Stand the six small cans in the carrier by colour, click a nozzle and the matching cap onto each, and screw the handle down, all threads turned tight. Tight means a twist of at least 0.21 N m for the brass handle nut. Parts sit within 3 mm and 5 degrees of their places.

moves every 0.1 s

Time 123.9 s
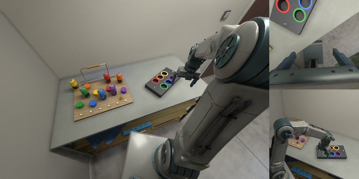C552 R578624356500600500598500482110e551524283

hold
hold
B499500501
B498500503
B496500505
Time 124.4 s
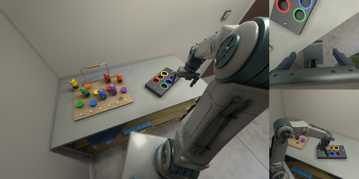C552 R578624356500600500598500482110e551524283

B495500506
B494500507
B493500508
B492500510
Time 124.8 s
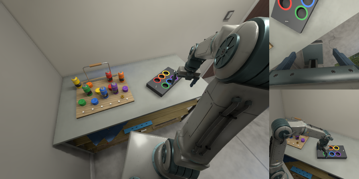C552 R578624356500600500598500482110e551524283

B491500510
B491500511
B490500511
B489500512
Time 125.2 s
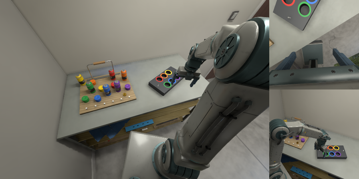C552 R578624356500600500598500482110e551524284

B489500512
B489500513
B489500513
B489500513
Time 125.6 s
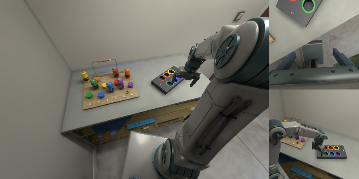C552 R578624356500600500598500482110e551524283

B489500512
B489500512
B489500512
B490500511
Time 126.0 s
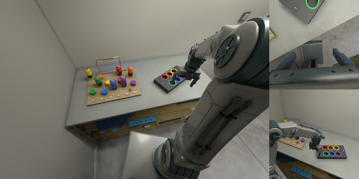C552 R578624356500600500598500482110e551524284

B491500510
B492500509
B493500509
B494500507
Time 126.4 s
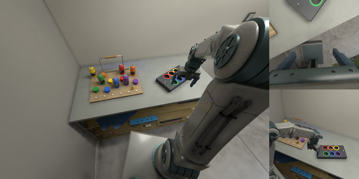C552 R578624356500600500598500482110e551524284

B494500506
B495500504
B497500504
hold
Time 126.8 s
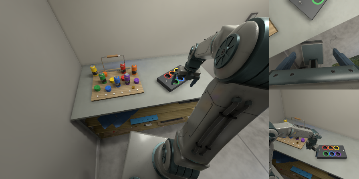C552 R578624356500600500598500482110e551524283

hold
hold
hold
hold
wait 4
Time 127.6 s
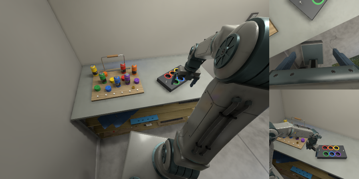C552 R578624356500600500598500482110e551524283

hold
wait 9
B501500502
B506500512
B514500528
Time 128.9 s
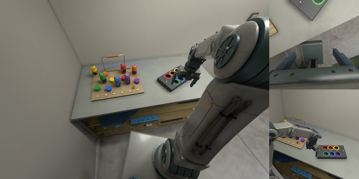C552 R578624356500600500598500482110e551524284

B524501547
R499501502 B531502561
R498500501 B535502569
B536502571
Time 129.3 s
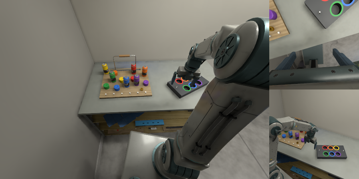C552 R578624356500600500598500482110e550524285

B535502568
B532502562
R500500500 B526501549
B517501532
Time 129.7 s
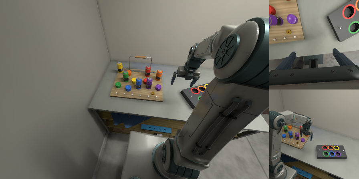C552 R577624356500600500598500482110e551524283

R501500499 B508500514
R502499498 B510500503
B522500498
R501501502 B535500499
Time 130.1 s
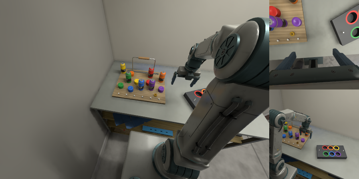C552 R578623356500600500598500482110e551524284

B538500499
B529500499
hold
hold
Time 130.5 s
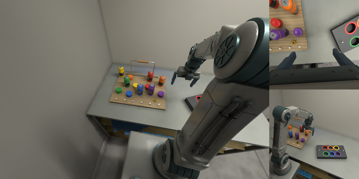C552 R578624356500600500598500482110e551524283

hold
hold
hold
hold
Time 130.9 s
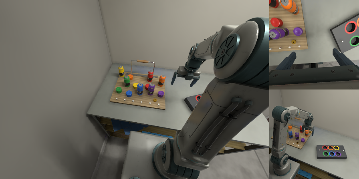C552 R578624356500600500598500482110e551524283

R502497499500503500500
R505497499500508500494
R516501498500515500500
R528507496500520500490
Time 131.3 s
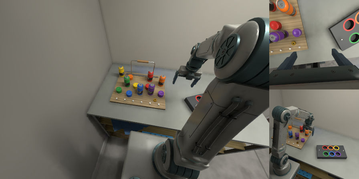C552 R580623356500600500596500472104e551524284

R539516494500521500500
R544523493500521500496
R546527493500519500500
R546528493500518500496
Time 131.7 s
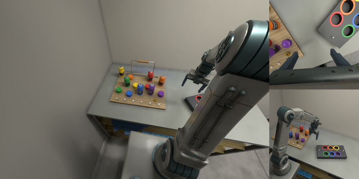C552 R597632353499600500584501445096e557527290

R546528492500520499500
R545528493500522499497
R544529493500521499500
R544530493500519500495
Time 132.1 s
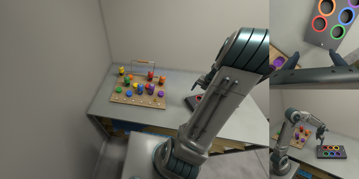C552 R616644350500600500564500423089e566533300

R543532493500519500500
R541533494501520499496
R534533496501521499500
R526530496500520500500
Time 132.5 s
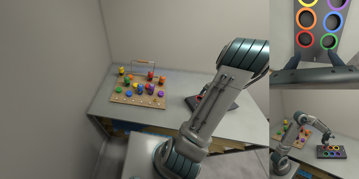C552 R632657348500600500540500408080e577543308

R515523498500515500500
R507515499500509499500
R501506500500504499500
R500502500500502500500
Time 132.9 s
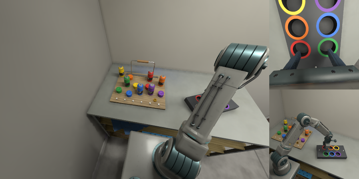C552 R637664347500600500525500403080e580547312

R500500500
hold
hold
hold
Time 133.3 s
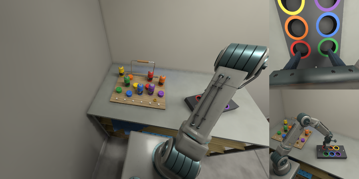C552 R636664347500600500524500403080e581547312

R500504500
R500509500
R501514500
R501517500
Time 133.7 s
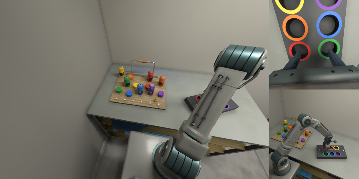C552 R637668347500600500525500403080e582549313

R501518500
R500517500
R500512500
R500508500
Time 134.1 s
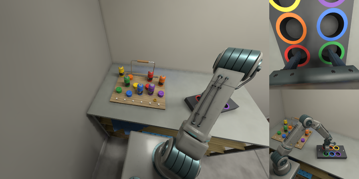C552 R637674347500600500524500403080e584552316

R500504500
hold
hold
R500500500500500500460
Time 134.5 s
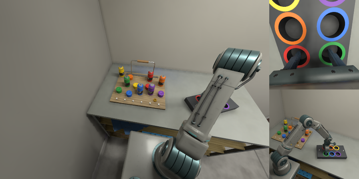C552 R637675347500600500524500403080e585553316

R500500500500500500460
R500500500500500500460
R500500500500500500460
R500500500500499500460
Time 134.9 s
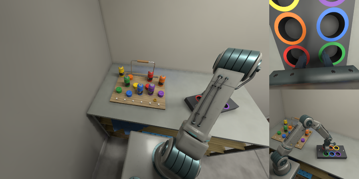C552 R637675347500600500525500403039e585553316

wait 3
R495498500500504500500
R490496499500509499500
R483495498500516500500
R478495496500522500500
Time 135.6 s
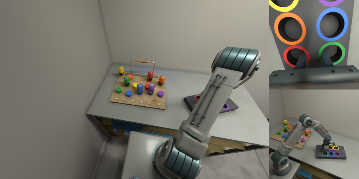C552 R634675347500600500517500402040e582552316

R479495495500524500500
R480496496500524500500
R484497495500521500500
R487499496500518500500
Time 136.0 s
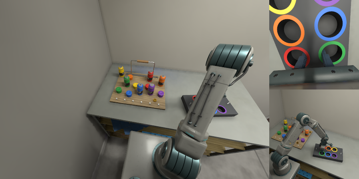C552 R627675346501600501493501400041e576550317

R491499496500514501500
hold
hold
hold
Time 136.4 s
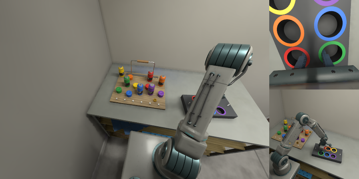C552 R626675346500600501488501401041e576549317

R497499497499507500539
R497499498500507500500
R498499498
hold
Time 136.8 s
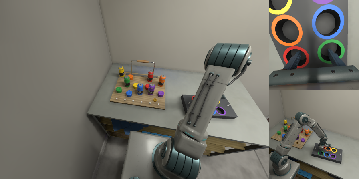C552 R625675346500600501484501401080e575549318

hold
hold
hold
R500496500
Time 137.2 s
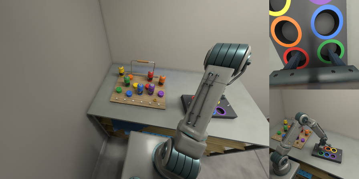C552 R625675345500600500481500402080e575549318

R499491500
R499484500
R498481500
R492484503500499500500
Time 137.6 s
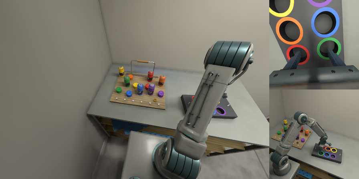C552 R625669345500600501481501402080e573546316

R482489507500497500500
R467489513500494500500
R455486517500491500500
R448484519500489500500
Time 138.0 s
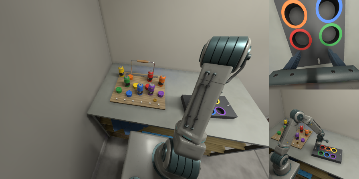C552 R613664350500600501489501401080e564542314

R448484519499488500500
R448484519499487501500
R448484519500486501497
R448484519500486500500
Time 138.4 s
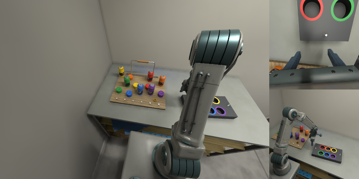C552 R591658358500600500507500400080e552537310

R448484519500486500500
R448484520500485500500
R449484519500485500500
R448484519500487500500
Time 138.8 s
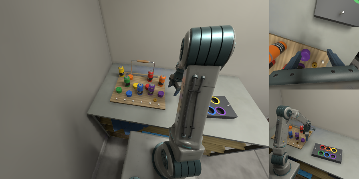C552 R570651366501600500528500404077e543534306

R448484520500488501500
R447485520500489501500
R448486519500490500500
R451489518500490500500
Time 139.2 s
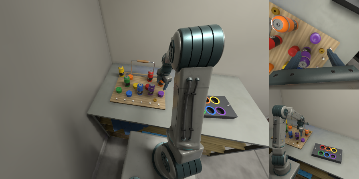C552 R549645374500600500543500410077e535533305

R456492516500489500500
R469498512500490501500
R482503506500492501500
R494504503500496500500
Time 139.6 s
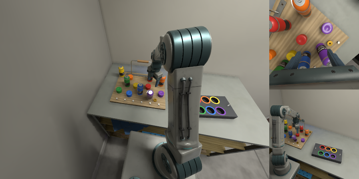C552 R535644379500600500555500416077e531535306

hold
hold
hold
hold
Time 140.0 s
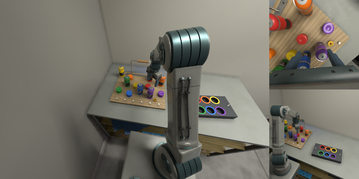C552 R535644379500600500556500417077e531535307

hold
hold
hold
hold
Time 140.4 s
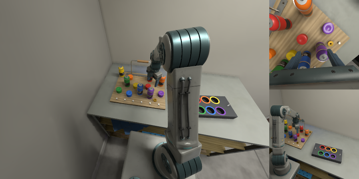C552 R535644379500600500556500417077e531535307

hold
R499497493
R498495486500499500500
R495494478500498500500
R494496475500498500500
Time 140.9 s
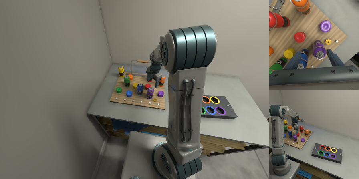C552 R534643374500600500557500418077e531533303

R495501480500498500500
R498504488
R499505496
hold
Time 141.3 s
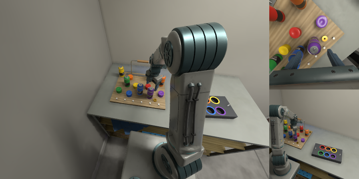C552 R532643368500600500558500419077e531531299

hold
hold
R500505500
R500511499
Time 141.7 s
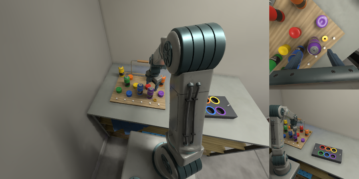C552 R532645368500600500558500419077e531531299

R500518499
R500522500
R500524500
R501523500
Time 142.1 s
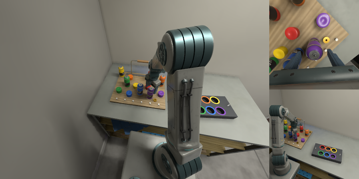C552 R532654368500600500558500419077e530534304

R501517500
R500511500
R500505500
hold
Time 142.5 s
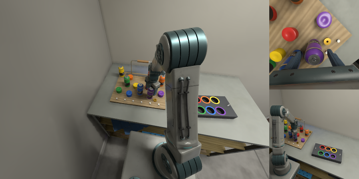C552 R533658368500600500558500419077e530536307

hold
R500500500500500500460
R499500500500500500460
R500500500500500500460
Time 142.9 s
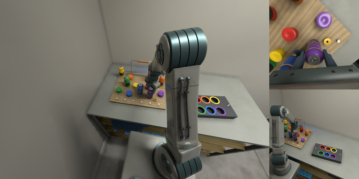C552 R532658368500600500558500419051e530536307

R500500500500500500490
R500500499500500500490
R500500499500500500490
hold
R500500500
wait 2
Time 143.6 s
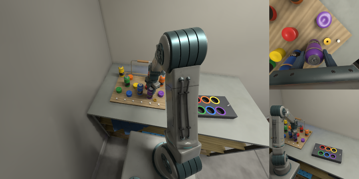C552 R532658368500600500558500419051e530536307

hold
R500490500
R501478500
R504462499
R510453497
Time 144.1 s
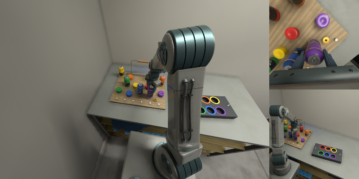C552 R533650368500600500558500419051e531533302

R524459494
R539473490500501500500
R551489486
R556497485
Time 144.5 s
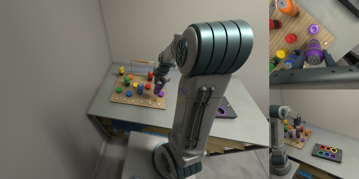C552 R547638364500600500558500418051e537528293

R557502483500501500500
R557503484
R557503484
R557502484
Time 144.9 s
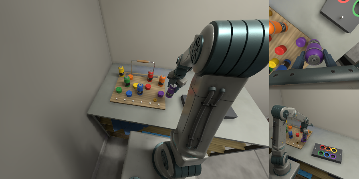C552 R570639358500600501557501418051e545527292

R557502484499501500500e514503506
R557502484
R557502484
R558502484500501499500
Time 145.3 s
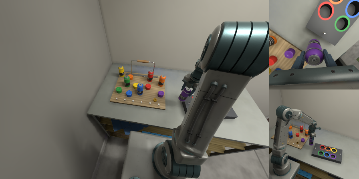C552 R593640351499600500556500417051e552528295

R558502484
R557502484
R557502484
R557502484500501500500
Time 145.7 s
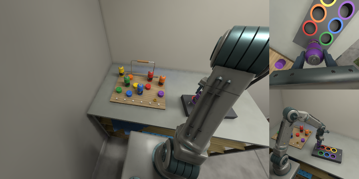C552 R617641344500600500556500417051e562532299

R557502484
R557502484
R557502484
R556503484
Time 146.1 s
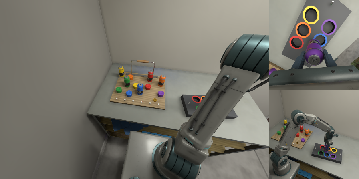C552 R640642338499600500555500417051e575538302

R553505485500501499500
R547507487
R532509491
R517510495
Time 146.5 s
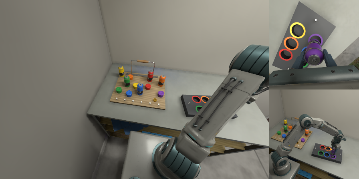C552 R659645333500600500554500416051e587545304

R506507499
R501502500
hold
hold
hold
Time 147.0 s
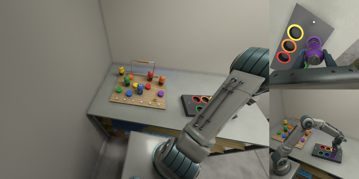C552 R661647332500600500554500416051e589546304

hold
R499499500
hold
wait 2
R499504500
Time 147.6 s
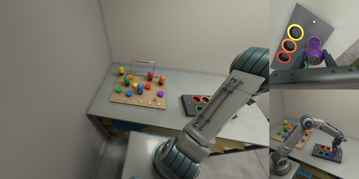C552 R661647332500600500554500416051e588546304

R500509500
R500514500
R501516500
R500516500
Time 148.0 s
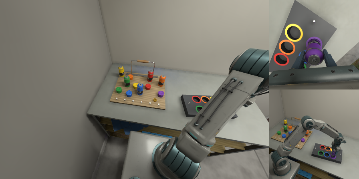C552 R661653332500600500554500416051e590548306

R499515500
R499513500
R499510500
R500505500
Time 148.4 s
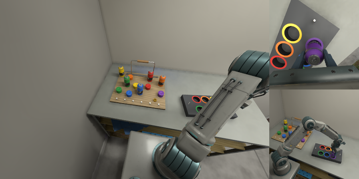C552 R660658332500600500554500416051e592550307

hold
hold
R500501500500500500513
hold
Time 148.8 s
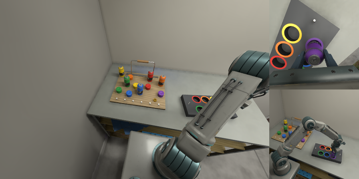C552 R660658332500600500554500416053e592550307

hold
hold
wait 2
R500490500
R500479500
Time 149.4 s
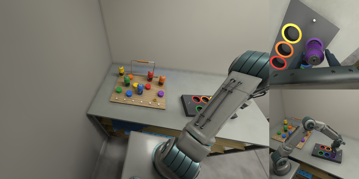C552 R660657332500600500554500416064e591550307

R500463500500499500500
R497453502500498500500
R490452507500497500500
R480461514500497500500e477484496
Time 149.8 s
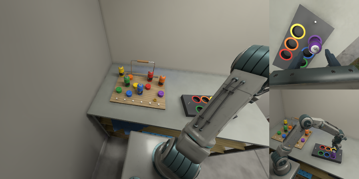C552 R659640334500600500556500417064e586543303

R469477523500497500500
R459491530500497501503
R455500532499497501500
R454502533500497500504
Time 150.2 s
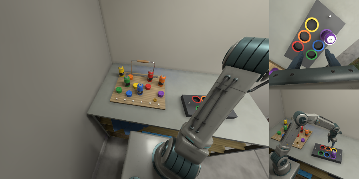C552 R644634344500600500560500420064e575539304

R454503534500496500500
R453503533500496500505
R454504534500497500500
R454504533500497500500
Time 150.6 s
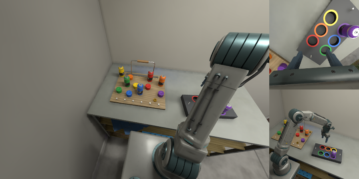C552 R625636358500600500564500423069e566537306

R454503533500497500500
R454503533500496501500
R454503534500496501500
R454503534500497500503
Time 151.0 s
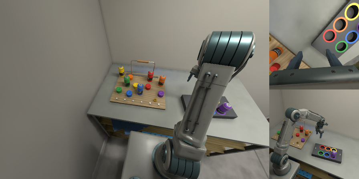C552 R606637372500600500567500426069e559538310

R453504533500497500500
R453503533501497500500
R454503533501497500500
R454503533500497500503
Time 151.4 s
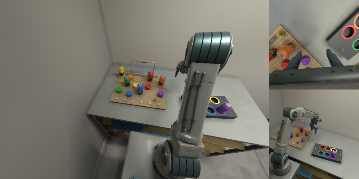C552 R587638385500600500570500429072e551540315

R454504533500497501500
R455504533500497501500
R458506530
R463508527501498500500e482515516
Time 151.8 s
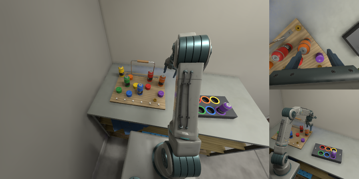C552 R569640399500600499573500432075e545546322

R475510518
R487510509500499500500
R496507503
R500503501
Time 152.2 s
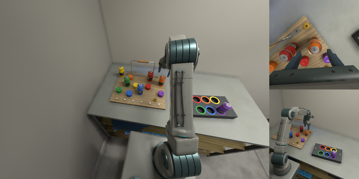C552 R562644404500600499574500433075e541550326

hold
hold
R500500500
R500501500
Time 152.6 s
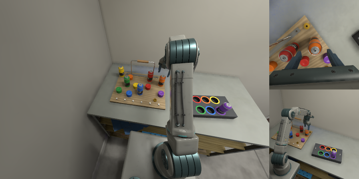C552 R562644404500600500574500433075e541550326

R500505499
R501511498
R501518498
R501522498
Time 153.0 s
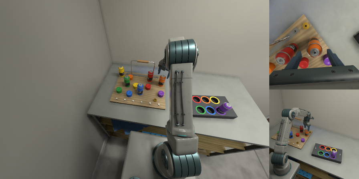C552 R562649403500600500574500433075e541551327

R500524499
R500523499
R500518500
R500511500
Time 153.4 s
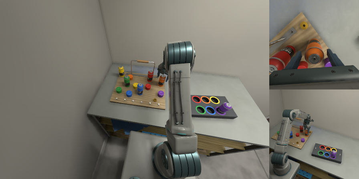C552 R562658403500600500574500433075e541554330

R500505500
hold
hold
R500499500500500500460
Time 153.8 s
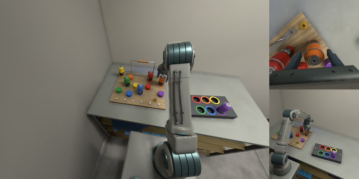C552 R562658403500600500574500433075e542555330

R500499500500500500460
R500500500500500500460
R500500500500500500460
R500500500500500500490
R500500500500500500490
R500500500500500500490
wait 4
R503492499
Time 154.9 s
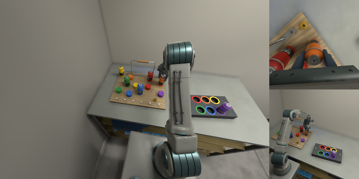C552 R562658403500600500574500433051e542555330

R508485496
R523481488
R537484479
R548487474500501500500
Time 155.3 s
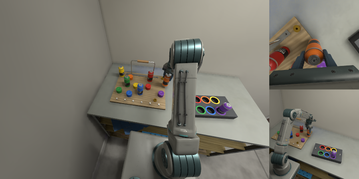C552 R573652397500600500574500433051e545550326

R550491472
R550494472500501500500
R549494471500501500500
R549494471
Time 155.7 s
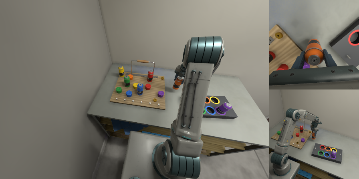C552 R593649385500600500573500432051e555546321

R549493472500501499500
R550494472
R550493472500501500500
R550493472500502500500
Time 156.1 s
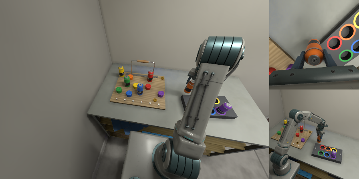C552 R613647374500600500572500431051e564543316

R550494472
R550494472
R549494472
R546497474500501500500
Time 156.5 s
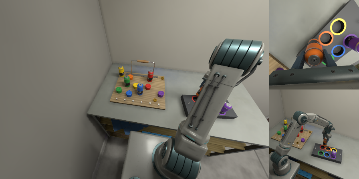C552 R633644362500600500571500430051e574544312

R540500477
R528505484
R516507492
R505506497
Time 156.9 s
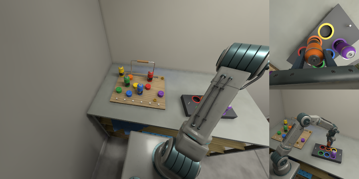C552 R643646357500600500571500429051e581546311

hold
hold
R500499500
R500500500
R499504500e498503505
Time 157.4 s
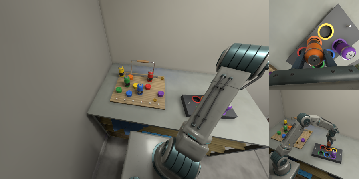C552 R644647357500600500571500429051e581547311

R499509499e499504505
R499514499
R500515499
R500516499
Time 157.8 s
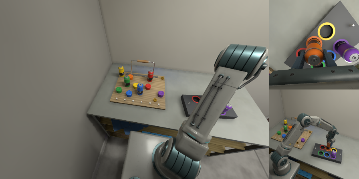C552 R644652356500600500571500429051e581548313

R500516500
R500514500
R500510500
hold
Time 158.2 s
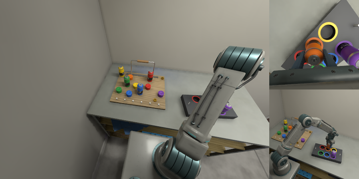C552 R644658356500600500571500429051e583551315

R500501500
hold
hold
R499500500500500500513
hold
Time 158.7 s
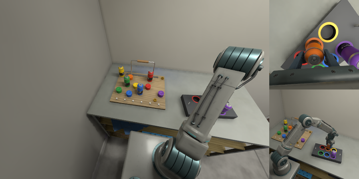C552 R644658356500600500571500429060e583551315

hold
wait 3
R500491500
R500479500500498500500
R500462500500496499500
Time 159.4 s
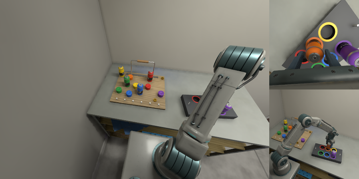C552 R643654356500600500571500430064e582549313

R498452502501495499500
R489452507501493499500
R479462513501492499503
R465478521501491499500
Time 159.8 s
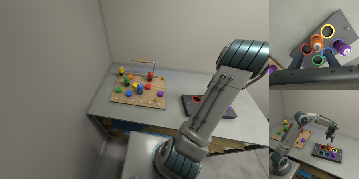C552 R639636359502600502578500437067e576542308

R456491526502491499500
R451500529502491499500
R451502529502491499500
R451503529502491499500
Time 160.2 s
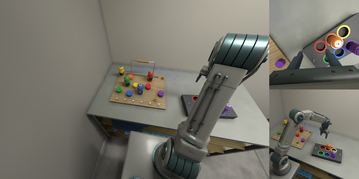C552 R621635370503600505585500447067e567538308

R451503529502491499503
R450503530502491499500
R451504529502491499500
R451503529502490499500
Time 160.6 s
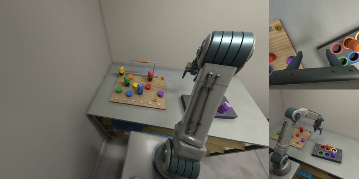C552 R601636382504600508591500459070e559538310

R451503529502490500500
R450503530502491500500
R450503530502491500503
R450503530503491499500
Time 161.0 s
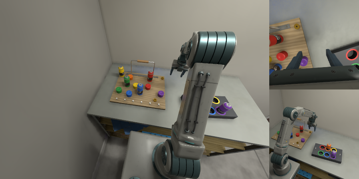C552 R580637394503599511596500471070e552540314

R450503529503491499504
R450503529502491500500
R450503529502492500500
R450503529502492500500
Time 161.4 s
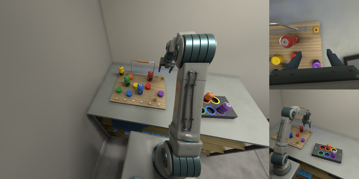C552 R560638406502599514599500483074e545543319

R451503529502493500500
R455505527502494500500e479517517
R461509523501495500503
R473510515501496500500
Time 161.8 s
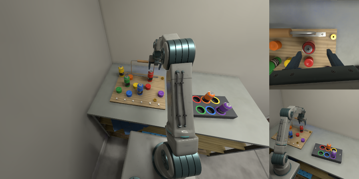C552 R541641417501599516600500492077e537550326

R486510508501497500500
R496507503
hold
hold
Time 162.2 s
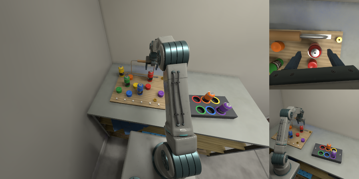C552 R537644420501599517600500495077e536553328

hold
hold
hold
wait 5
R501505499
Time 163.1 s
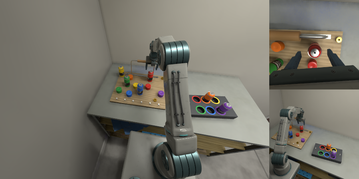C552 R538644419501599517600500495077e536553328

R501511498
R501519498
R500523498
R500525499
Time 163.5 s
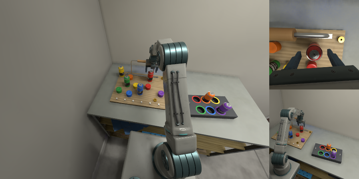C552 R538652419501599517600500495077e536554329

R500523499
R500517500
R500512500
R500506500
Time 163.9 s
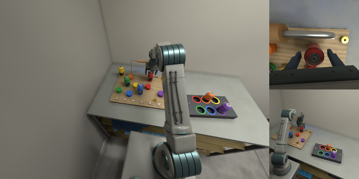C552 R538658419501599517600500495077e536557332

hold
hold
R500499500500500500460
R500500500500500500460
R500500500500500500460
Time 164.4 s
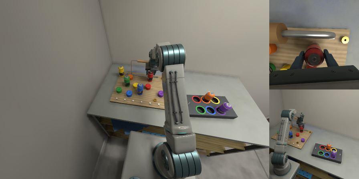C552 R538658419501599517600500495051e536557332

R500500500500500500490
R500500500500500500490
R500500500500500500490
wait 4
R503493498500501500500
R508485495500503500500
R522481486500506500500
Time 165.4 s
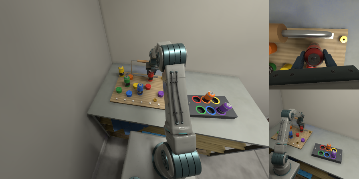C552 R539656418501599517600500493051e536556330

R535483476500508500500
R546488470500510500500
R549492468500511500500
R549495467500512500500
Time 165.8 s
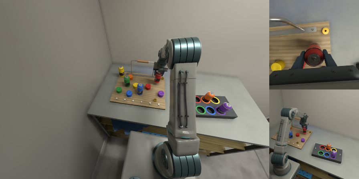C552 R556651407503598517598500480051e542547323

R548494467500513500500
R548494467500513500500
R547494468500513500500
R548494467499514500500
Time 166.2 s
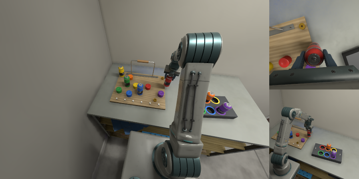C552 R575649393506598517593500463051e548541315

R548494467499514500500
R549494467500514500500
R548495468500514500500
R548494467500513500500
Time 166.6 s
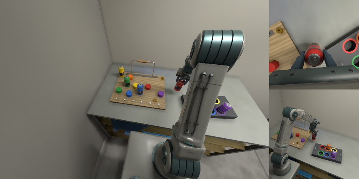C552 R595647380509598515583500445051e555537310

R548495467500512500500
R548494467500512499500
R548495467499511499500
R544497470499510500500
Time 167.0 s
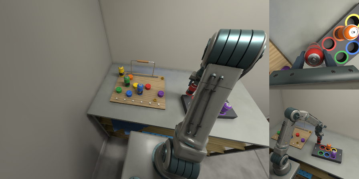C552 R614645367512598513573500432051e561535305

R540501473500508500500
R527505481500506500500
R514508489500505500500
R505506497
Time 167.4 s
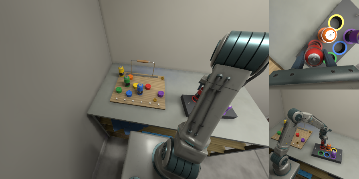C552 R626646358513599511566500425051e566536304

hold
R500499500
hold
hold
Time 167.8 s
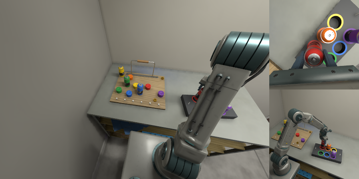C552 R627647358513599511565500424051e567536305

hold
R500503500
R500507499
R500511499
R501512499
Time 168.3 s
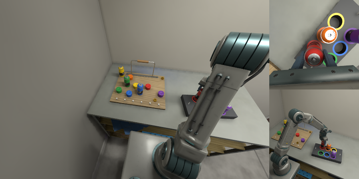C552 R627650358513599511565500424051e567537306

R500513500
R500513500
R500513500
R500512500
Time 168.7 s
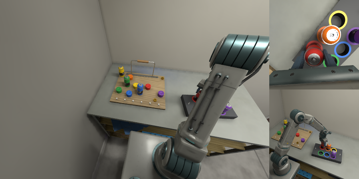C552 R627655358513599511565500424051e569539308

R499510500
R499507500
hold
R500501500
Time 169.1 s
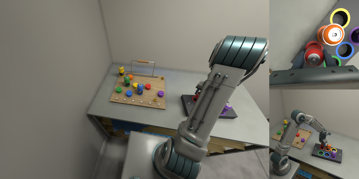C552 R627658358513599511565500424051e570541309

hold
hold
R500501500500500500513
hold
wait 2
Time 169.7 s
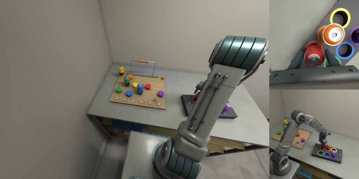C552 R627659358513599511565500424064e570541310

hold
hold
R500490500
R500479500
R496464501
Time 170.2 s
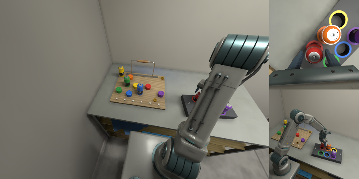C552 R627655358513599511565500424064e569539308

R490457501499500501500
R476460504498500502500
R463473507498500502503
R452487510499501502500
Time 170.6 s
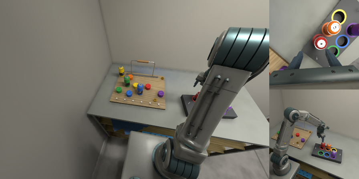C552 R615639360511599509565500424067e561533301

R446496510499501502500e473493495
R443500510498500502500
R443501511498500502500
R444501511
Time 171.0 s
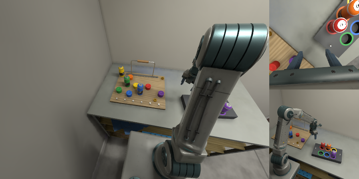C552 R593639364508599507565500424067e551530299

R444501510499500502503
R443501510498500502500
R444501510498500502503
R443501511498500502500
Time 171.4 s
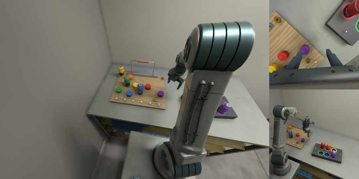C552 R569639368506600505565500424071e543530298

R443501511499500503500
R443501511499501503500
R443501511499501502500
R443501510498500502500
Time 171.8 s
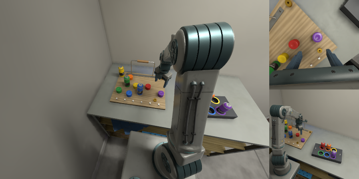C552 R546640373504600503564500423071e535531299

R443501510498500502503
R444501510499500502500
R445501510
R448503510499500501500
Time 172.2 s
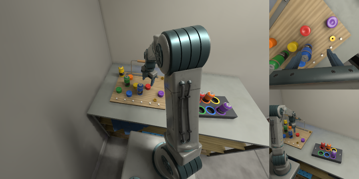C552 R523640377502600501564500423074e527533302

R455506509499500501500
R469509506499500502500
R483509503
R495506501
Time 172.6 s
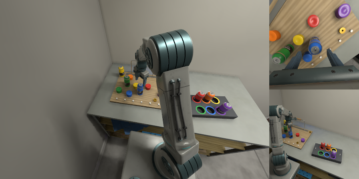C552 R512644379500600500564500423074e522537306

hold
hold
R501500500
R501501500
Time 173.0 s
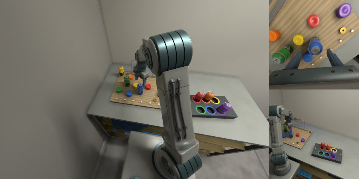C552 R512644379500600500564500423074e522537306

R501505499
R501510497
R502517497
R501522498
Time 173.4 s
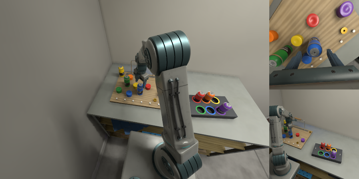C552 R512649379500600500564500423074e521538308

R501524499
R500522500
R500517500
R500511500
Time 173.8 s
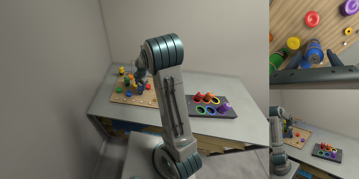C552 R512657378500600500564500423074e520541312

hold
hold
R500500500
R500500499500500500460
R500500500500500500460
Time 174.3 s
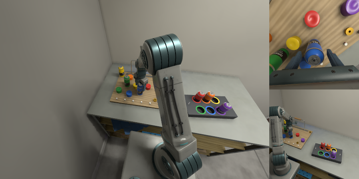C552 R512658378500600500564500423072e520542312

R500500500500500500460
R500500500500500500490
R500500500500500500490
R501500500500500500490
hold
hold
R500500500
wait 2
R502490499
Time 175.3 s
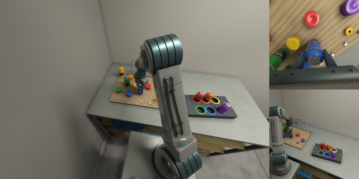C552 R512658378500600500564500423051e520542312

R505480498
R516469494
R530465490
R543470486500501500500
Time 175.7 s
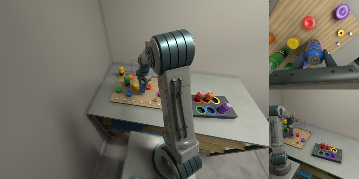C552 R519647376500600500564500423051e525536306

R551480483
R554490481
R555494481
R555497481
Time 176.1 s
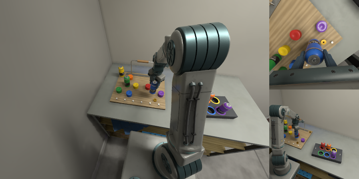C552 R540642369500600500563500423051e534530299

R555498481
R555498481
R555498481500501500500
R555499481
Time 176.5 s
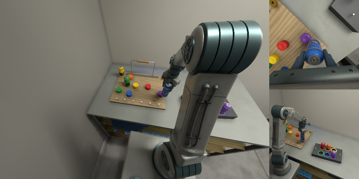C552 R562641361500600500563500422051e542528295

R555499481
R555498481
R556498481500501499500
R556498481e515502503
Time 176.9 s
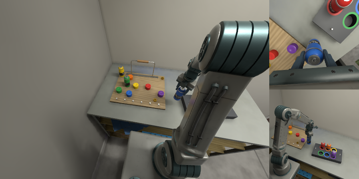C552 R585641353500600500562501422051e550528293

R555498481
R554498481
R555499481
R555499481499501500500
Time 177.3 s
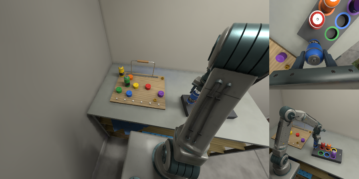C552 R607640345500600500562500422051e557529295

R555499481
R555501481
R554504481
R550508483
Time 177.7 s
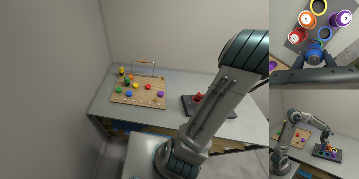C552 R630641338499600500561500421051e568534299

R543512485
R528514490
R514513495
R504508499
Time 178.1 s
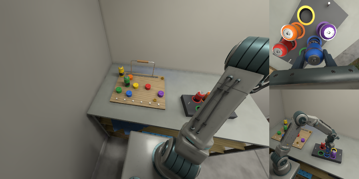C552 R643647333500600500561500421051e577538302

hold
hold
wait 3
R499499499
hold
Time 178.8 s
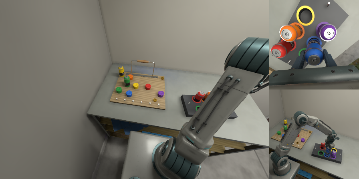C552 R643647333500600500561500421051e577539302

R499500500
hold
hold
R499504500
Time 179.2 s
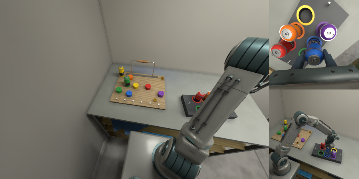C552 R642647333500600500561500421051e577539302

R499508500
R499513500
R500515500
R500516500
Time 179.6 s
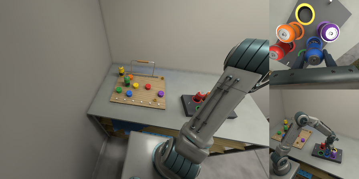C552 R642652333500600500561500421051e579540304

R500516500
R500513500
R500510500
hold
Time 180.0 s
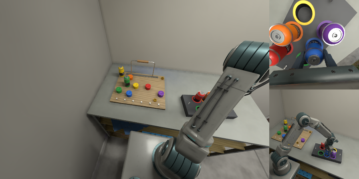C552 R642658333500600500561500421051e581543306

hold
hold
R500501500500500500513
hold
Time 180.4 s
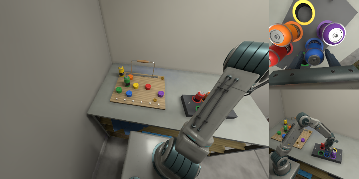C552 R642658333500600500561500421064e581543306

hold
hold
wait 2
R500490500
R499479500
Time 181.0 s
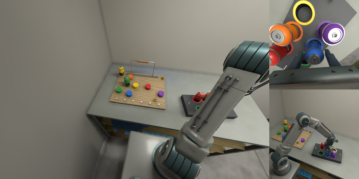C552 R642656333500600500561500421064e581542305

R499462500
R497451501
R488452505
R475462511
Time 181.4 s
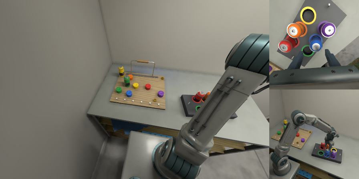C552 R639638335500600500561500421064e574536299

R461478517
R452491521500500500503
R447499522
R446502523
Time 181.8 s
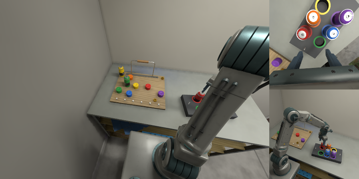C552 R620634343500600500561500421067e563530295

R447502523
R447502524
R446502524
R446503523
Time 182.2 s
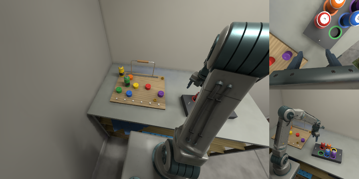C552 R598635353501600500561500421067e554528294

R447503523e479500503
R447502523500500501503
R446502523
R446502523
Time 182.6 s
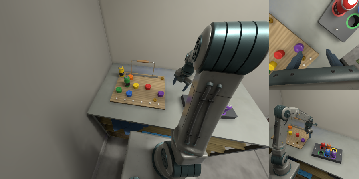C552 R576636362500600500561500421070e546528295

R446502523
R447502523
R447502523
R447502524
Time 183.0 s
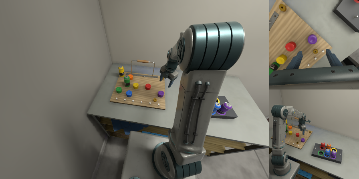C552 R554637371500600500561500421070e539530299

R446503523
R446503523501500500503
R447502523
R447502523
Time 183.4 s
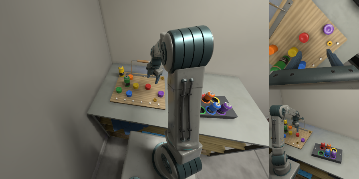C552 R535638380500600500561500421073e531534305

R447502523
R446502523
R446502523
R447503523500500500503
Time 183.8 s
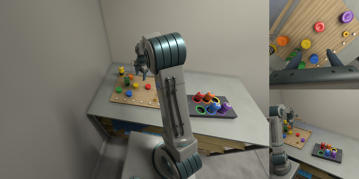C552 R510639390500600500561500421073e522540311

R447503523
R447503523
R451505521
R457507518
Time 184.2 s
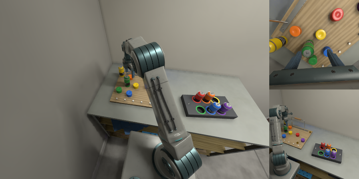C552 R489641399501600500561499421076e512551319

R471509513
R484510507
R495507503
hold
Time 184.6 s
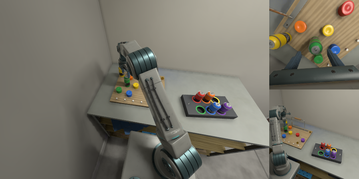C552 R483644402501600500561499421076e508557323

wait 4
R501500500
hold
hold
hold
R501504499
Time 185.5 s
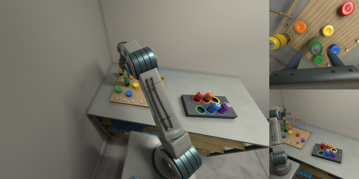C552 R483644402500600500561500421076e508557323

R502510498
R502518497
R502522498
R501524499
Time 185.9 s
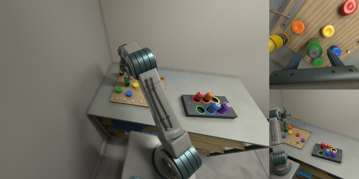C552 R484650402500600500561500421076e507558324

R500522499
R500518499
R500511500
R501505500
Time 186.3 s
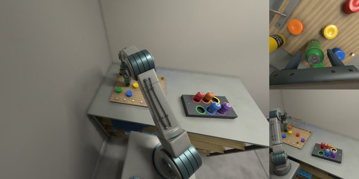C552 R484658401500600500561500421076e506561325

hold
hold
R500500500500500500460
R500500500500500500460
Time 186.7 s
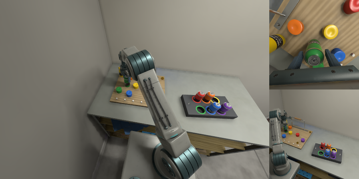C552 R484658401500600500561500421052e506561326

R500500500500500500460
R500500500500500500490
R500500500500500500490
R500500500500500500490
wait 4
R501490500
R503479499
R511465495
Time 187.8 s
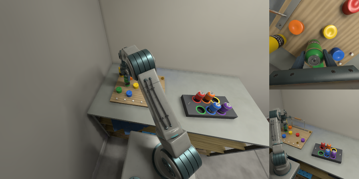C552 R484654401500600500561500421051e507559324

R522458490
R534461484
R544471480
R549483477e521471477
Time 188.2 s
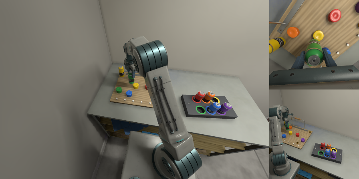C552 R496640395500600500561500421051e515547316

R552491476
R552496475
R552499475
R552500475
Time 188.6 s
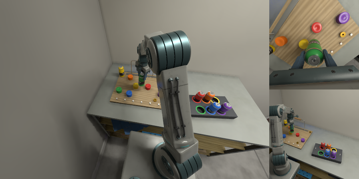C552 R518638385500600500561500421051e524538308

R551500475500499500500
R552500476
R552500476
R552500475
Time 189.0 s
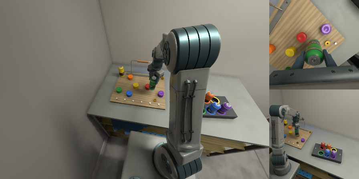C552 R539638375500600501562501421051e533532301

R552500475
R552500475
R552500476
R552501476499500500500
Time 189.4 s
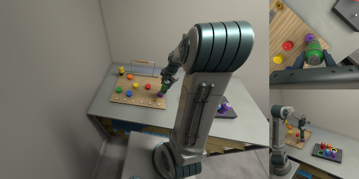C552 R560639365500600501562501421051e541529296

R552501475
R552500475
R552500475
R552500476
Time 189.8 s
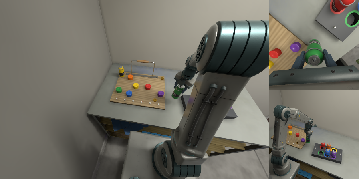C552 R581639355500600500562500422051e548527293

R552501476
R552501475
R551501475
R551502475
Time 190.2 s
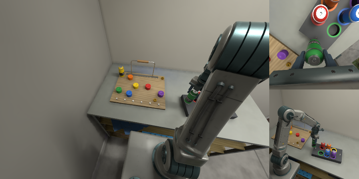C552 R602640345499600500562500422051e556528293

R551505476500499499500
R547510478
R540514481
R526515488
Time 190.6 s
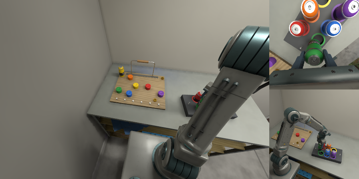C552 R621643336500600500563500422051e565531296

R513513494
R503508498
hold
hold
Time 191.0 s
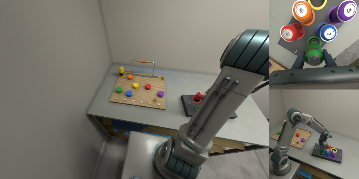C552 R625647334500600500563500422051e567533298

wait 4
R499499500
hold
hold
hold
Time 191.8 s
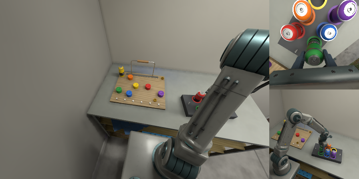C552 R625647334500600500563500422051e567533297

R500505500
R501510500e502505508
R501514500
R500515500
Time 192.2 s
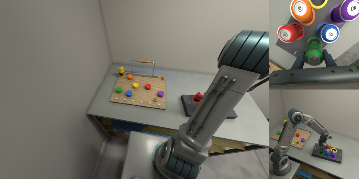C552 R625651334500600500563500422051e568534300

R500516499
R500516500
R500513500
R500510500
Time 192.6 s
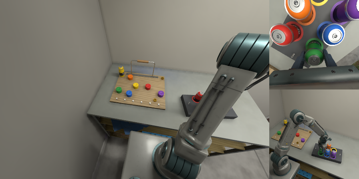C552 R625658334500600500563500422051e571536303

hold
hold
R500502500500500500513
hold
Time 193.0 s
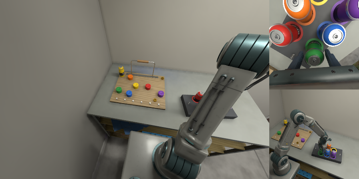C552 R625659334500600500563500422064e571537303

hold
hold
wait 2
R500490500500499500500
R500478500500498500500
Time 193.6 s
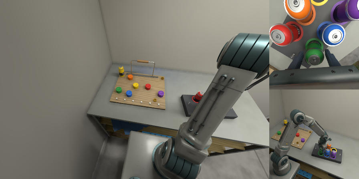C552 R625656334500600500563500423064e571537303

R499461501501496499500
R497451502502495498500
R489452508502493497500
R479462515502492497500
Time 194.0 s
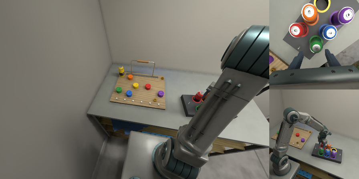C552 R622638337503600503570500428064e563530293

R466478524502491498500
R456491529503491498503
R452499532503491498500
R451501532503491498500
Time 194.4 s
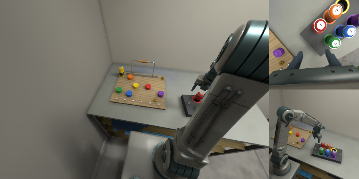C552 R604634348506600507578500437067e555526288

R451502532503491498500
R451502533504491498500
R450502533504490498500
R451502533504490498500
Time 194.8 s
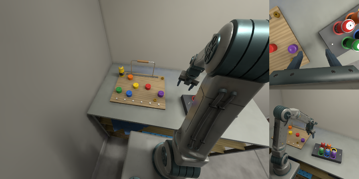C552 R584635362508599513586500449067e549526289

R451502533504490498500
R451502532504490498503
R451502532504490498500
R451501533504489498500
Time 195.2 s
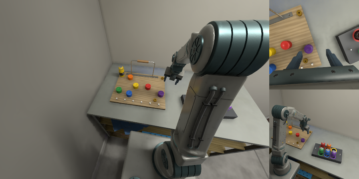C552 R564636375509598520592500461070e544527293

R451501533505489499500
R450502533505489499500
R450502532505490499500
R450502533505490499500
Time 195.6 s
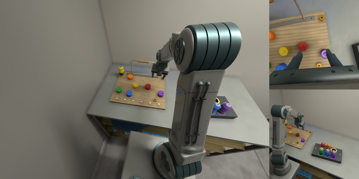C552 R546636387507596526597500474070e537530299

R451501532505490499500
R451501532504490499503
R450501532504490500500
R450502533505490500500
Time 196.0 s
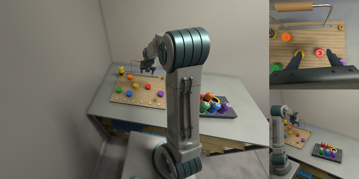C552 R523637402504594533599500489073e531535307

R450501532505490500500e479516518
R450501532505490500500e478518519
R450502532504491500500
R451502532504491500500
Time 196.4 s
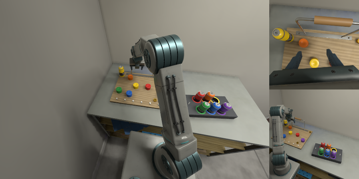C552 R503638415499592539600500503073e522543315

R450501532504491500500
R450501532504492501503
R450502532504492501500
R451502531504493501500
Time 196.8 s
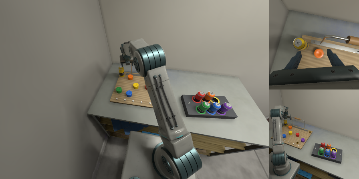C552 R482639428494590543599500515076e514554324

R454504529503494501500
R459507525503495501500
R472509518502496500500
R485509510502497500500
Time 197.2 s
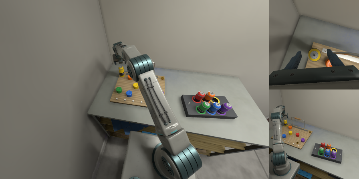C552 R468642437491589545598500521076e508569331

R495506504
R500502501501499501500
hold
hold
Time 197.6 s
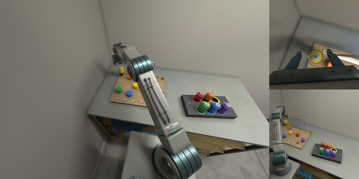C552 R467643438489588546597500522076e507570332

R501505498
R501512497
R502519497
R502524498
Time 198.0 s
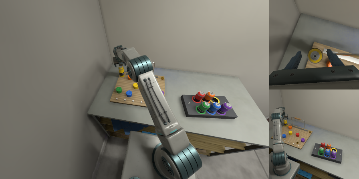C552 R468648437489588546597500522076e507570332

R501526499
R501525500
R500519499
R500512500
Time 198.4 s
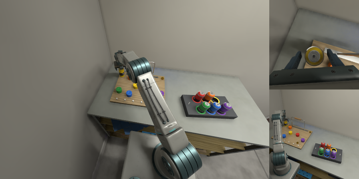C552 R468657437489588546598500522076e506574334

R500506500
hold
hold
R500499499500500500460
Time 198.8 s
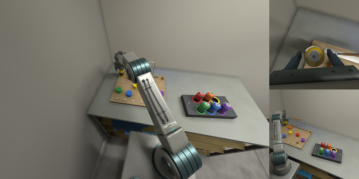C552 R468659437489588546598500522076e506575334

R500499500500500500460
R500499500500500500460
R500500500500500500490
R500500500500500500490
R500500500500500500490
hold
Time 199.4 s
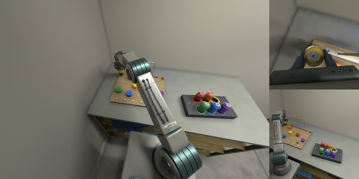C552 R468659437489588546598500522051e506575334

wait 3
R502490499500501500500
R505480498500503500500
R516466494500506500500
R529461489500508500500
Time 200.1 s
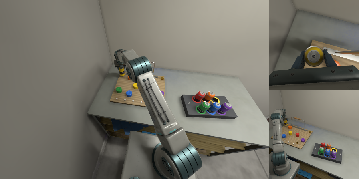C552 R471652436491588546598500518051e507570332

R541464484500508500500
R548472481500508500500
R552481480500508500500
R554485479500508500500
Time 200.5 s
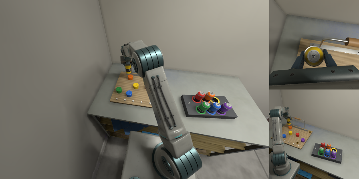C552 R489640429496588547600500507051e514554323

R554489478500508500500
R554490478500509500500
R553491479499509500500
R554490479499510499500
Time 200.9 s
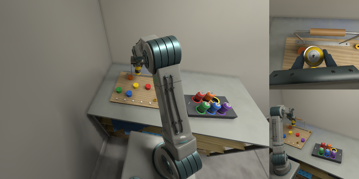C552 R511636420502588547600501495051e522543315

R554490479500510499500
R554490478500510500500
R554490478500510500500
R555490478500510500500
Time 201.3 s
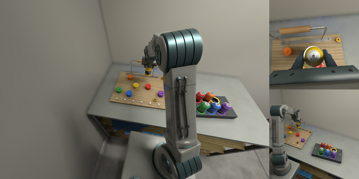C552 R533632411509588546598500481051e529536307

R554491478500511500500
R554490478500511500500
R554490478499511500500
R555490478499511500500
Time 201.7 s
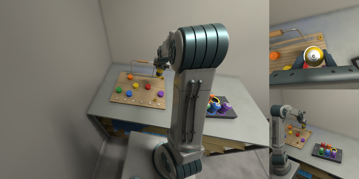C552 R555628402516588544594500466051e536531301

R554491478500511500500
R554491478500511499500
R554490478500511499500
R554490478500511500500
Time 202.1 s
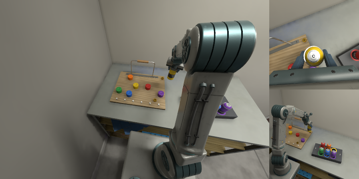C552 R574625394522588542589500453051e541529296

R554491477500511500500
R555491477500511500500
R554490478500511500500
R554490478500511500500
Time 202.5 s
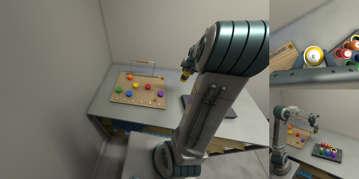C552 R599621384528588537579500439051e547527293

R554490478500511500500
R554490477500511500500
R553491477500510499500
R553491477500510499500
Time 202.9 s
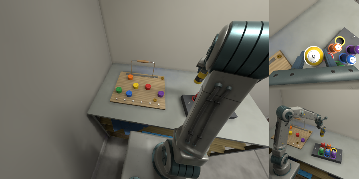C552 R621617374534588532569500427051e553528292

R554491478500510500500
R554492478500510500500
R554498477500511500500
R552505478500511499500
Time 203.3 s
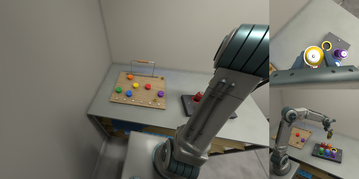C552 R643614365538589527557500418051e560530295

R548518479500512499500e519514520
R542531482500512500500
R530543487500511500500
R521550491500510499500
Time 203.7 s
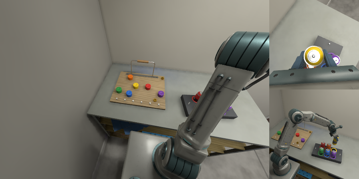C552 R661626358542589520543500410051e569536303

R510551495500508499500
R503547497500506500500
R500534499500504500500
R500521499
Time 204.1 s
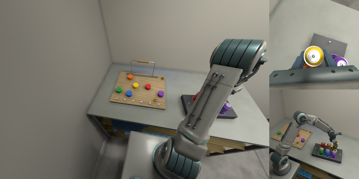C552 R664645356544588516534500406051e574544312

R499509500
hold
hold
hold
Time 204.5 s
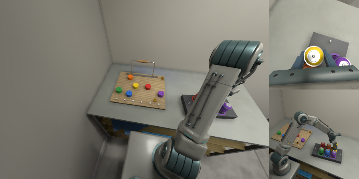C552 R664647356544588516534500406051e575545313

R499504501
R499509501
R499514500
R500514500
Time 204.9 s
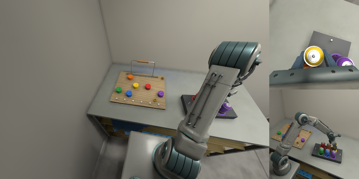C552 R663651356544588516534500406051e576546314

R500515499
R499516500
R499514500
R499510500
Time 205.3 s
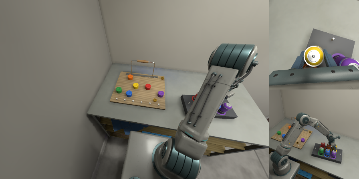C552 R663658356545588516534500406051e577549316

R499505499
hold
R499500500
hold
R499500500500500501513
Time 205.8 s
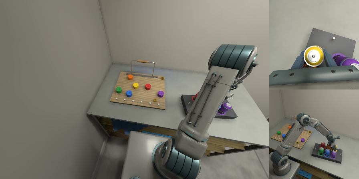C552 R663659356545588516534500406051e578549316

hold
hold
hold
hold
hold
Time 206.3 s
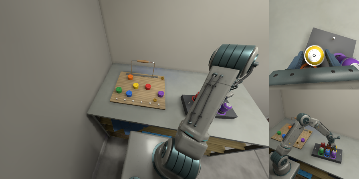C552 R663659356544588516534500406064e579549316

R500490500500499500500
R499478500500497501500
R495464500499493503500
R489458499498489504497
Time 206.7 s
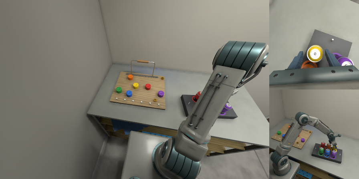C552 R662648356540590518541500409063e577545311

R475465499497487505500
R459480498497485505496
R447496499497484505500
R442504498497484505497
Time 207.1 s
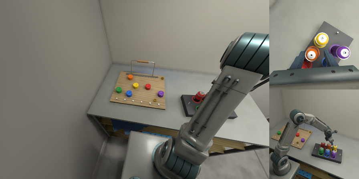C552 R645641356530593522559500419054e571536301

R440509497496484505500
R439510497495484505497
R439510497495483505500
R440509497495483505497
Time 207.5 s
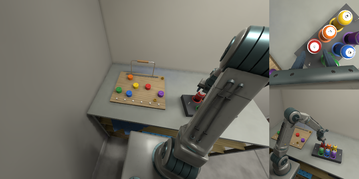C552 R623645355520595522574500433051e564531295

R441509496494483505500
R440509496494483504497
R440509496494483504500
R440509496494483504496
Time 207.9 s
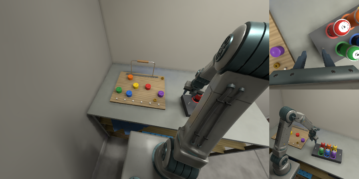C552 R595649353509598517590500456041e558528292

R441509496494483503500
R441509496494483503497
R441509495494484502500
R441510496494485502497
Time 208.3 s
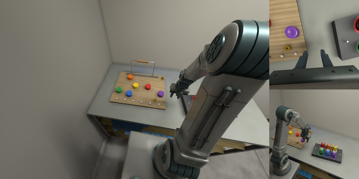C552 R571653351503599510598500478035e552527291

R442512496494485501500
R445516496494486501500
R457525496495487501500
R471533497496489501500
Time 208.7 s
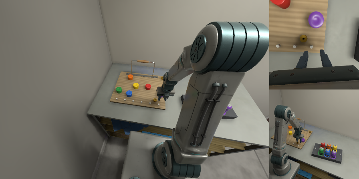C552 R551661349500600503600500497035e546529297

R486531499497492501500
R495521500498495500500
R499510500
hold
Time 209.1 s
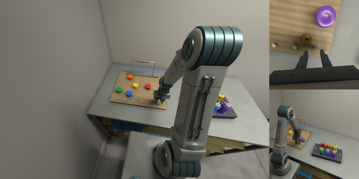C552 R548669349500600500600500504035e546534305

hold
hold
R501504499
R501510498
R502516498
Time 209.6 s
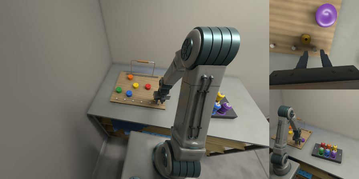C552 R549671349500600500600500503035e546534307

R502518499
R501515499
R500511500
R500505500
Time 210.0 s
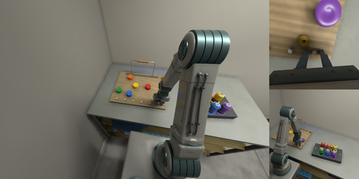C552 R549677349500600500600500503035e546538312

hold
hold
R500500500500500500465
R500500500
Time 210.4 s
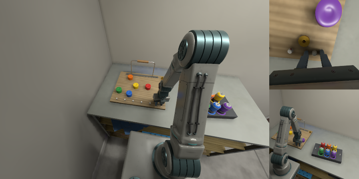C552 R549677349500600500600500503017e547538312

hold
hold
hold
hold
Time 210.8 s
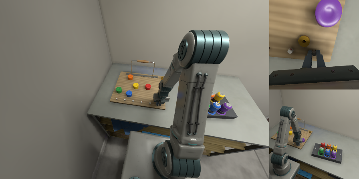C552 R549677349500600500600500503012e547538312

R501490500500501500500
R503478499500503500500
R511463498500508500500
R521454496500512500500
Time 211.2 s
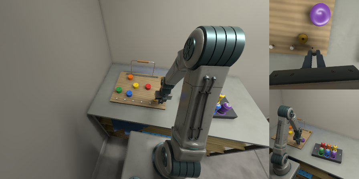C552 R552666348500600500600500496012e547533305

R534455495500514500500
R544463493500515500500
R552473493499515500500
R556480493499514500500
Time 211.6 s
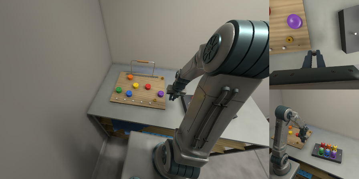C552 R570652345500600500597500475012e551527292

R557485492500514500500
R558488492500514500500
R558489491500515500500
R559490491500515500500
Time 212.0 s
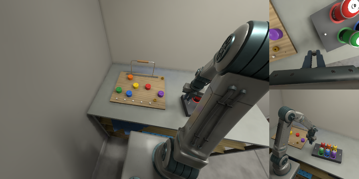C552 R594647342499600500590501456012e557527290

R559490491500515499500
R558490491500515499500
R558490492500515499500
R558489491500515500500
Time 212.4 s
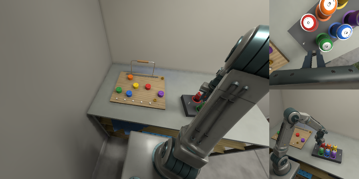C552 R618643338500600500578500438012e565529292

R558489492500513500500
R558490491500512500500e523513513
R558491491500511499500e525515513
R558492492500510499500
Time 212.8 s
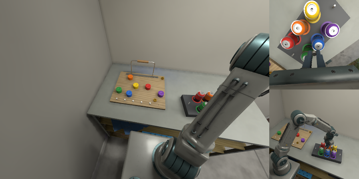C552 R642639335500600500567500426012e575535296

R555494492500509499500
R549497493500510500500
R535501495500509500500
R520504497500508500500
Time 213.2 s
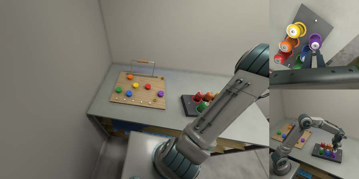C552 R659638332499600500556500417012e586542300

R508504499
hold
hold
hold
R499504500
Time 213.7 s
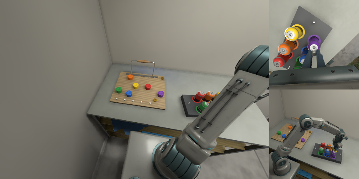C552 R661639332500600500554500416012e588543300

R499509500
R499514500
R499516500
R499514500
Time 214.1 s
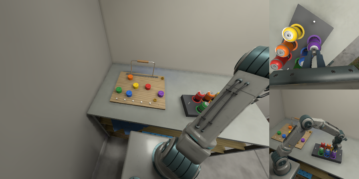C552 R660643332500600500554500416012e589544302

R500512500
R500510500
R500510500
R500509500
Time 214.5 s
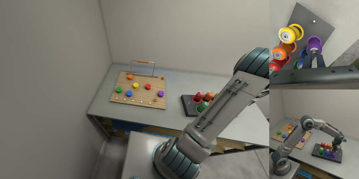C552 R660647332500600500554500416012e590546303

R499511500
hold
hold
hold
R499505500
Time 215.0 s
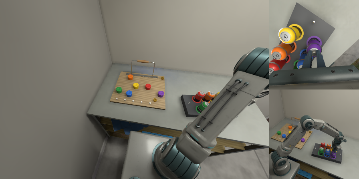C552 R661648332501600501554500416012e590546303

R499501500499500501511
R499500500
hold
hold
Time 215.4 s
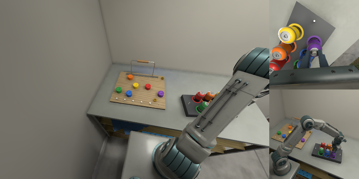C552 R660648332500600500554500416023e590546303

hold
hold
R498491500
R495482500
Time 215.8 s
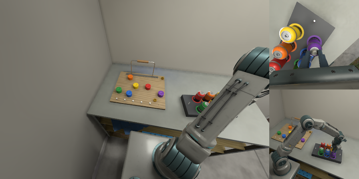C552 R660646332500600500554500416023e589545302

R483476502500499500500
R469477505500498500500
R455485508500498500500
R448495509500498500503
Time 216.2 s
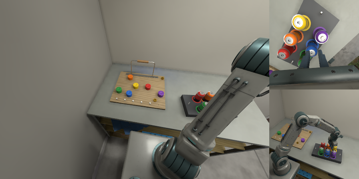C552 R646638334500600500556500417023e580538299

R445504508500498500500
R446509508500498500500
R446512508500498500500
R446513509500498500500
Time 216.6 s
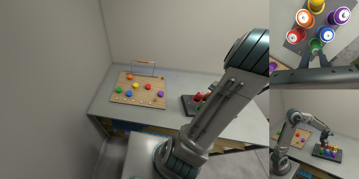C552 R627641337500600500558500419026e568532295

R447513509500498501500
R447513508500498501500
R447513508500498500503
R446514509500498500500
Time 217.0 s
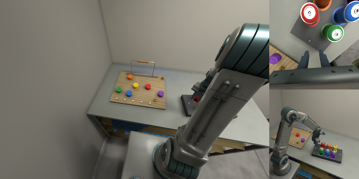C552 R605647341500600500561500420029e559529293

R446513509500498500500
R447514508500498501500
R446513508500498501500
R446513508500498500500
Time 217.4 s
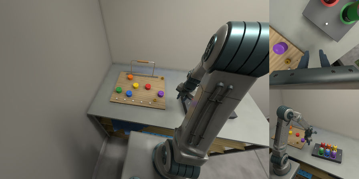C552 R580653344500600500563500422029e552528294

R446513509501498500503
R446514509501498500500
R447513508500498501500
R446514508
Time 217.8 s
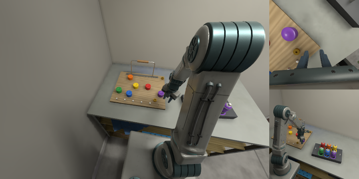C552 R558658348500600500565500424032e545529297

R447515508500499500500
R447515508500499500500
R452516508500498500500
R459516507
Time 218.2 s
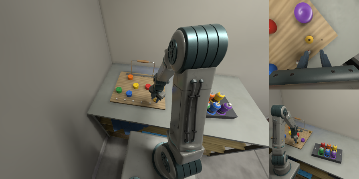C552 R537665351501600500567499425032e535532302

R472515504500499501500
R484511502501499501500
R494506501
hold
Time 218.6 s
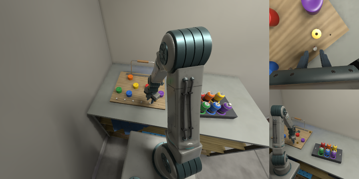C552 R531669352500600500567500426032e531535306

R500500500
hold
hold
R501504500
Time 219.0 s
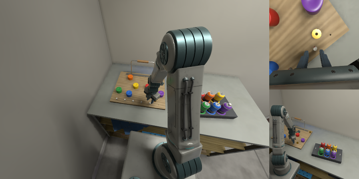C552 R531669352500600500567500426032e531535306

R501509499
R502516499
R502519499
R502516499
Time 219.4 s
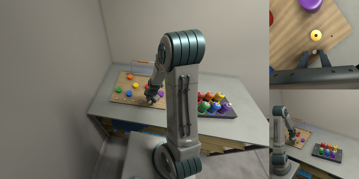C552 R532675352500600500567500426032e531538311

R500510499
R500504500
hold
hold
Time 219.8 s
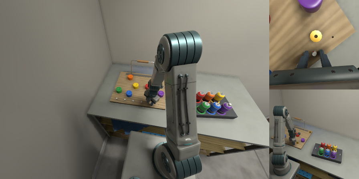C552 R532677352500600500567500426032e531539313

R500500500500500500468
hold
hold
hold
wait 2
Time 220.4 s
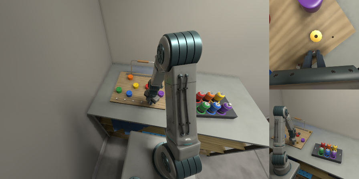C552 R532677352500600500567500426012e531539313

R501491500
R503481500
R513468500
R525462500
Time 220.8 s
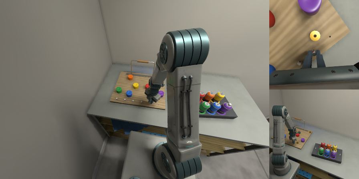C552 R533672352500600500567500426012e533535307

R538463501499501500500
R547470501
R552478502
R554484501
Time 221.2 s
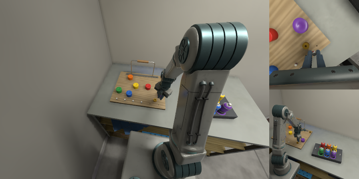C552 R551657352500600500567500426012e541530298

R555487501
R555489502
R555489502500501499500
R555489502
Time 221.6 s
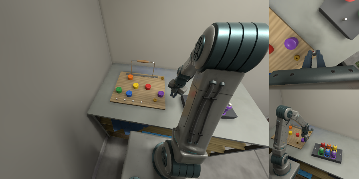C552 R574652353500600500566500425012e550530298

R555489502500501500500
R555490502
R555490502
R555489501
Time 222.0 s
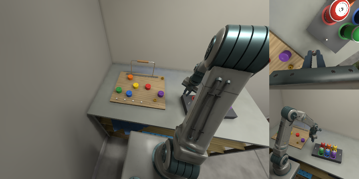C552 R596648354499600500566500425012e558532300

R555489501500501499500e519509510
R556489502e520511511
R555490502
R555490501500501500500
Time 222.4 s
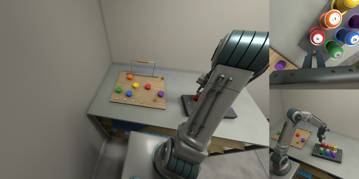C552 R619643354500600500565500424012e567536303

R555489501
R555489502
R555490502
R554492502
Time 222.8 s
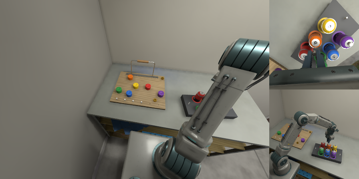C552 R642639355500600500565500424012e579543307

R551495502
R545497502
R532501501
R518504500500501499500
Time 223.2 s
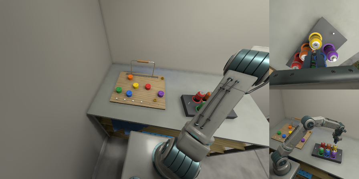C552 R660638356499600500565500424012e590552310

R507504500
hold
hold
hold
R499504500
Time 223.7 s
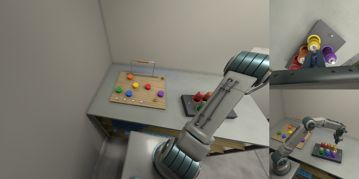C552 R662639356500600500564500423012e592553310

R499509500
R499515500
R499516500
R499515499
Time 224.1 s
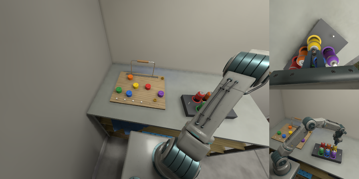C552 R662644356500600500564500423012e592554311

R499512499
R500510500
R500509500
R500509500
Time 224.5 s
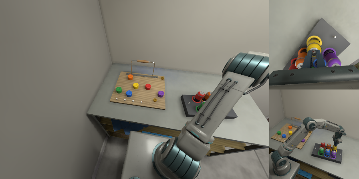C552 R662647356501600500564500423012e593555312

R499511499
hold
R499511499
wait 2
R499505499
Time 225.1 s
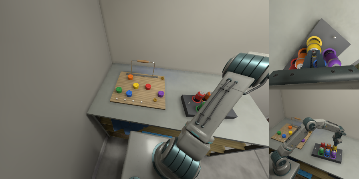C552 R662648356501600501564500423012e593555312

R499501499499500501511
R499500499
hold
hold
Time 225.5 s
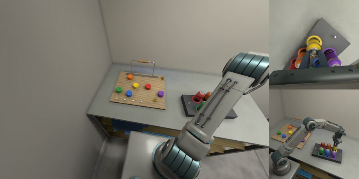C552 R662648355500600500564500423023e593555312

hold
hold
R498490500
R494481500
R481475500
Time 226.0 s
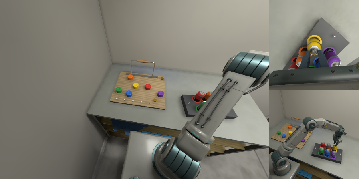C552 R660644355500600500564500423023e591553311

R466476499
R453484500
R446494500500499501503
R443504500
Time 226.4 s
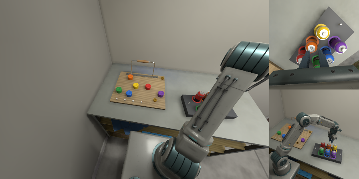C552 R643637355500600500564500424026e580543307

R443509500
R443511499
R444512500
R444512500
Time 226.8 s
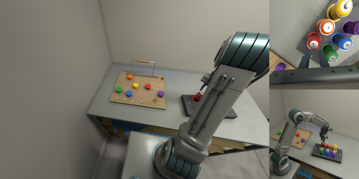C552 R620642355500600500565500424026e567536303

R444513500500500500503
R444512499
R444512499500499500500
R444512500
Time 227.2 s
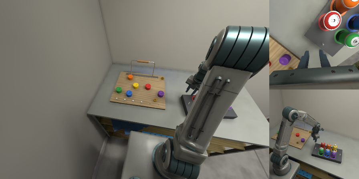C552 R597647355501600500565500424029e558532300

R443512501
R443512500
R444512500
R444512500500499501500
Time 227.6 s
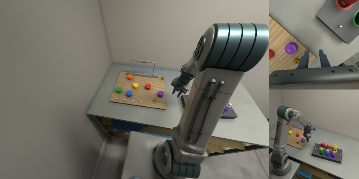C552 R574652355501600500565500424029e549530299

R444513500500499501503
R444513500
R444512500
R443512500
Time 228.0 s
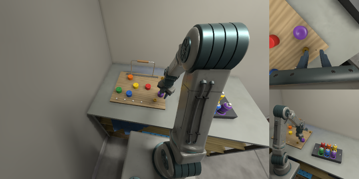C552 R551657355500600500566500425032e541531300

R443512500
R444513500
R445514500500499500500
R449515500
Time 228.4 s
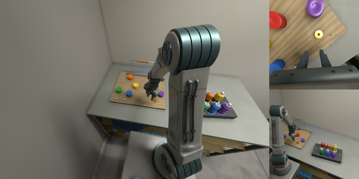C552 R528662355500600500566500425032e530533303

R456516500
R470514500
R483512500e486507506
R493506500
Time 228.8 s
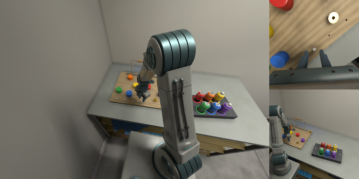C552 R515668355500600500566499425032e522537306

R498502500
hold
hold
hold
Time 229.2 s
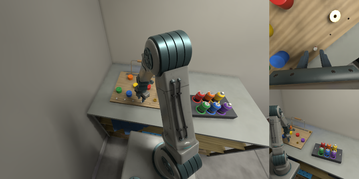C552 R514669355500600500566500425032e521537306

R501504499
R502510499
R502516499
R502519499
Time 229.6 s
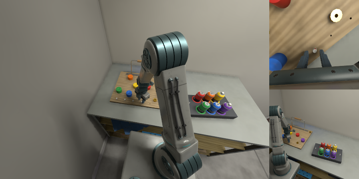C552 R515673355500600500566500425032e521539309

R501515499
R500510499
R500504500
hold
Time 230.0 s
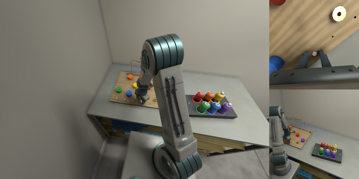C552 R515677355500600500567500425032e520541312

hold
R500500499500500500468
hold
hold
hold
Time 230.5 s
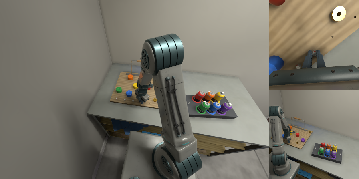C552 R515677354500600500567500425012e520541312

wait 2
R503493500
R508485499
R523478496
R539476493500501500500
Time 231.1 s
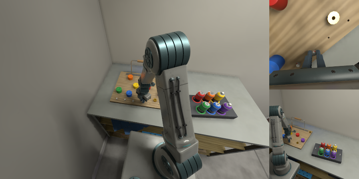C552 R519672354500600500567500425012e524538308

R551478492
R556480491500501500500
R557483491
R556483491
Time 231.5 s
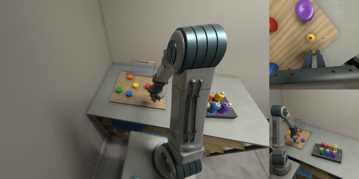C552 R540663350500600500566500424012e536532301

R556484491
R556484491500501500500
R557485490
R557485490500502499500
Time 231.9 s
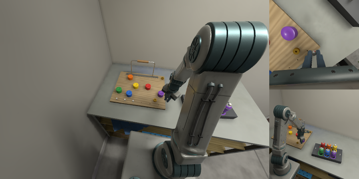C552 R563657346499600500565501424012e546528296

R557485491
R556484491
R556484491499501500500
R557484491
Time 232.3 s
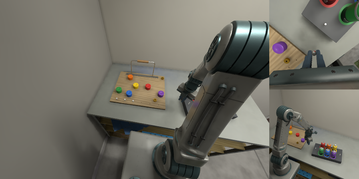C552 R583651343500600501564500423012e554527292

R557485491500501500500
R557485490500501499500
R556484490500501499500
R556484491
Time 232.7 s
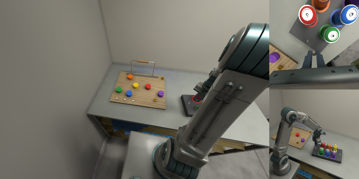C552 R609644339500600500563500422012e561529292

R557486491500501500500
R556487491
R553489491500501500500
R548492492
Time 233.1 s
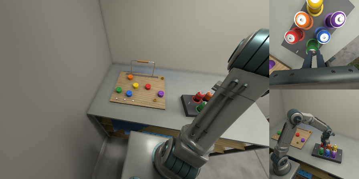C552 R632639335499600500562500421012e571532294

R535498494500501499500
R521503497
R508503499
R503501500
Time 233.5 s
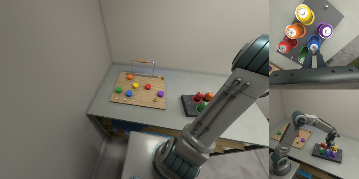C552 R643639333500600500561500421012e577535296

hold
hold
R499504500
R499509500
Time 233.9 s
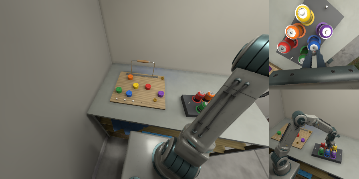C552 R643640333500600500561500421012e577535296

R499514500
R499515500
R498514500
R499512500
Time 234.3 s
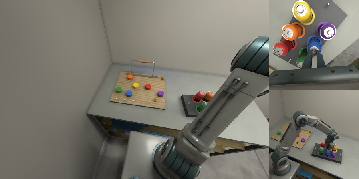C552 R642645333500600500561500421012e578537298

R499510500
R500509500
R500508500
R499509500
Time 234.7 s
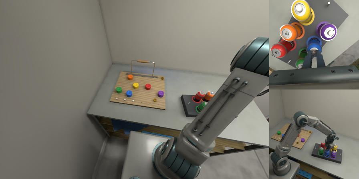C552 R643647333501600501561500421012e579538299

R499510500
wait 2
R499505500
R499501500499500501511
R499500500
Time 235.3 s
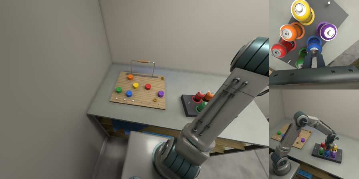C552 R642647333500600500561500421023e579538299

hold
hold
R500499500
R500496500
R500492499
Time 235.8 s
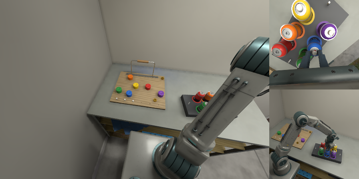C552 R642646333500600500561500421023e579537299

R501490499
R501491500
hold
R500498501
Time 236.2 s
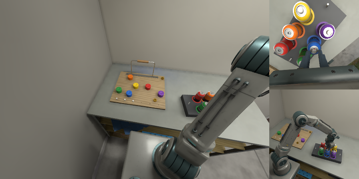C552 R642643333500600500561500421023e578536298

R501500501
R501500501500500500477
hold
hold
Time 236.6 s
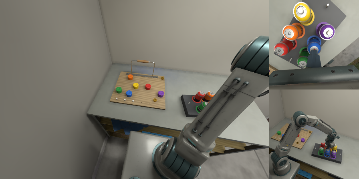C552 R643643333500600500561500421000e578537298

R499500500
R499502500
R500504500
R500507500
R500509500
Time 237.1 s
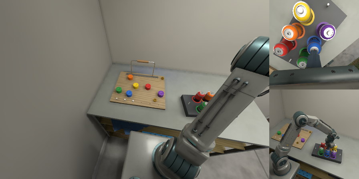C552 R643645333500600500561500421000e578537298

R500509500
R500513500
R500516500
R500518500
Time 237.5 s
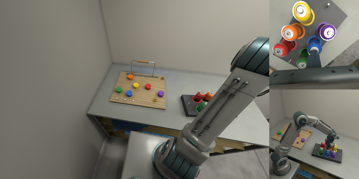C552 R643645334501600501561500421000e580537299

R500518500
hold
hold
R499509500
R498499500
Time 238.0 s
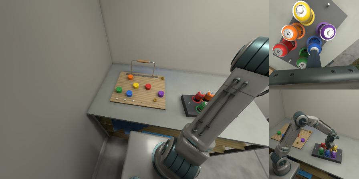C552 R643645334501600500561500421000e579537299

R494485501500499501500
R486473502500498500510
R471476504500497500507
R458490507500497500505
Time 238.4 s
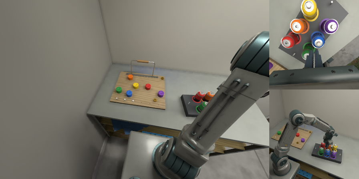C552 R634637335500600500564500423004e573533295

R450503509500497500500
R447508509500497500505
R445511509500496501500
R446512509500496501503
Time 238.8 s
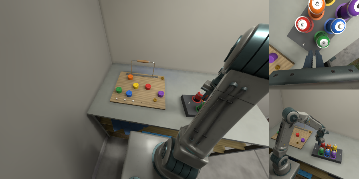C552 R613641338500600500567500426011e563529291

R446512509500496500500
R446511510500496500500
R446511509500496500500
R446511509500496500505
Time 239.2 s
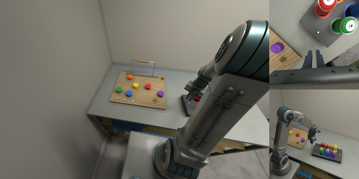C552 R590645342501600500571500430016e556527289

R446511509500495501500
R446512510500495501503
R445512509500496500500
R445511509500496500500
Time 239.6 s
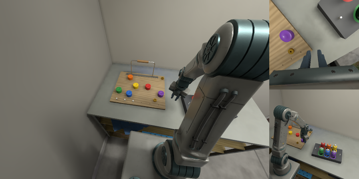C552 R568650346501600500576499434019e549526290

R445511509500495501500
R446512510500495501505
R446512510500496500500
R445511509500496500500
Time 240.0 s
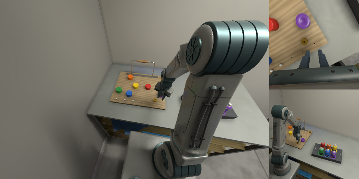C552 R546655350501600500580499439024e542528294

R446511509500496501500
R446511509501496501505
R446511509501496500500
R445511509500496500500
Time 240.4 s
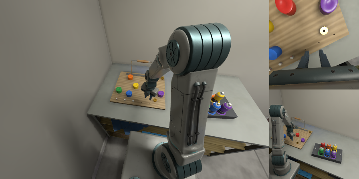C552 R524659353501600500583500444029e533531299

R446511510500497500500
R447512509500497501505
R451513507500497501500
R458515506500497501500
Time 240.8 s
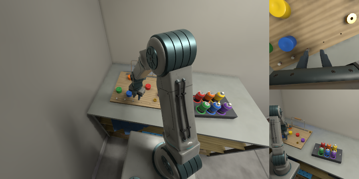C552 R505664356500600500585500447034e523536305

R472515505
R485512503500499500500
R496507501
hold
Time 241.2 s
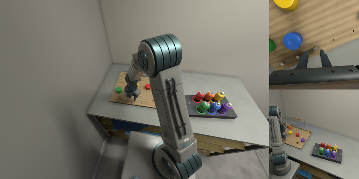C552 R497669358500600499586499449034e517540309

hold
hold
R500504500
R501509499
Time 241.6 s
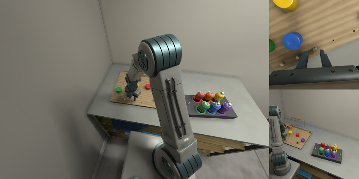C552 R497669358500600500586500449034e517540309

R501515498
R501518498
R501516499
R501510500
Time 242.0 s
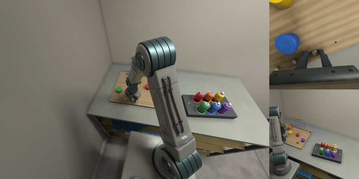C552 R498676357500600500586500449034e516544313

hold
R500501500
hold
R500500500501500500466
hold
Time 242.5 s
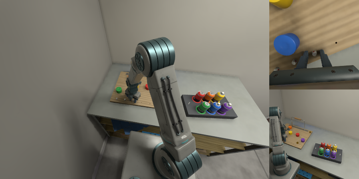C552 R497677357500600500586500449022e516544313

hold
hold
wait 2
R502491500
R506481500
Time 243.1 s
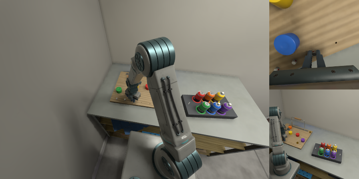C552 R498676357500600500586500449012e516543312

R519472499500502500500
R533470499499503500500
R546473500499503500500
R553478500500502500500
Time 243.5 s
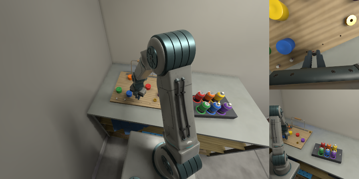C552 R509665357500600500584500446012e525536306

R555483500500502500500
R556486500500502500500
R555488500499502500500
R555488500500503499500
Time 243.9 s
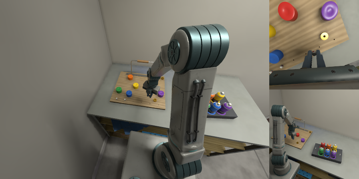C552 R532658357499600500583501444012e536532301

R556488500500503499500
R556488499500503499500
R556488500500503500500
R556489500500503500500
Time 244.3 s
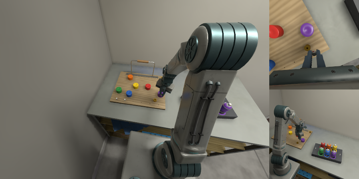C552 R555653357500600500580500441012e545530298

R556489500500503500500
R556489500500503500500
R556488500500503499500
R556488499499503499500
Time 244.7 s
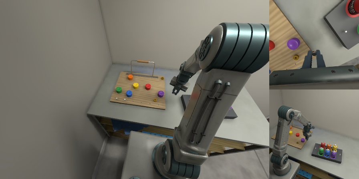C552 R578649357500600500578500437012e553530298

R556488499500503500500
R556489500500503500500
R556489500500503500500
R555489500500503499500e517508509
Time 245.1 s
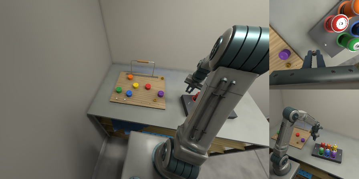C552 R598644357499600500575500434012e561532299

R555489500500503499500
R555488500
R556489499500502500500
R556491499500502500500
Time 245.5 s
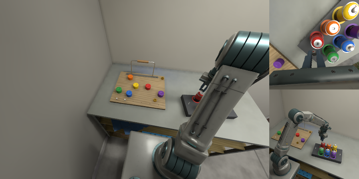C552 R623639357500600500573500432012e570536303

R552494500500502500500
R546496500500502500500
R532501500
R519504500500501499500
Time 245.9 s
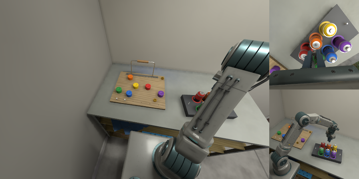C552 R641637357499600500571500430012e580543306

R508504501
hold
hold
hold
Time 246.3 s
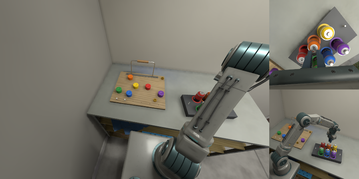C552 R644639357500600500571500429012e581544307

R499503500
R499507500
R499512500
R500515500
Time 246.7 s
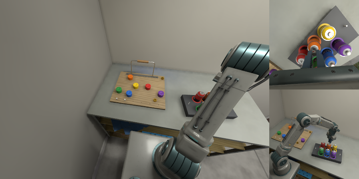C552 R644642357500600500571500429012e582544308

R500515499
R500512499
R500508500
R500506500
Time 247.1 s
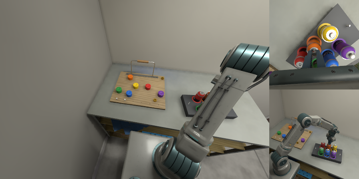C552 R644647357500600500571500429012e583546309

hold
hold
hold
R500500500500500500511
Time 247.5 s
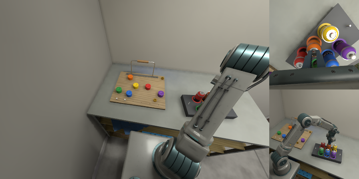C552 R644647357500600500571500429015e583546309

hold
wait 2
R500499500
R500495500
R500492500
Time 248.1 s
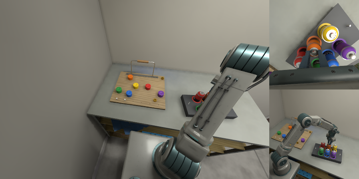C552 R644647357500600500571500429023e583546309

R499491500
R500492500
R500495501
hold
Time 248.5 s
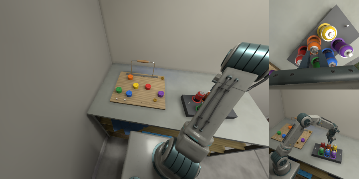C552 R644644357500600500571500429023e582545308

hold
R500500500500500500477
hold
hold
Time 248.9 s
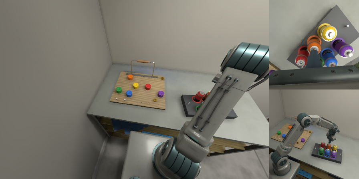C552 R644644357500600500571500429000e582545308

hold
R500501500
R500503500
R500506500
R500508500
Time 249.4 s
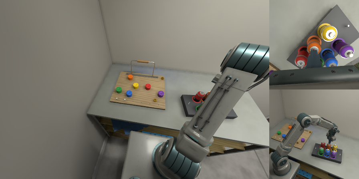C552 R644645357500600500571500429000e583545308

R500510500
R500512500
R500516500
R500518500
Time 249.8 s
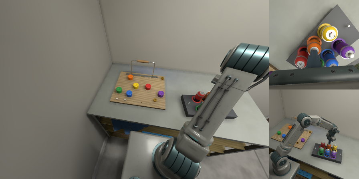C552 R644645357501600501571500429000e583546309

R500520500
R500521499
hold
hold
R500512499
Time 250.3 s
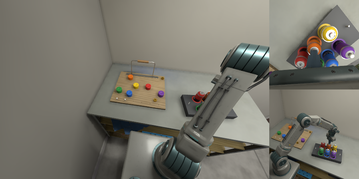C552 R645645357501600501571500429000e584546309

R499503499
R494494500
R486486500500500501510
R469487500500500500506
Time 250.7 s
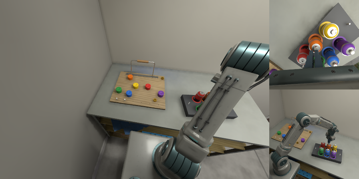C552 R640642357500600500571500429009e581544307

R453495501500500500504
R444504502
R443507502500500500504
R444509501
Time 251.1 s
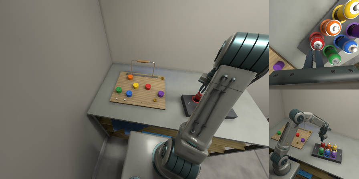C552 R618644357500600500571500429007e569537304

R444509502500500500503
R443509502
R443508501
R444508501
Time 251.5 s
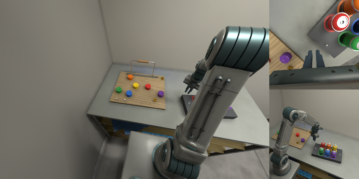C552 R595647358501600500571500429010e559533301

R444509501500499501505
R443509502
R443509502
R443509501
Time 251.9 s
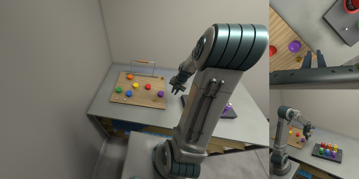C552 R571651359500600500571500430015e550531300

R444509501500500500505
R444508502
R443508502
R443509502
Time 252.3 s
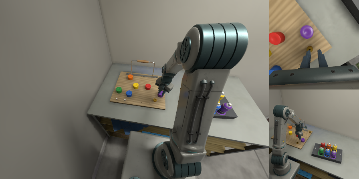C552 R548654359500600500571500430020e542531300

R444509501500499501504
R444509501
R443509501500500500503
R443509502500500500500
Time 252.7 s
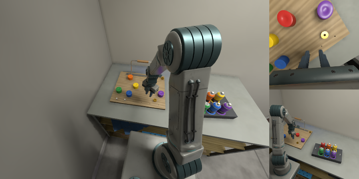C552 R525658360501600500572499430027e532532302

R443508502
R444509501
R443508501501500500505
R443509501
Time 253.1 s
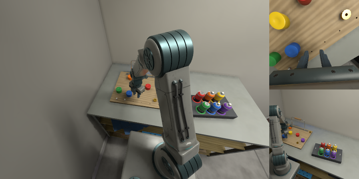C552 R502661360501600500572500430032e521536304

R444509501500499501500
R449511501
R456512501
R470513501
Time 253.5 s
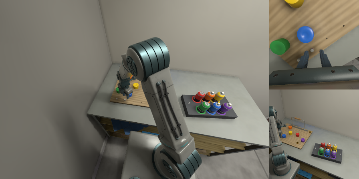C552 R482666361500600500572500431032e510542307

R484512501
R495507501
hold
R501500499
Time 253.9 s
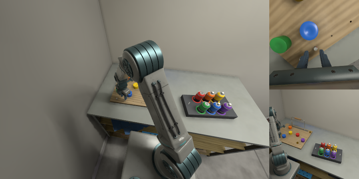C552 R479669361500600500572500431032e507545309

hold
R500501500
R500504499
R501509499
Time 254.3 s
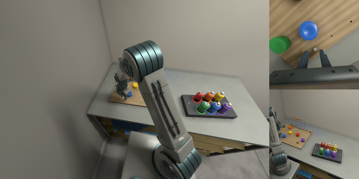C552 R480670361500600500572500431032e507545309

R503515498
R502519499
R501516499
R500510500
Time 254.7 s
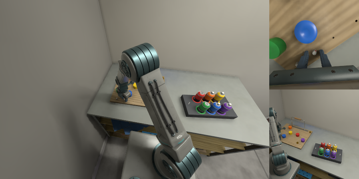C552 R480676360500600500572500431032e505548312

R501505500
hold
hold
R500499500500500500468
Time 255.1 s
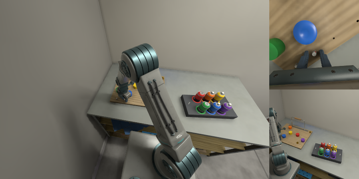C552 R480677360500600500572500431032e505549313

hold
hold
hold
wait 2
R501491500
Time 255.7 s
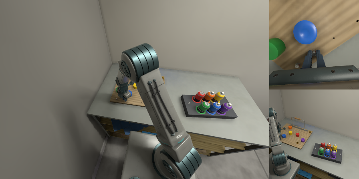C552 R480677360500600500572500431012e505549313

R505481499
R519472496
R534470493500501500500
R546473492
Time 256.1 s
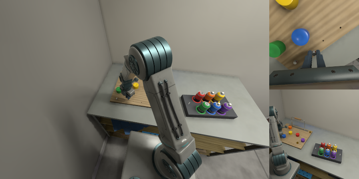C552 R490666358499600500572501430012e511541307

R551478491
R554483491
R555486490
R555487490500501499500
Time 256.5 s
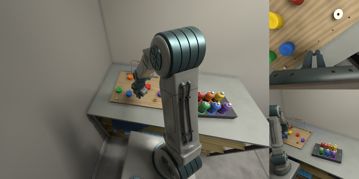C552 R511659355499600500572501430012e524533301

R555488490
R555488490
R555489490
R555489490
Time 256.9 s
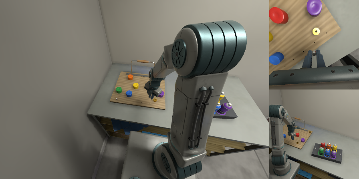C552 R534654350500600501571501430012e535528295

R555489490499501500500
R555488490
R555488490
R555488490
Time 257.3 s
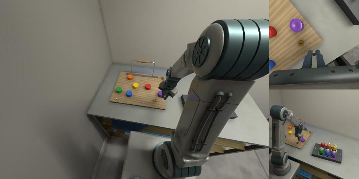C552 R556649346499600500571501429012e543526289

R555488490500501499500
R555489491
R555489490
R555488491
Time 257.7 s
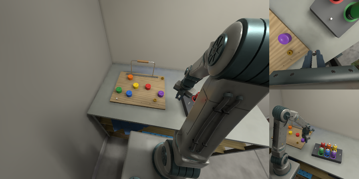C552 R579645342500600500570500429012e549525286

R555488490
R555489490
R555489490500501500500
R555489490
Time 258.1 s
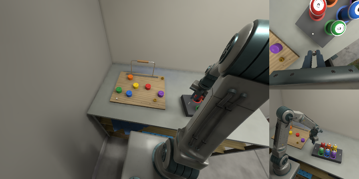C552 R601640338499600500570501428012e556526286

R555490490
R552493491
R546497492
R532501494499501499500
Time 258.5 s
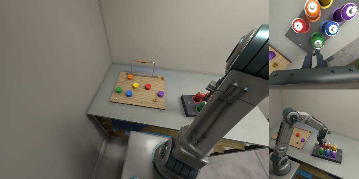C552 R620638335499600500570501428012e564528290

R519504496
R508504499500500499500
hold
hold
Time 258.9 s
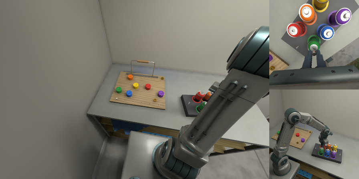C552 R625639334500600500569500428012e566530292

hold
R499503500
R499508500
R499513499
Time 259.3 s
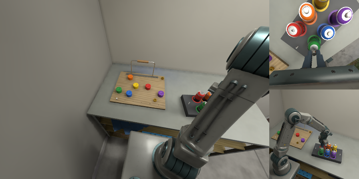C552 R624641334500600500569500428012e567530292

R499515499
R500513500
R499511500
R499508500
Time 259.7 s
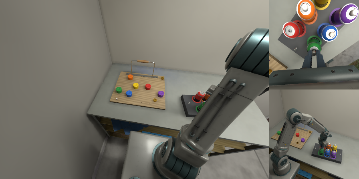C552 R624646334500600500569500428012e568532295

R500506500
R500503500
hold
hold
R500500500500500500511
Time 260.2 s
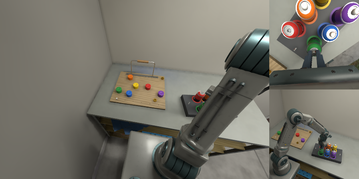C552 R624647334500600500569500428012e569532295

hold
hold
hold
R500499500
R500495500
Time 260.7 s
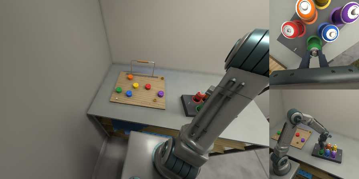C552 R624647334500600500569500428023e569532295

R500492500
R500491500
R500492500
R501495501
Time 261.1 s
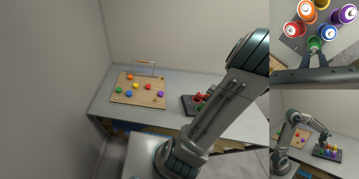C552 R624644334500600500569500428023e568531294

hold
hold
R500500500500500500477
R500500500
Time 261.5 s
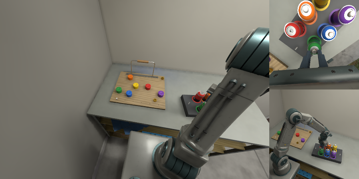C552 R625644334500600500569500428005e568531294

hold
hold
hold
R500503500
R500506500
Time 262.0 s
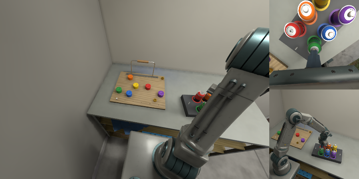C552 R625644334500600500569500428000e568531294

R500508500
R500508500
R500510500
R500514500
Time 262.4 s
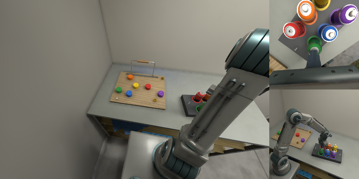C552 R625645335501600500569500428000e569532295

R500515500e503506509
R500517500e503506510
hold
hold
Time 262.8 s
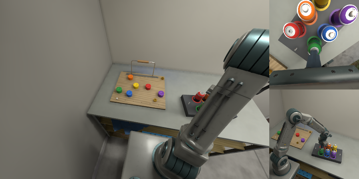C552 R625646335501600501569500428000e569532296

hold
R500508500
R499498500
R493484501
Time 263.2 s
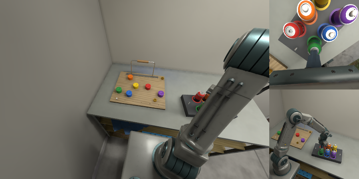C552 R624645334500600500569500428000e568532295

R484472502500500500510
R468476505500499500506
R456491508
R447503511500498500506
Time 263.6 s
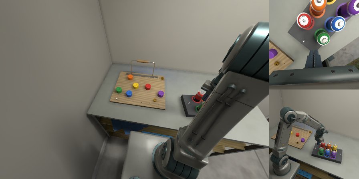C552 R613637336500600500570500428002e560527289

R444508510500498500507
R444510510
R445511511500499501500
R444511511
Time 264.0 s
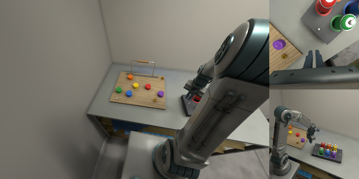C552 R588642341500600500571500430008e553525286

R444511510500499500505
R444510510500498500500
R444510510
R444510510501498501500
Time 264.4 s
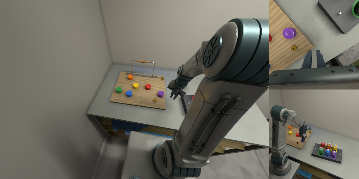C552 R565646345500600500573499431013e547525286

R444511510501498501504
R444511510
R444511510500499500503
R444510511500498500500
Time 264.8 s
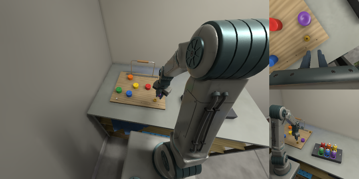C552 R542650349501600500574500433020e540526290

R444510510
R445510510500498501500
R445511510500498501505
R444510511
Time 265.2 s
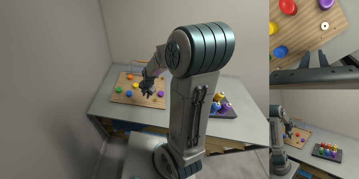C552 R519655353500600500576500435025e531529296

R444511510500499500500
R444510510500499500500
R444510510500498500504
R444510510
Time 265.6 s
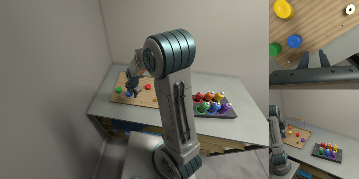C552 R496659358501600500577499436029e520535302

R445511510501499501503
R445511510501499501500
R445511510
R449512509500499500500
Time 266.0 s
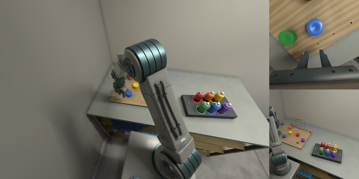C552 R473663362500600500578500437032e508543307

R456514508500499500500
R471514506
R484512503
R495507501
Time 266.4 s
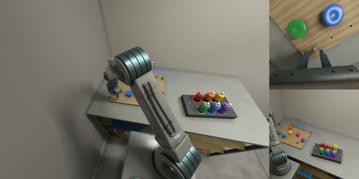C552 R462669364500600500578500438032e499550310

hold
hold
hold
R501504499
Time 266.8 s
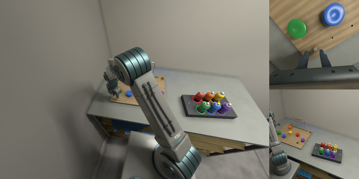C552 R463669364500600500578500438032e499551311

R501509498
R502516498
R501518499500499500500
R501516499
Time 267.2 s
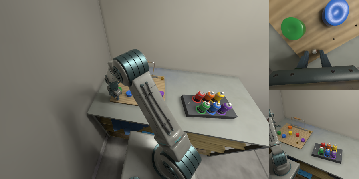C552 R463675363500600500579500438032e498553312

R500510500
hold
R501501500
hold
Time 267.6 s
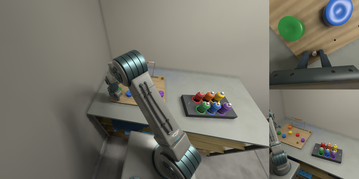C552 R463677363500600500579500438032e497554313

R500500500500500500468
R500500500
hold
hold
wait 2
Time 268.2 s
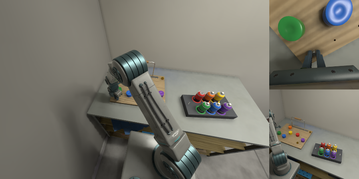C552 R463677363500600500579500438012e497554313

R502491500
R506481500
R520472499
R536469499
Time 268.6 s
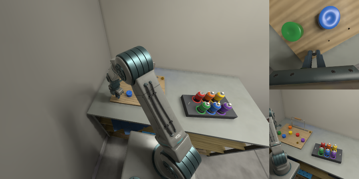C552 R466671363500600500579500439012e501550311

R549472499500501500500
R554478498
R556485498
R557487498
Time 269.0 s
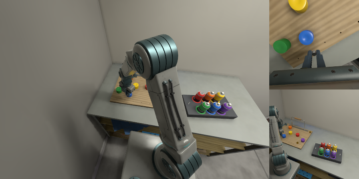C552 R490661362500600501578500438012e514540306

R557489498
R557489498
R557489498
R558489498
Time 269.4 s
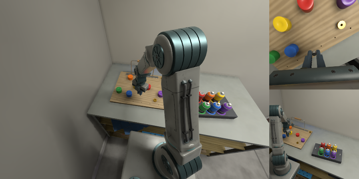C552 R514656361500600501578500438012e526534303

R558489498
R557489498
R557489498
R557490498
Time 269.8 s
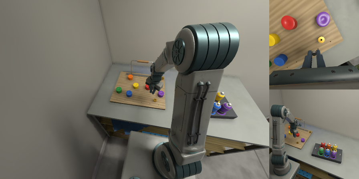C552 R537652361500600501578501438012e537530299

R558490498499501500500
R558489498
R558489499
R557489498
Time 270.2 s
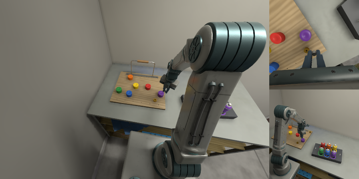C552 R561647360499600500578500437012e545529297

R557489498
R557489498
R557490498
R558490498
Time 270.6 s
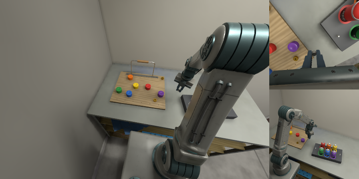C552 R584643359499600500578500437012e553529297

R558489498
R557489498
R557490498
R557492498500501499500
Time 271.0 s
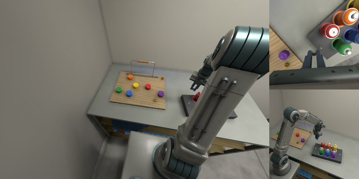C552 R608639358499600500578500437012e562532299

R554494499
R548497499
R534501499
R520505499
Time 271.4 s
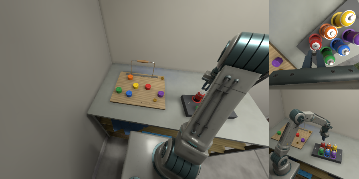C552 R625638358500600500577500437012e570536302

R508504499
hold
R500500500
hold
hold
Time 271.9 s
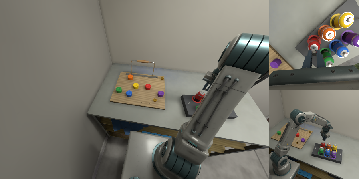C552 R626639358500600500577500437012e572537303

R500503500
R500507500
R499513500
R499516500
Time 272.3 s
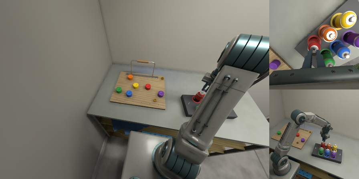C552 R626642358500600500577500437012e573538304

R499514499
R500511500
R500508500
R500506500
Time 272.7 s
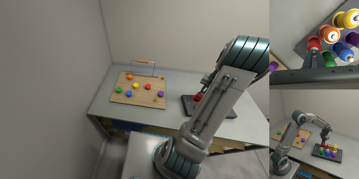C552 R626647358500600500577500437012e574539306

R500503500
hold
hold
R500500500500500500511
hold
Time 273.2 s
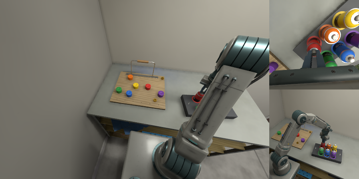C552 R626647358500600500577500437012e574540306

hold
hold
R500499500
R500496500
R500492500
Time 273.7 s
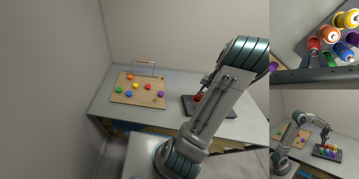C552 R626646358500600500577500437023e574540306

R500490500
R500492500
R500495500
hold
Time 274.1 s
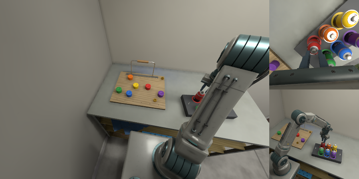C552 R626644357500600500577500437023e573539305

hold
R500500500500500500477
hold
hold
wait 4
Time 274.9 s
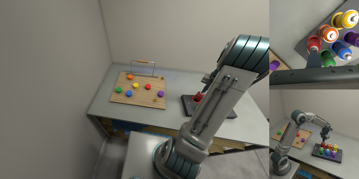C552 R626644358500600500577500437000e573538305

hold
R500501500
R500503500
R500506500
R500508500
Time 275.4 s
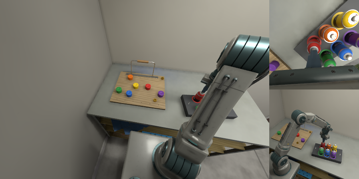C552 R626645358500600500577500437000e573539305

R500509500
R500512500
R500516500
R500518500
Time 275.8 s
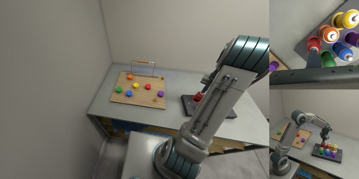C552 R626645358501600501577500437000e574539306

R500520500
hold
hold
R500511499
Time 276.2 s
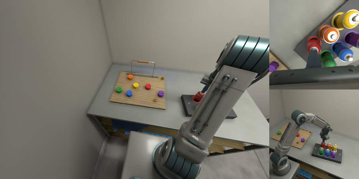C552 R627646358501600501577500437000e574539306

R499503499499500501510
R495494501499500501507
R488487502499500500513
R472487507500499500500
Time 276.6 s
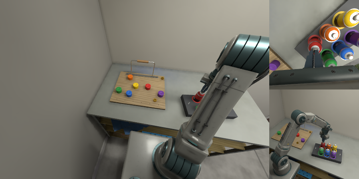C552 R624643358500600500577500437012e572538304

R458495510500499500512
R450504512
R448508512500499500512
R447509512
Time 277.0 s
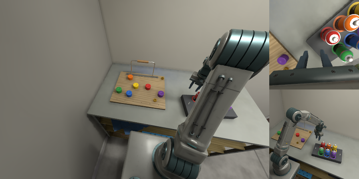C552 R605643362500600500578500438036e563535303

R447509512500499500511
R447509512
R447509512500499500511
R447509512
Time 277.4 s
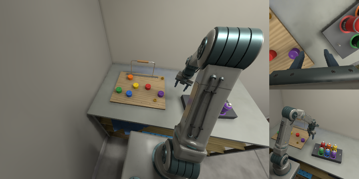C552 R583647367500600500579499439058e555534305

R448510512501499501513
R450514512500499501500
R454519511500499500500
R464527509500499500500e483512518
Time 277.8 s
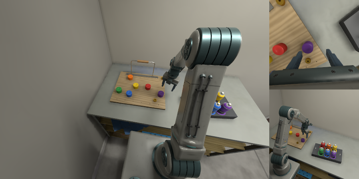C552 R565651372500600500580500440071e547535309

R477532505
R490528502
R497519501
R500509500
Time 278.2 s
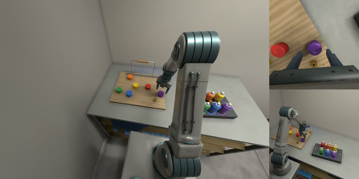C552 R557663374500600500580500440071e544540315

hold
R500500500
hold
R500501500
R500505499
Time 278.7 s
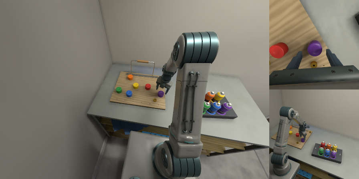C552 R557664374500600500580500440071e544540316

R501511499
R501517499
R501520499
R500517500
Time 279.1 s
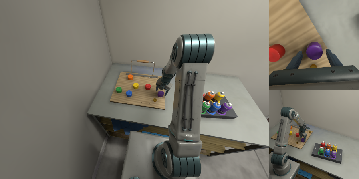C552 R557670373500600500580500440071e545543319

R500512500
R500505500500499500500
hold
R500500500
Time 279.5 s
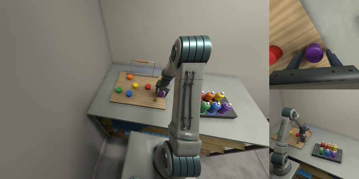C552 R557673373500600500580500441071e545545321

R500500500500500500476
hold
R500500500
hold
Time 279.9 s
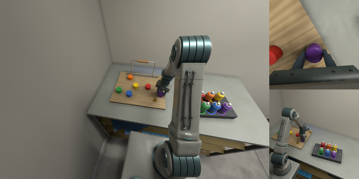C552 R557673373500600500580500441050e545545321

hold
hold
R501490500500501500500
R503478499500502500500
R512464495500503500500
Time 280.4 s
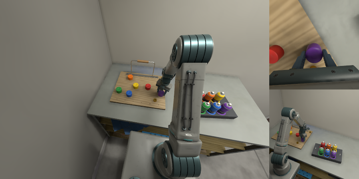C552 R557669373500600500580500440049e545543318

R522456490500504500500
R534457486500505500500
R543464483500505500500
R550473481500505500500
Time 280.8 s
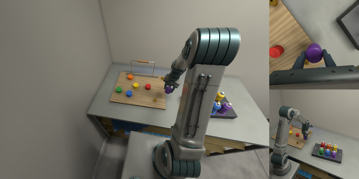C552 R570653368500600500576500435049e549534307

R552479480500505500500
R553484479500505500500
R553487479499505500500
R554488479499505500500
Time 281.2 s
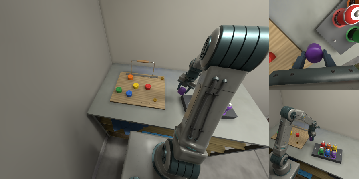C552 R591646360500600500571500430049e556532301

R554488479500505500500
R554488478500505500500
R554488479500505499500
R554488479500505499500
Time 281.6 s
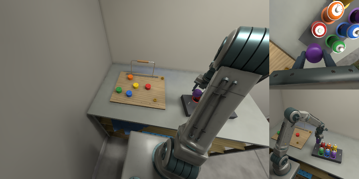C552 R613641351500600500566500425049e564532298

R554488479500505500500
R554488478500505500500
R554489478500504500500
R554490479500503499500
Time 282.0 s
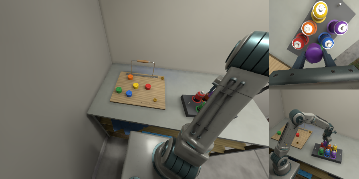C552 R635636342500600500561501421049e573534297

R554492479500504499500
R551498480500504500500
R545504482499504500500
R531509488499503500500
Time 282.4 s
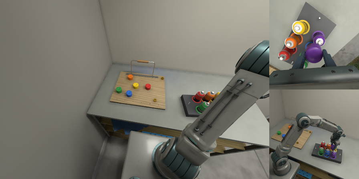C552 R656635334499600500556500417049e584540298

R516511494500503499500
R504508498
hold
hold
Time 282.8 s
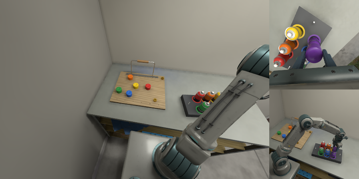C552 R660638332500600500554500416049e588542299

hold
R500504500
R500509500
R500514500
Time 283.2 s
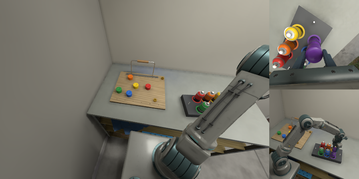C552 R660640332500600500554500416049e588543299

R500516500
R500515500500500500497
R500512500
R500509500
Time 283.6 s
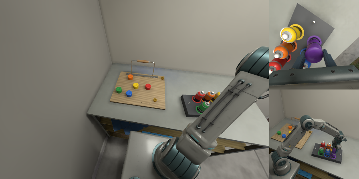C552 R660645332500600500554500416050e590545301

R500507499
hold
R500501500
hold
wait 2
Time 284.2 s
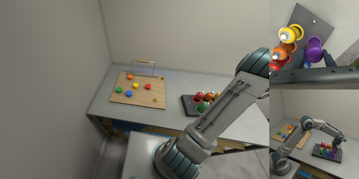C552 R660647332500600500554500416051e590545301

R500500500500500500510
hold
hold
hold
R500496500
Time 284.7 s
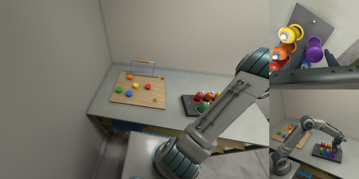C552 R660647332500600500554500416061e590545301

R500490500
R500486500
R500486500
R500490500
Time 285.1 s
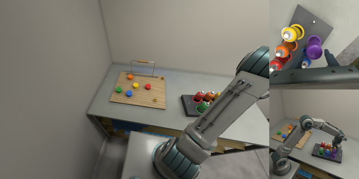C552 R660642332500600500554500416061e589544300

R500495500
hold
hold
R500500500500500500465
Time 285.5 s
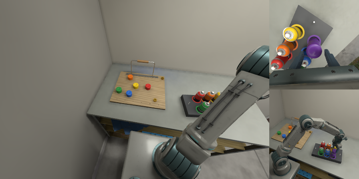C552 R660641332500600500554500416061e589543300

hold
hold
hold
R500502500
R500505500
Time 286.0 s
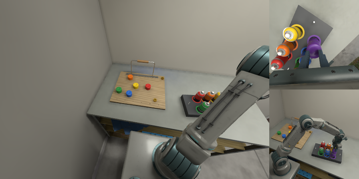C552 R660641332500600500554500416026e589543300

R500507500
R500509500
R500510500
R500512500
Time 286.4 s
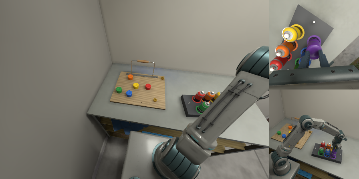C552 R661643332501600500554500416026e590544300

R500513500
hold
hold
R500504500
R498494501499499501503
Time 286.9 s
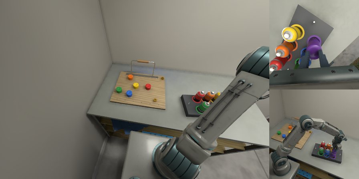C552 R661643332500600500554500416026e590544300

R490485505
R478478510500497500504
R464483516
R454493522500497500503
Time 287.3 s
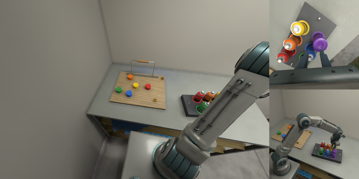C552 R652636336500600500557500418033e583539299

R449502525500497500500
R448506525500497500503
R449509524500497500500
R450511524500497500504
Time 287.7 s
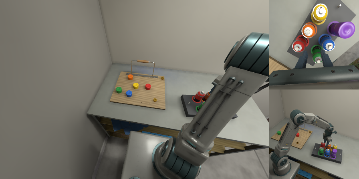C552 R631638346500600500560500420039e572535299

R449511524500497500500
R450511524500497501504
R450511524500496501500
R450511524500496500503
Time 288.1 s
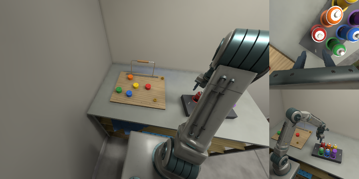C552 R614642355500600500563500422047e564534302

R449511524501496500500
R448511524501496500504
R449511524500496501500
R449511524500496500504
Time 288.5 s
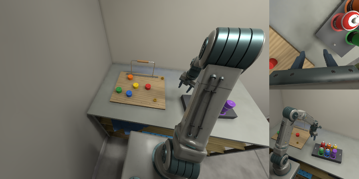C552 R590647366500600500568500427054e556534305

R450511525500497500500
R449511524500497500503
R450511524500497500500e477509516
R450511524500496500503
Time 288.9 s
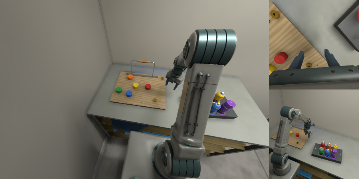C552 R572652374500600500571500429061e548537311

R449511524
R449511524500497501503
R450512524
R450513524501498500504
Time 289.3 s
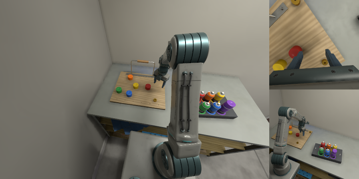C552 R549657386500600499574500433067e539543318

R453514522501498500500
R460514519501497500500
R473513513
R485511507500498501500
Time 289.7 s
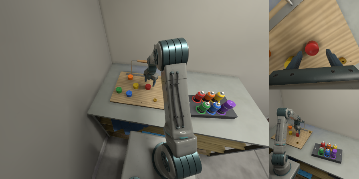C552 R532663393500600500576500435071e531549324

R495506503
hold
R500500500
hold
R500501499
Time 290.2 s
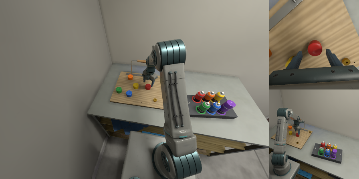C552 R531664394500600500577500436071e531550325

R501505499
R501511499
R501517499
R501520499
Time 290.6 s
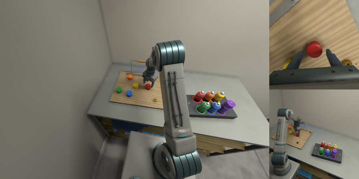C552 R531668394500600500577500436071e531552327

R501517499
R500511500
R500506500
hold
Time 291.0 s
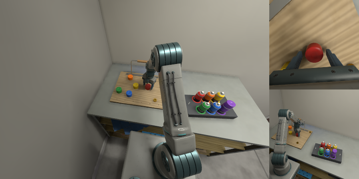C552 R531673393500600500577500436071e531555329

hold
R500499500500500500476
hold
hold
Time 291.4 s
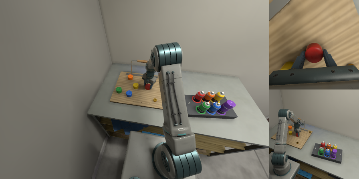C552 R531674393500600500577500436050e531555329

hold
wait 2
R505493498
R513485495
R527478490
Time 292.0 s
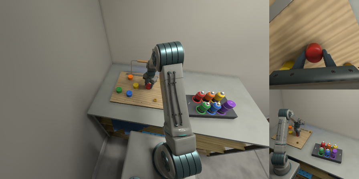C552 R532672393500600500577500436048e532553327

R540477485
R548477483
R549479481
R549480481
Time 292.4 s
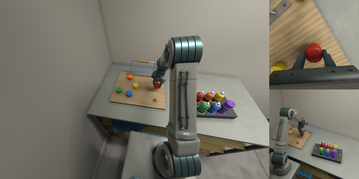C552 R551661386499600500577501436048e541545321

R549481481
R550481481
R550482481
R550482481
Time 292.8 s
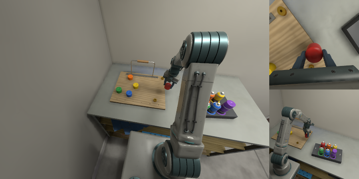C552 R571654378499600500577501436048e550539314

R550482481
R551481481500499499500
R551482481
R550482481
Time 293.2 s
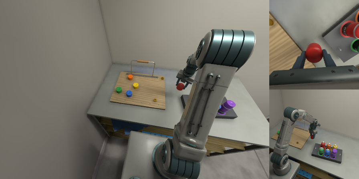C552 R592646371500600500578500437048e558536307

R550482481
R550483481
R550484481
R547487482
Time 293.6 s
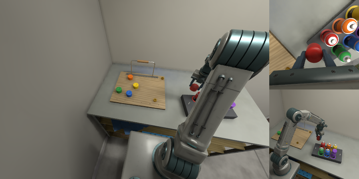C552 R612639363500600500577500437048e566535303

R542490484
R530496489
R518502493
R507504497
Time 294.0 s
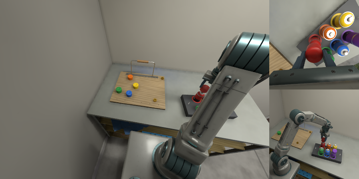C552 R625637358500600500577500437048e571536302

hold
hold
hold
R500504500
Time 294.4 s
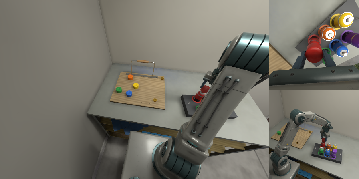C552 R626638358500600500577500437048e572537302

R500509500
R499514500
R499516500
R499515500
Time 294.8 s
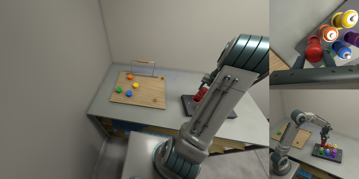C552 R626643357500600500577500437049e573538304

R500512500
R500508500
R500507500
hold
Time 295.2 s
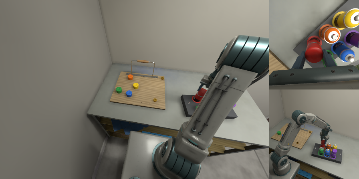C552 R626647358500600500577500437050e574539306

R500502500500500500497
hold
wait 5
R500500500500500500510
hold
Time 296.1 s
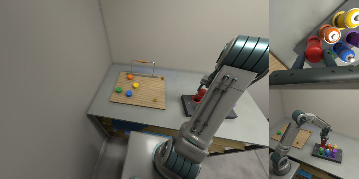C552 R626647358500600500577500437051e574539306

hold
hold
R500496500
R500490500
R500486500
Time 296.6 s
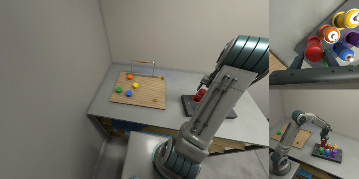C552 R626646357500600500577500437060e573539305

R500486500
R500490500
R500495501
hold
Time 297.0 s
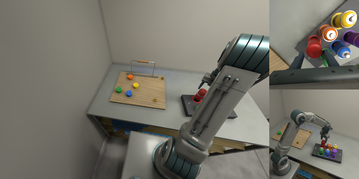C552 R626641358500600501577500437060e572538304

R501500501
hold
R500500500500500500466
hold
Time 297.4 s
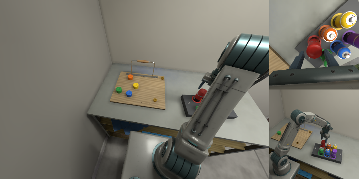C552 R626641358500600500577500437045e572538304

hold
hold
R500501500
R500504500
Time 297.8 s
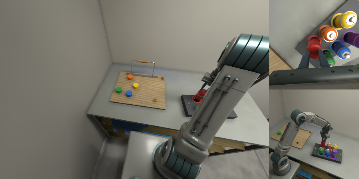C552 R626641358500600500577500437026e572538304

R500507500
R500509500
R500509500
R500512500
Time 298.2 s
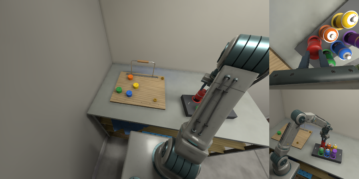C552 R626643358501600501577500437026e573538305

R500513500
hold
hold
R500503500
R498494500499500501503
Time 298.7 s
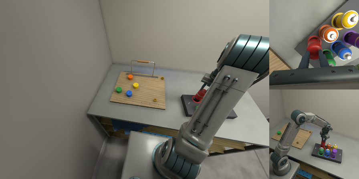C552 R626643358500600500577500437026e573538305

R490485503
R478478507500500500505
R463484511
R453494515500500499503
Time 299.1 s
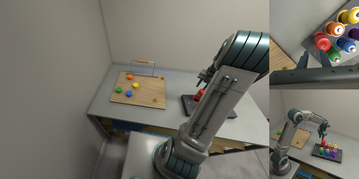C552 R615636361500600500578500437036e568535302

R448503517
R446507517500500500504
R447510517
R448512517500500501504
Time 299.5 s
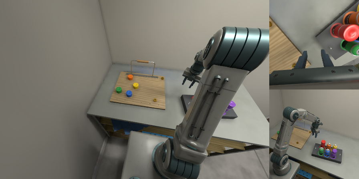C552 R593640368500600500577500437044e559533303

R448512517
R448512517500500500504
R448512516
R448512516500500500504
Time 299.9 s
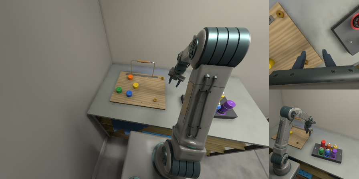C552 R572645375500600500577499437052e551534306

R447512517
R447512517501500501504
R447512517
R448512517500500500504
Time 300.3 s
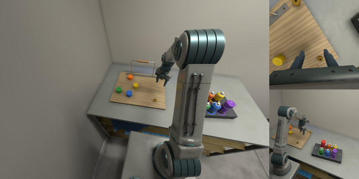C552 R550649382500600500577500437060e543537311

R448512517
R448513517500499500503
R448512516
R448512516501500500503
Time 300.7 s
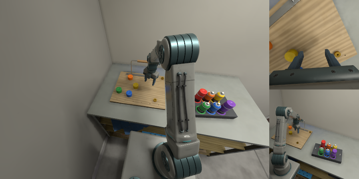C552 R529654389500600500578500437066e533543318

R448513517
R449514516500500500504
R453515515
R460516513
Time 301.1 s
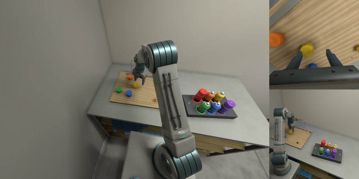C552 R509660395501600499578499437070e523551324

R472514509
R485511505
R495506502
hold
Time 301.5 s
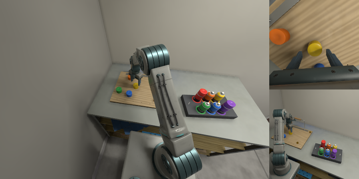C552 R503664397501600500578499437070e519556327

hold
hold
R501505499
R500511498
R500517498e495507504
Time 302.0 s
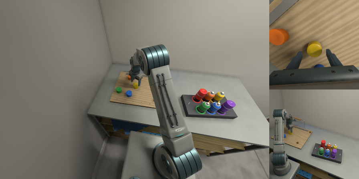C552 R503666397500600500578500437070e519556327

R500520499e495509505
R501517499e497508505
R501512500e499505503
R501505500
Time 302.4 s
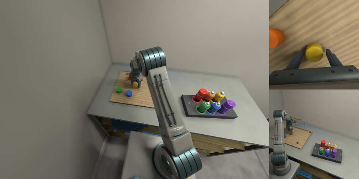C552 R503673396500600500578499437070e517559329

hold
hold
R500500500500500501477
R500500500
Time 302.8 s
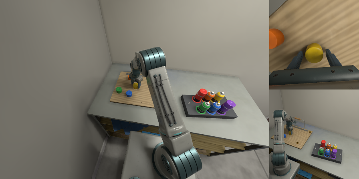C552 R503673397500600500578500437053e517560330

R500500500500500500500
hold
R500500500500500500497
hold
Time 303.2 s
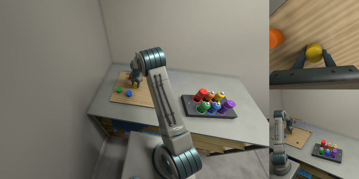C552 R503673397500600500578500437049e518560330

hold
hold
R509497497
R519494495
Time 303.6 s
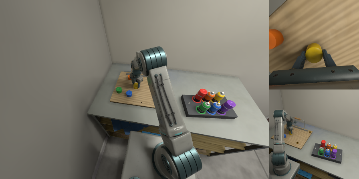C552 R506673396500600500578500437049e518559329

R534488492500501500500
R545485489
R552482487500502500500
R553482486
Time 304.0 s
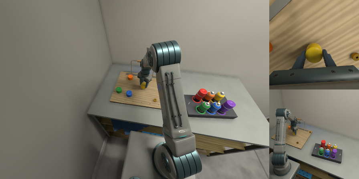C552 R524667391500600500576500435049e527552326

R552482486500501500500
R551483486500501500500
R551482486500502500500
R552482487
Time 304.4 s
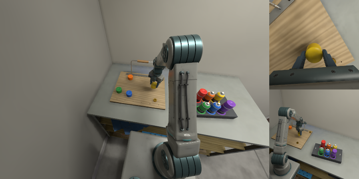C552 R545659386499600501575501434049e538544320

R552482487499502499500
R552483486
R552483486500502500500
R553483486500502500500
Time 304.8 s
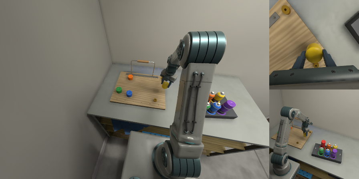C552 R566652380500600500574500432049e547539314

R553482487500502500500
R551482487500502500500
R551482487500502500500
R552483487500502500500
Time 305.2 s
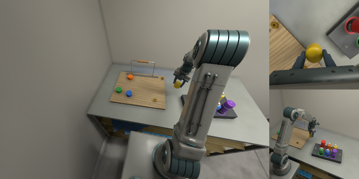C552 R587645375500600500572501430049e556537309

R553483486499502499500
R552482486499502499500
R552482487500502500500
R552483487500502500500
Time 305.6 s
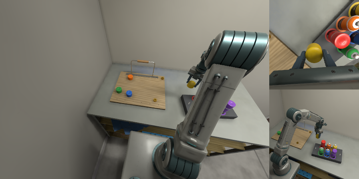C552 R609638369500600500570500428049e564537306

R552483486500502500500
R552483486500502500500
R552482487500502500500
R552483487500502500500
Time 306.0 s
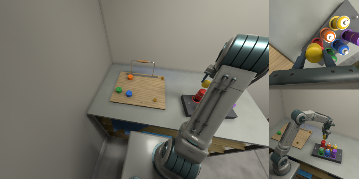C552 R630631364499600500568500426049e572539305

R552485487500502499500
R553488486500502499500
R553495486500502500500
R550504487500502500500
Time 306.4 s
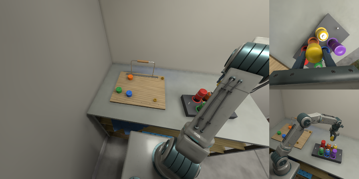C552 R652627358500600500566500425049e583544306

R540517489
R527526493500501499500
R514526497500501500500
R505519499500501500500
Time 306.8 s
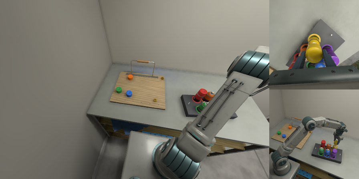C552 R662636355499600500564500424049e592551308

R501509500
hold
hold
R500504500
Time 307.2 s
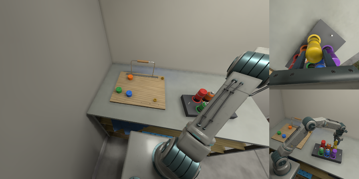C552 R662638355500600500564500423049e593552308

R499509500
R499514501
R500515501
R500514500
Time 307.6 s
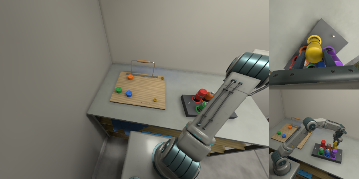C552 R662643356500600500564500423050e593553309

R500512500
R500509500
R500507499500500500506
R500504500
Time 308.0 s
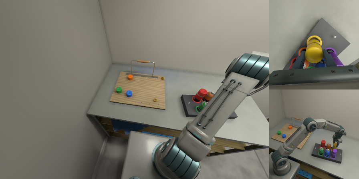C552 R662647356500600500564500423050e594555310

hold
hold
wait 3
R500500500500500500510
hold
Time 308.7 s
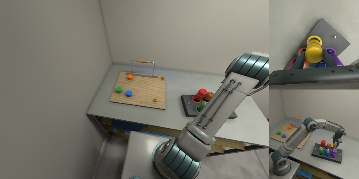C552 R662647356500600500564500423051e594555310

hold
hold
R500496500
R500490500
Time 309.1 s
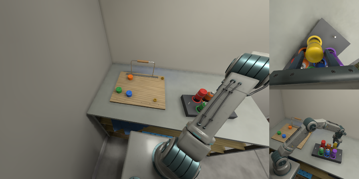C552 R662646356500600500564500423061e594555310

R500486499
R499486499
R500490500
hold
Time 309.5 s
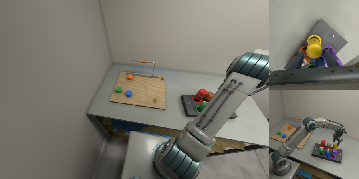C552 R662641356500600500564500423061e593553309

hold
R500500500
R500500500500500500465
hold
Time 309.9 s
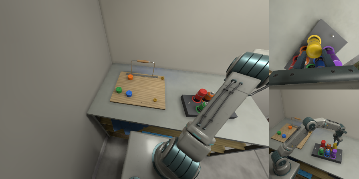C552 R662641356500600500564500423031e593553309

hold
hold
R500501500
R500504500
R500508500
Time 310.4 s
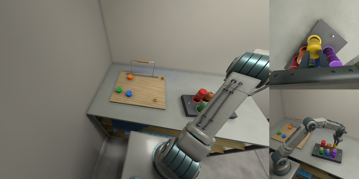C552 R662642356500600500564500423026e593553309

R500510500
R500510500
R500513500
R500514500
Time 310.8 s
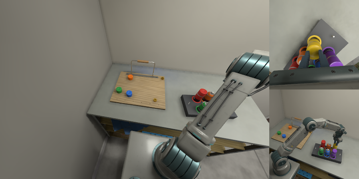C552 R662643356500600501564500423026e594554310

hold
hold
R499504500
R497494500499500501503
R487483502
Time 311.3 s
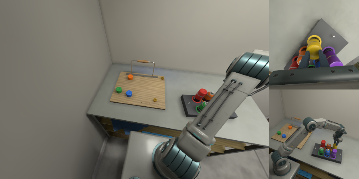C552 R661642356500600500564500423029e593553309

R473475503500500500503
R457480504
R447491505
R442500506500500500500
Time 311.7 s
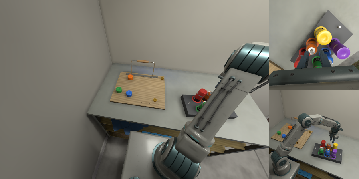C552 R646635357500600500564500423032e582544306

R441504507500500500506
R441507507
R441508507500500500503
R441508506
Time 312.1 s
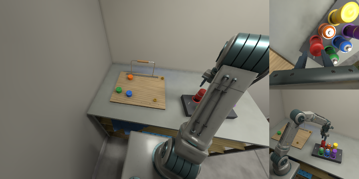C552 R622638360500600500564500423041e569537304

R442508505500500500503
R442508506
R441508506500500501503
R441508507
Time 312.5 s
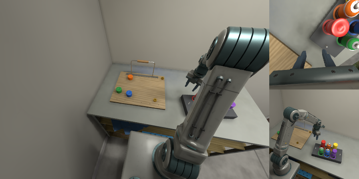C552 R598641363500600500564500423047e559533301

R441509506500500500503
R441509507500500500500
R441508507500500500504
R441508506
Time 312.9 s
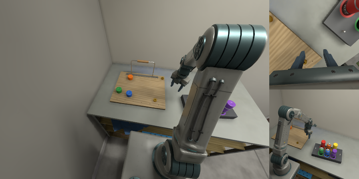C552 R574645365501600500564500423054e550531301

R441508506500500501503
R441508506
R442508507500500501503
R441509507
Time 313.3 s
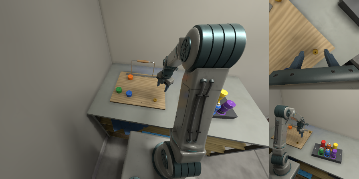C552 R550648368500600500564500423060e542532302

R441509506500500500503
R441508506
R441508506500499500503
R441509507
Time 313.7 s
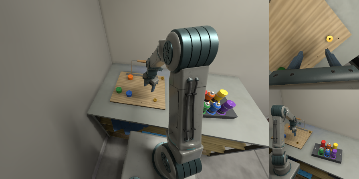C552 R528651370500600500564499423066e532534305

R442509507
R442510506
R443513505501500501506
R448517505
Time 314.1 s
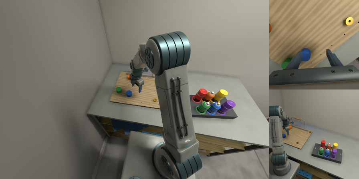C552 R502656373500600500564500424072e521539310

R456520505
R471519503500500500500
R485516502
R496509501
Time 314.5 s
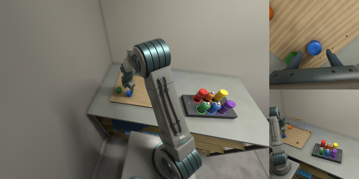C552 R488663374500600500564500424072e513546314

hold
hold
hold
R501505499
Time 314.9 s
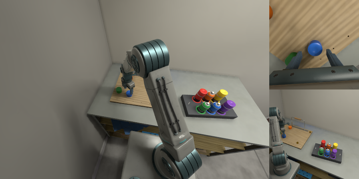C552 R488664375500600500564500424072e512546314

R501511499
R502517499
R501520499
R501517499
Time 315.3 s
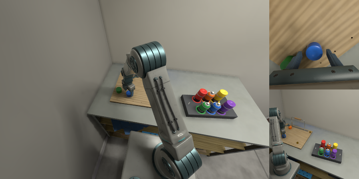C552 R489671374500600500564500424072e511549317

R500511500
R500505500
hold
R500500500
R500500500500500500475
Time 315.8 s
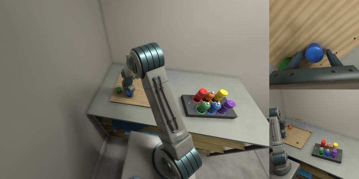C552 R489673374500600500564500424072e511550318

hold
hold
hold
hold
hold
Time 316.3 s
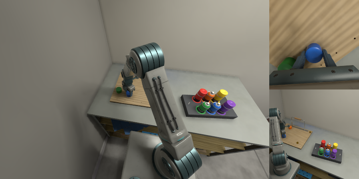C552 R489674374500600500564500424049e511550318

R510497497
R521494494
R538489490
R550486488500501500500
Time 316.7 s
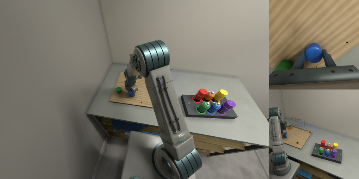C552 R497671372500600500565500424049e515547316

R556484486
R556484485
R556484485
R556484485
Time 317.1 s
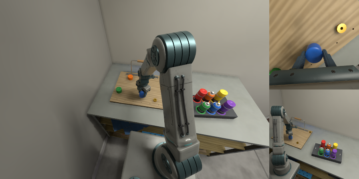C552 R519665366500600500564500423049e528538310

R556484485
R555484485499501500500
R556484485
R556485485
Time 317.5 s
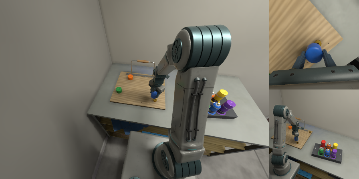C552 R539659361500600500563500423049e540532303

R556485485
R556484485
R556484486500501499500
R556484485
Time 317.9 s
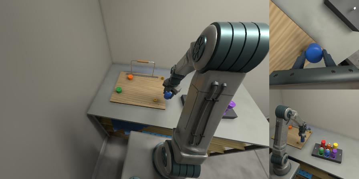C552 R565652354500600500563500422049e548529296

R556484485
R556484485
R556485486
R556485486500501500500
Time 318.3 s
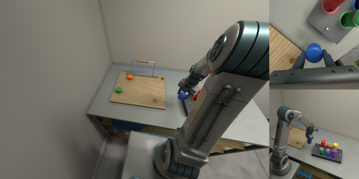C552 R588645348500600500563500422049e555527291

R556485485
R556484484
R555484485
R556485486
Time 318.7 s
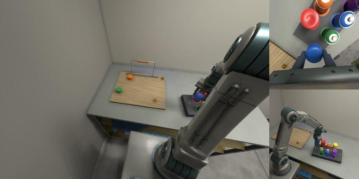C552 R611639342499600500562501422049e562528290

R556486485
R556489485499501499500
R553494486
R547500488
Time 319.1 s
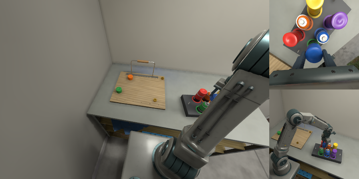C552 R633634336500600500561500421049e572531292

R532507492
R517510495
R505508499
R501503500
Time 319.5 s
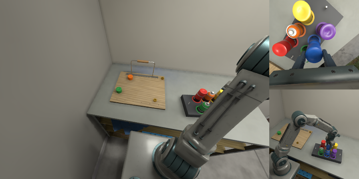C552 R642637333500600500562500421049e577534294

hold
hold
R500504500
R500509500
R500515499
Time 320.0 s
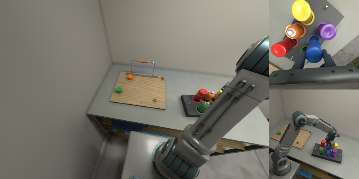C552 R642639333500600500561499421049e578535295

R500516499
R499515500
R499512500
R500509500500500500497
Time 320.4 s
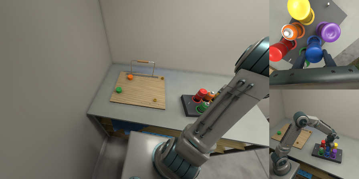C552 R642645333500600500561499421050e580537296

R501506500
R500504500501500500506
hold
hold
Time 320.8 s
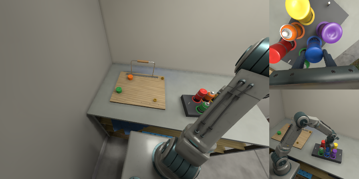C552 R642647333500600501561500421050e581537297

hold
hold
hold
R500500500499500500510
hold
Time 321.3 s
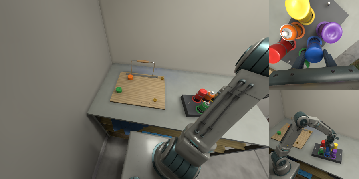C552 R642647333500600500561500421060e580537297

hold
hold
R500496500
R500490500
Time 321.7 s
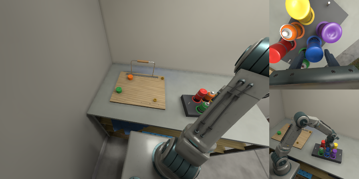C552 R642646333500600500561499421060e580537297

R500485500
R500485500
R500490500
hold
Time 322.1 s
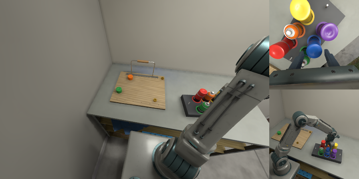C552 R642641333500600500561499421060e579535295

R501499501
R501500501500500501466
R500500500
hold
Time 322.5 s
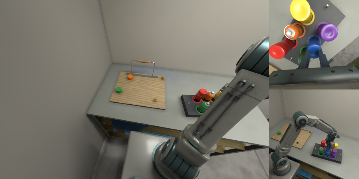C552 R642641333500600500561500421026e579536295

hold
hold
R500503500
R500506500
R500509500
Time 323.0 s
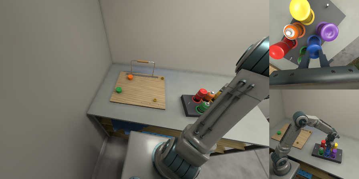C552 R642642333500600500561500421026e579536295

R500509500
R500511500
R500513500500500500500
hold
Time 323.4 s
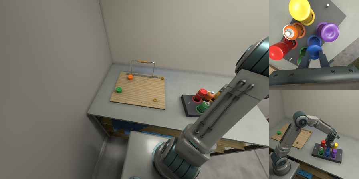C552 R643643334500600500561500421026e580536296

R500512500
hold
hold
R500504500
R498496501
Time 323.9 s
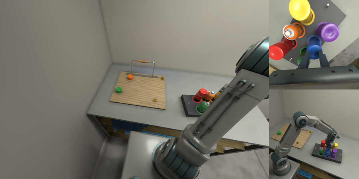C552 R643643333500600500561500421026e580536296

R491489506500499500500
R480484512501497499504
R466490520501496499500
R457500526501496499505
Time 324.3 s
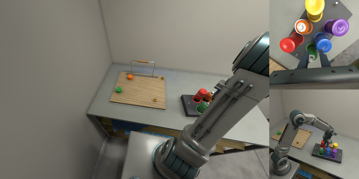C552 R633639339501600501564500424033e574533294

R453506529501496499500
R452507529501496499503
R452507529501495499500
R451507529501495499503
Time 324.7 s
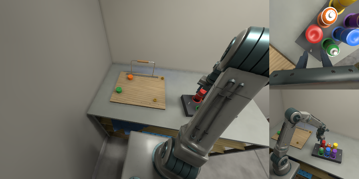C552 R613642351502600502569500428039e566531296

R451507530501495499500
R452507529501494499503
R453507529501494499500
R452508529501494499503
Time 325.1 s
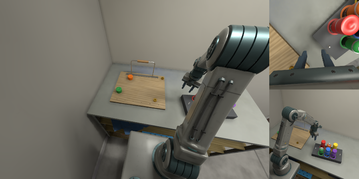C552 R593644363504600504575500434045e558532299

R451508530502494499500
R451507530502494499503
R451506530502494500500
R452507529501494500503
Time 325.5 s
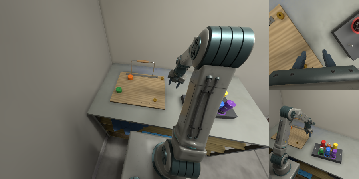C552 R573647375505600506580500440051e551534305

R452508529501494499500
R452507529502493499503
R451507529502493499500
R452507529502494499503
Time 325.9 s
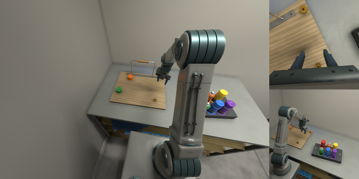C552 R556650386505600508585500447054e544538312

R452507529502494499500
R452507529502494500503
R452507529502494500500
R452508530502494499503
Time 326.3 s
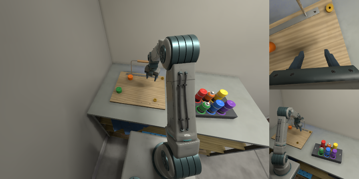C552 R534653399506599511589500455063e535544319

R451508529502494499500
R451507529502494500503
R452507529502495500500
R452507529501495499503
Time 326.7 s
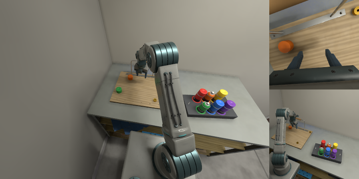C552 R514656411506599514593500462069e526553327

R451507529501495499500
R452507529502496500500
R456510526502496500500
R462512522501497500503
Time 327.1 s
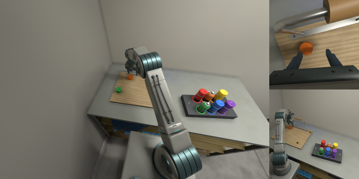C552 R495660422506599515595499468072e516567334

R474513515501497500500
R487511509
R497506504
hold
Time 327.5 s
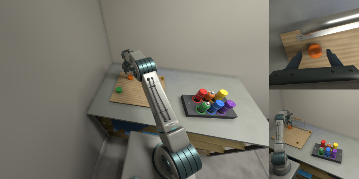C552 R490664426506599516595500470072e513576338

hold
hold
R500505498
R501511498
R501518498
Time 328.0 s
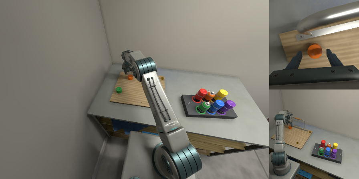C552 R490666425505599516595500470072e513576338

R501521499
R501519499
R500512499
R500505500
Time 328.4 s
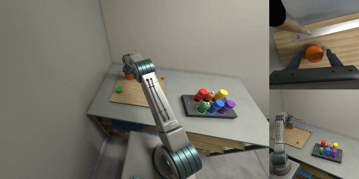C552 R490673425505599516595500470072e512579339

R500502500
hold
R500500500500499500475
hold
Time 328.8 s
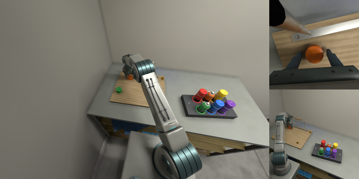C552 R490673425505599516596500470058e512580339

R500500500500500500500
hold
R501500499500500500497
hold
hold
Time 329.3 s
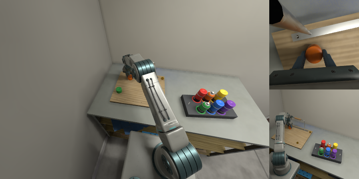C552 R490673425505598516595500470048e512579339

hold
R508497497500501500500
R517494493
R532489487500502500500
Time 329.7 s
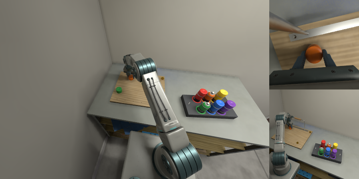C552 R493672424505598516595500469048e514576338

R544486481500503500500
R550484479500504500500
R550484478500505500500
R549484478500505500500
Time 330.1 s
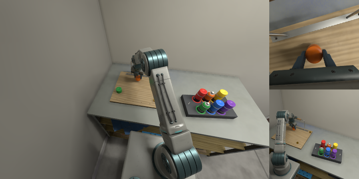C552 R512667416506598517594500465048e522562333

R549484478500504500500
R550484478499504500500
R550485478499505500500
R550485478500506500500
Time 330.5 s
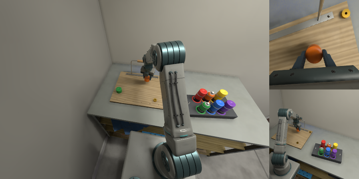C552 R532660407507598516591500459048e532551326

R550484478500506500500
R550484478500506500500
R550484478499506500500
R550484478499505500500
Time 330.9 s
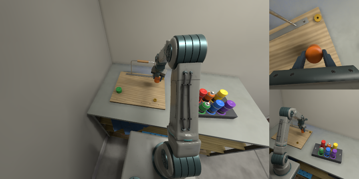C552 R553654397508598516587501451048e542543318

R550484478499505500500
R550485478500506500500
R550485478500506499500
R550484478500506499500
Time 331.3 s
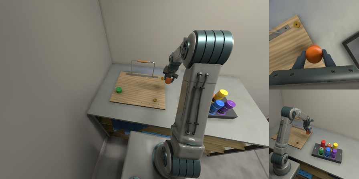C552 R573647389509598515583500444048e550537311

R550484478500506500500
R550484478500506500500
R550485478499506500500
R549484478499506500500
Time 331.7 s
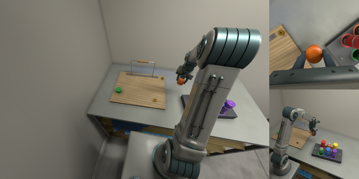C552 R593641379511598514578500438048e557534305

R550484478500506500500
R550484478500506500500
R550485478500505499500
R549486478500505499500
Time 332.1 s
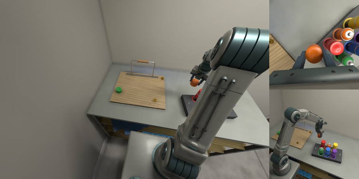C552 R614635370512599513573500432048e563533300

R550487478500504500500
R551490477500504500500
R550496478500505500500
R543506481500506500500
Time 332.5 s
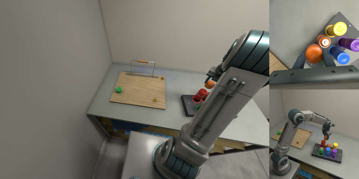C552 R634631361513598512569500427048e571534298

R534515485500505500500
R521518491500503500500
R509515496500502499500
R502508499
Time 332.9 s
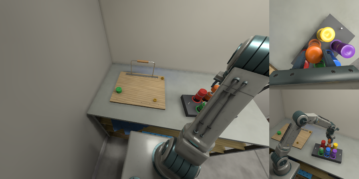C552 R644637357513598511564500424048e577537300

hold
R500501500
hold
R499500500
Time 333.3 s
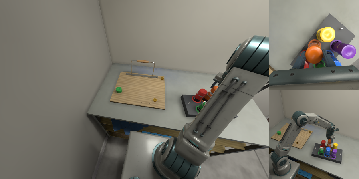C552 R644638357514598511564500423048e577538301

hold
R500502500
R500507500
R500512500
R500515500
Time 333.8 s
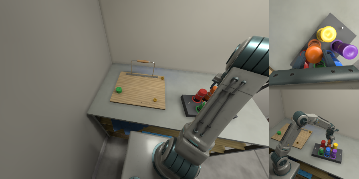C552 R644640357514598511564500423048e578538301

R500514500
R499512500
R500510500
R500509500
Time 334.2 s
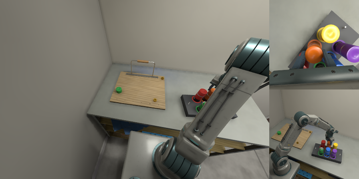C552 R644645357514598511564500423049e579540303

R500506500
hold
hold
R500500500500500501511
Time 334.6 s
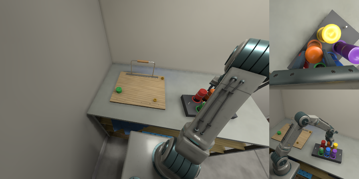C552 R644647357514598511564500423049e580541303

hold
hold
hold
R499499500499500500500
R499494500496500504500
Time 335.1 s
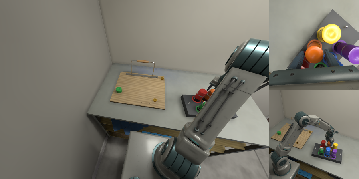C552 R644647357513599511564500423060e580541304

R499488500493500508500
R501486499492500509500
R500488499493500508500
R500492499496500505500
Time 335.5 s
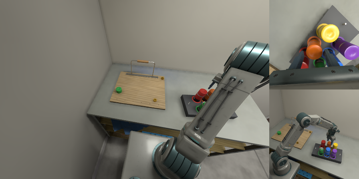C552 R644642357502600501564500423060e582543306

R500497500
hold
hold
R500500500500500500466
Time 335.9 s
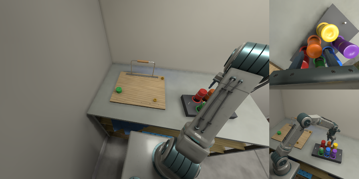C552 R644641357500600500564500423060e583544306

hold
hold
hold
R500502500
R500505500
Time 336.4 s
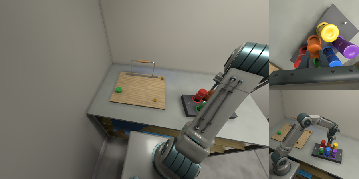C552 R644641357500600500564500423026e583544306

R500508500
R500509500
R499510500
R500513500
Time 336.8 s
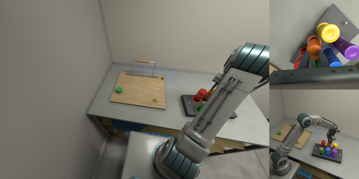C552 R644643357500600501564500423026e584545307

R500514500
hold
hold
R500504500
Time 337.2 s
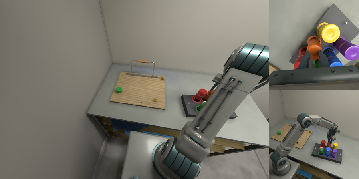C552 R644643357500600501564500423026e584545307

R498495500
R489484501
R476476503500500500505
R460480506500499500500
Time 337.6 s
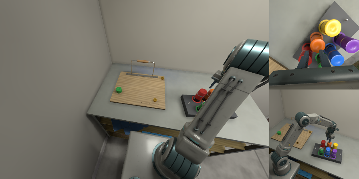C552 R638636358500600500564500423031e580541305

R449491509500499500503
R444500510500499500500
R443504509500499500503
R444507509
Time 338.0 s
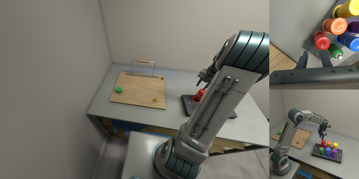C552 R615637361500600500566500425036e568535302

R443509509500499500503
R443509509
R444509509500499501503
R444509509500499501500
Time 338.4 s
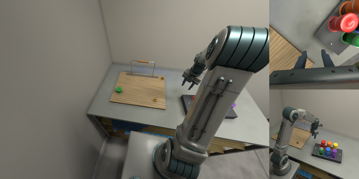C552 R592640365500600500566500425042e559532301

R444509509500499500503
R444508509500499500500
R444509509500499500503
R444509509500499501500
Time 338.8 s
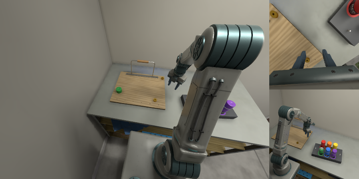C552 R569644369500600500567500426048e551532301

R443509509500498501503
R443509509
R444509509500499500503
R444509509500499500500
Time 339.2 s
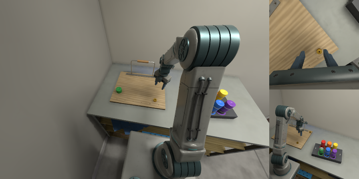C552 R546648372500600500569500427054e543533304

R444509508500499500503
R444509509
R444508509501499500503
R444509509
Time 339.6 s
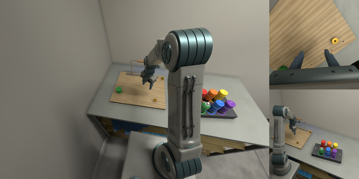C552 R523651376500600500570500428060e533536308

R444509508500498501503
R444509509
R444509509
R443509509
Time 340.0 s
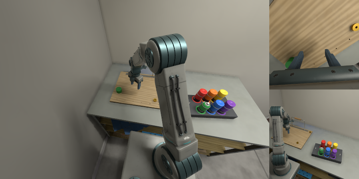C552 R500655380500600500571500429063e523541313

R443509509501499500504
R444509509
R445510508500499500503
R449512507
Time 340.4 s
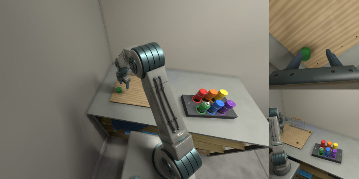C552 R477659383500600500572499430070e511550318

R456514507
R470513505501499501500
R483510503
R494505501
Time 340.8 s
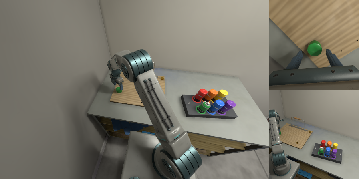C552 R465664385500600500572500431070e503557321

R498502501500500500500
hold
hold
R501505499
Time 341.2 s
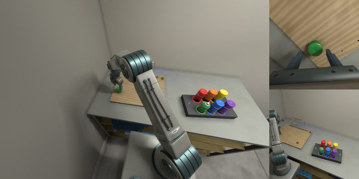C552 R465664385500600500572500431070e503558321

R501510498
R501517498
R501520498
R501518499
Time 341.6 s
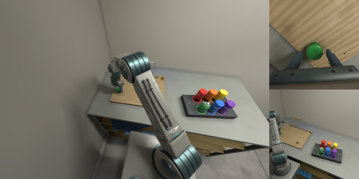C552 R466671384500600500572500431070e502561322

R501511500
R500505500
hold
R500500500
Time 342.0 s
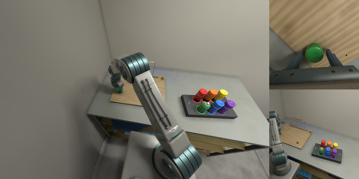C552 R466673384500600500572500431070e501562323

R500500500500500500477
hold
hold
hold
R501499500500500500496
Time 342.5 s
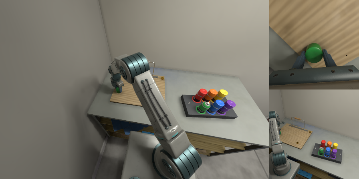C552 R466673384500600500572500431049e501562323

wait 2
R500500500
hold
R501500499
R509498497
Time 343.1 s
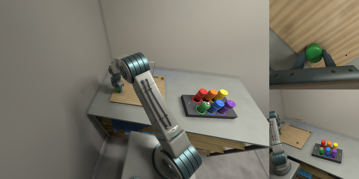C552 R466673384500600500572500431048e501562323

R519495494
R535491490
R547488486
R554487484
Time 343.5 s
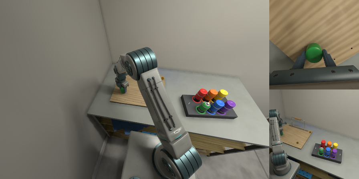C552 R478670380500600500572500431048e508554321

R554486483500501500500
R553486483
R553486483
R554487483
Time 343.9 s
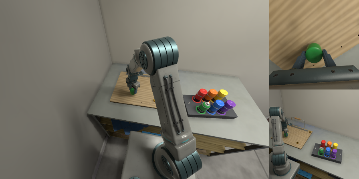C552 R500665373500600500572500430048e520543315

R554487483
R554487483
R554486483
R554486483499501500500
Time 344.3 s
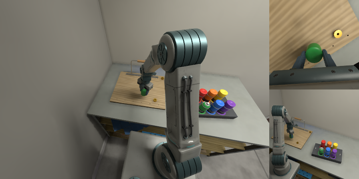C552 R522659367500600501572501430048e532536308

R554487483
R554487483
R553487483500501499500
R553486483
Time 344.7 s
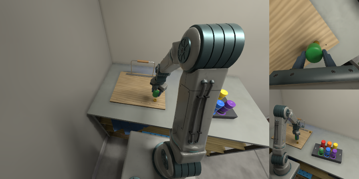C552 R544654359500600500571500429048e542530300

R553487484
R554487484
R554487483
R554486483500501500500
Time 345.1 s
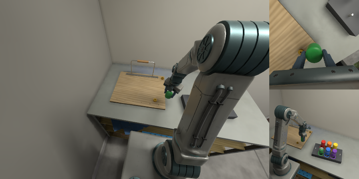C552 R566648353500600500571500429048e549527293

R554487483
R554487483
R554487483
R553486483
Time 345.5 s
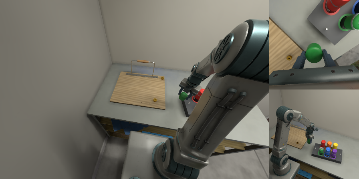C552 R588643346500600501570501429048e555526288

R553487483
R554488483499501499500
R554489483
R551491485
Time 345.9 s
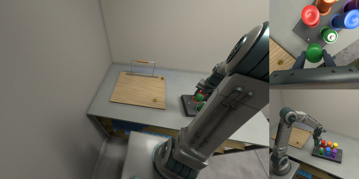C552 R610638339500600500569500428048e562527287

R545494486
R532500490
R519504494
R507504498500500500500
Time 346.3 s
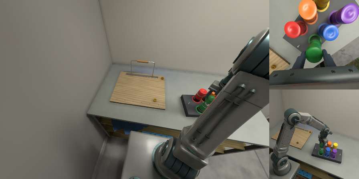C552 R624637335500600500569500428048e567529289

R502502499
hold
hold
R499504500
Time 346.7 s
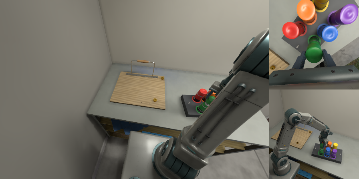C552 R625638334500600500569500428048e568529289

R499509500
R499514499
R500516499
R500515499
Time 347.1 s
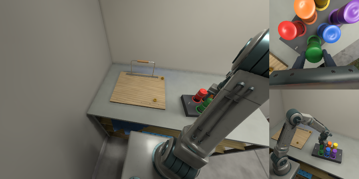C552 R625643334500600500569500428049e570530291

R500512500
R499509500
R499507500
R500504500
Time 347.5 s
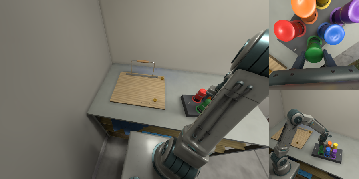C552 R624647334500600500569500428050e571532293

hold
hold
R500501500500500500510
R500500500
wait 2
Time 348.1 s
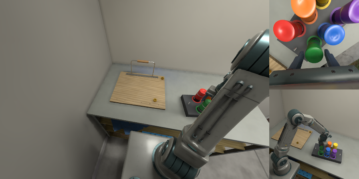C552 R624647334500600500569500428060e571532293

R500496500
R500490500
R500486500
R500486499
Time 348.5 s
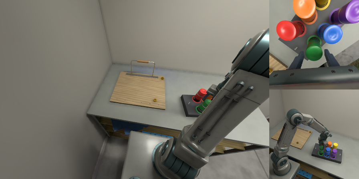C552 R624644334500600500569500428060e570531291

R500490500
hold
R501499501
hold
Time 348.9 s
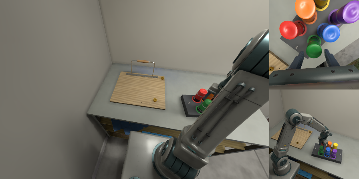C552 R624641334500600500569500428060e569530290

R500500500500500500466
hold
R500500500
hold
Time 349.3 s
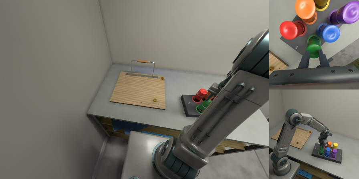C552 R625641334500600500569500428026e569530290

R500502500
R500504500
R500507500
R500509500
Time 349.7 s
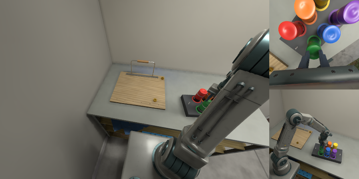C552 R625643334500600500569500428026e570530291

R500509500
R500511500
R500512500
R499512500
hold
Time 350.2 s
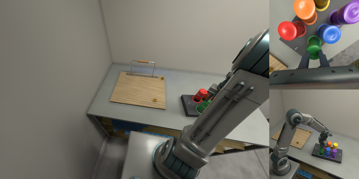C552 R625643335500600501569500428026e571531292

hold
R499504500
R498497501500501501500
R491489507501504501500
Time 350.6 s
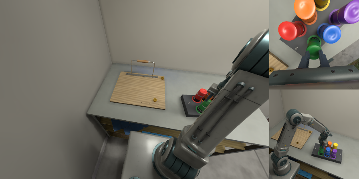C552 R624642334499600500568501427026e569530291

R482483516502507502503
R470483526503509502500
R463487534503509502500
R458490538503508502500
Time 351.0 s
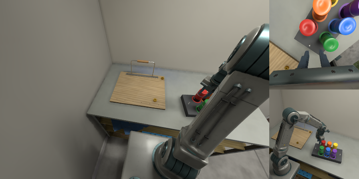C552 R612636346497600504559505420030e564528290

R458493539503507502500
R458495538503507502500
R458495538503509503503
R458494538504510503500
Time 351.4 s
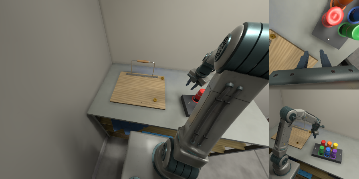C552 R594633361495599509549510413033e559528293

R459495539505511502500
R459495539505511502500
R458495539505511502503
R458495539505511502500
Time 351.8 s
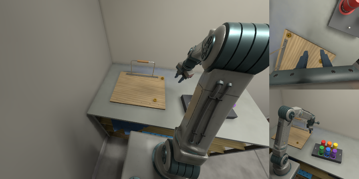C552 R577631377494599516535517408036e553529297

R458495539505512502500
R458495539505512502500
R459495539505512502503
R459494538506511501500
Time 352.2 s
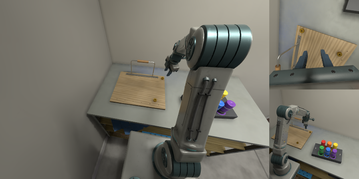C552 R562630391495597522520523405039e547532303

R459495538506511501500
R459495538505511501500
R460495539505511500503
R459495539505509500500
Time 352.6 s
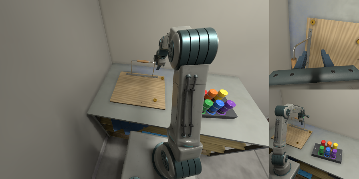C552 R544627409499595530503530405042e538536310

R458495538504508500500
R459496538504507500500
R460497538504507500503
R463499535504507500500
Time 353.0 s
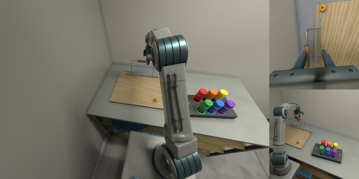C552 R527626425502594535493535407045e528545319

R467501530503508500500
R477504522503507500500
R487506513503505500500
R496504505502503500500
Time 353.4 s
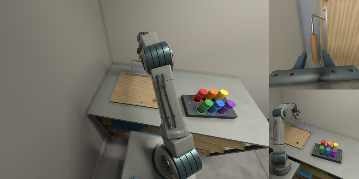C552 R519628433506592538485538409045e521553325

hold
R500500500
hold
R501501500
R501506501
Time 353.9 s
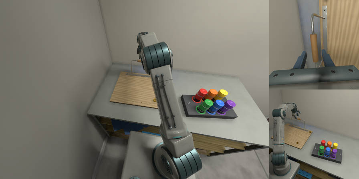C552 R519628433506592538485539409045e520553325

R502513504
R503520507
R503522509
R502519507
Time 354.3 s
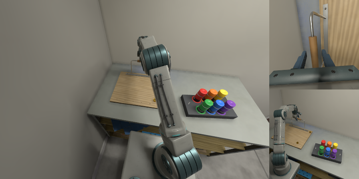C552 R520636436506592538485539409045e520557328

R501513505
R501506502
R501502501
hold
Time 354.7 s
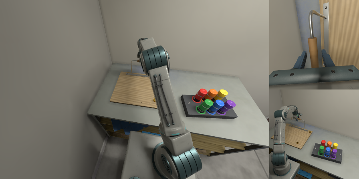C552 R520638437506592538485539409045e520559330

R500500500501500499460
R500500500500500499460
R499499499500500500461
R500499500
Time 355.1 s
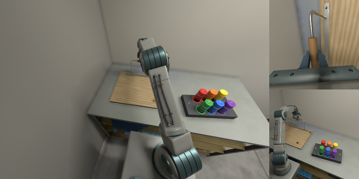C552 R520638437507592538485539409021e520559330

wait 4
R501499500
hold
hold
R500490500
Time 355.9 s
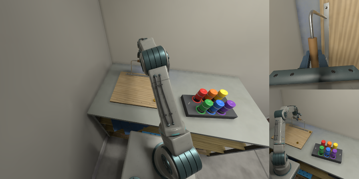C552 R520638437507592538485539409021e520559330

R502481498
R511472492
R523470484
R534473476
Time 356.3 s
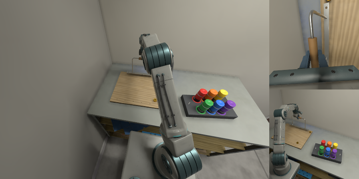C552 R524629434506592539485539409021e523553326

R541478470500499500500
R544482467
R544482467
R544482467
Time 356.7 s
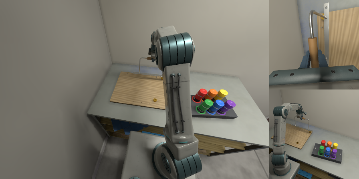C552 R541621421506592539486539409021e531541315

R544482468500499500500
R544482468
R544483468500499500500
R544483468
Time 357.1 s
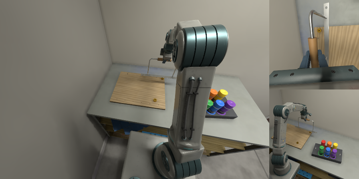C552 R559615408505592539487540409021e539532303

R545482468500499500500
R545482467
R544482467
R543483467499499500500
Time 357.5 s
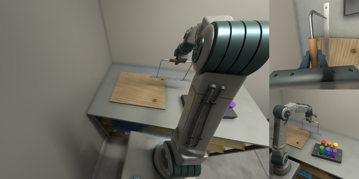C552 R577608395505592539488540409021e546527293

R544483468
R545483468500499500500
R545483468
R544483468500499499500
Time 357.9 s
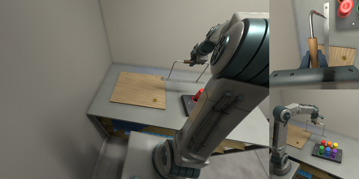C552 R595601382504592539489539409021e551525285

R544482468
R544482468500499500500
R544482467
R544483468500499500500
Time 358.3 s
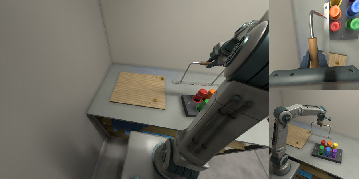C552 R613594369503592539491539409021e555524280

R544483468
R544483468
R544484468500499499500
R541490470
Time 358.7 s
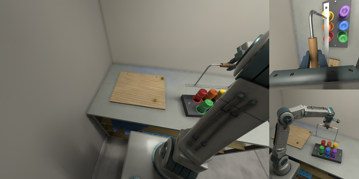C552 R631588355503592539492539408021e560524280

R537500473500499500500
R527518480
R516535488
R506548495500499500500
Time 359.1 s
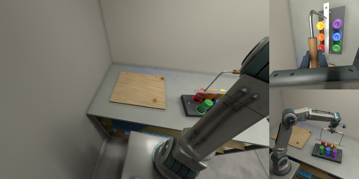C552 R643594347503592540493540408021e565526282

R501552498
R500551499
R499546500
R499533500
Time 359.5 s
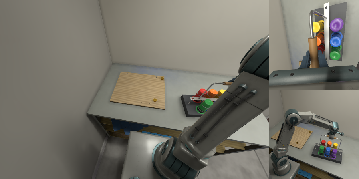C552 R644615347502592540494540408021e569529286

R500520499
R500508499
hold
hold
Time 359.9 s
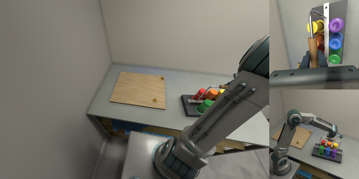C552 R644621347502592540494540408021e571530288

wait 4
R499499499
hold
hold
hold
R500503500500499500500
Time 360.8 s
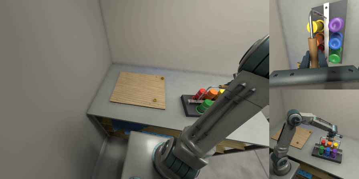C552 R643621346502592540494540408021e571529288

R500506500
R500507501
R500506501
hold
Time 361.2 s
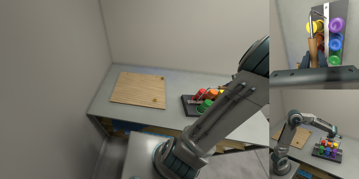C552 R643624347502592539495539408021e572530289

hold
hold
hold
R500500500
R500501500
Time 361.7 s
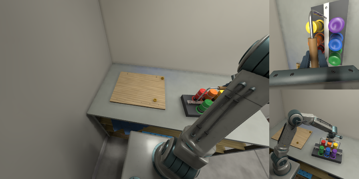C552 R643624347502592540495540408021e572530289

R500502500
R500502500
R500503500
R500503500500499500500
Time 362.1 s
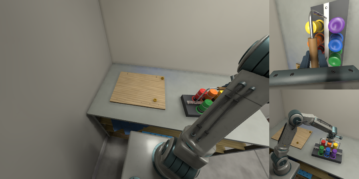C552 R644626347502592540495540408021e572531289

R500503500
R500504499
R499505500
R499505500
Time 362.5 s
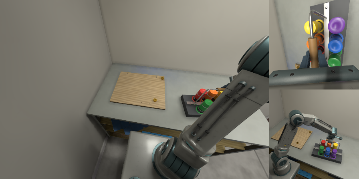C552 R643628347502592539495540408021e573531290

R500505500
R500505499
R500505499
R500504499
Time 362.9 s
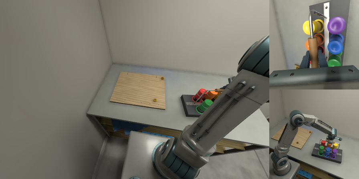C552 R643630347502592540495540408021e574532291

R500504500
R500503500
R500499500
R500499500
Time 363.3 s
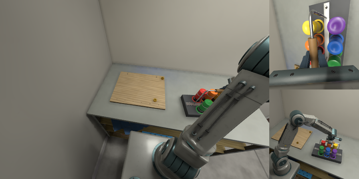C552 R644631347502592540495540408021e575532291

hold
hold
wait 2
R500499499500500500515
R500500499
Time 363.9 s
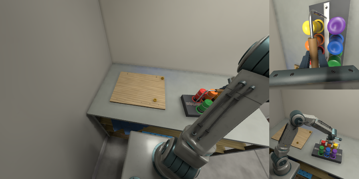C552 R644631347502592540495540408035e574532291

R500501499
hold
hold
hold
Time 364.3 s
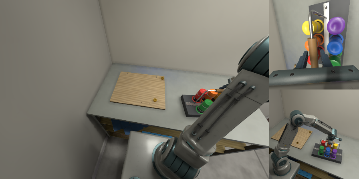C552 R644631347502592540495540408036e575532291

hold
hold
R499500501
hold
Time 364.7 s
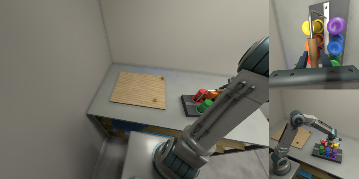C552 R644631347502592540495540408036e575532291

hold
hold
hold
R500496498
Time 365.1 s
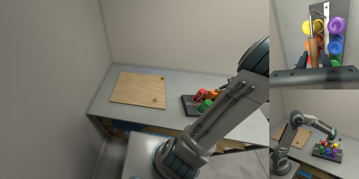C552 R643631347502592540495540408036e574532291

R500490496
R500483492
R499478491
R497478494499499499500
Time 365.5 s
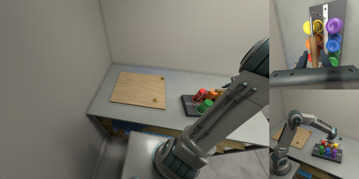C552 R643625344502592540495540408036e572530288

R491480499498498498500
R476485503496497498500
R461489506495495497503
R450496508495495497500
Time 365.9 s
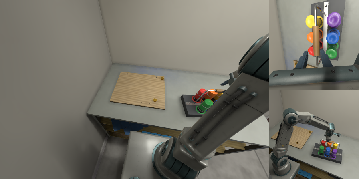C552 R634618345503593535501535406038e564526283

R447503509496495497500
R446509508496496497500
R446511508496496497500
R446512509496495497500
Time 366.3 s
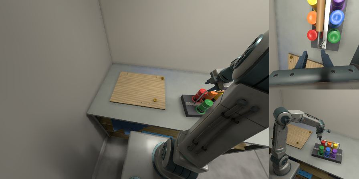C552 R613621348505595530508530405039e555523276

R447513509496494496500
R447513508496494496503
R446513508495494496500
R447512509495495496500
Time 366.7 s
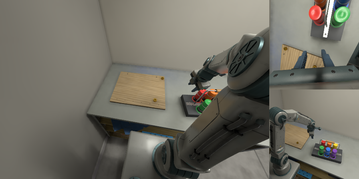C552 R591626352509596525518523404042e549522273

R447513509495495495500
R447513508496494495500
R447514508496494495503
R449517509496494495500
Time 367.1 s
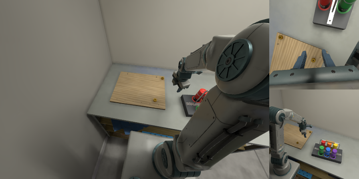C552 R569632355514597519527515405045e545522275

R451522509496494495500
R455529507496494495500
R460536506496494495500
R468543505496494495500
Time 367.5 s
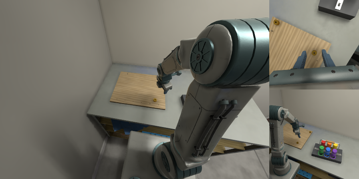C552 R550643358520597515536507407045e539525286

R475548504497495495500
R484548502498496496500
R491544501498496497500
R497532500499497498500
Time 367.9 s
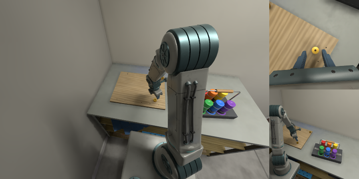C552 R543662359526596513542501409045e529533303

R499520500
R500509500
R501503500500500500500
R501500500
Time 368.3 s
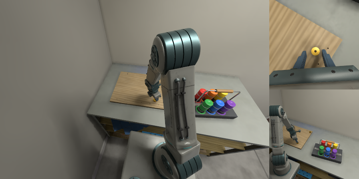C552 R543668360526596513543500410045e526536307

hold
R500500500
R501504499500497500500
R501508499500495500500
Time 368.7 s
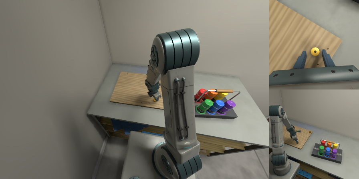C552 R543669359526596513545500411045e526536307

R502514498500494500500
R502518499500494500500
R501518499500495500500
R500514500
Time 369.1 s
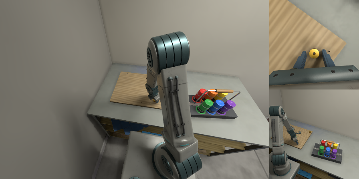C552 R543675359525596515552500414045e523540311

R500508500
hold
hold
R500499500500500500460
R500500500500500500460
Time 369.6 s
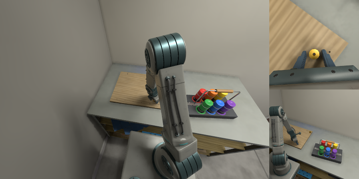C552 R544677359525596515552500414045e522541313

R500500500500500500460
R500500499500500500490
R500500499500500500490
R500500500500500500490
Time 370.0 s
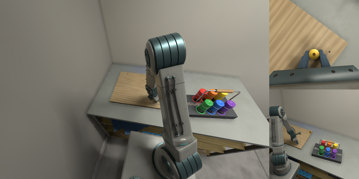C552 R543677359525596515552500415029e522541313

hold
hold
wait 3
R503492499500498500500
R508484499500494500500
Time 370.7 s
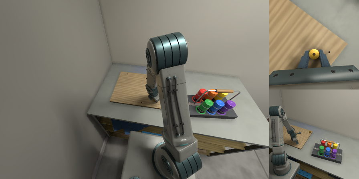C552 R544675359525596516554500416029e523540312

R521475496500490500500
R534472494500487500500
R544475492500486500500
R549480490500486500500
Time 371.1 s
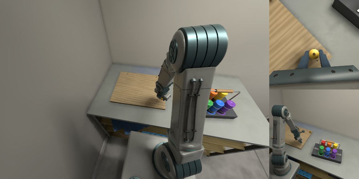C552 R558665356521596520568500427029e536533303

R551485490499487500500
R552487490500489500500
R553489490500489500500
R553490489500489500500
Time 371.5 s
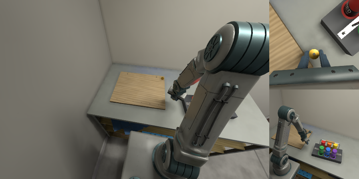C552 R579660352518596523579500439029e554529295

R554491489500490500500e537498481
R553492489500490500500e534500483
R548495491500489499500e534503483
R543498492500488499500e535505483
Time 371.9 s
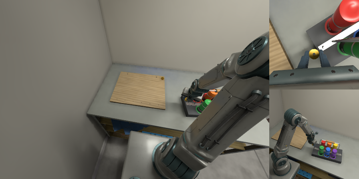C552 R599657348514596526588500452029e569529287

R530502493500490500500
R517503496500492500500
R506503499
hold
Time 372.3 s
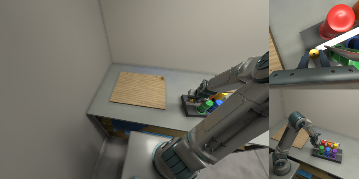C552 R606658347512596527592500460029e578531284

hold
hold
R500501499
R500503499
R500505499500499500500
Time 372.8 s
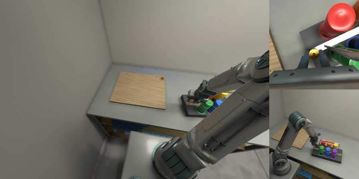C552 R606659347512596527592500460029e578531284

R500505499
R500505499
R499505499
R499505499
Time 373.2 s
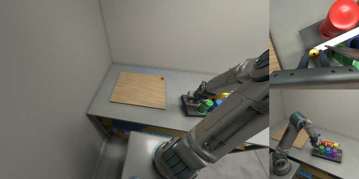C552 R606661346511596527592500461029e579532285

R500505499
R500505499
R501504501
R501503502
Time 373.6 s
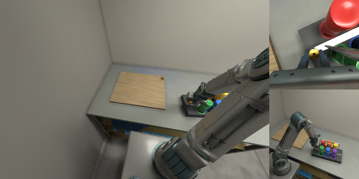C552 R606663346511596527592500461029e579532287

R501502503
R501502502
R501502502
R501503501
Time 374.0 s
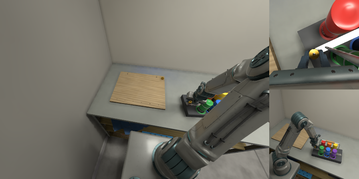C552 R606664347511596527592500461029e580533288

R500504500
R500505500
R499505499
R500506500
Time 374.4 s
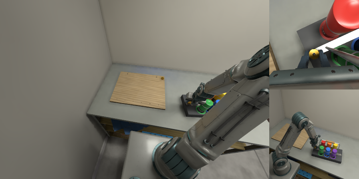C552 R606666347511596527592500461029e581534290

R500506500
R500505500
R500500500
hold
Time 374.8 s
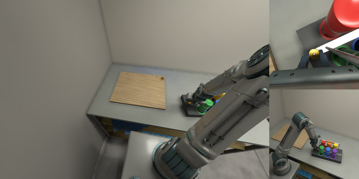C552 R606667347511596527592500461029e581535291

hold
hold
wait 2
R500500500500518500500
R500501500500536500500e464498527
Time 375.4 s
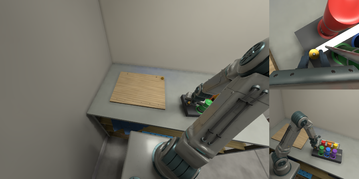C552 R606667347516596525585500447029e578534293

R500501500500547500500
R499501500500550501500e459504531
R500501500500555501500
R499501500500559500500e466512529
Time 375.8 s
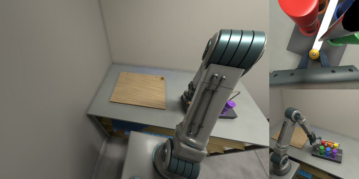C552 R607667347528596508528500404029e561536306

R499501500500562500500
R499500500501563500500
R499500500501563500500
R499500500501563500500
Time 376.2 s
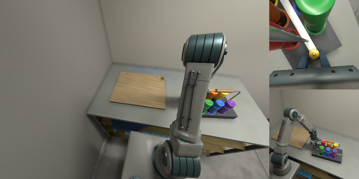C552 R606667347524596483443499418029e552542317

R499500500501559500500
R499500501501553499500
R499500501501538499510
R500499501501518499507
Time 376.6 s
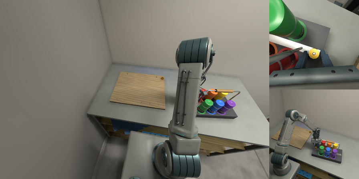C552 R606667347509596472406499466039e551549324

R501499499500494499500
R501500499500473500500
R501500500500456500500
R501500500500445500500e502481480
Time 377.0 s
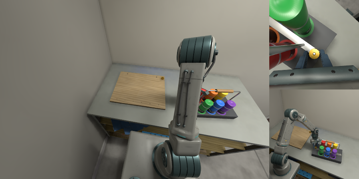C552 R607667347520596479426500432036e551546322

R501499500500439500500
R500500500500438500500
R500500501500438500500
R500500501500438500500
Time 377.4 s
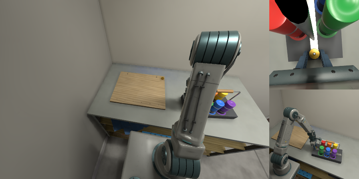C552 R607667347529596502505500400036e555538312

R500500501500440500500
R500500500500444500500
R500500500500448500500
R500500500500451500500e546498467
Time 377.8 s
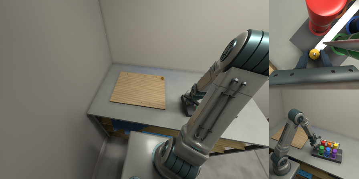C552 R606667347520596522574500433036e570534299

R500500500500456500464
R500500500500474500500
R500500501500494500500
R500500500500518500500
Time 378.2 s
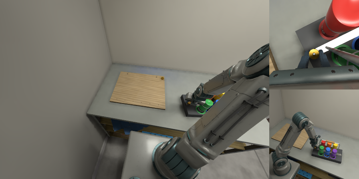C552 R606667347513596526590500456029e581535291

R500500500500535500500e464498526
R500500500500546500500
R500500500500551501500e459504530
R500500500500555501500
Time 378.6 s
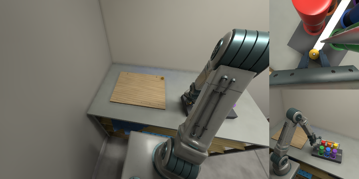C552 R607667347526596513545500411029e565535303

R500500500501560500500
R500500500501562500500e473514528
R500500500501563500500
R500499500501563500500
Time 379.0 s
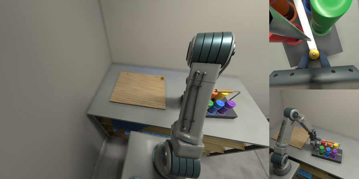C552 R606667347526596488462499408029e554540314

R500499500501564499500
R500499500501560499500
R500499500500553499510e503515517
R500499500500537499507
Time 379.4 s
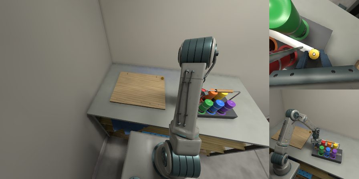C552 R606667347510596472407499463039e553548323

hold
R499501500500492499500
R500500500500471500500
R500500500500454500500
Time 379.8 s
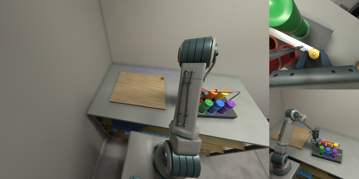C552 R606667347515596475416499446036e552547323

R501500500500444500500
R500500501500439500500
R500499501500438500500
R501499501500438500500
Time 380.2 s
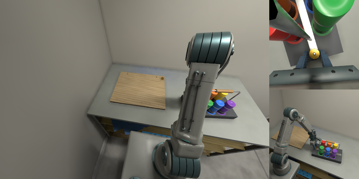C552 R606667347529596496486500401036e553540314

R501500500500438500500
R500501501500440500500
R499500500500444500500
R499500500500448500500
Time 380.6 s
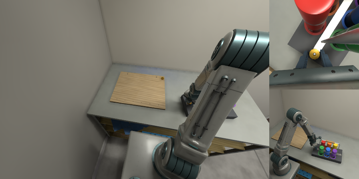C552 R606667347523596519563500422036e565535303

R500499500500452500500e547499466
R501500500500458500464e543502469
R500500500500476500500
R500500500500496501500
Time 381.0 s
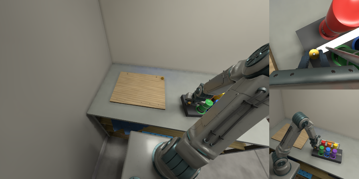C552 R606667347512595527591500459027e580535291

R500500500499519500500
R500500500499537500500e464499527
R500500500500547500500
R500500500501551500500
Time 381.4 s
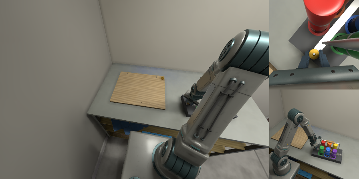C552 R606667347524596517560500420027e569534300

R500500500501555500500e462508530
R500500500501560500500
R500500500501562500500
R500500500501563500500
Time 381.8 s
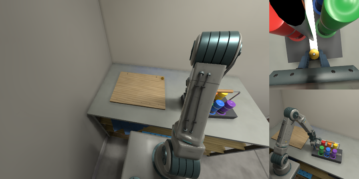C552 R607667347529596494481499402027e555539312

R500500500501563500500
R500500500501563500500
R499500500501559499500
R499500500501553499500
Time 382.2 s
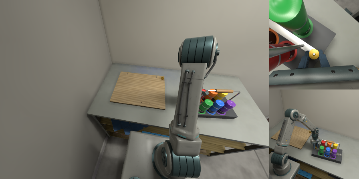C552 R606667346516596476418499442027e552546322

R500500501501536499500
R500500501500516499500
hold
hold
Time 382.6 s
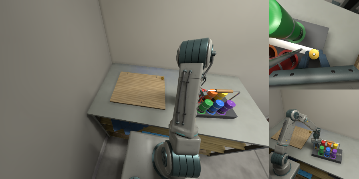C552 R606667347508596471404499471027e552549325

R500500500501498499510
R501500500501495499509
R501500500500480500500
R501500499500464500500
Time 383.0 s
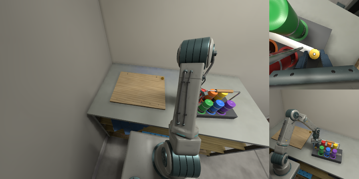C552 R606667347513596474411499454036e552548324

R500500500500450500500
R500499500500442500500e503481478
R501500501500438500500
R501500501500438500500
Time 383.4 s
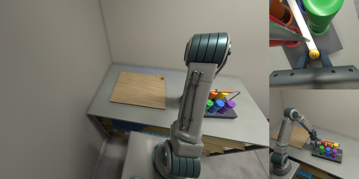C552 R607667347527596489462500407036e553541316

R500500501500438500500
R499500501500439500500
R500500500500442500500
R500499501500446500500
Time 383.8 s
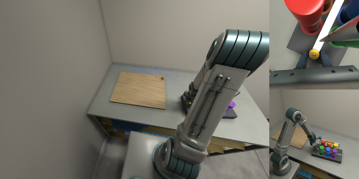C552 R606667347525596516554500416036e563535305

R500499501500449500500
R500500500500452500500e546500466
R500500500500465500464
hold
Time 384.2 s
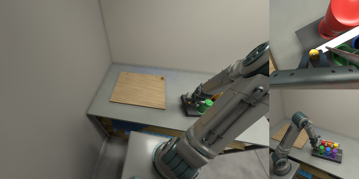C552 R606667347512596527591500459027e579535292

R500500500500506500500
R500500500500527500500
R500500500500541500500e462499528
R500500500500549501500
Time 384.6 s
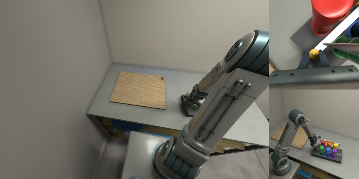C552 R607667347521596520569500428027e572534298

R500500499500554501500
R501500499500558500500
R500500499501561500500
R500500499501563500500
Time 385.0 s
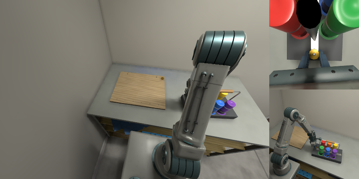C552 R607667347529596497493500400027e556538310

R500500499501563500500
R500500499501562500500e492518524
R500500499501561499500
R500500499501556499500
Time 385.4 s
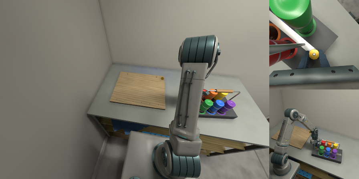C552 R606667346517596476419499441027e551545321

R500500499500546499510
R500500500500526499509
R500500500500504499500
R501500500501480499500
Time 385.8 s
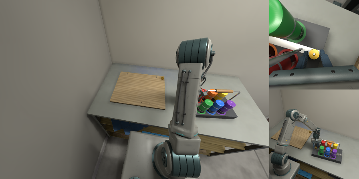C552 R606667346510596472406500466036e552549325

R501500500501462500500
R500500500500448500500e501483481
R500499501500441500500
R500499501500438500500
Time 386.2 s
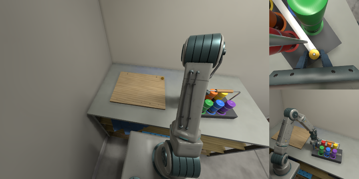C552 R607667347524596484444500417036e552543318

R501500501500438500500
R500500501500438500500
R500500501500439500500
R500500501500442500500
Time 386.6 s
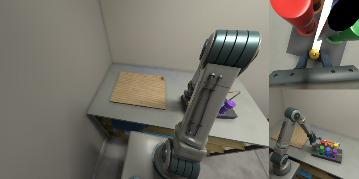C552 R607667347527596512539500408036e560536307

R500500501500446500500
R500500500500450500500
R499500500500453500464e545500467
R500500500500466500500
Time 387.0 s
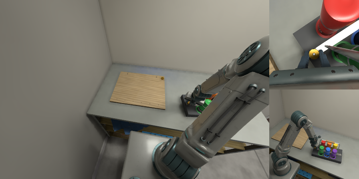C552 R606667347515596525585500448029e577534294

hold
R500500500500509500500
R500500500500529500500e469498523
R500500500500543500500e459499530
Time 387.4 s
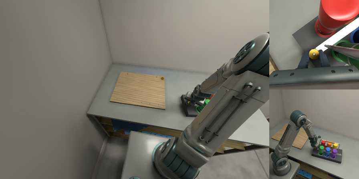C552 R607667347518596523579500438029e576534295

R500500500500550500500
R501500500500554501500
R501500500500558501500
R500500499500561500500
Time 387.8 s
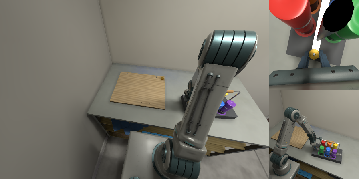C552 R607667347529596503513500401029e559537308

R500500499501563500500e476516527
R500500499501563500500
R500500499501563500500
R500500499500561499500
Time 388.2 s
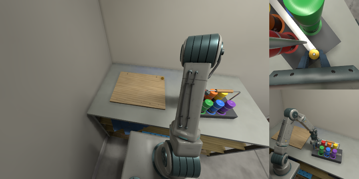C552 R606667346521596480432499427028e551543319

R500500499500556499500
R500500499500545499510e504513513
R500500500500524499508
R500500500500502499500
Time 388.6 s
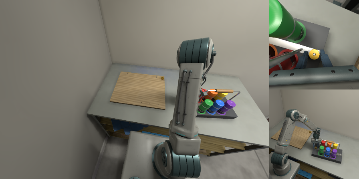C552 R606667346509596472405500469036e552549325

R500500500500479500500
R500500500500461500500
R501500500500447500500
R501499501500440500500
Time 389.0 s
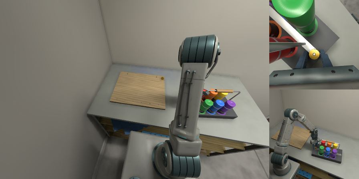C552 R607667347523596482438500422036e551545320

R501499501500438500500
R500500501500438500500
R500500501500438500500
R500500501500439500500
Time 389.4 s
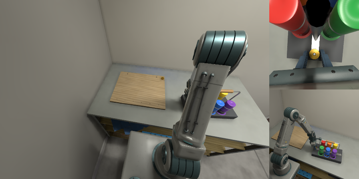C552 R607667347529596506521500402036e556538310

R500500500500443500500
R499500501500447500500
R499500501500450500500
R500500500500453500500e547500467
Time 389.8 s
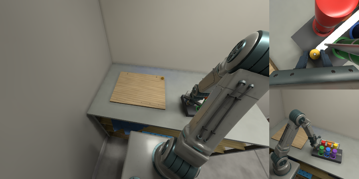C552 R606667347517596524582500442036e573534297

R501499500500467500500
hold
hold
hold
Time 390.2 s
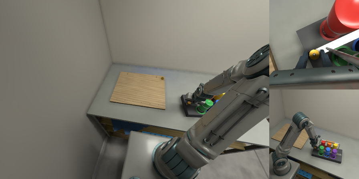C552 R606667348512596527592500461036e581535291

hold
hold
R500501499500501500464
R500501499500504500500
R500501499500519500500
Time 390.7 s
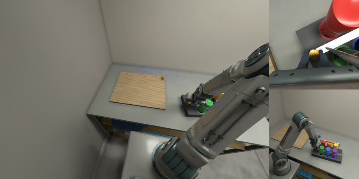C552 R606667348513595527590500456029e581535292

R500501499500535501500e465499526
R500501499500546501500e460501529
R500501499500551501500e460505530
R500501499500555501500
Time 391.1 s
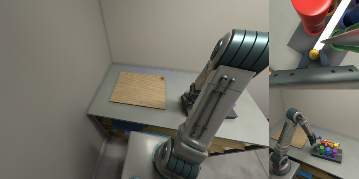C552 R607667347526596513545500411029e565535303

R500501499500559500500e467512529
R500501499500562500500
R500501499501563500500
R500501499501564500500
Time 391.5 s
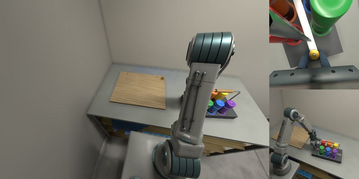C552 R607667346527596488462500408029e554540314

R499501499501563500500
R499501499501559500500
R499501499500553499510
R500501500500537499507
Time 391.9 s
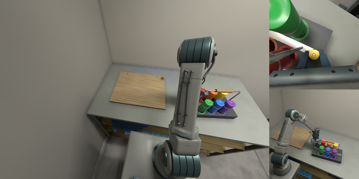C552 R606667346511596472407499463038e552548323

hold
R501500499501492500500
R500499500500471500500
R500499500500455500500e499485485
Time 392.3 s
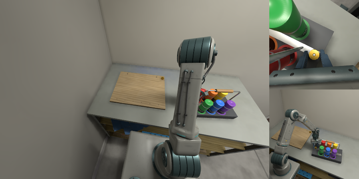C552 R606667346516596475416500446036e552548323

R501500501500444500500
R501500501500439500500
R500500501500438500500
R500500502500438500500
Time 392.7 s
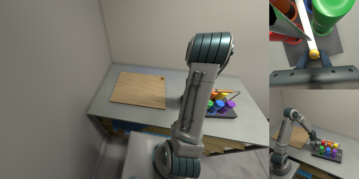C552 R607668347529596496485500401036e554540315

R500500501500438500500
R500500501500440500500
R499500500500444500500
R500500500500448500500
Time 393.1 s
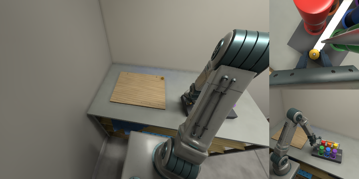C552 R606668347523596518563500423036e566535303

R500500501500452500500e546498467
R500500500500459500464
R500500500500476500500
R500500500500496500500
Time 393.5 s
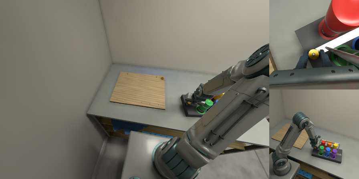C552 R606668347512595527591500459036e581535292

R499500501500518501500
R500500500500534500500
R501500500500545500500e456500531
R500500500500551501500
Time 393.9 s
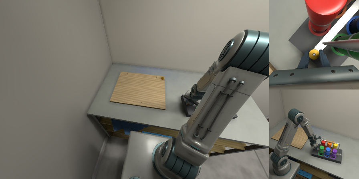C552 R607668347523596518561500421029e569535300

R500500499500555501500
R500500499500559500500
R500499499500562500500
R500499499501564500500
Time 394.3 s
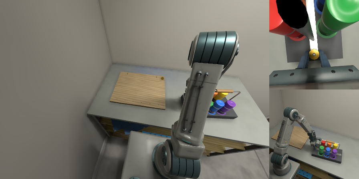C552 R607668346528596495483500401029e554539313

R500499499501564500500e487518525
R500499499500563499500
R500499499500559499500
R500499499500553499510
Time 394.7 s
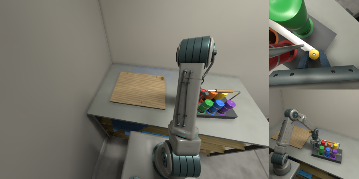C552 R606668346514596475414499449034e550547322

R500499500500537499507
hold
R500501500500491500500
R501500500500471500500
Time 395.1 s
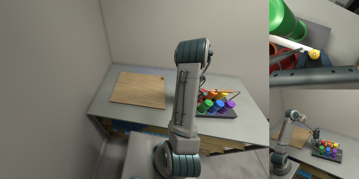C552 R606668346512596473409500460036e551550325

R500500500500455500500
R500499501500444500500
R500499501500439500500e508479475
R501500500500438500500
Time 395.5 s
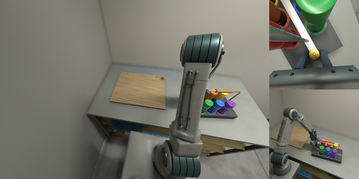C552 R607668347527596489464500407036e551543318

R501500501500438500500
R500500501500438500500
R500500501500440500500
R500500500500444500500
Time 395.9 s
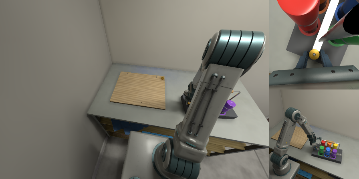C552 R607668347526596514548500412036e561536307

R499500501500448500500
R499500501500452500500e546498467
R500499500500458500464
R500500500500475500500e526502481
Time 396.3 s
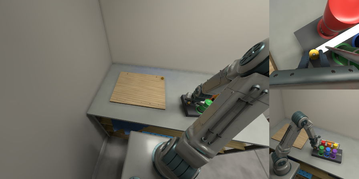C552 R606668347513596527591500458027e579535293

R500500500500496500500
R500500500500519500500
R500500500500535501500e465498525
R501500500500545501500e459501530
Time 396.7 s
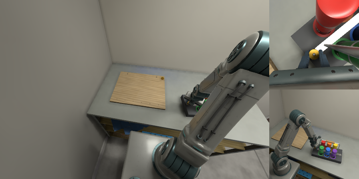C552 R607668347520596522574500433027e573534297

R500500500500549501500
R500500500500553501500e460508530
R500500499500558500500
R500500499500562500500
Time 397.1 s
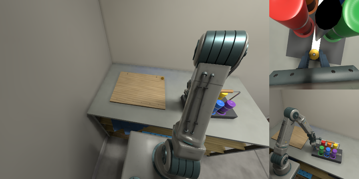C552 R607668347529596502508500400027e556537310

R500500499500564500500e477518528
R500500499501564500500
R500500499501564500500
R500500500500560500500
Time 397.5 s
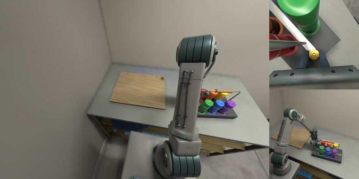C552 R606668346520596479427499431027e549545321

R500500500500554499500
R500500500500540499500
R500500500500521499500
hold
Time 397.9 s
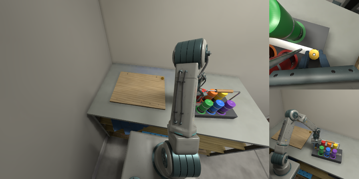C552 R606668346508596472405499470027e550551326

hold
R501499500500499499510
R501499500500496499509
R501499500500481499500
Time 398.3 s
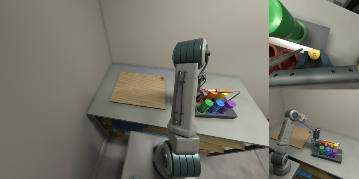C552 R607668346510596473406500466036e549550326

R500500500500464500500
R500500501500450500500
R501500501500442500500
R500500501500439500500
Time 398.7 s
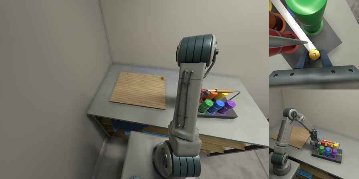C552 R607668347525596486452500412036e549545320

R500499501500438500500
R500499501500438500500
R500500501500439500500
R500500501500443500500
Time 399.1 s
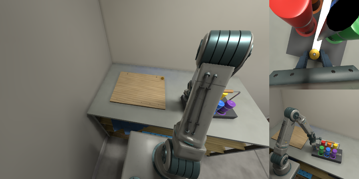C552 R607668347527596511536500407036e558537309

R500500501500447500500
R500500501500451500500
R500500500500453500500e547499467
R500500500500463500464
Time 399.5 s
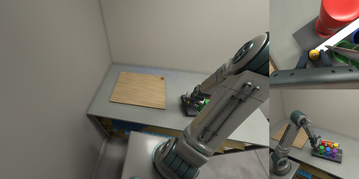C552 R606668347515596526587500451036e575535296

R500500500500481500500
R500500500500503500500
R500500500500525500500
R500500500500541500500e461499528
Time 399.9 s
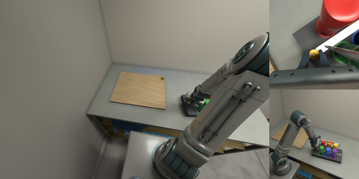C552 R606668347518596524581500441027e576535296

R500500500500549501500
R500500499500554500500
R500500499500559500500
R500500499501561500500
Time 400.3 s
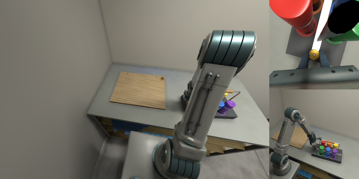C552 R607668347529596505517500402027e559537308

R500500499501563500500e474516528
R500500499501563500500
R500500499501563500500
R500500500501562500500
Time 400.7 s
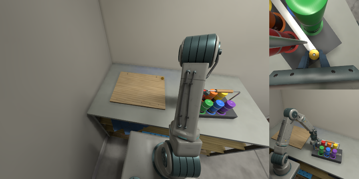C552 R606668346522596481435499424027e550544319

R499500500500557499500
R500500500500548499510
R500500501500529499509
R500500501500507499500
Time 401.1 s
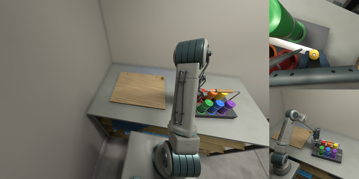C552 R606668346509596472405499469027e550550326

R501500501500483500500
R501500501500464500500
R501499500500450499500
R500499501501442500500
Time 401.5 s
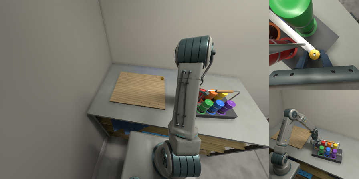C552 R607668346522596481434500425036e549547322

R500500501500438500500
R501500501500438500500
R500500501500438500500
R500500501500439500500
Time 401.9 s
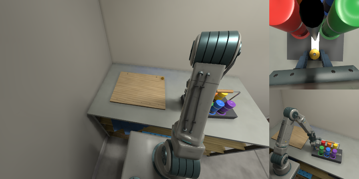C552 R607668347529596505516500401036e555539312

R500500501500442500500
R500500501500446500500
R500499500500449500500
R500500500500452500500e548500465
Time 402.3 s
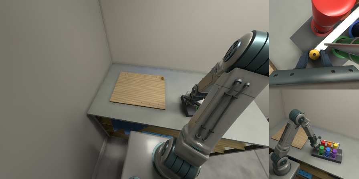C552 R606668347518596523580500440036e572535299

R500500500500465500464
hold
R500500501500505500500
R500500500500525500500
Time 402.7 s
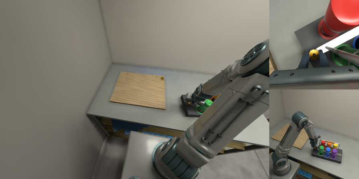C552 R606668347514596526588500452027e579535293

R501500500500539500500e461499528
R500500500500547500500
R500500500500551500500
R500500500500556500500
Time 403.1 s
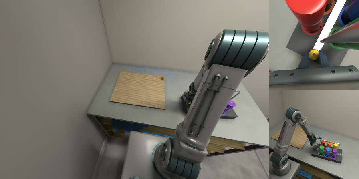C552 R607668347527596511540500408027e562536305

R500500500500560500500e465514530
R500500499501562500500
R500500499501563500500
R500499500501563500500
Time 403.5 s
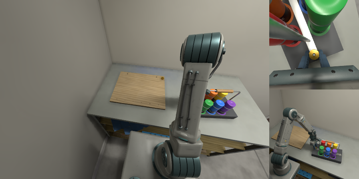C552 R607668346526596487455499411027e550542317

R500499500501563500500
R500499500501558500500
R500499501501550499510
R500499501500531499509
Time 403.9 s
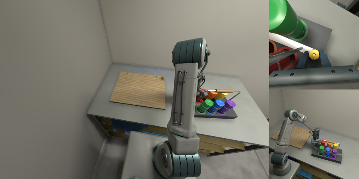C552 R606668346511596473408500460032e549550326

R500499501500510500500
R500500499500485500500
R501500500501466500500
R500500500500451500500
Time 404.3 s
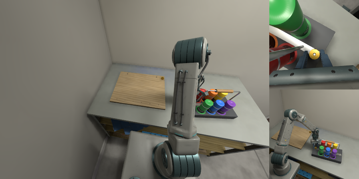C552 R607668346517596477419500442036e548549325

R501500501500442500500
R501500501500438500500
R500500501500438500500
R500500501500438500500
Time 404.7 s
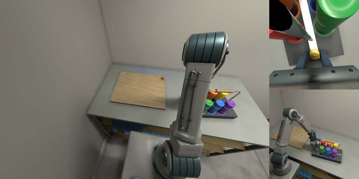C552 R607668347529596498492500400036e551541316

R500500501500439500500
R500499501500442500500
R499499501500447500500
R499500501500450500500
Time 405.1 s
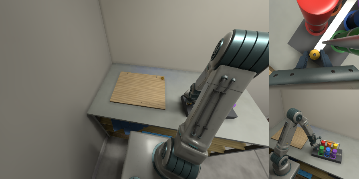C552 R606668347522596519566500425036e566535303

R500500500500453500500e547498467
R501500500500461500500
R500500500500478500500
hold
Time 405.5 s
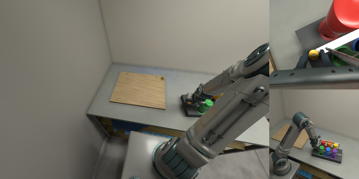C552 R606668347512596527592500461036e581535292

hold
hold
hold
hold
hold
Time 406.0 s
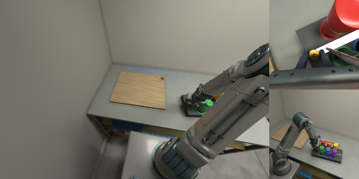C552 R606668347512596527592500461036e581535292

R501501499
hold
hold
hold
R499499500500500500464
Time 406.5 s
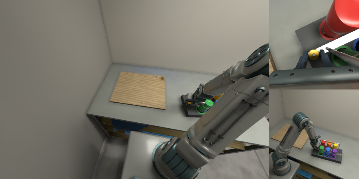C552 R606668347512596527592500461036e581535292

hold
hold
hold
R500500499500504500500
R500499499500514500500
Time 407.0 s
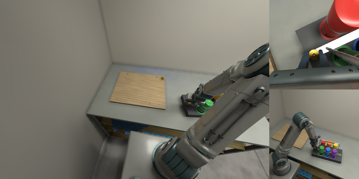C552 R606668347512596527591500459027e581535293

R500499499500525500500
R500499499500532500500
R500499499500535500500
R500499499500536500500
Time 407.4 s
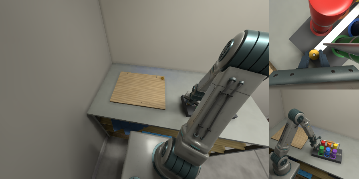C552 R607668347522596520568500426027e567535302

R500499499500537500500
R500499499500537500500
R500499499501537500500
R500499499501536500500
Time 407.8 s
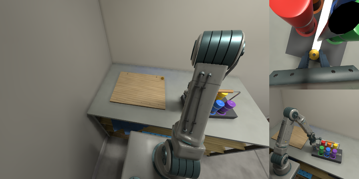C552 R607668346528596506523500403027e554538312

R500499499501536500500
R500499499500536500500
R500499499501536500500
R500499500500536500500
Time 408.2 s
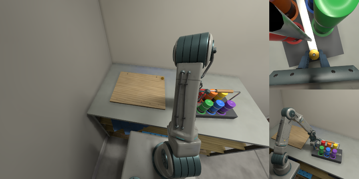C552 R607668346528596491472500404027e545544319

R500499500500536500500
R500499500500535499500
R500499500500535499500
R500499500500535499500
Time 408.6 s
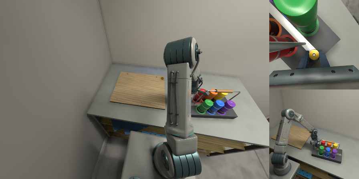C552 R606668346520596479428499430027e541550326

R500499500500534499500
R500499500500531499500
R500499500500525499500
R500499500500514499500
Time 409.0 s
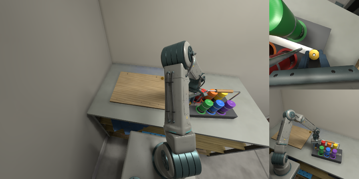C552 R606668346509596472405499467027e541556331

hold
hold
R500499500500498499510
R501499500500494499509
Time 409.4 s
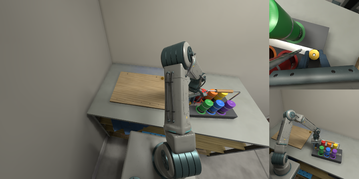C552 R606668346508596472404500471037e541556331

R501499499500480500500
R501500500500464500500
R500500500500450500500
R500500501500442500500
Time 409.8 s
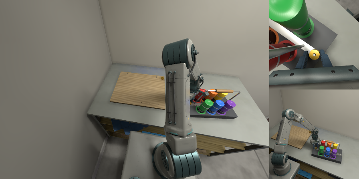C552 R607668346520596479427500432036e541551327

R501500501500439500500
R501500501500438500500
R500500501500438500500
R500500501500439500500
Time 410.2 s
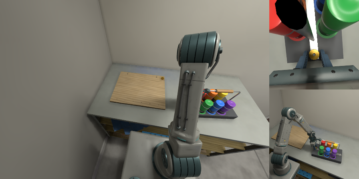C552 R607668346529596501505500400036e550540315

R500499501500443500500
R500499501500448500500
R499499501500452500500e546493468
R499500500500454500500
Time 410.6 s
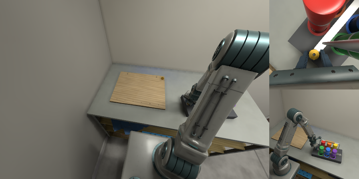C552 R606668347520596521573500431036e568535301

R500500501500461500464e540500472
R501500500500478500500
hold
hold
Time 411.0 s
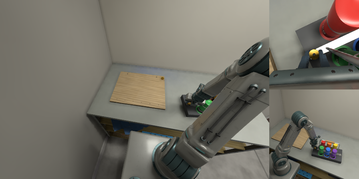C552 R606668347512596527592500461027e579535294

R500500500500504500500
R500500500500515501500
R500500500500525501500
R500500500500532500500
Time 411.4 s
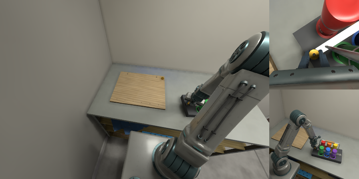C552 R607668347517596524583500445027e573535298

R500500500500535500500
R500500499500536501500
R500500499500536500500
R500500499500537500500
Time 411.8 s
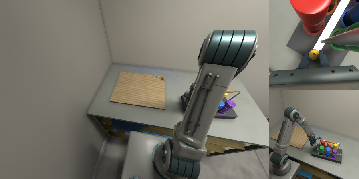C552 R607668347526596514548500412027e556537309

R500500500500495500500
hold
hold
hold
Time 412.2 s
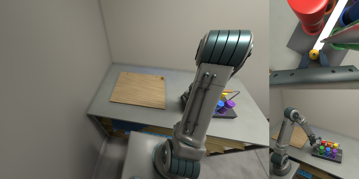C552 R606668347525596515551500414027e557537309

hold
R500500500500502500500
R500499500500505500500
R500499500500508500500
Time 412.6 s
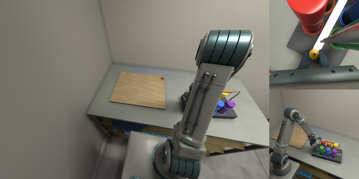C552 R606668347525596514549500413027e557537309

R500499500500509500500
R500499500500507500500
hold
R500499500500503500500
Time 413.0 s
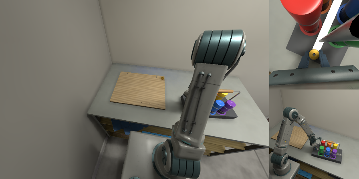C552 R606668347526596512543500410027e555537310

hold
R500499500500502500513
hold
hold
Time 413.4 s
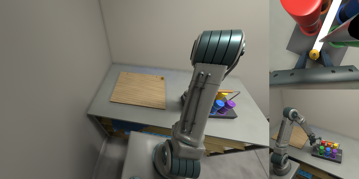C552 R607668347526596512542500409040e554537310

hold
hold
hold
R499497499
R498493498
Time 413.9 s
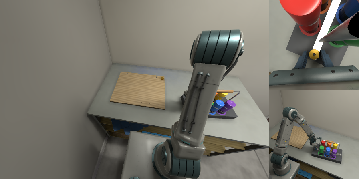C552 R606667347527596512542500409040e554537310

R496487498
R495483499
R493487507500499500500
R491495518500496500500
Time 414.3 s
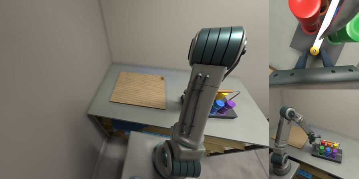C552 R605662346526596512542500409040e550534307

R485499534500491500500
R480499545500488500503
R477499551500485500500
R477499553500483500500
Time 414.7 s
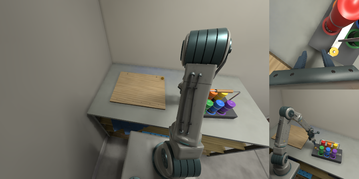C552 R597661364524596516556500417043e547538312

R477499553500481500500
R477498553500480500500
R476499553500479500500
R477499552500479500500
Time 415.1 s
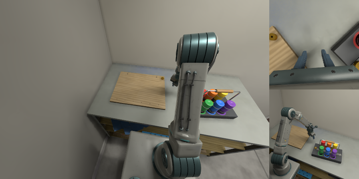C552 R589661383520596521574499433043e547543318

R477499552501481500500
R476499552501483500503
R476502552500484500500
R477505551500483500500
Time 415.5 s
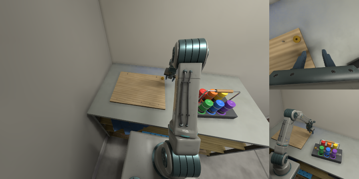C552 R578661407513596526590499457046e548550326

R479509547501482501500
R482513539501482501500
R489514525501486500500
R494513513500490500500
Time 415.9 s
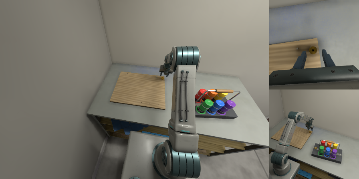C552 R571666423506596528598500479046e551561334

R498507504500495500500
hold
hold
hold
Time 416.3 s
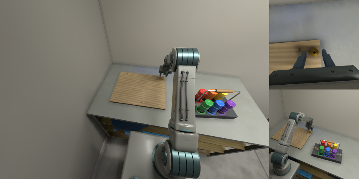C552 R570668424505596528599500484046e552563336

R500505499501501500500
R500511498501502500500
R500517498500502500500
R500519499500502500500
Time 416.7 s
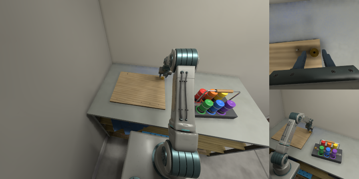C552 R570671423505596529598500482046e552564337

R500516500
R500511500
hold
hold
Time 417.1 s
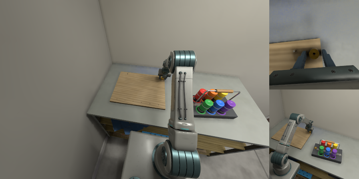C552 R570676423506596529598500481046e552567338

hold
R500500499500500500460
R500500500500500500460
R500500500500500500460
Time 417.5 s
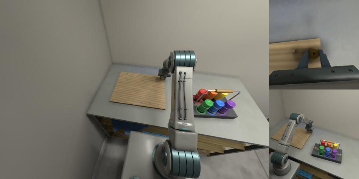C552 R570677423506596529598500481028e552567338

R500500500500500500490
R500500500500500500490
R500500500500500500490
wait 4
R507496495500499500500
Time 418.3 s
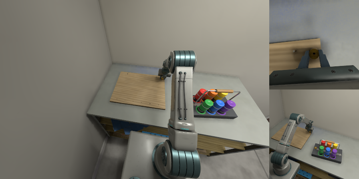C552 R570677423506596529598500481027e552567338

R516491489500497500500
R528483480500494500500
R537478474500492500500
R542476470500491500500
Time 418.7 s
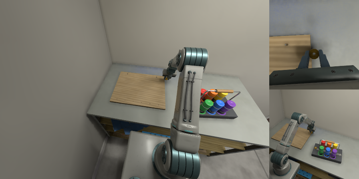C552 R578672418504596529599500487027e560560332

R543476470499490501500
R543476470499489501500
R543476470500488500500
R542476469500487500500
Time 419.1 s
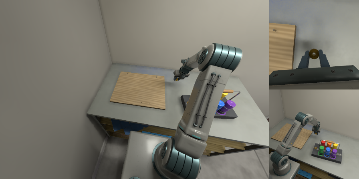C552 R597661404499596530600500504027e575552320

R542476469500487500500
R542476470499487500500
R542476470499486500500
R542476470500485500500
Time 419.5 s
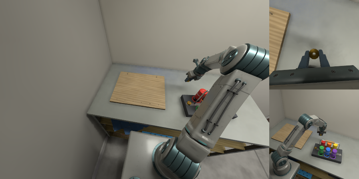C552 R614651392493596528597500523027e586547308

R543476469500485500500
R542476469500485500500
R542476470500485500500
R542476470500485500500
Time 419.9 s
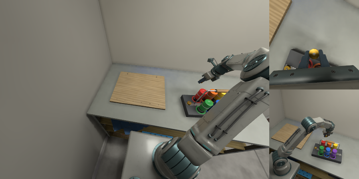C552 R632641379488596527590500543027e595546297

R542477470500485500500
R542477470500485500500
R542476469500485500500
R542476469500485500500
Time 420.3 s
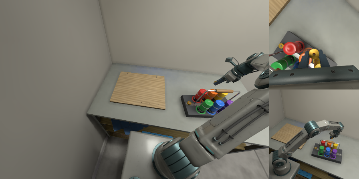C552 R649631366482596524579500562027e603549290

R542476469499485500500
R542477470499485500500
R542477470500485500500
R541479470500485500500
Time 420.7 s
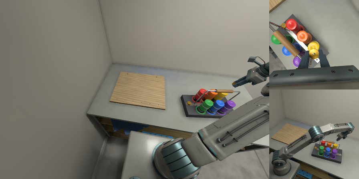C552 R666622354477596519564500577027e612556287

R539484471500486500500
R532499477500486500500
R524516483500486500500
R513536490499486500500
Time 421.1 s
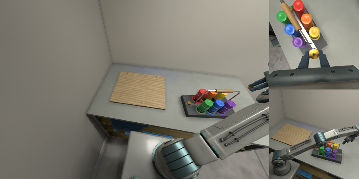C552 R680620344474595514547500588027e621570289

R505550496499487500500
R501557499500489500500
R500557499500490499500
R500553499500491499500
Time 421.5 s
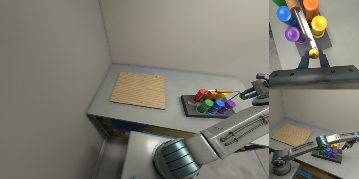C552 R681642343472596509531500595027e625577289

R499547499500492500500
R500535500500495500500
R500522500500497500500
R500509500
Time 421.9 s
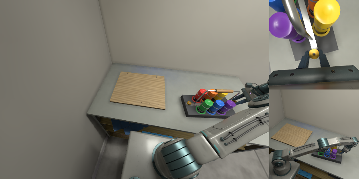C552 R681658342471596507523500597027e627583290

hold
hold
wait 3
R499499500
hold
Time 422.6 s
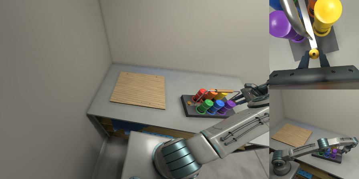C552 R681658342471596507523500597027e627584290

hold
R500499500
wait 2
R500501500
R501503500
R501504500
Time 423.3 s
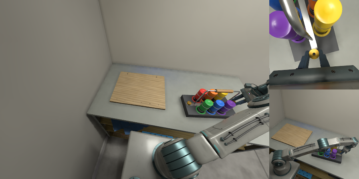C552 R681658342471596507523500597027e627584290

R501504500
R501505500
R501505500
R501505500
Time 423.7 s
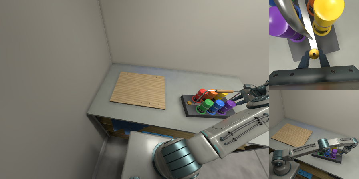C552 R682660342471596507523500597027e628585290

R501503500
R500503500
R498503501
R497503501
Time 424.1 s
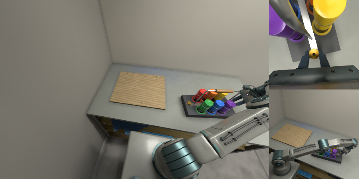C552 R682662342471596507523500597027e628586290

R497502501
R497502501
hold
R499502500
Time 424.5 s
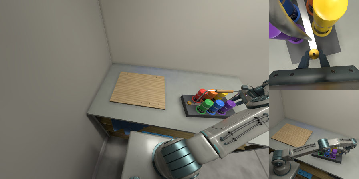C552 R681663343471596507523500597027e628585290

R500504500
R501506499
R501506500
R500506499
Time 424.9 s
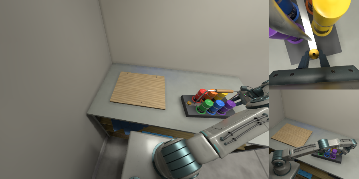C552 R681665343471595507523500597027e628586290

R500506499
hold
hold
hold
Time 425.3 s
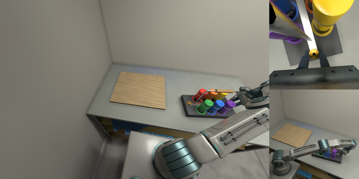C552 R681667343471595507523500597027e628587290

R500499500500517499500
R500498500500535499500
R500498500500549499500
R500498500500554500500
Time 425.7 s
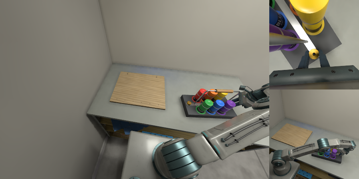C552 R681667343477596518560500580027e627579286

R501498500500552500500
R501498500500545500510
R500497500500527500509
R500497500500508500500
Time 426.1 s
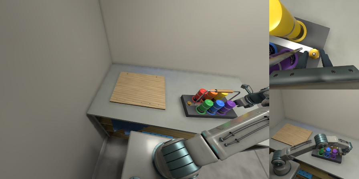C552 R681666343491596528595500532036e622568284

R500499500500486500500
R500500500500470500500
R499501500500458500500
R499500500500452500500
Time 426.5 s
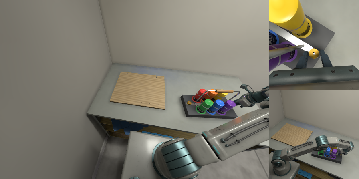C552 R681666343482596523578500562036e625574284

R499500500499449500500
R499500499499448500500
R499501499500448500500
R499500500500449500500
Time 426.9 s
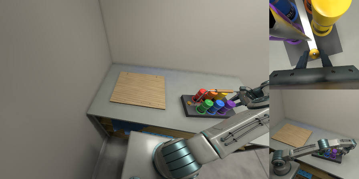C552 R680666343471596505517500599036e628587290

R500500500500453500500
R500500500500460500464
R500500499500477500500
R500500500500495500500
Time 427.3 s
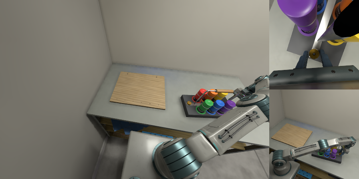C552 R681666343473596490463500593036e627593297

R500500500500514500500
R500500500500529500500
R500500500500542500500
R500500500500549500500
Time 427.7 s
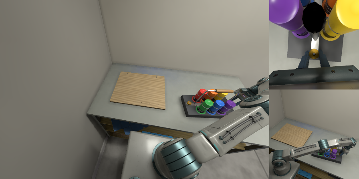C552 R681666343471596499497500600027e628590293

R500500500500552500500
R500500500500552500500
R501500500500552500500
R501500500500551500500
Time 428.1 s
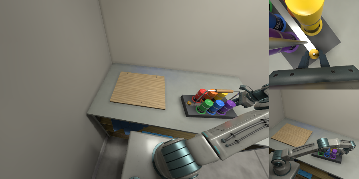C552 R681666343478596519565500576027e627578285

R501500500500548500500
R501500499500541500510
R501499499500524500509
R500499500500506500500
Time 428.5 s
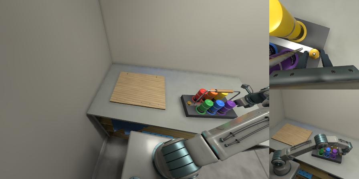C552 R681666343491596528595500531036e622568284

R500500500500486500500
R499501500500470500500
R500501499500458500500
R499500500500451500500
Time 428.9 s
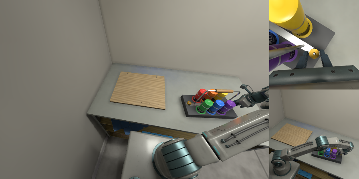C552 R681666343482596523578500562036e625574284

R499500500500449500500
R499500500500448500500
R500500500500448500500
R500500500499449500500
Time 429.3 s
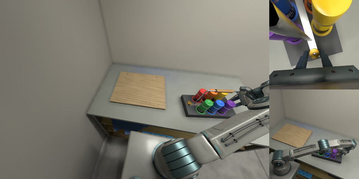C552 R681666343471596505516500599036e628587290

R499500500499454500500
R499500499500461500464
R500500499500476500500
R500500500500494500500
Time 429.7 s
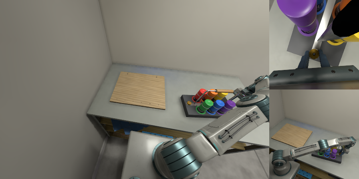C552 R681666343473596489463500593027e627594297

R500500500500514500500
R500500500500530500500
R500500500500542500500
R500500500500548500500
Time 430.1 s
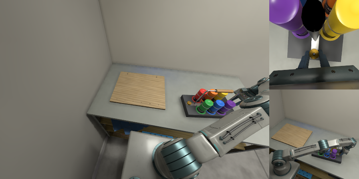C552 R681666343471596500498500600027e628590293

R500500500500551500500
R501500500500552500500
R501500500500553500500
R501500500500552500500
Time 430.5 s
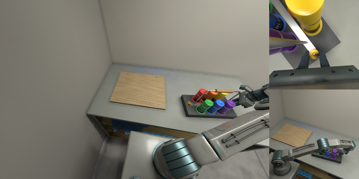C552 R681666343477596519565500576027e627578285

R501500500500547500500
R501500499500540500510
R501500499500524500509
R500500499500506500500
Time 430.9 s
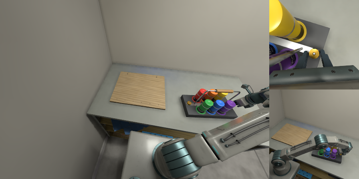C552 R681666343490596528595500531036e622568283

R500500501500486499500
R500500500500470500500
R499500500500458500500
R499501500500452500500
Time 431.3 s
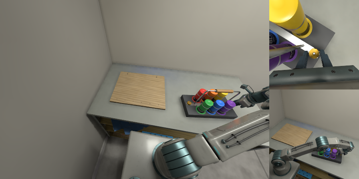C552 R681666343482596523578500562036e625574283

R499500500500449500500
R499500500499448500500
R499500499499448500500
R499500499500449500500
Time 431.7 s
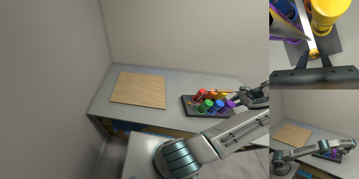C552 R680666343471596505517500599036e628587290

R500500499500453500500
R500500500500460500500
R500500501500476500500
R500500500500491500500
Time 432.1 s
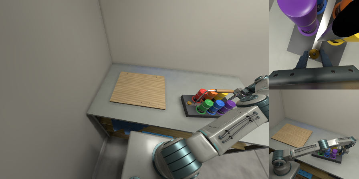C552 R681666343473596489463500593036e627594297

hold
hold
R500500501500501500464
R501500501500504500500
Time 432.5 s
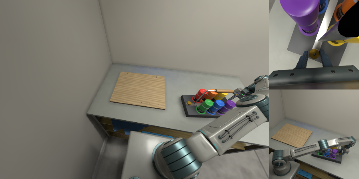C552 R681666343473596489462500593036e627594297

R501500500500516500500
R501500500500529500500
R501501500500542500500
R501501500500549500500
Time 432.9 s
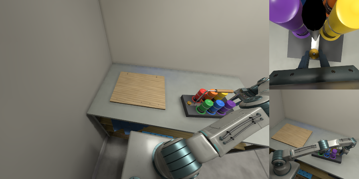C552 R681666343471596497488500599027e629591293

R501501501500552500500
R501501500500552500500
R502501500500553500500
R502501500500552500500
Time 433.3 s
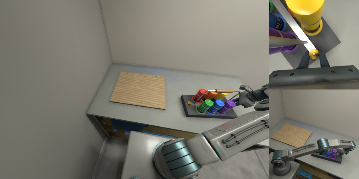C552 R681666343476595517557500582027e627579285

R502501500500548499500e485468496
R502500500500541499510
R502500500500525500509
R501500500500507500500
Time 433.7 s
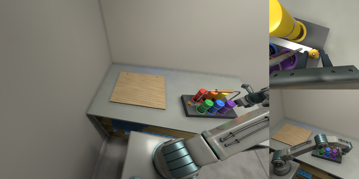C552 R681666343490596528595500532036e622569284

R500500499500486500500
R499500500500470500500
R499501499500458500500
R499501500500452500500
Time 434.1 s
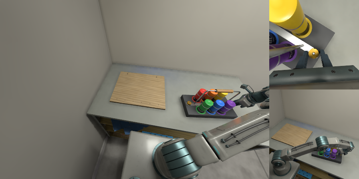C552 R681666343482596523578500562036e625575284

R499500500500449500500
R499500500500448500500
R500500499500448500500
R500500500500449500500
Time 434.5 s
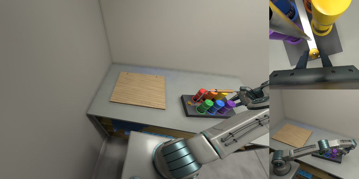C552 R681666343471596505517500599036e628588290

R499500500500453500500
R499500500500460500464
R500500499500477500500
R500500499500495500500
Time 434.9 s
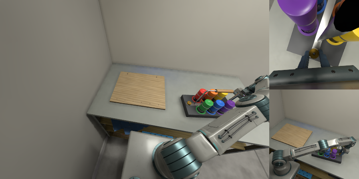C552 R681666343472596490463500593028e627595297

R500500500500514499500
R500501500500530500500
R500501500500542500500
R500501500500548500500
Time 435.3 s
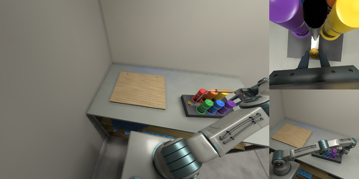C552 R681666343471596500498499600028e628591293

R500501500500551500500
R501501501500552500500
R501501501499553500500
R501501501499552500500
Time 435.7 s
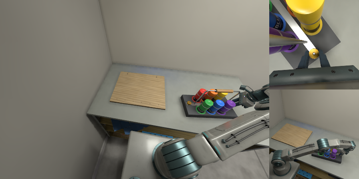C552 R681666343478596519565499576028e627578285

R501500500500547500500
R501500500500540500510
R501500500500524500508
R501500500500506500500
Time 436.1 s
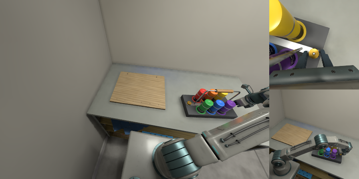C552 R681666343491596528594500533038e622568283

R500500500500485500500
R500500500499470500500
R499500500499458501500
R499500500500452501500
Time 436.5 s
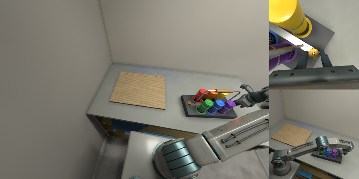C552 R681666343482596523578500562036e625575284

R499501500500449500500
R499501500500448500500
R499500500500448500500
R500500499500449500500
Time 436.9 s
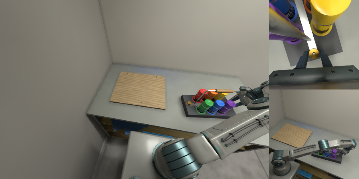C552 R681666343471596505517500599036e629588290

R500500499500453500500
R499500500500460500464
R500500500500477500500
R500500499500494500500
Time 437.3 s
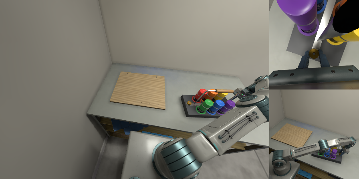C552 R681666343473596490463500593027e627595297

R500500500500514500500
R500500500500530500500
R500500500500542500500
R500500500500549500500
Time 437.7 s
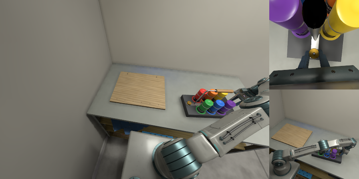C552 R681666343471596500497500600027e628591293

R500500500500552500500
R501500501500552500500
R501500501500552500500
R501500501500551500500
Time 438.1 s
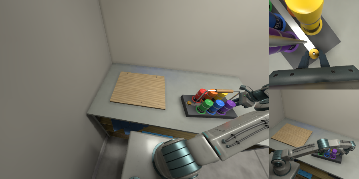C552 R681666343478596519565500576027e627579285

R501500501500547500500
R501500500500540500510
R501500500500524500509
R501500500500506500500
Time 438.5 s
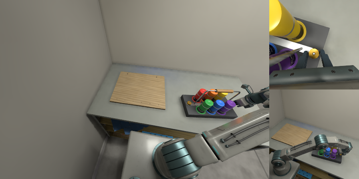C552 R681666343491596528595500531037e623569283

R500499501500485500500
R500500500500470500500
R499500500500458500500
R499501500500452500500
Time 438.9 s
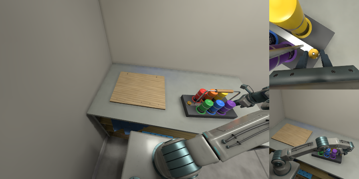C552 R681666343482596523578500562036e626575283

R499500500500449500500
R499501499499448500500
R500500499499448500500
R500500500500449500500
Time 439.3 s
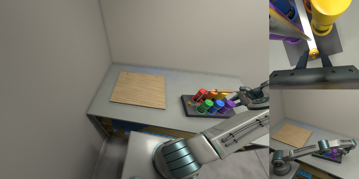C552 R681666343472596507526500597036e629588290

R500500500500453500500
R499500500500460500500
R499500499500476500500
R500500499500491500500
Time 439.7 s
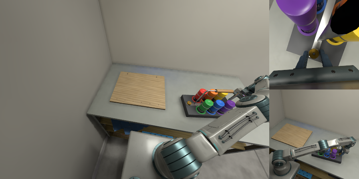C552 R681666343473596489463500593036e628595297

hold
R500500500500500500500
R499500501500500500464
R500500501500501500500
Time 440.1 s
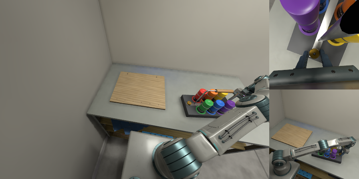C552 R681666343473596489462500592034e628595297

R500500501500504500500
R500500500500516500500
R500500501500530500500
R501500501500541500500
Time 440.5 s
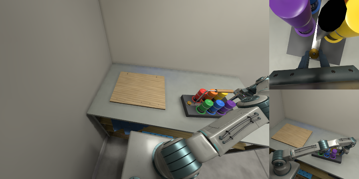C552 R681666343471596495482500598027e628593295

R501500501500548500500
R501500501500551500500
R501500501500552500500
R501500501500552499500
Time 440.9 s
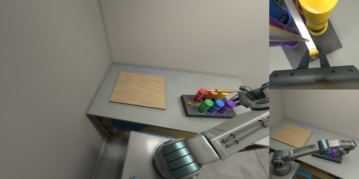C552 R681666343474596515549500587027e628582286

R501500501500552499500
R502500501500547500500
R502500501500540500510
R502500501500524500509
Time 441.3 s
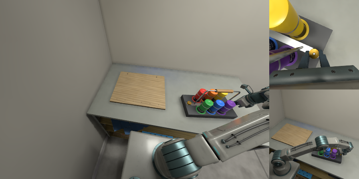C552 R681666343489596527593500538035e624570283

R500500500500506500500
R499499499500485500500
R499499500500470500500
R500501500500458500500
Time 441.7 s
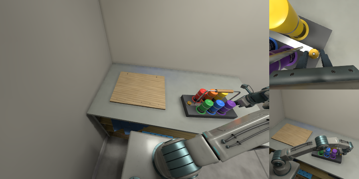C552 R681666343485596526587500549036e625572283

R500501500500452500500
R499500499500449500500
R499500500500448500500
R499500500500448500500
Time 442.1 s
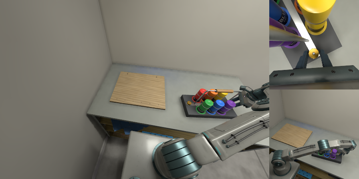C552 R681666343472596510534500594036e629585288

R500500499500449500500
R499500499500453500500
R500500500499460500464
R500500500499477500500
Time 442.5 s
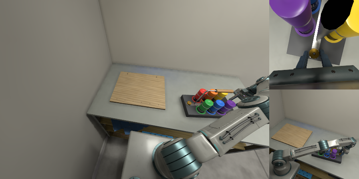C552 R681666343472596491470500595028e628595296

R500500500500494500500
R500500500501514499500
R500501500500530499500
R500501501500542500500
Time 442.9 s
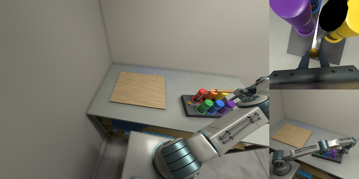C552 R681666343471596495482500598027e628593295

R500501501500549500500
R500501501500552500500
R500501501500552500500
R501501501500551500500
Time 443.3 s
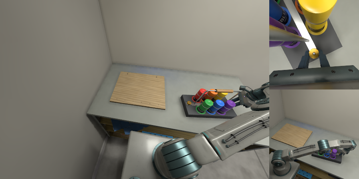C552 R681666343475596515550500586027e628582286

R501501501500551500500
R501501501500547500500
R501501501500540500510
R501500501500523500509
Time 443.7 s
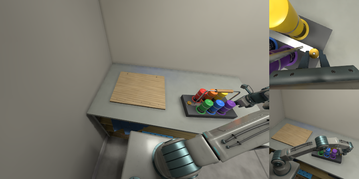C552 R681666343487596526590500543027e624570283

R501500501500505500500
R501499500500486499500
R500500500500470500500
R499500500500458500500
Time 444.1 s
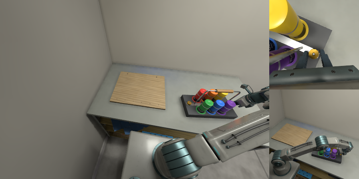C552 R681666344486596526587500549036e625572283

R500501499500452500500
R500500499500449500500
R499500500500448500500
R499500500500448500500
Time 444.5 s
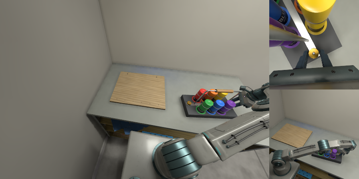C552 R681666343473596511534500594036e629585287

R499500500499449500500
R499500500499453500500
R500500500500460500464
R500500499500477500500
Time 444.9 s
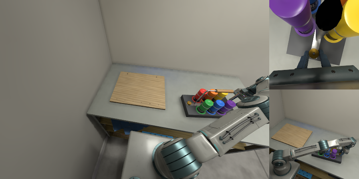C552 R681666343472596491470500595027e628595296

R500500500500494500500
R500500500500514500500
R500500500500530500500
R500500500500542500500
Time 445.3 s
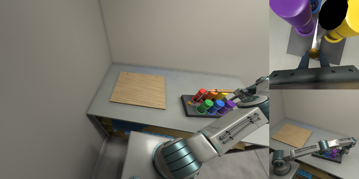C552 R681666343471596495482500598027e628594294

R500500501500548500500
R500500501500551500500
R500500501500552500500
R501500501500552500500
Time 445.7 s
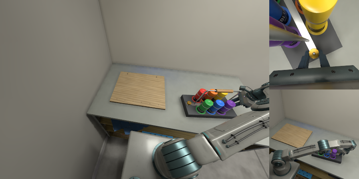C552 R681666343473596512542500591027e628582286

R501500501500551500500
R501500501500547500500
R501500501500540500510
R501500501500523500509
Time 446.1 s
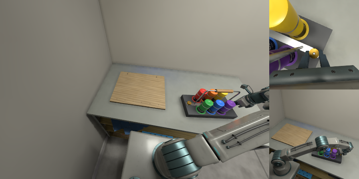C552 R681666343489596527593500538037e624570282

R501500500500505500500
R500499500500486500500
R500500500500471500500
R499501500500458500500
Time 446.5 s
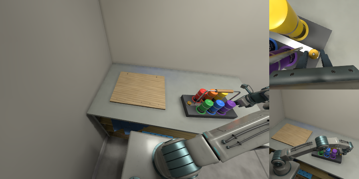C552 R681666344485596526587500549036e625573282

R500501499500451500500
R499500499500449500500
R499500500500448500500
R499500500500448500500
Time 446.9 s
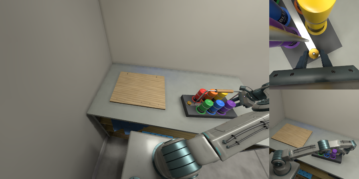C552 R681666343472596510534500594036e629585287

R500500500500449500500
R500500499500453500500
R500500500500460500500
R499500500499476500500
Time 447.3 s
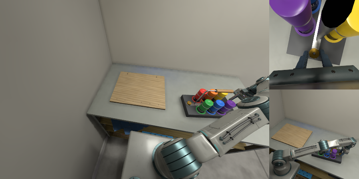C552 R681667343472596492470499595036e628595296

hold
R500500499500499500500
hold
hold
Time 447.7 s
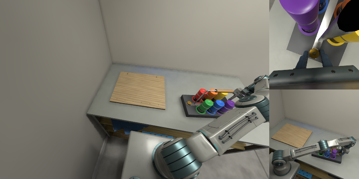C552 R681666343473596489462500592036e628596297

R500500500500501500464
R500500500500504500500
R500500500500516500500
R500500500500529499500
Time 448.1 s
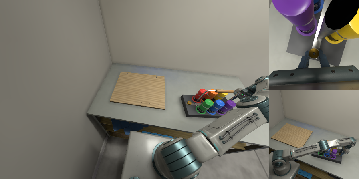C552 R681666343471596493476500597027e628595296

R500501500500541499500
R500501500500548500500
R500501501500552500500
R500501501500552500500
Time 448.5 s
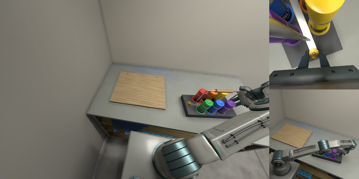C552 R681666343473596512542500591027e629586288

R500501501500552500500
R501501501500551500500
R501500501500546500500
R501500501500539500510
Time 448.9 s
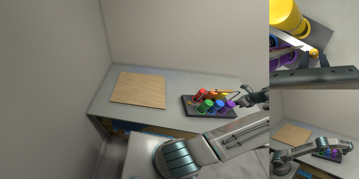C552 R681666343485596525587500550027e625573282

R501500501500524500509
R501500501500506500500
R501500501500485500500
R500500501500470500500
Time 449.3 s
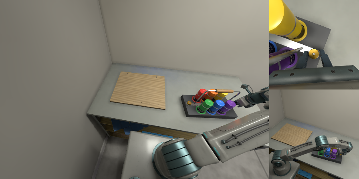C552 R681666343489596527593500538036e624570282

R500500500500458500500
R500500500500451500500
R500501500500448500500
R499501499500448500500
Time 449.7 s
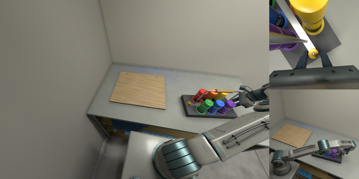C552 R681667343473596513543500590036e628583285

R499500499500449500500
R499499500500449500500
R500500500500453500500
R500500500500460500464
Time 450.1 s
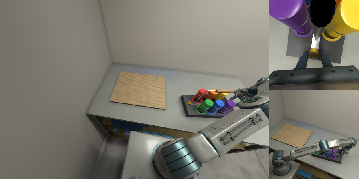C552 R681667343471596493476499597036e629594294

R500500499500477500500
R499500500500494500500
R499500500500514500500
R499500500500530500500
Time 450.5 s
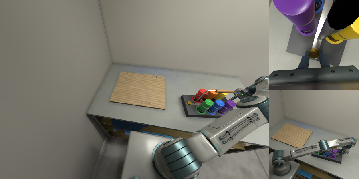C552 R681667343471596493475499597027e628595296

R500500500500543500500
R500500500500549500500
R500500501500552500500
R500500501500552500500
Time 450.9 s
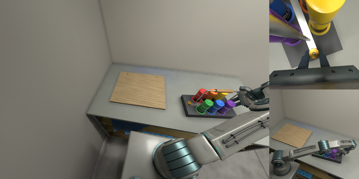C552 R681667343473596513542500591027e629586288

R500500501500552500500
R501500501500551500500
R501500501500547500500
R501500501500540500510
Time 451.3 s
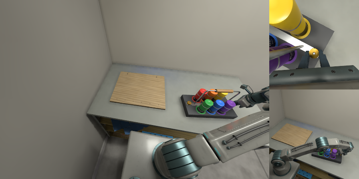C552 R681667343485596526587500550027e625573282

R501500501500524500509
R500500500500506500500
R500499499500486500500
R500500500500470500500
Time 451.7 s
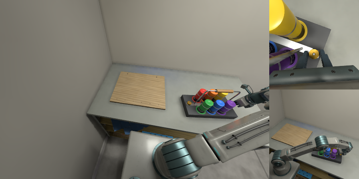C552 R681666343487596527590500543036e624570282

R500501500500458500500
R499501500500451500500
R499500499499449500500
R499500500499448500500
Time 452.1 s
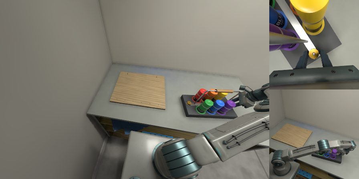C552 R681667343473596512543500590036e628582285

R500500500500448500500
R500500500500449500500
R500500499500454500500
R499500500500461500464
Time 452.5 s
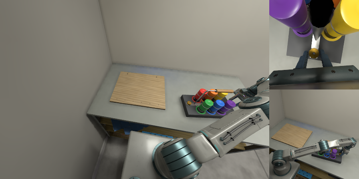C552 R681667343471596493476500597036e629594294

R499500499500476500500
R500500500500494500500
R500500500500514500500
R500500500500530500500
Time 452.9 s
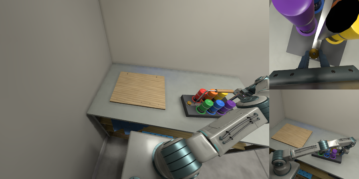C552 R681667343471596493475500597027e628595296

R500500500500542500500
R501500501500549500500
R501500501500552500500
R501500501500553499500
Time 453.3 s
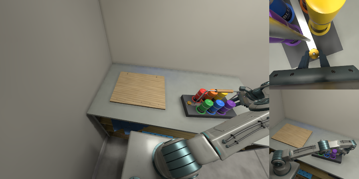C552 R681667343473596512541500591027e629586288

R501500501500553499500
R501500501500552500500
R501500501500547500500
R502500501500540500510
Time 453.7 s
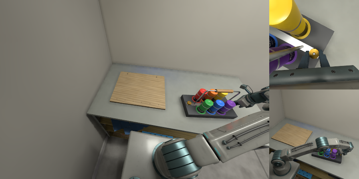C552 R681667343487596526590500543027e625573282

R501500500500524500509
R501500500500506500500
R500499499500485500500
R500499500500470500500
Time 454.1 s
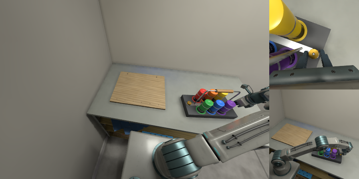C552 R681666343487596526590500543036e624571282

R499501500500458500500
R499501500500451500500
R499500500500448500500
R499500500500448500500
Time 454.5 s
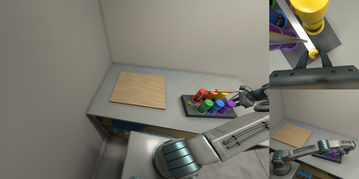C552 R681667343473596513543500591036e628583285

R499500499500449500500
R499500499500450500500
R500500499500453500500
R500500500499460500500
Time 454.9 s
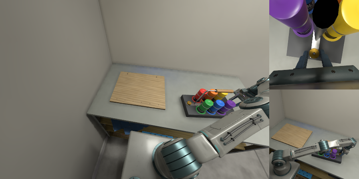C552 R681667343471596493476499597036e629593294

R500500500499476500500
R500500500500490500500
hold
hold
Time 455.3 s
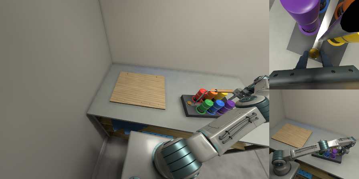C552 R681667343473596489461500592036e628596297

R499500500500502500464
R499500500500504500500
R500500500500516500500
R500500500500530500500
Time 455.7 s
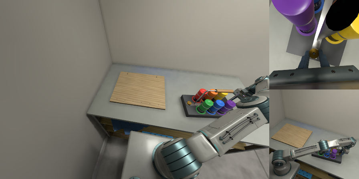C552 R681667343472596491470500595027e628595296

R500500500500542500500
R500500501500548500500
R500500501500551500500
R500500501500552499500
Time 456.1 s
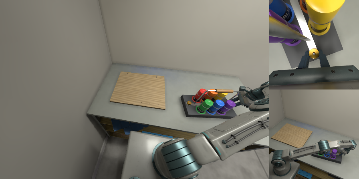C552 R681667343473596512542500591027e629586288

R501500501500552499500
R501500501500551500500
R501500501500547500500
R501500501500540500510
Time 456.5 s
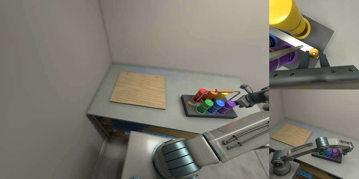C552 R681667343487596526590500543027e625573282

R501500501500523500509
R501500501500505500500
R501500499500486500500
R500500499500470500500
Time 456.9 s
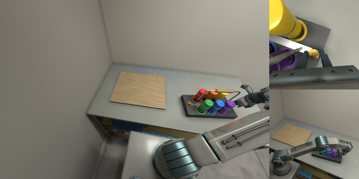C552 R681667343487596526590500543036e624571282

R499500500500458500500
R499500500500451500500
R499500500500449500500
R499500500500449500500
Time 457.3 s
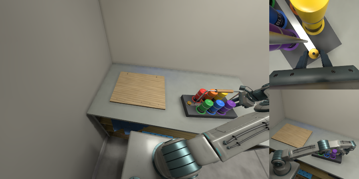C552 R681667343473596513543500590036e628583285

R499500500500448500500
R500500499500449500500
R500500499500453500500
R500500499499460500464
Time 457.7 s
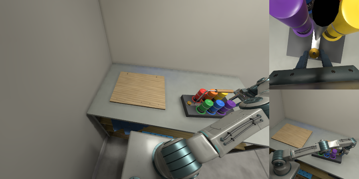C552 R681667343471596496483499599036e629594293

R499500500499476500500
R500500500500494500500
R500500500501515500500
R500500500500530500500
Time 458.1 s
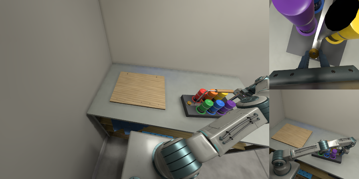C552 R681667343471596493475500597027e628595296

R500500501500542499500
R500501501501549499500
R500501501501552500500
R501500501501552500500
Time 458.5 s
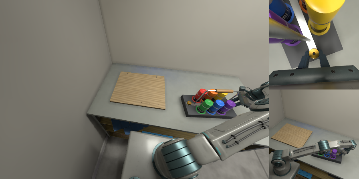C552 R681667343473596513542500591027e629586287

R501500501500551500500
R501500501500551500500
R501500501500547500500
R501500501500540500510
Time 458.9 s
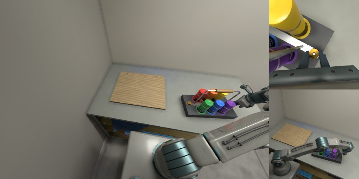C552 R681667343487596527590500543032e626573282

R501500501500523500509
R501500501500505500500
R500500499500485500500
R500500499500470500500
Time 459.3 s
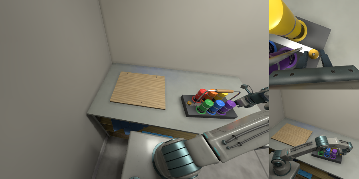C552 R681667343487596526590500543036e624571281

R499500500500459500500
R499500500500452500500
R499500500500449500500
R500500500500448500500
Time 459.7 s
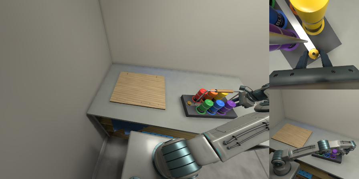C552 R681667343473596513543500590036e629582285

R500500500500448500500
R499501499500449500500
R499500499500453500500
R500500499500460500464
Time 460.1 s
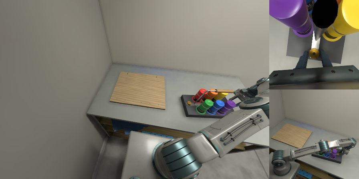C552 R681667343471596493476499597036e629594294

R500500500500476500500
R500500500500494500500
R500500500500515499500
R500500500500530500500
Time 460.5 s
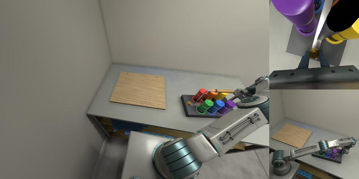C552 R681667343472596493476500597027e628595295

R500500501500542500500
R500500501500548500500
R500500501500552500500
R500500501500552500500
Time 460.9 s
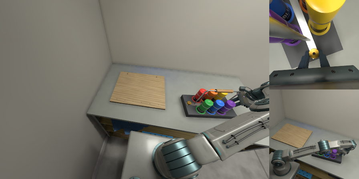C552 R681667343473596513542500591027e629586287

R501500501500552500500
R501500501500551500500
R501500501500547500500
R501500501500539500510
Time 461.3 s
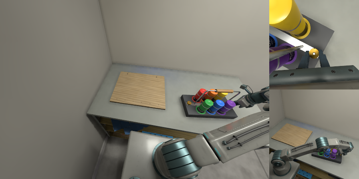C552 R681667343487596526590500543027e626573282

R501500501500523500509
R501500501500506500500
R500500500500486500500
R500500499500470500500
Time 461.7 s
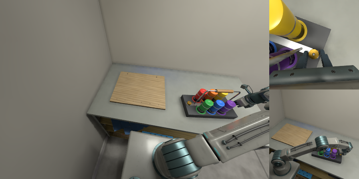C552 R681667343487596527590500543036e624571281

R500500500500458500500
R500500500500452500500
R499500500500449500500
R499501500500448500500
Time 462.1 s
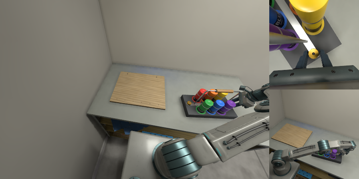C552 R681667343474596513543500590036e629583285

R499500499500448500500
R499500499499449500500
R499500499500453500500
R500500500500460500500
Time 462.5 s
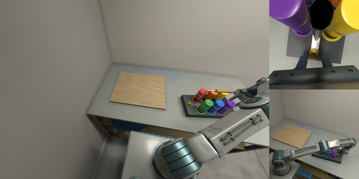C552 R681667343471596493476499597036e629594294

R500500500500476500500
hold
R500500500500499500500
R500500499500500500500
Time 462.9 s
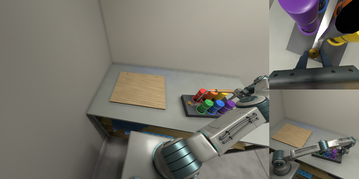C552 R681667343473596489462500593036e628596297

hold
hold
R500500500500501500464
R500500500500504500500
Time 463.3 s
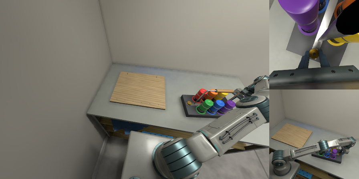C552 R681667343473596489463500593027e628596296

R500500500500516500500
R500500500500529500500
R500500501500541500500
R500500501500548500500
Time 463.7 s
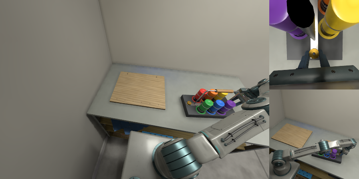C552 R681667343471596499498500600027e629592292

R501500501500551500500
R501500501500552499500e498468474
R501500501500552499500
R501500501500551500500
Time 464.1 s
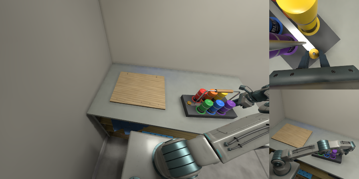C552 R681667343479596521572500570027e628580283

R501500501500547500500
R501500501500540500510
R501500501500523500509
R501499500500506500500
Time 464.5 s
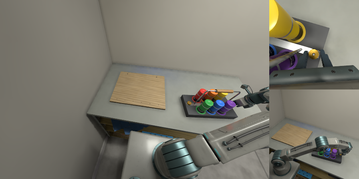C552 R681667343491596528595500531036e624570280

R500499500500486500500
R500500500500470500500
R499501500500458500500
R500501499500451500500
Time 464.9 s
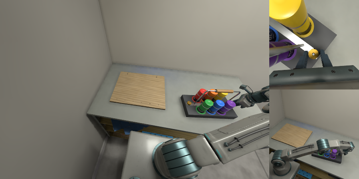C552 R681667343480596521573500569036e627576281

R499500499500449500500
R499500499500448500500
R499500500500448500500
R500500500500449500500
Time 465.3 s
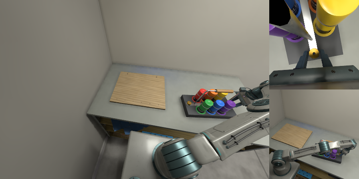C552 R681667343471596503508499600036e630590288

R500500500500453500500
R500500500500460500464
R499500500500477500500
R499500500500494500500
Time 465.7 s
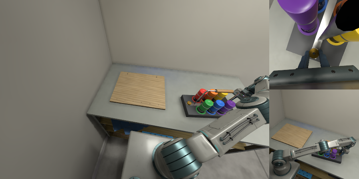C552 R681667343472596490463499593027e628596296

R500500500500514499500
R500501500500530499500
R500501500500542500500
R500501500500548500500
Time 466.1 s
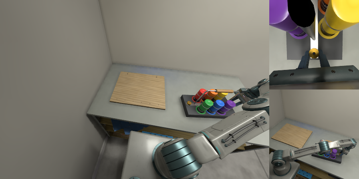C552 R681667343471596502506500600027e630592291

R500501501500552500500
R500501501500552500500
R500501501500552500500
R500500501500498500500
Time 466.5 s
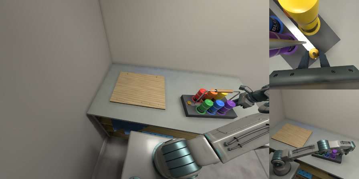C552 R681667343479596520567499574027e629580283

hold
hold
hold
hold
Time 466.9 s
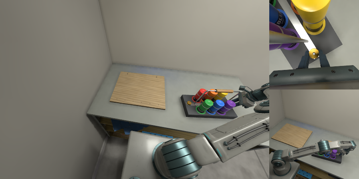C552 R681667343474596514549501587027e629584284

R500500501501501499500
R500500501501505499500
R500500501501508499500
R501500501501509500500
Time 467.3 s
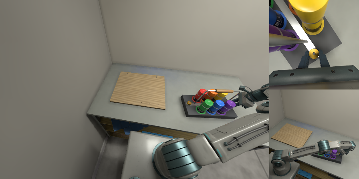C552 R681667343476596516554500584027e629582283

R501500501501507500500
hold
hold
R500500501500503500513
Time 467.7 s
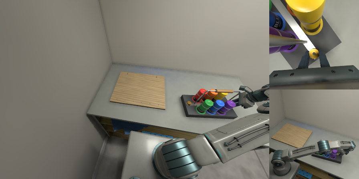C552 R681667343476596517557499582027e629581283

hold
R501500500
hold
hold
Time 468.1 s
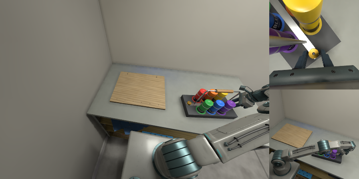C552 R681667343476596518558499581040e629581283

hold
R502492499
R504483497
R507469494
R508459493
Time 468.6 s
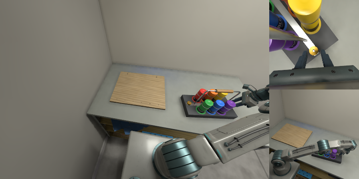C552 R683661342476596518558500581040e628579282

R506451491
R501450490
R494449490
R489451490
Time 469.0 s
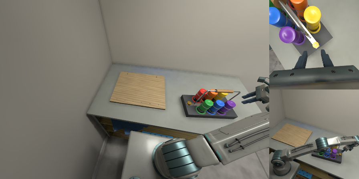C552 R684643338477596518559499581040e625571279

R486456491
R487463492
R489474494
R493483496
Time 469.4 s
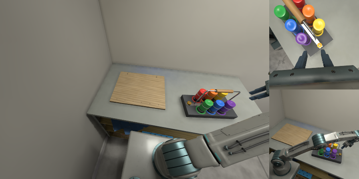C552 R678625335477596518559499581040e619560276

hold
R499498500
hold
hold
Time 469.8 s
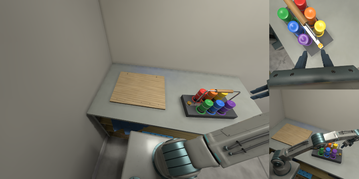C552 R677623334477596518558499581040e618559275

hold
hold
hold
hold
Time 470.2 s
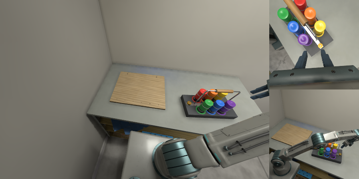C552 R677623334477596518558499581040e618559275

hold
hold
hold
hold
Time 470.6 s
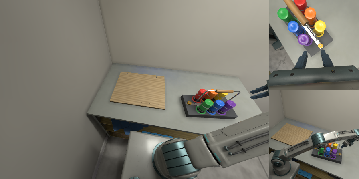C552 R677623334477596518558499581040e618559275

done
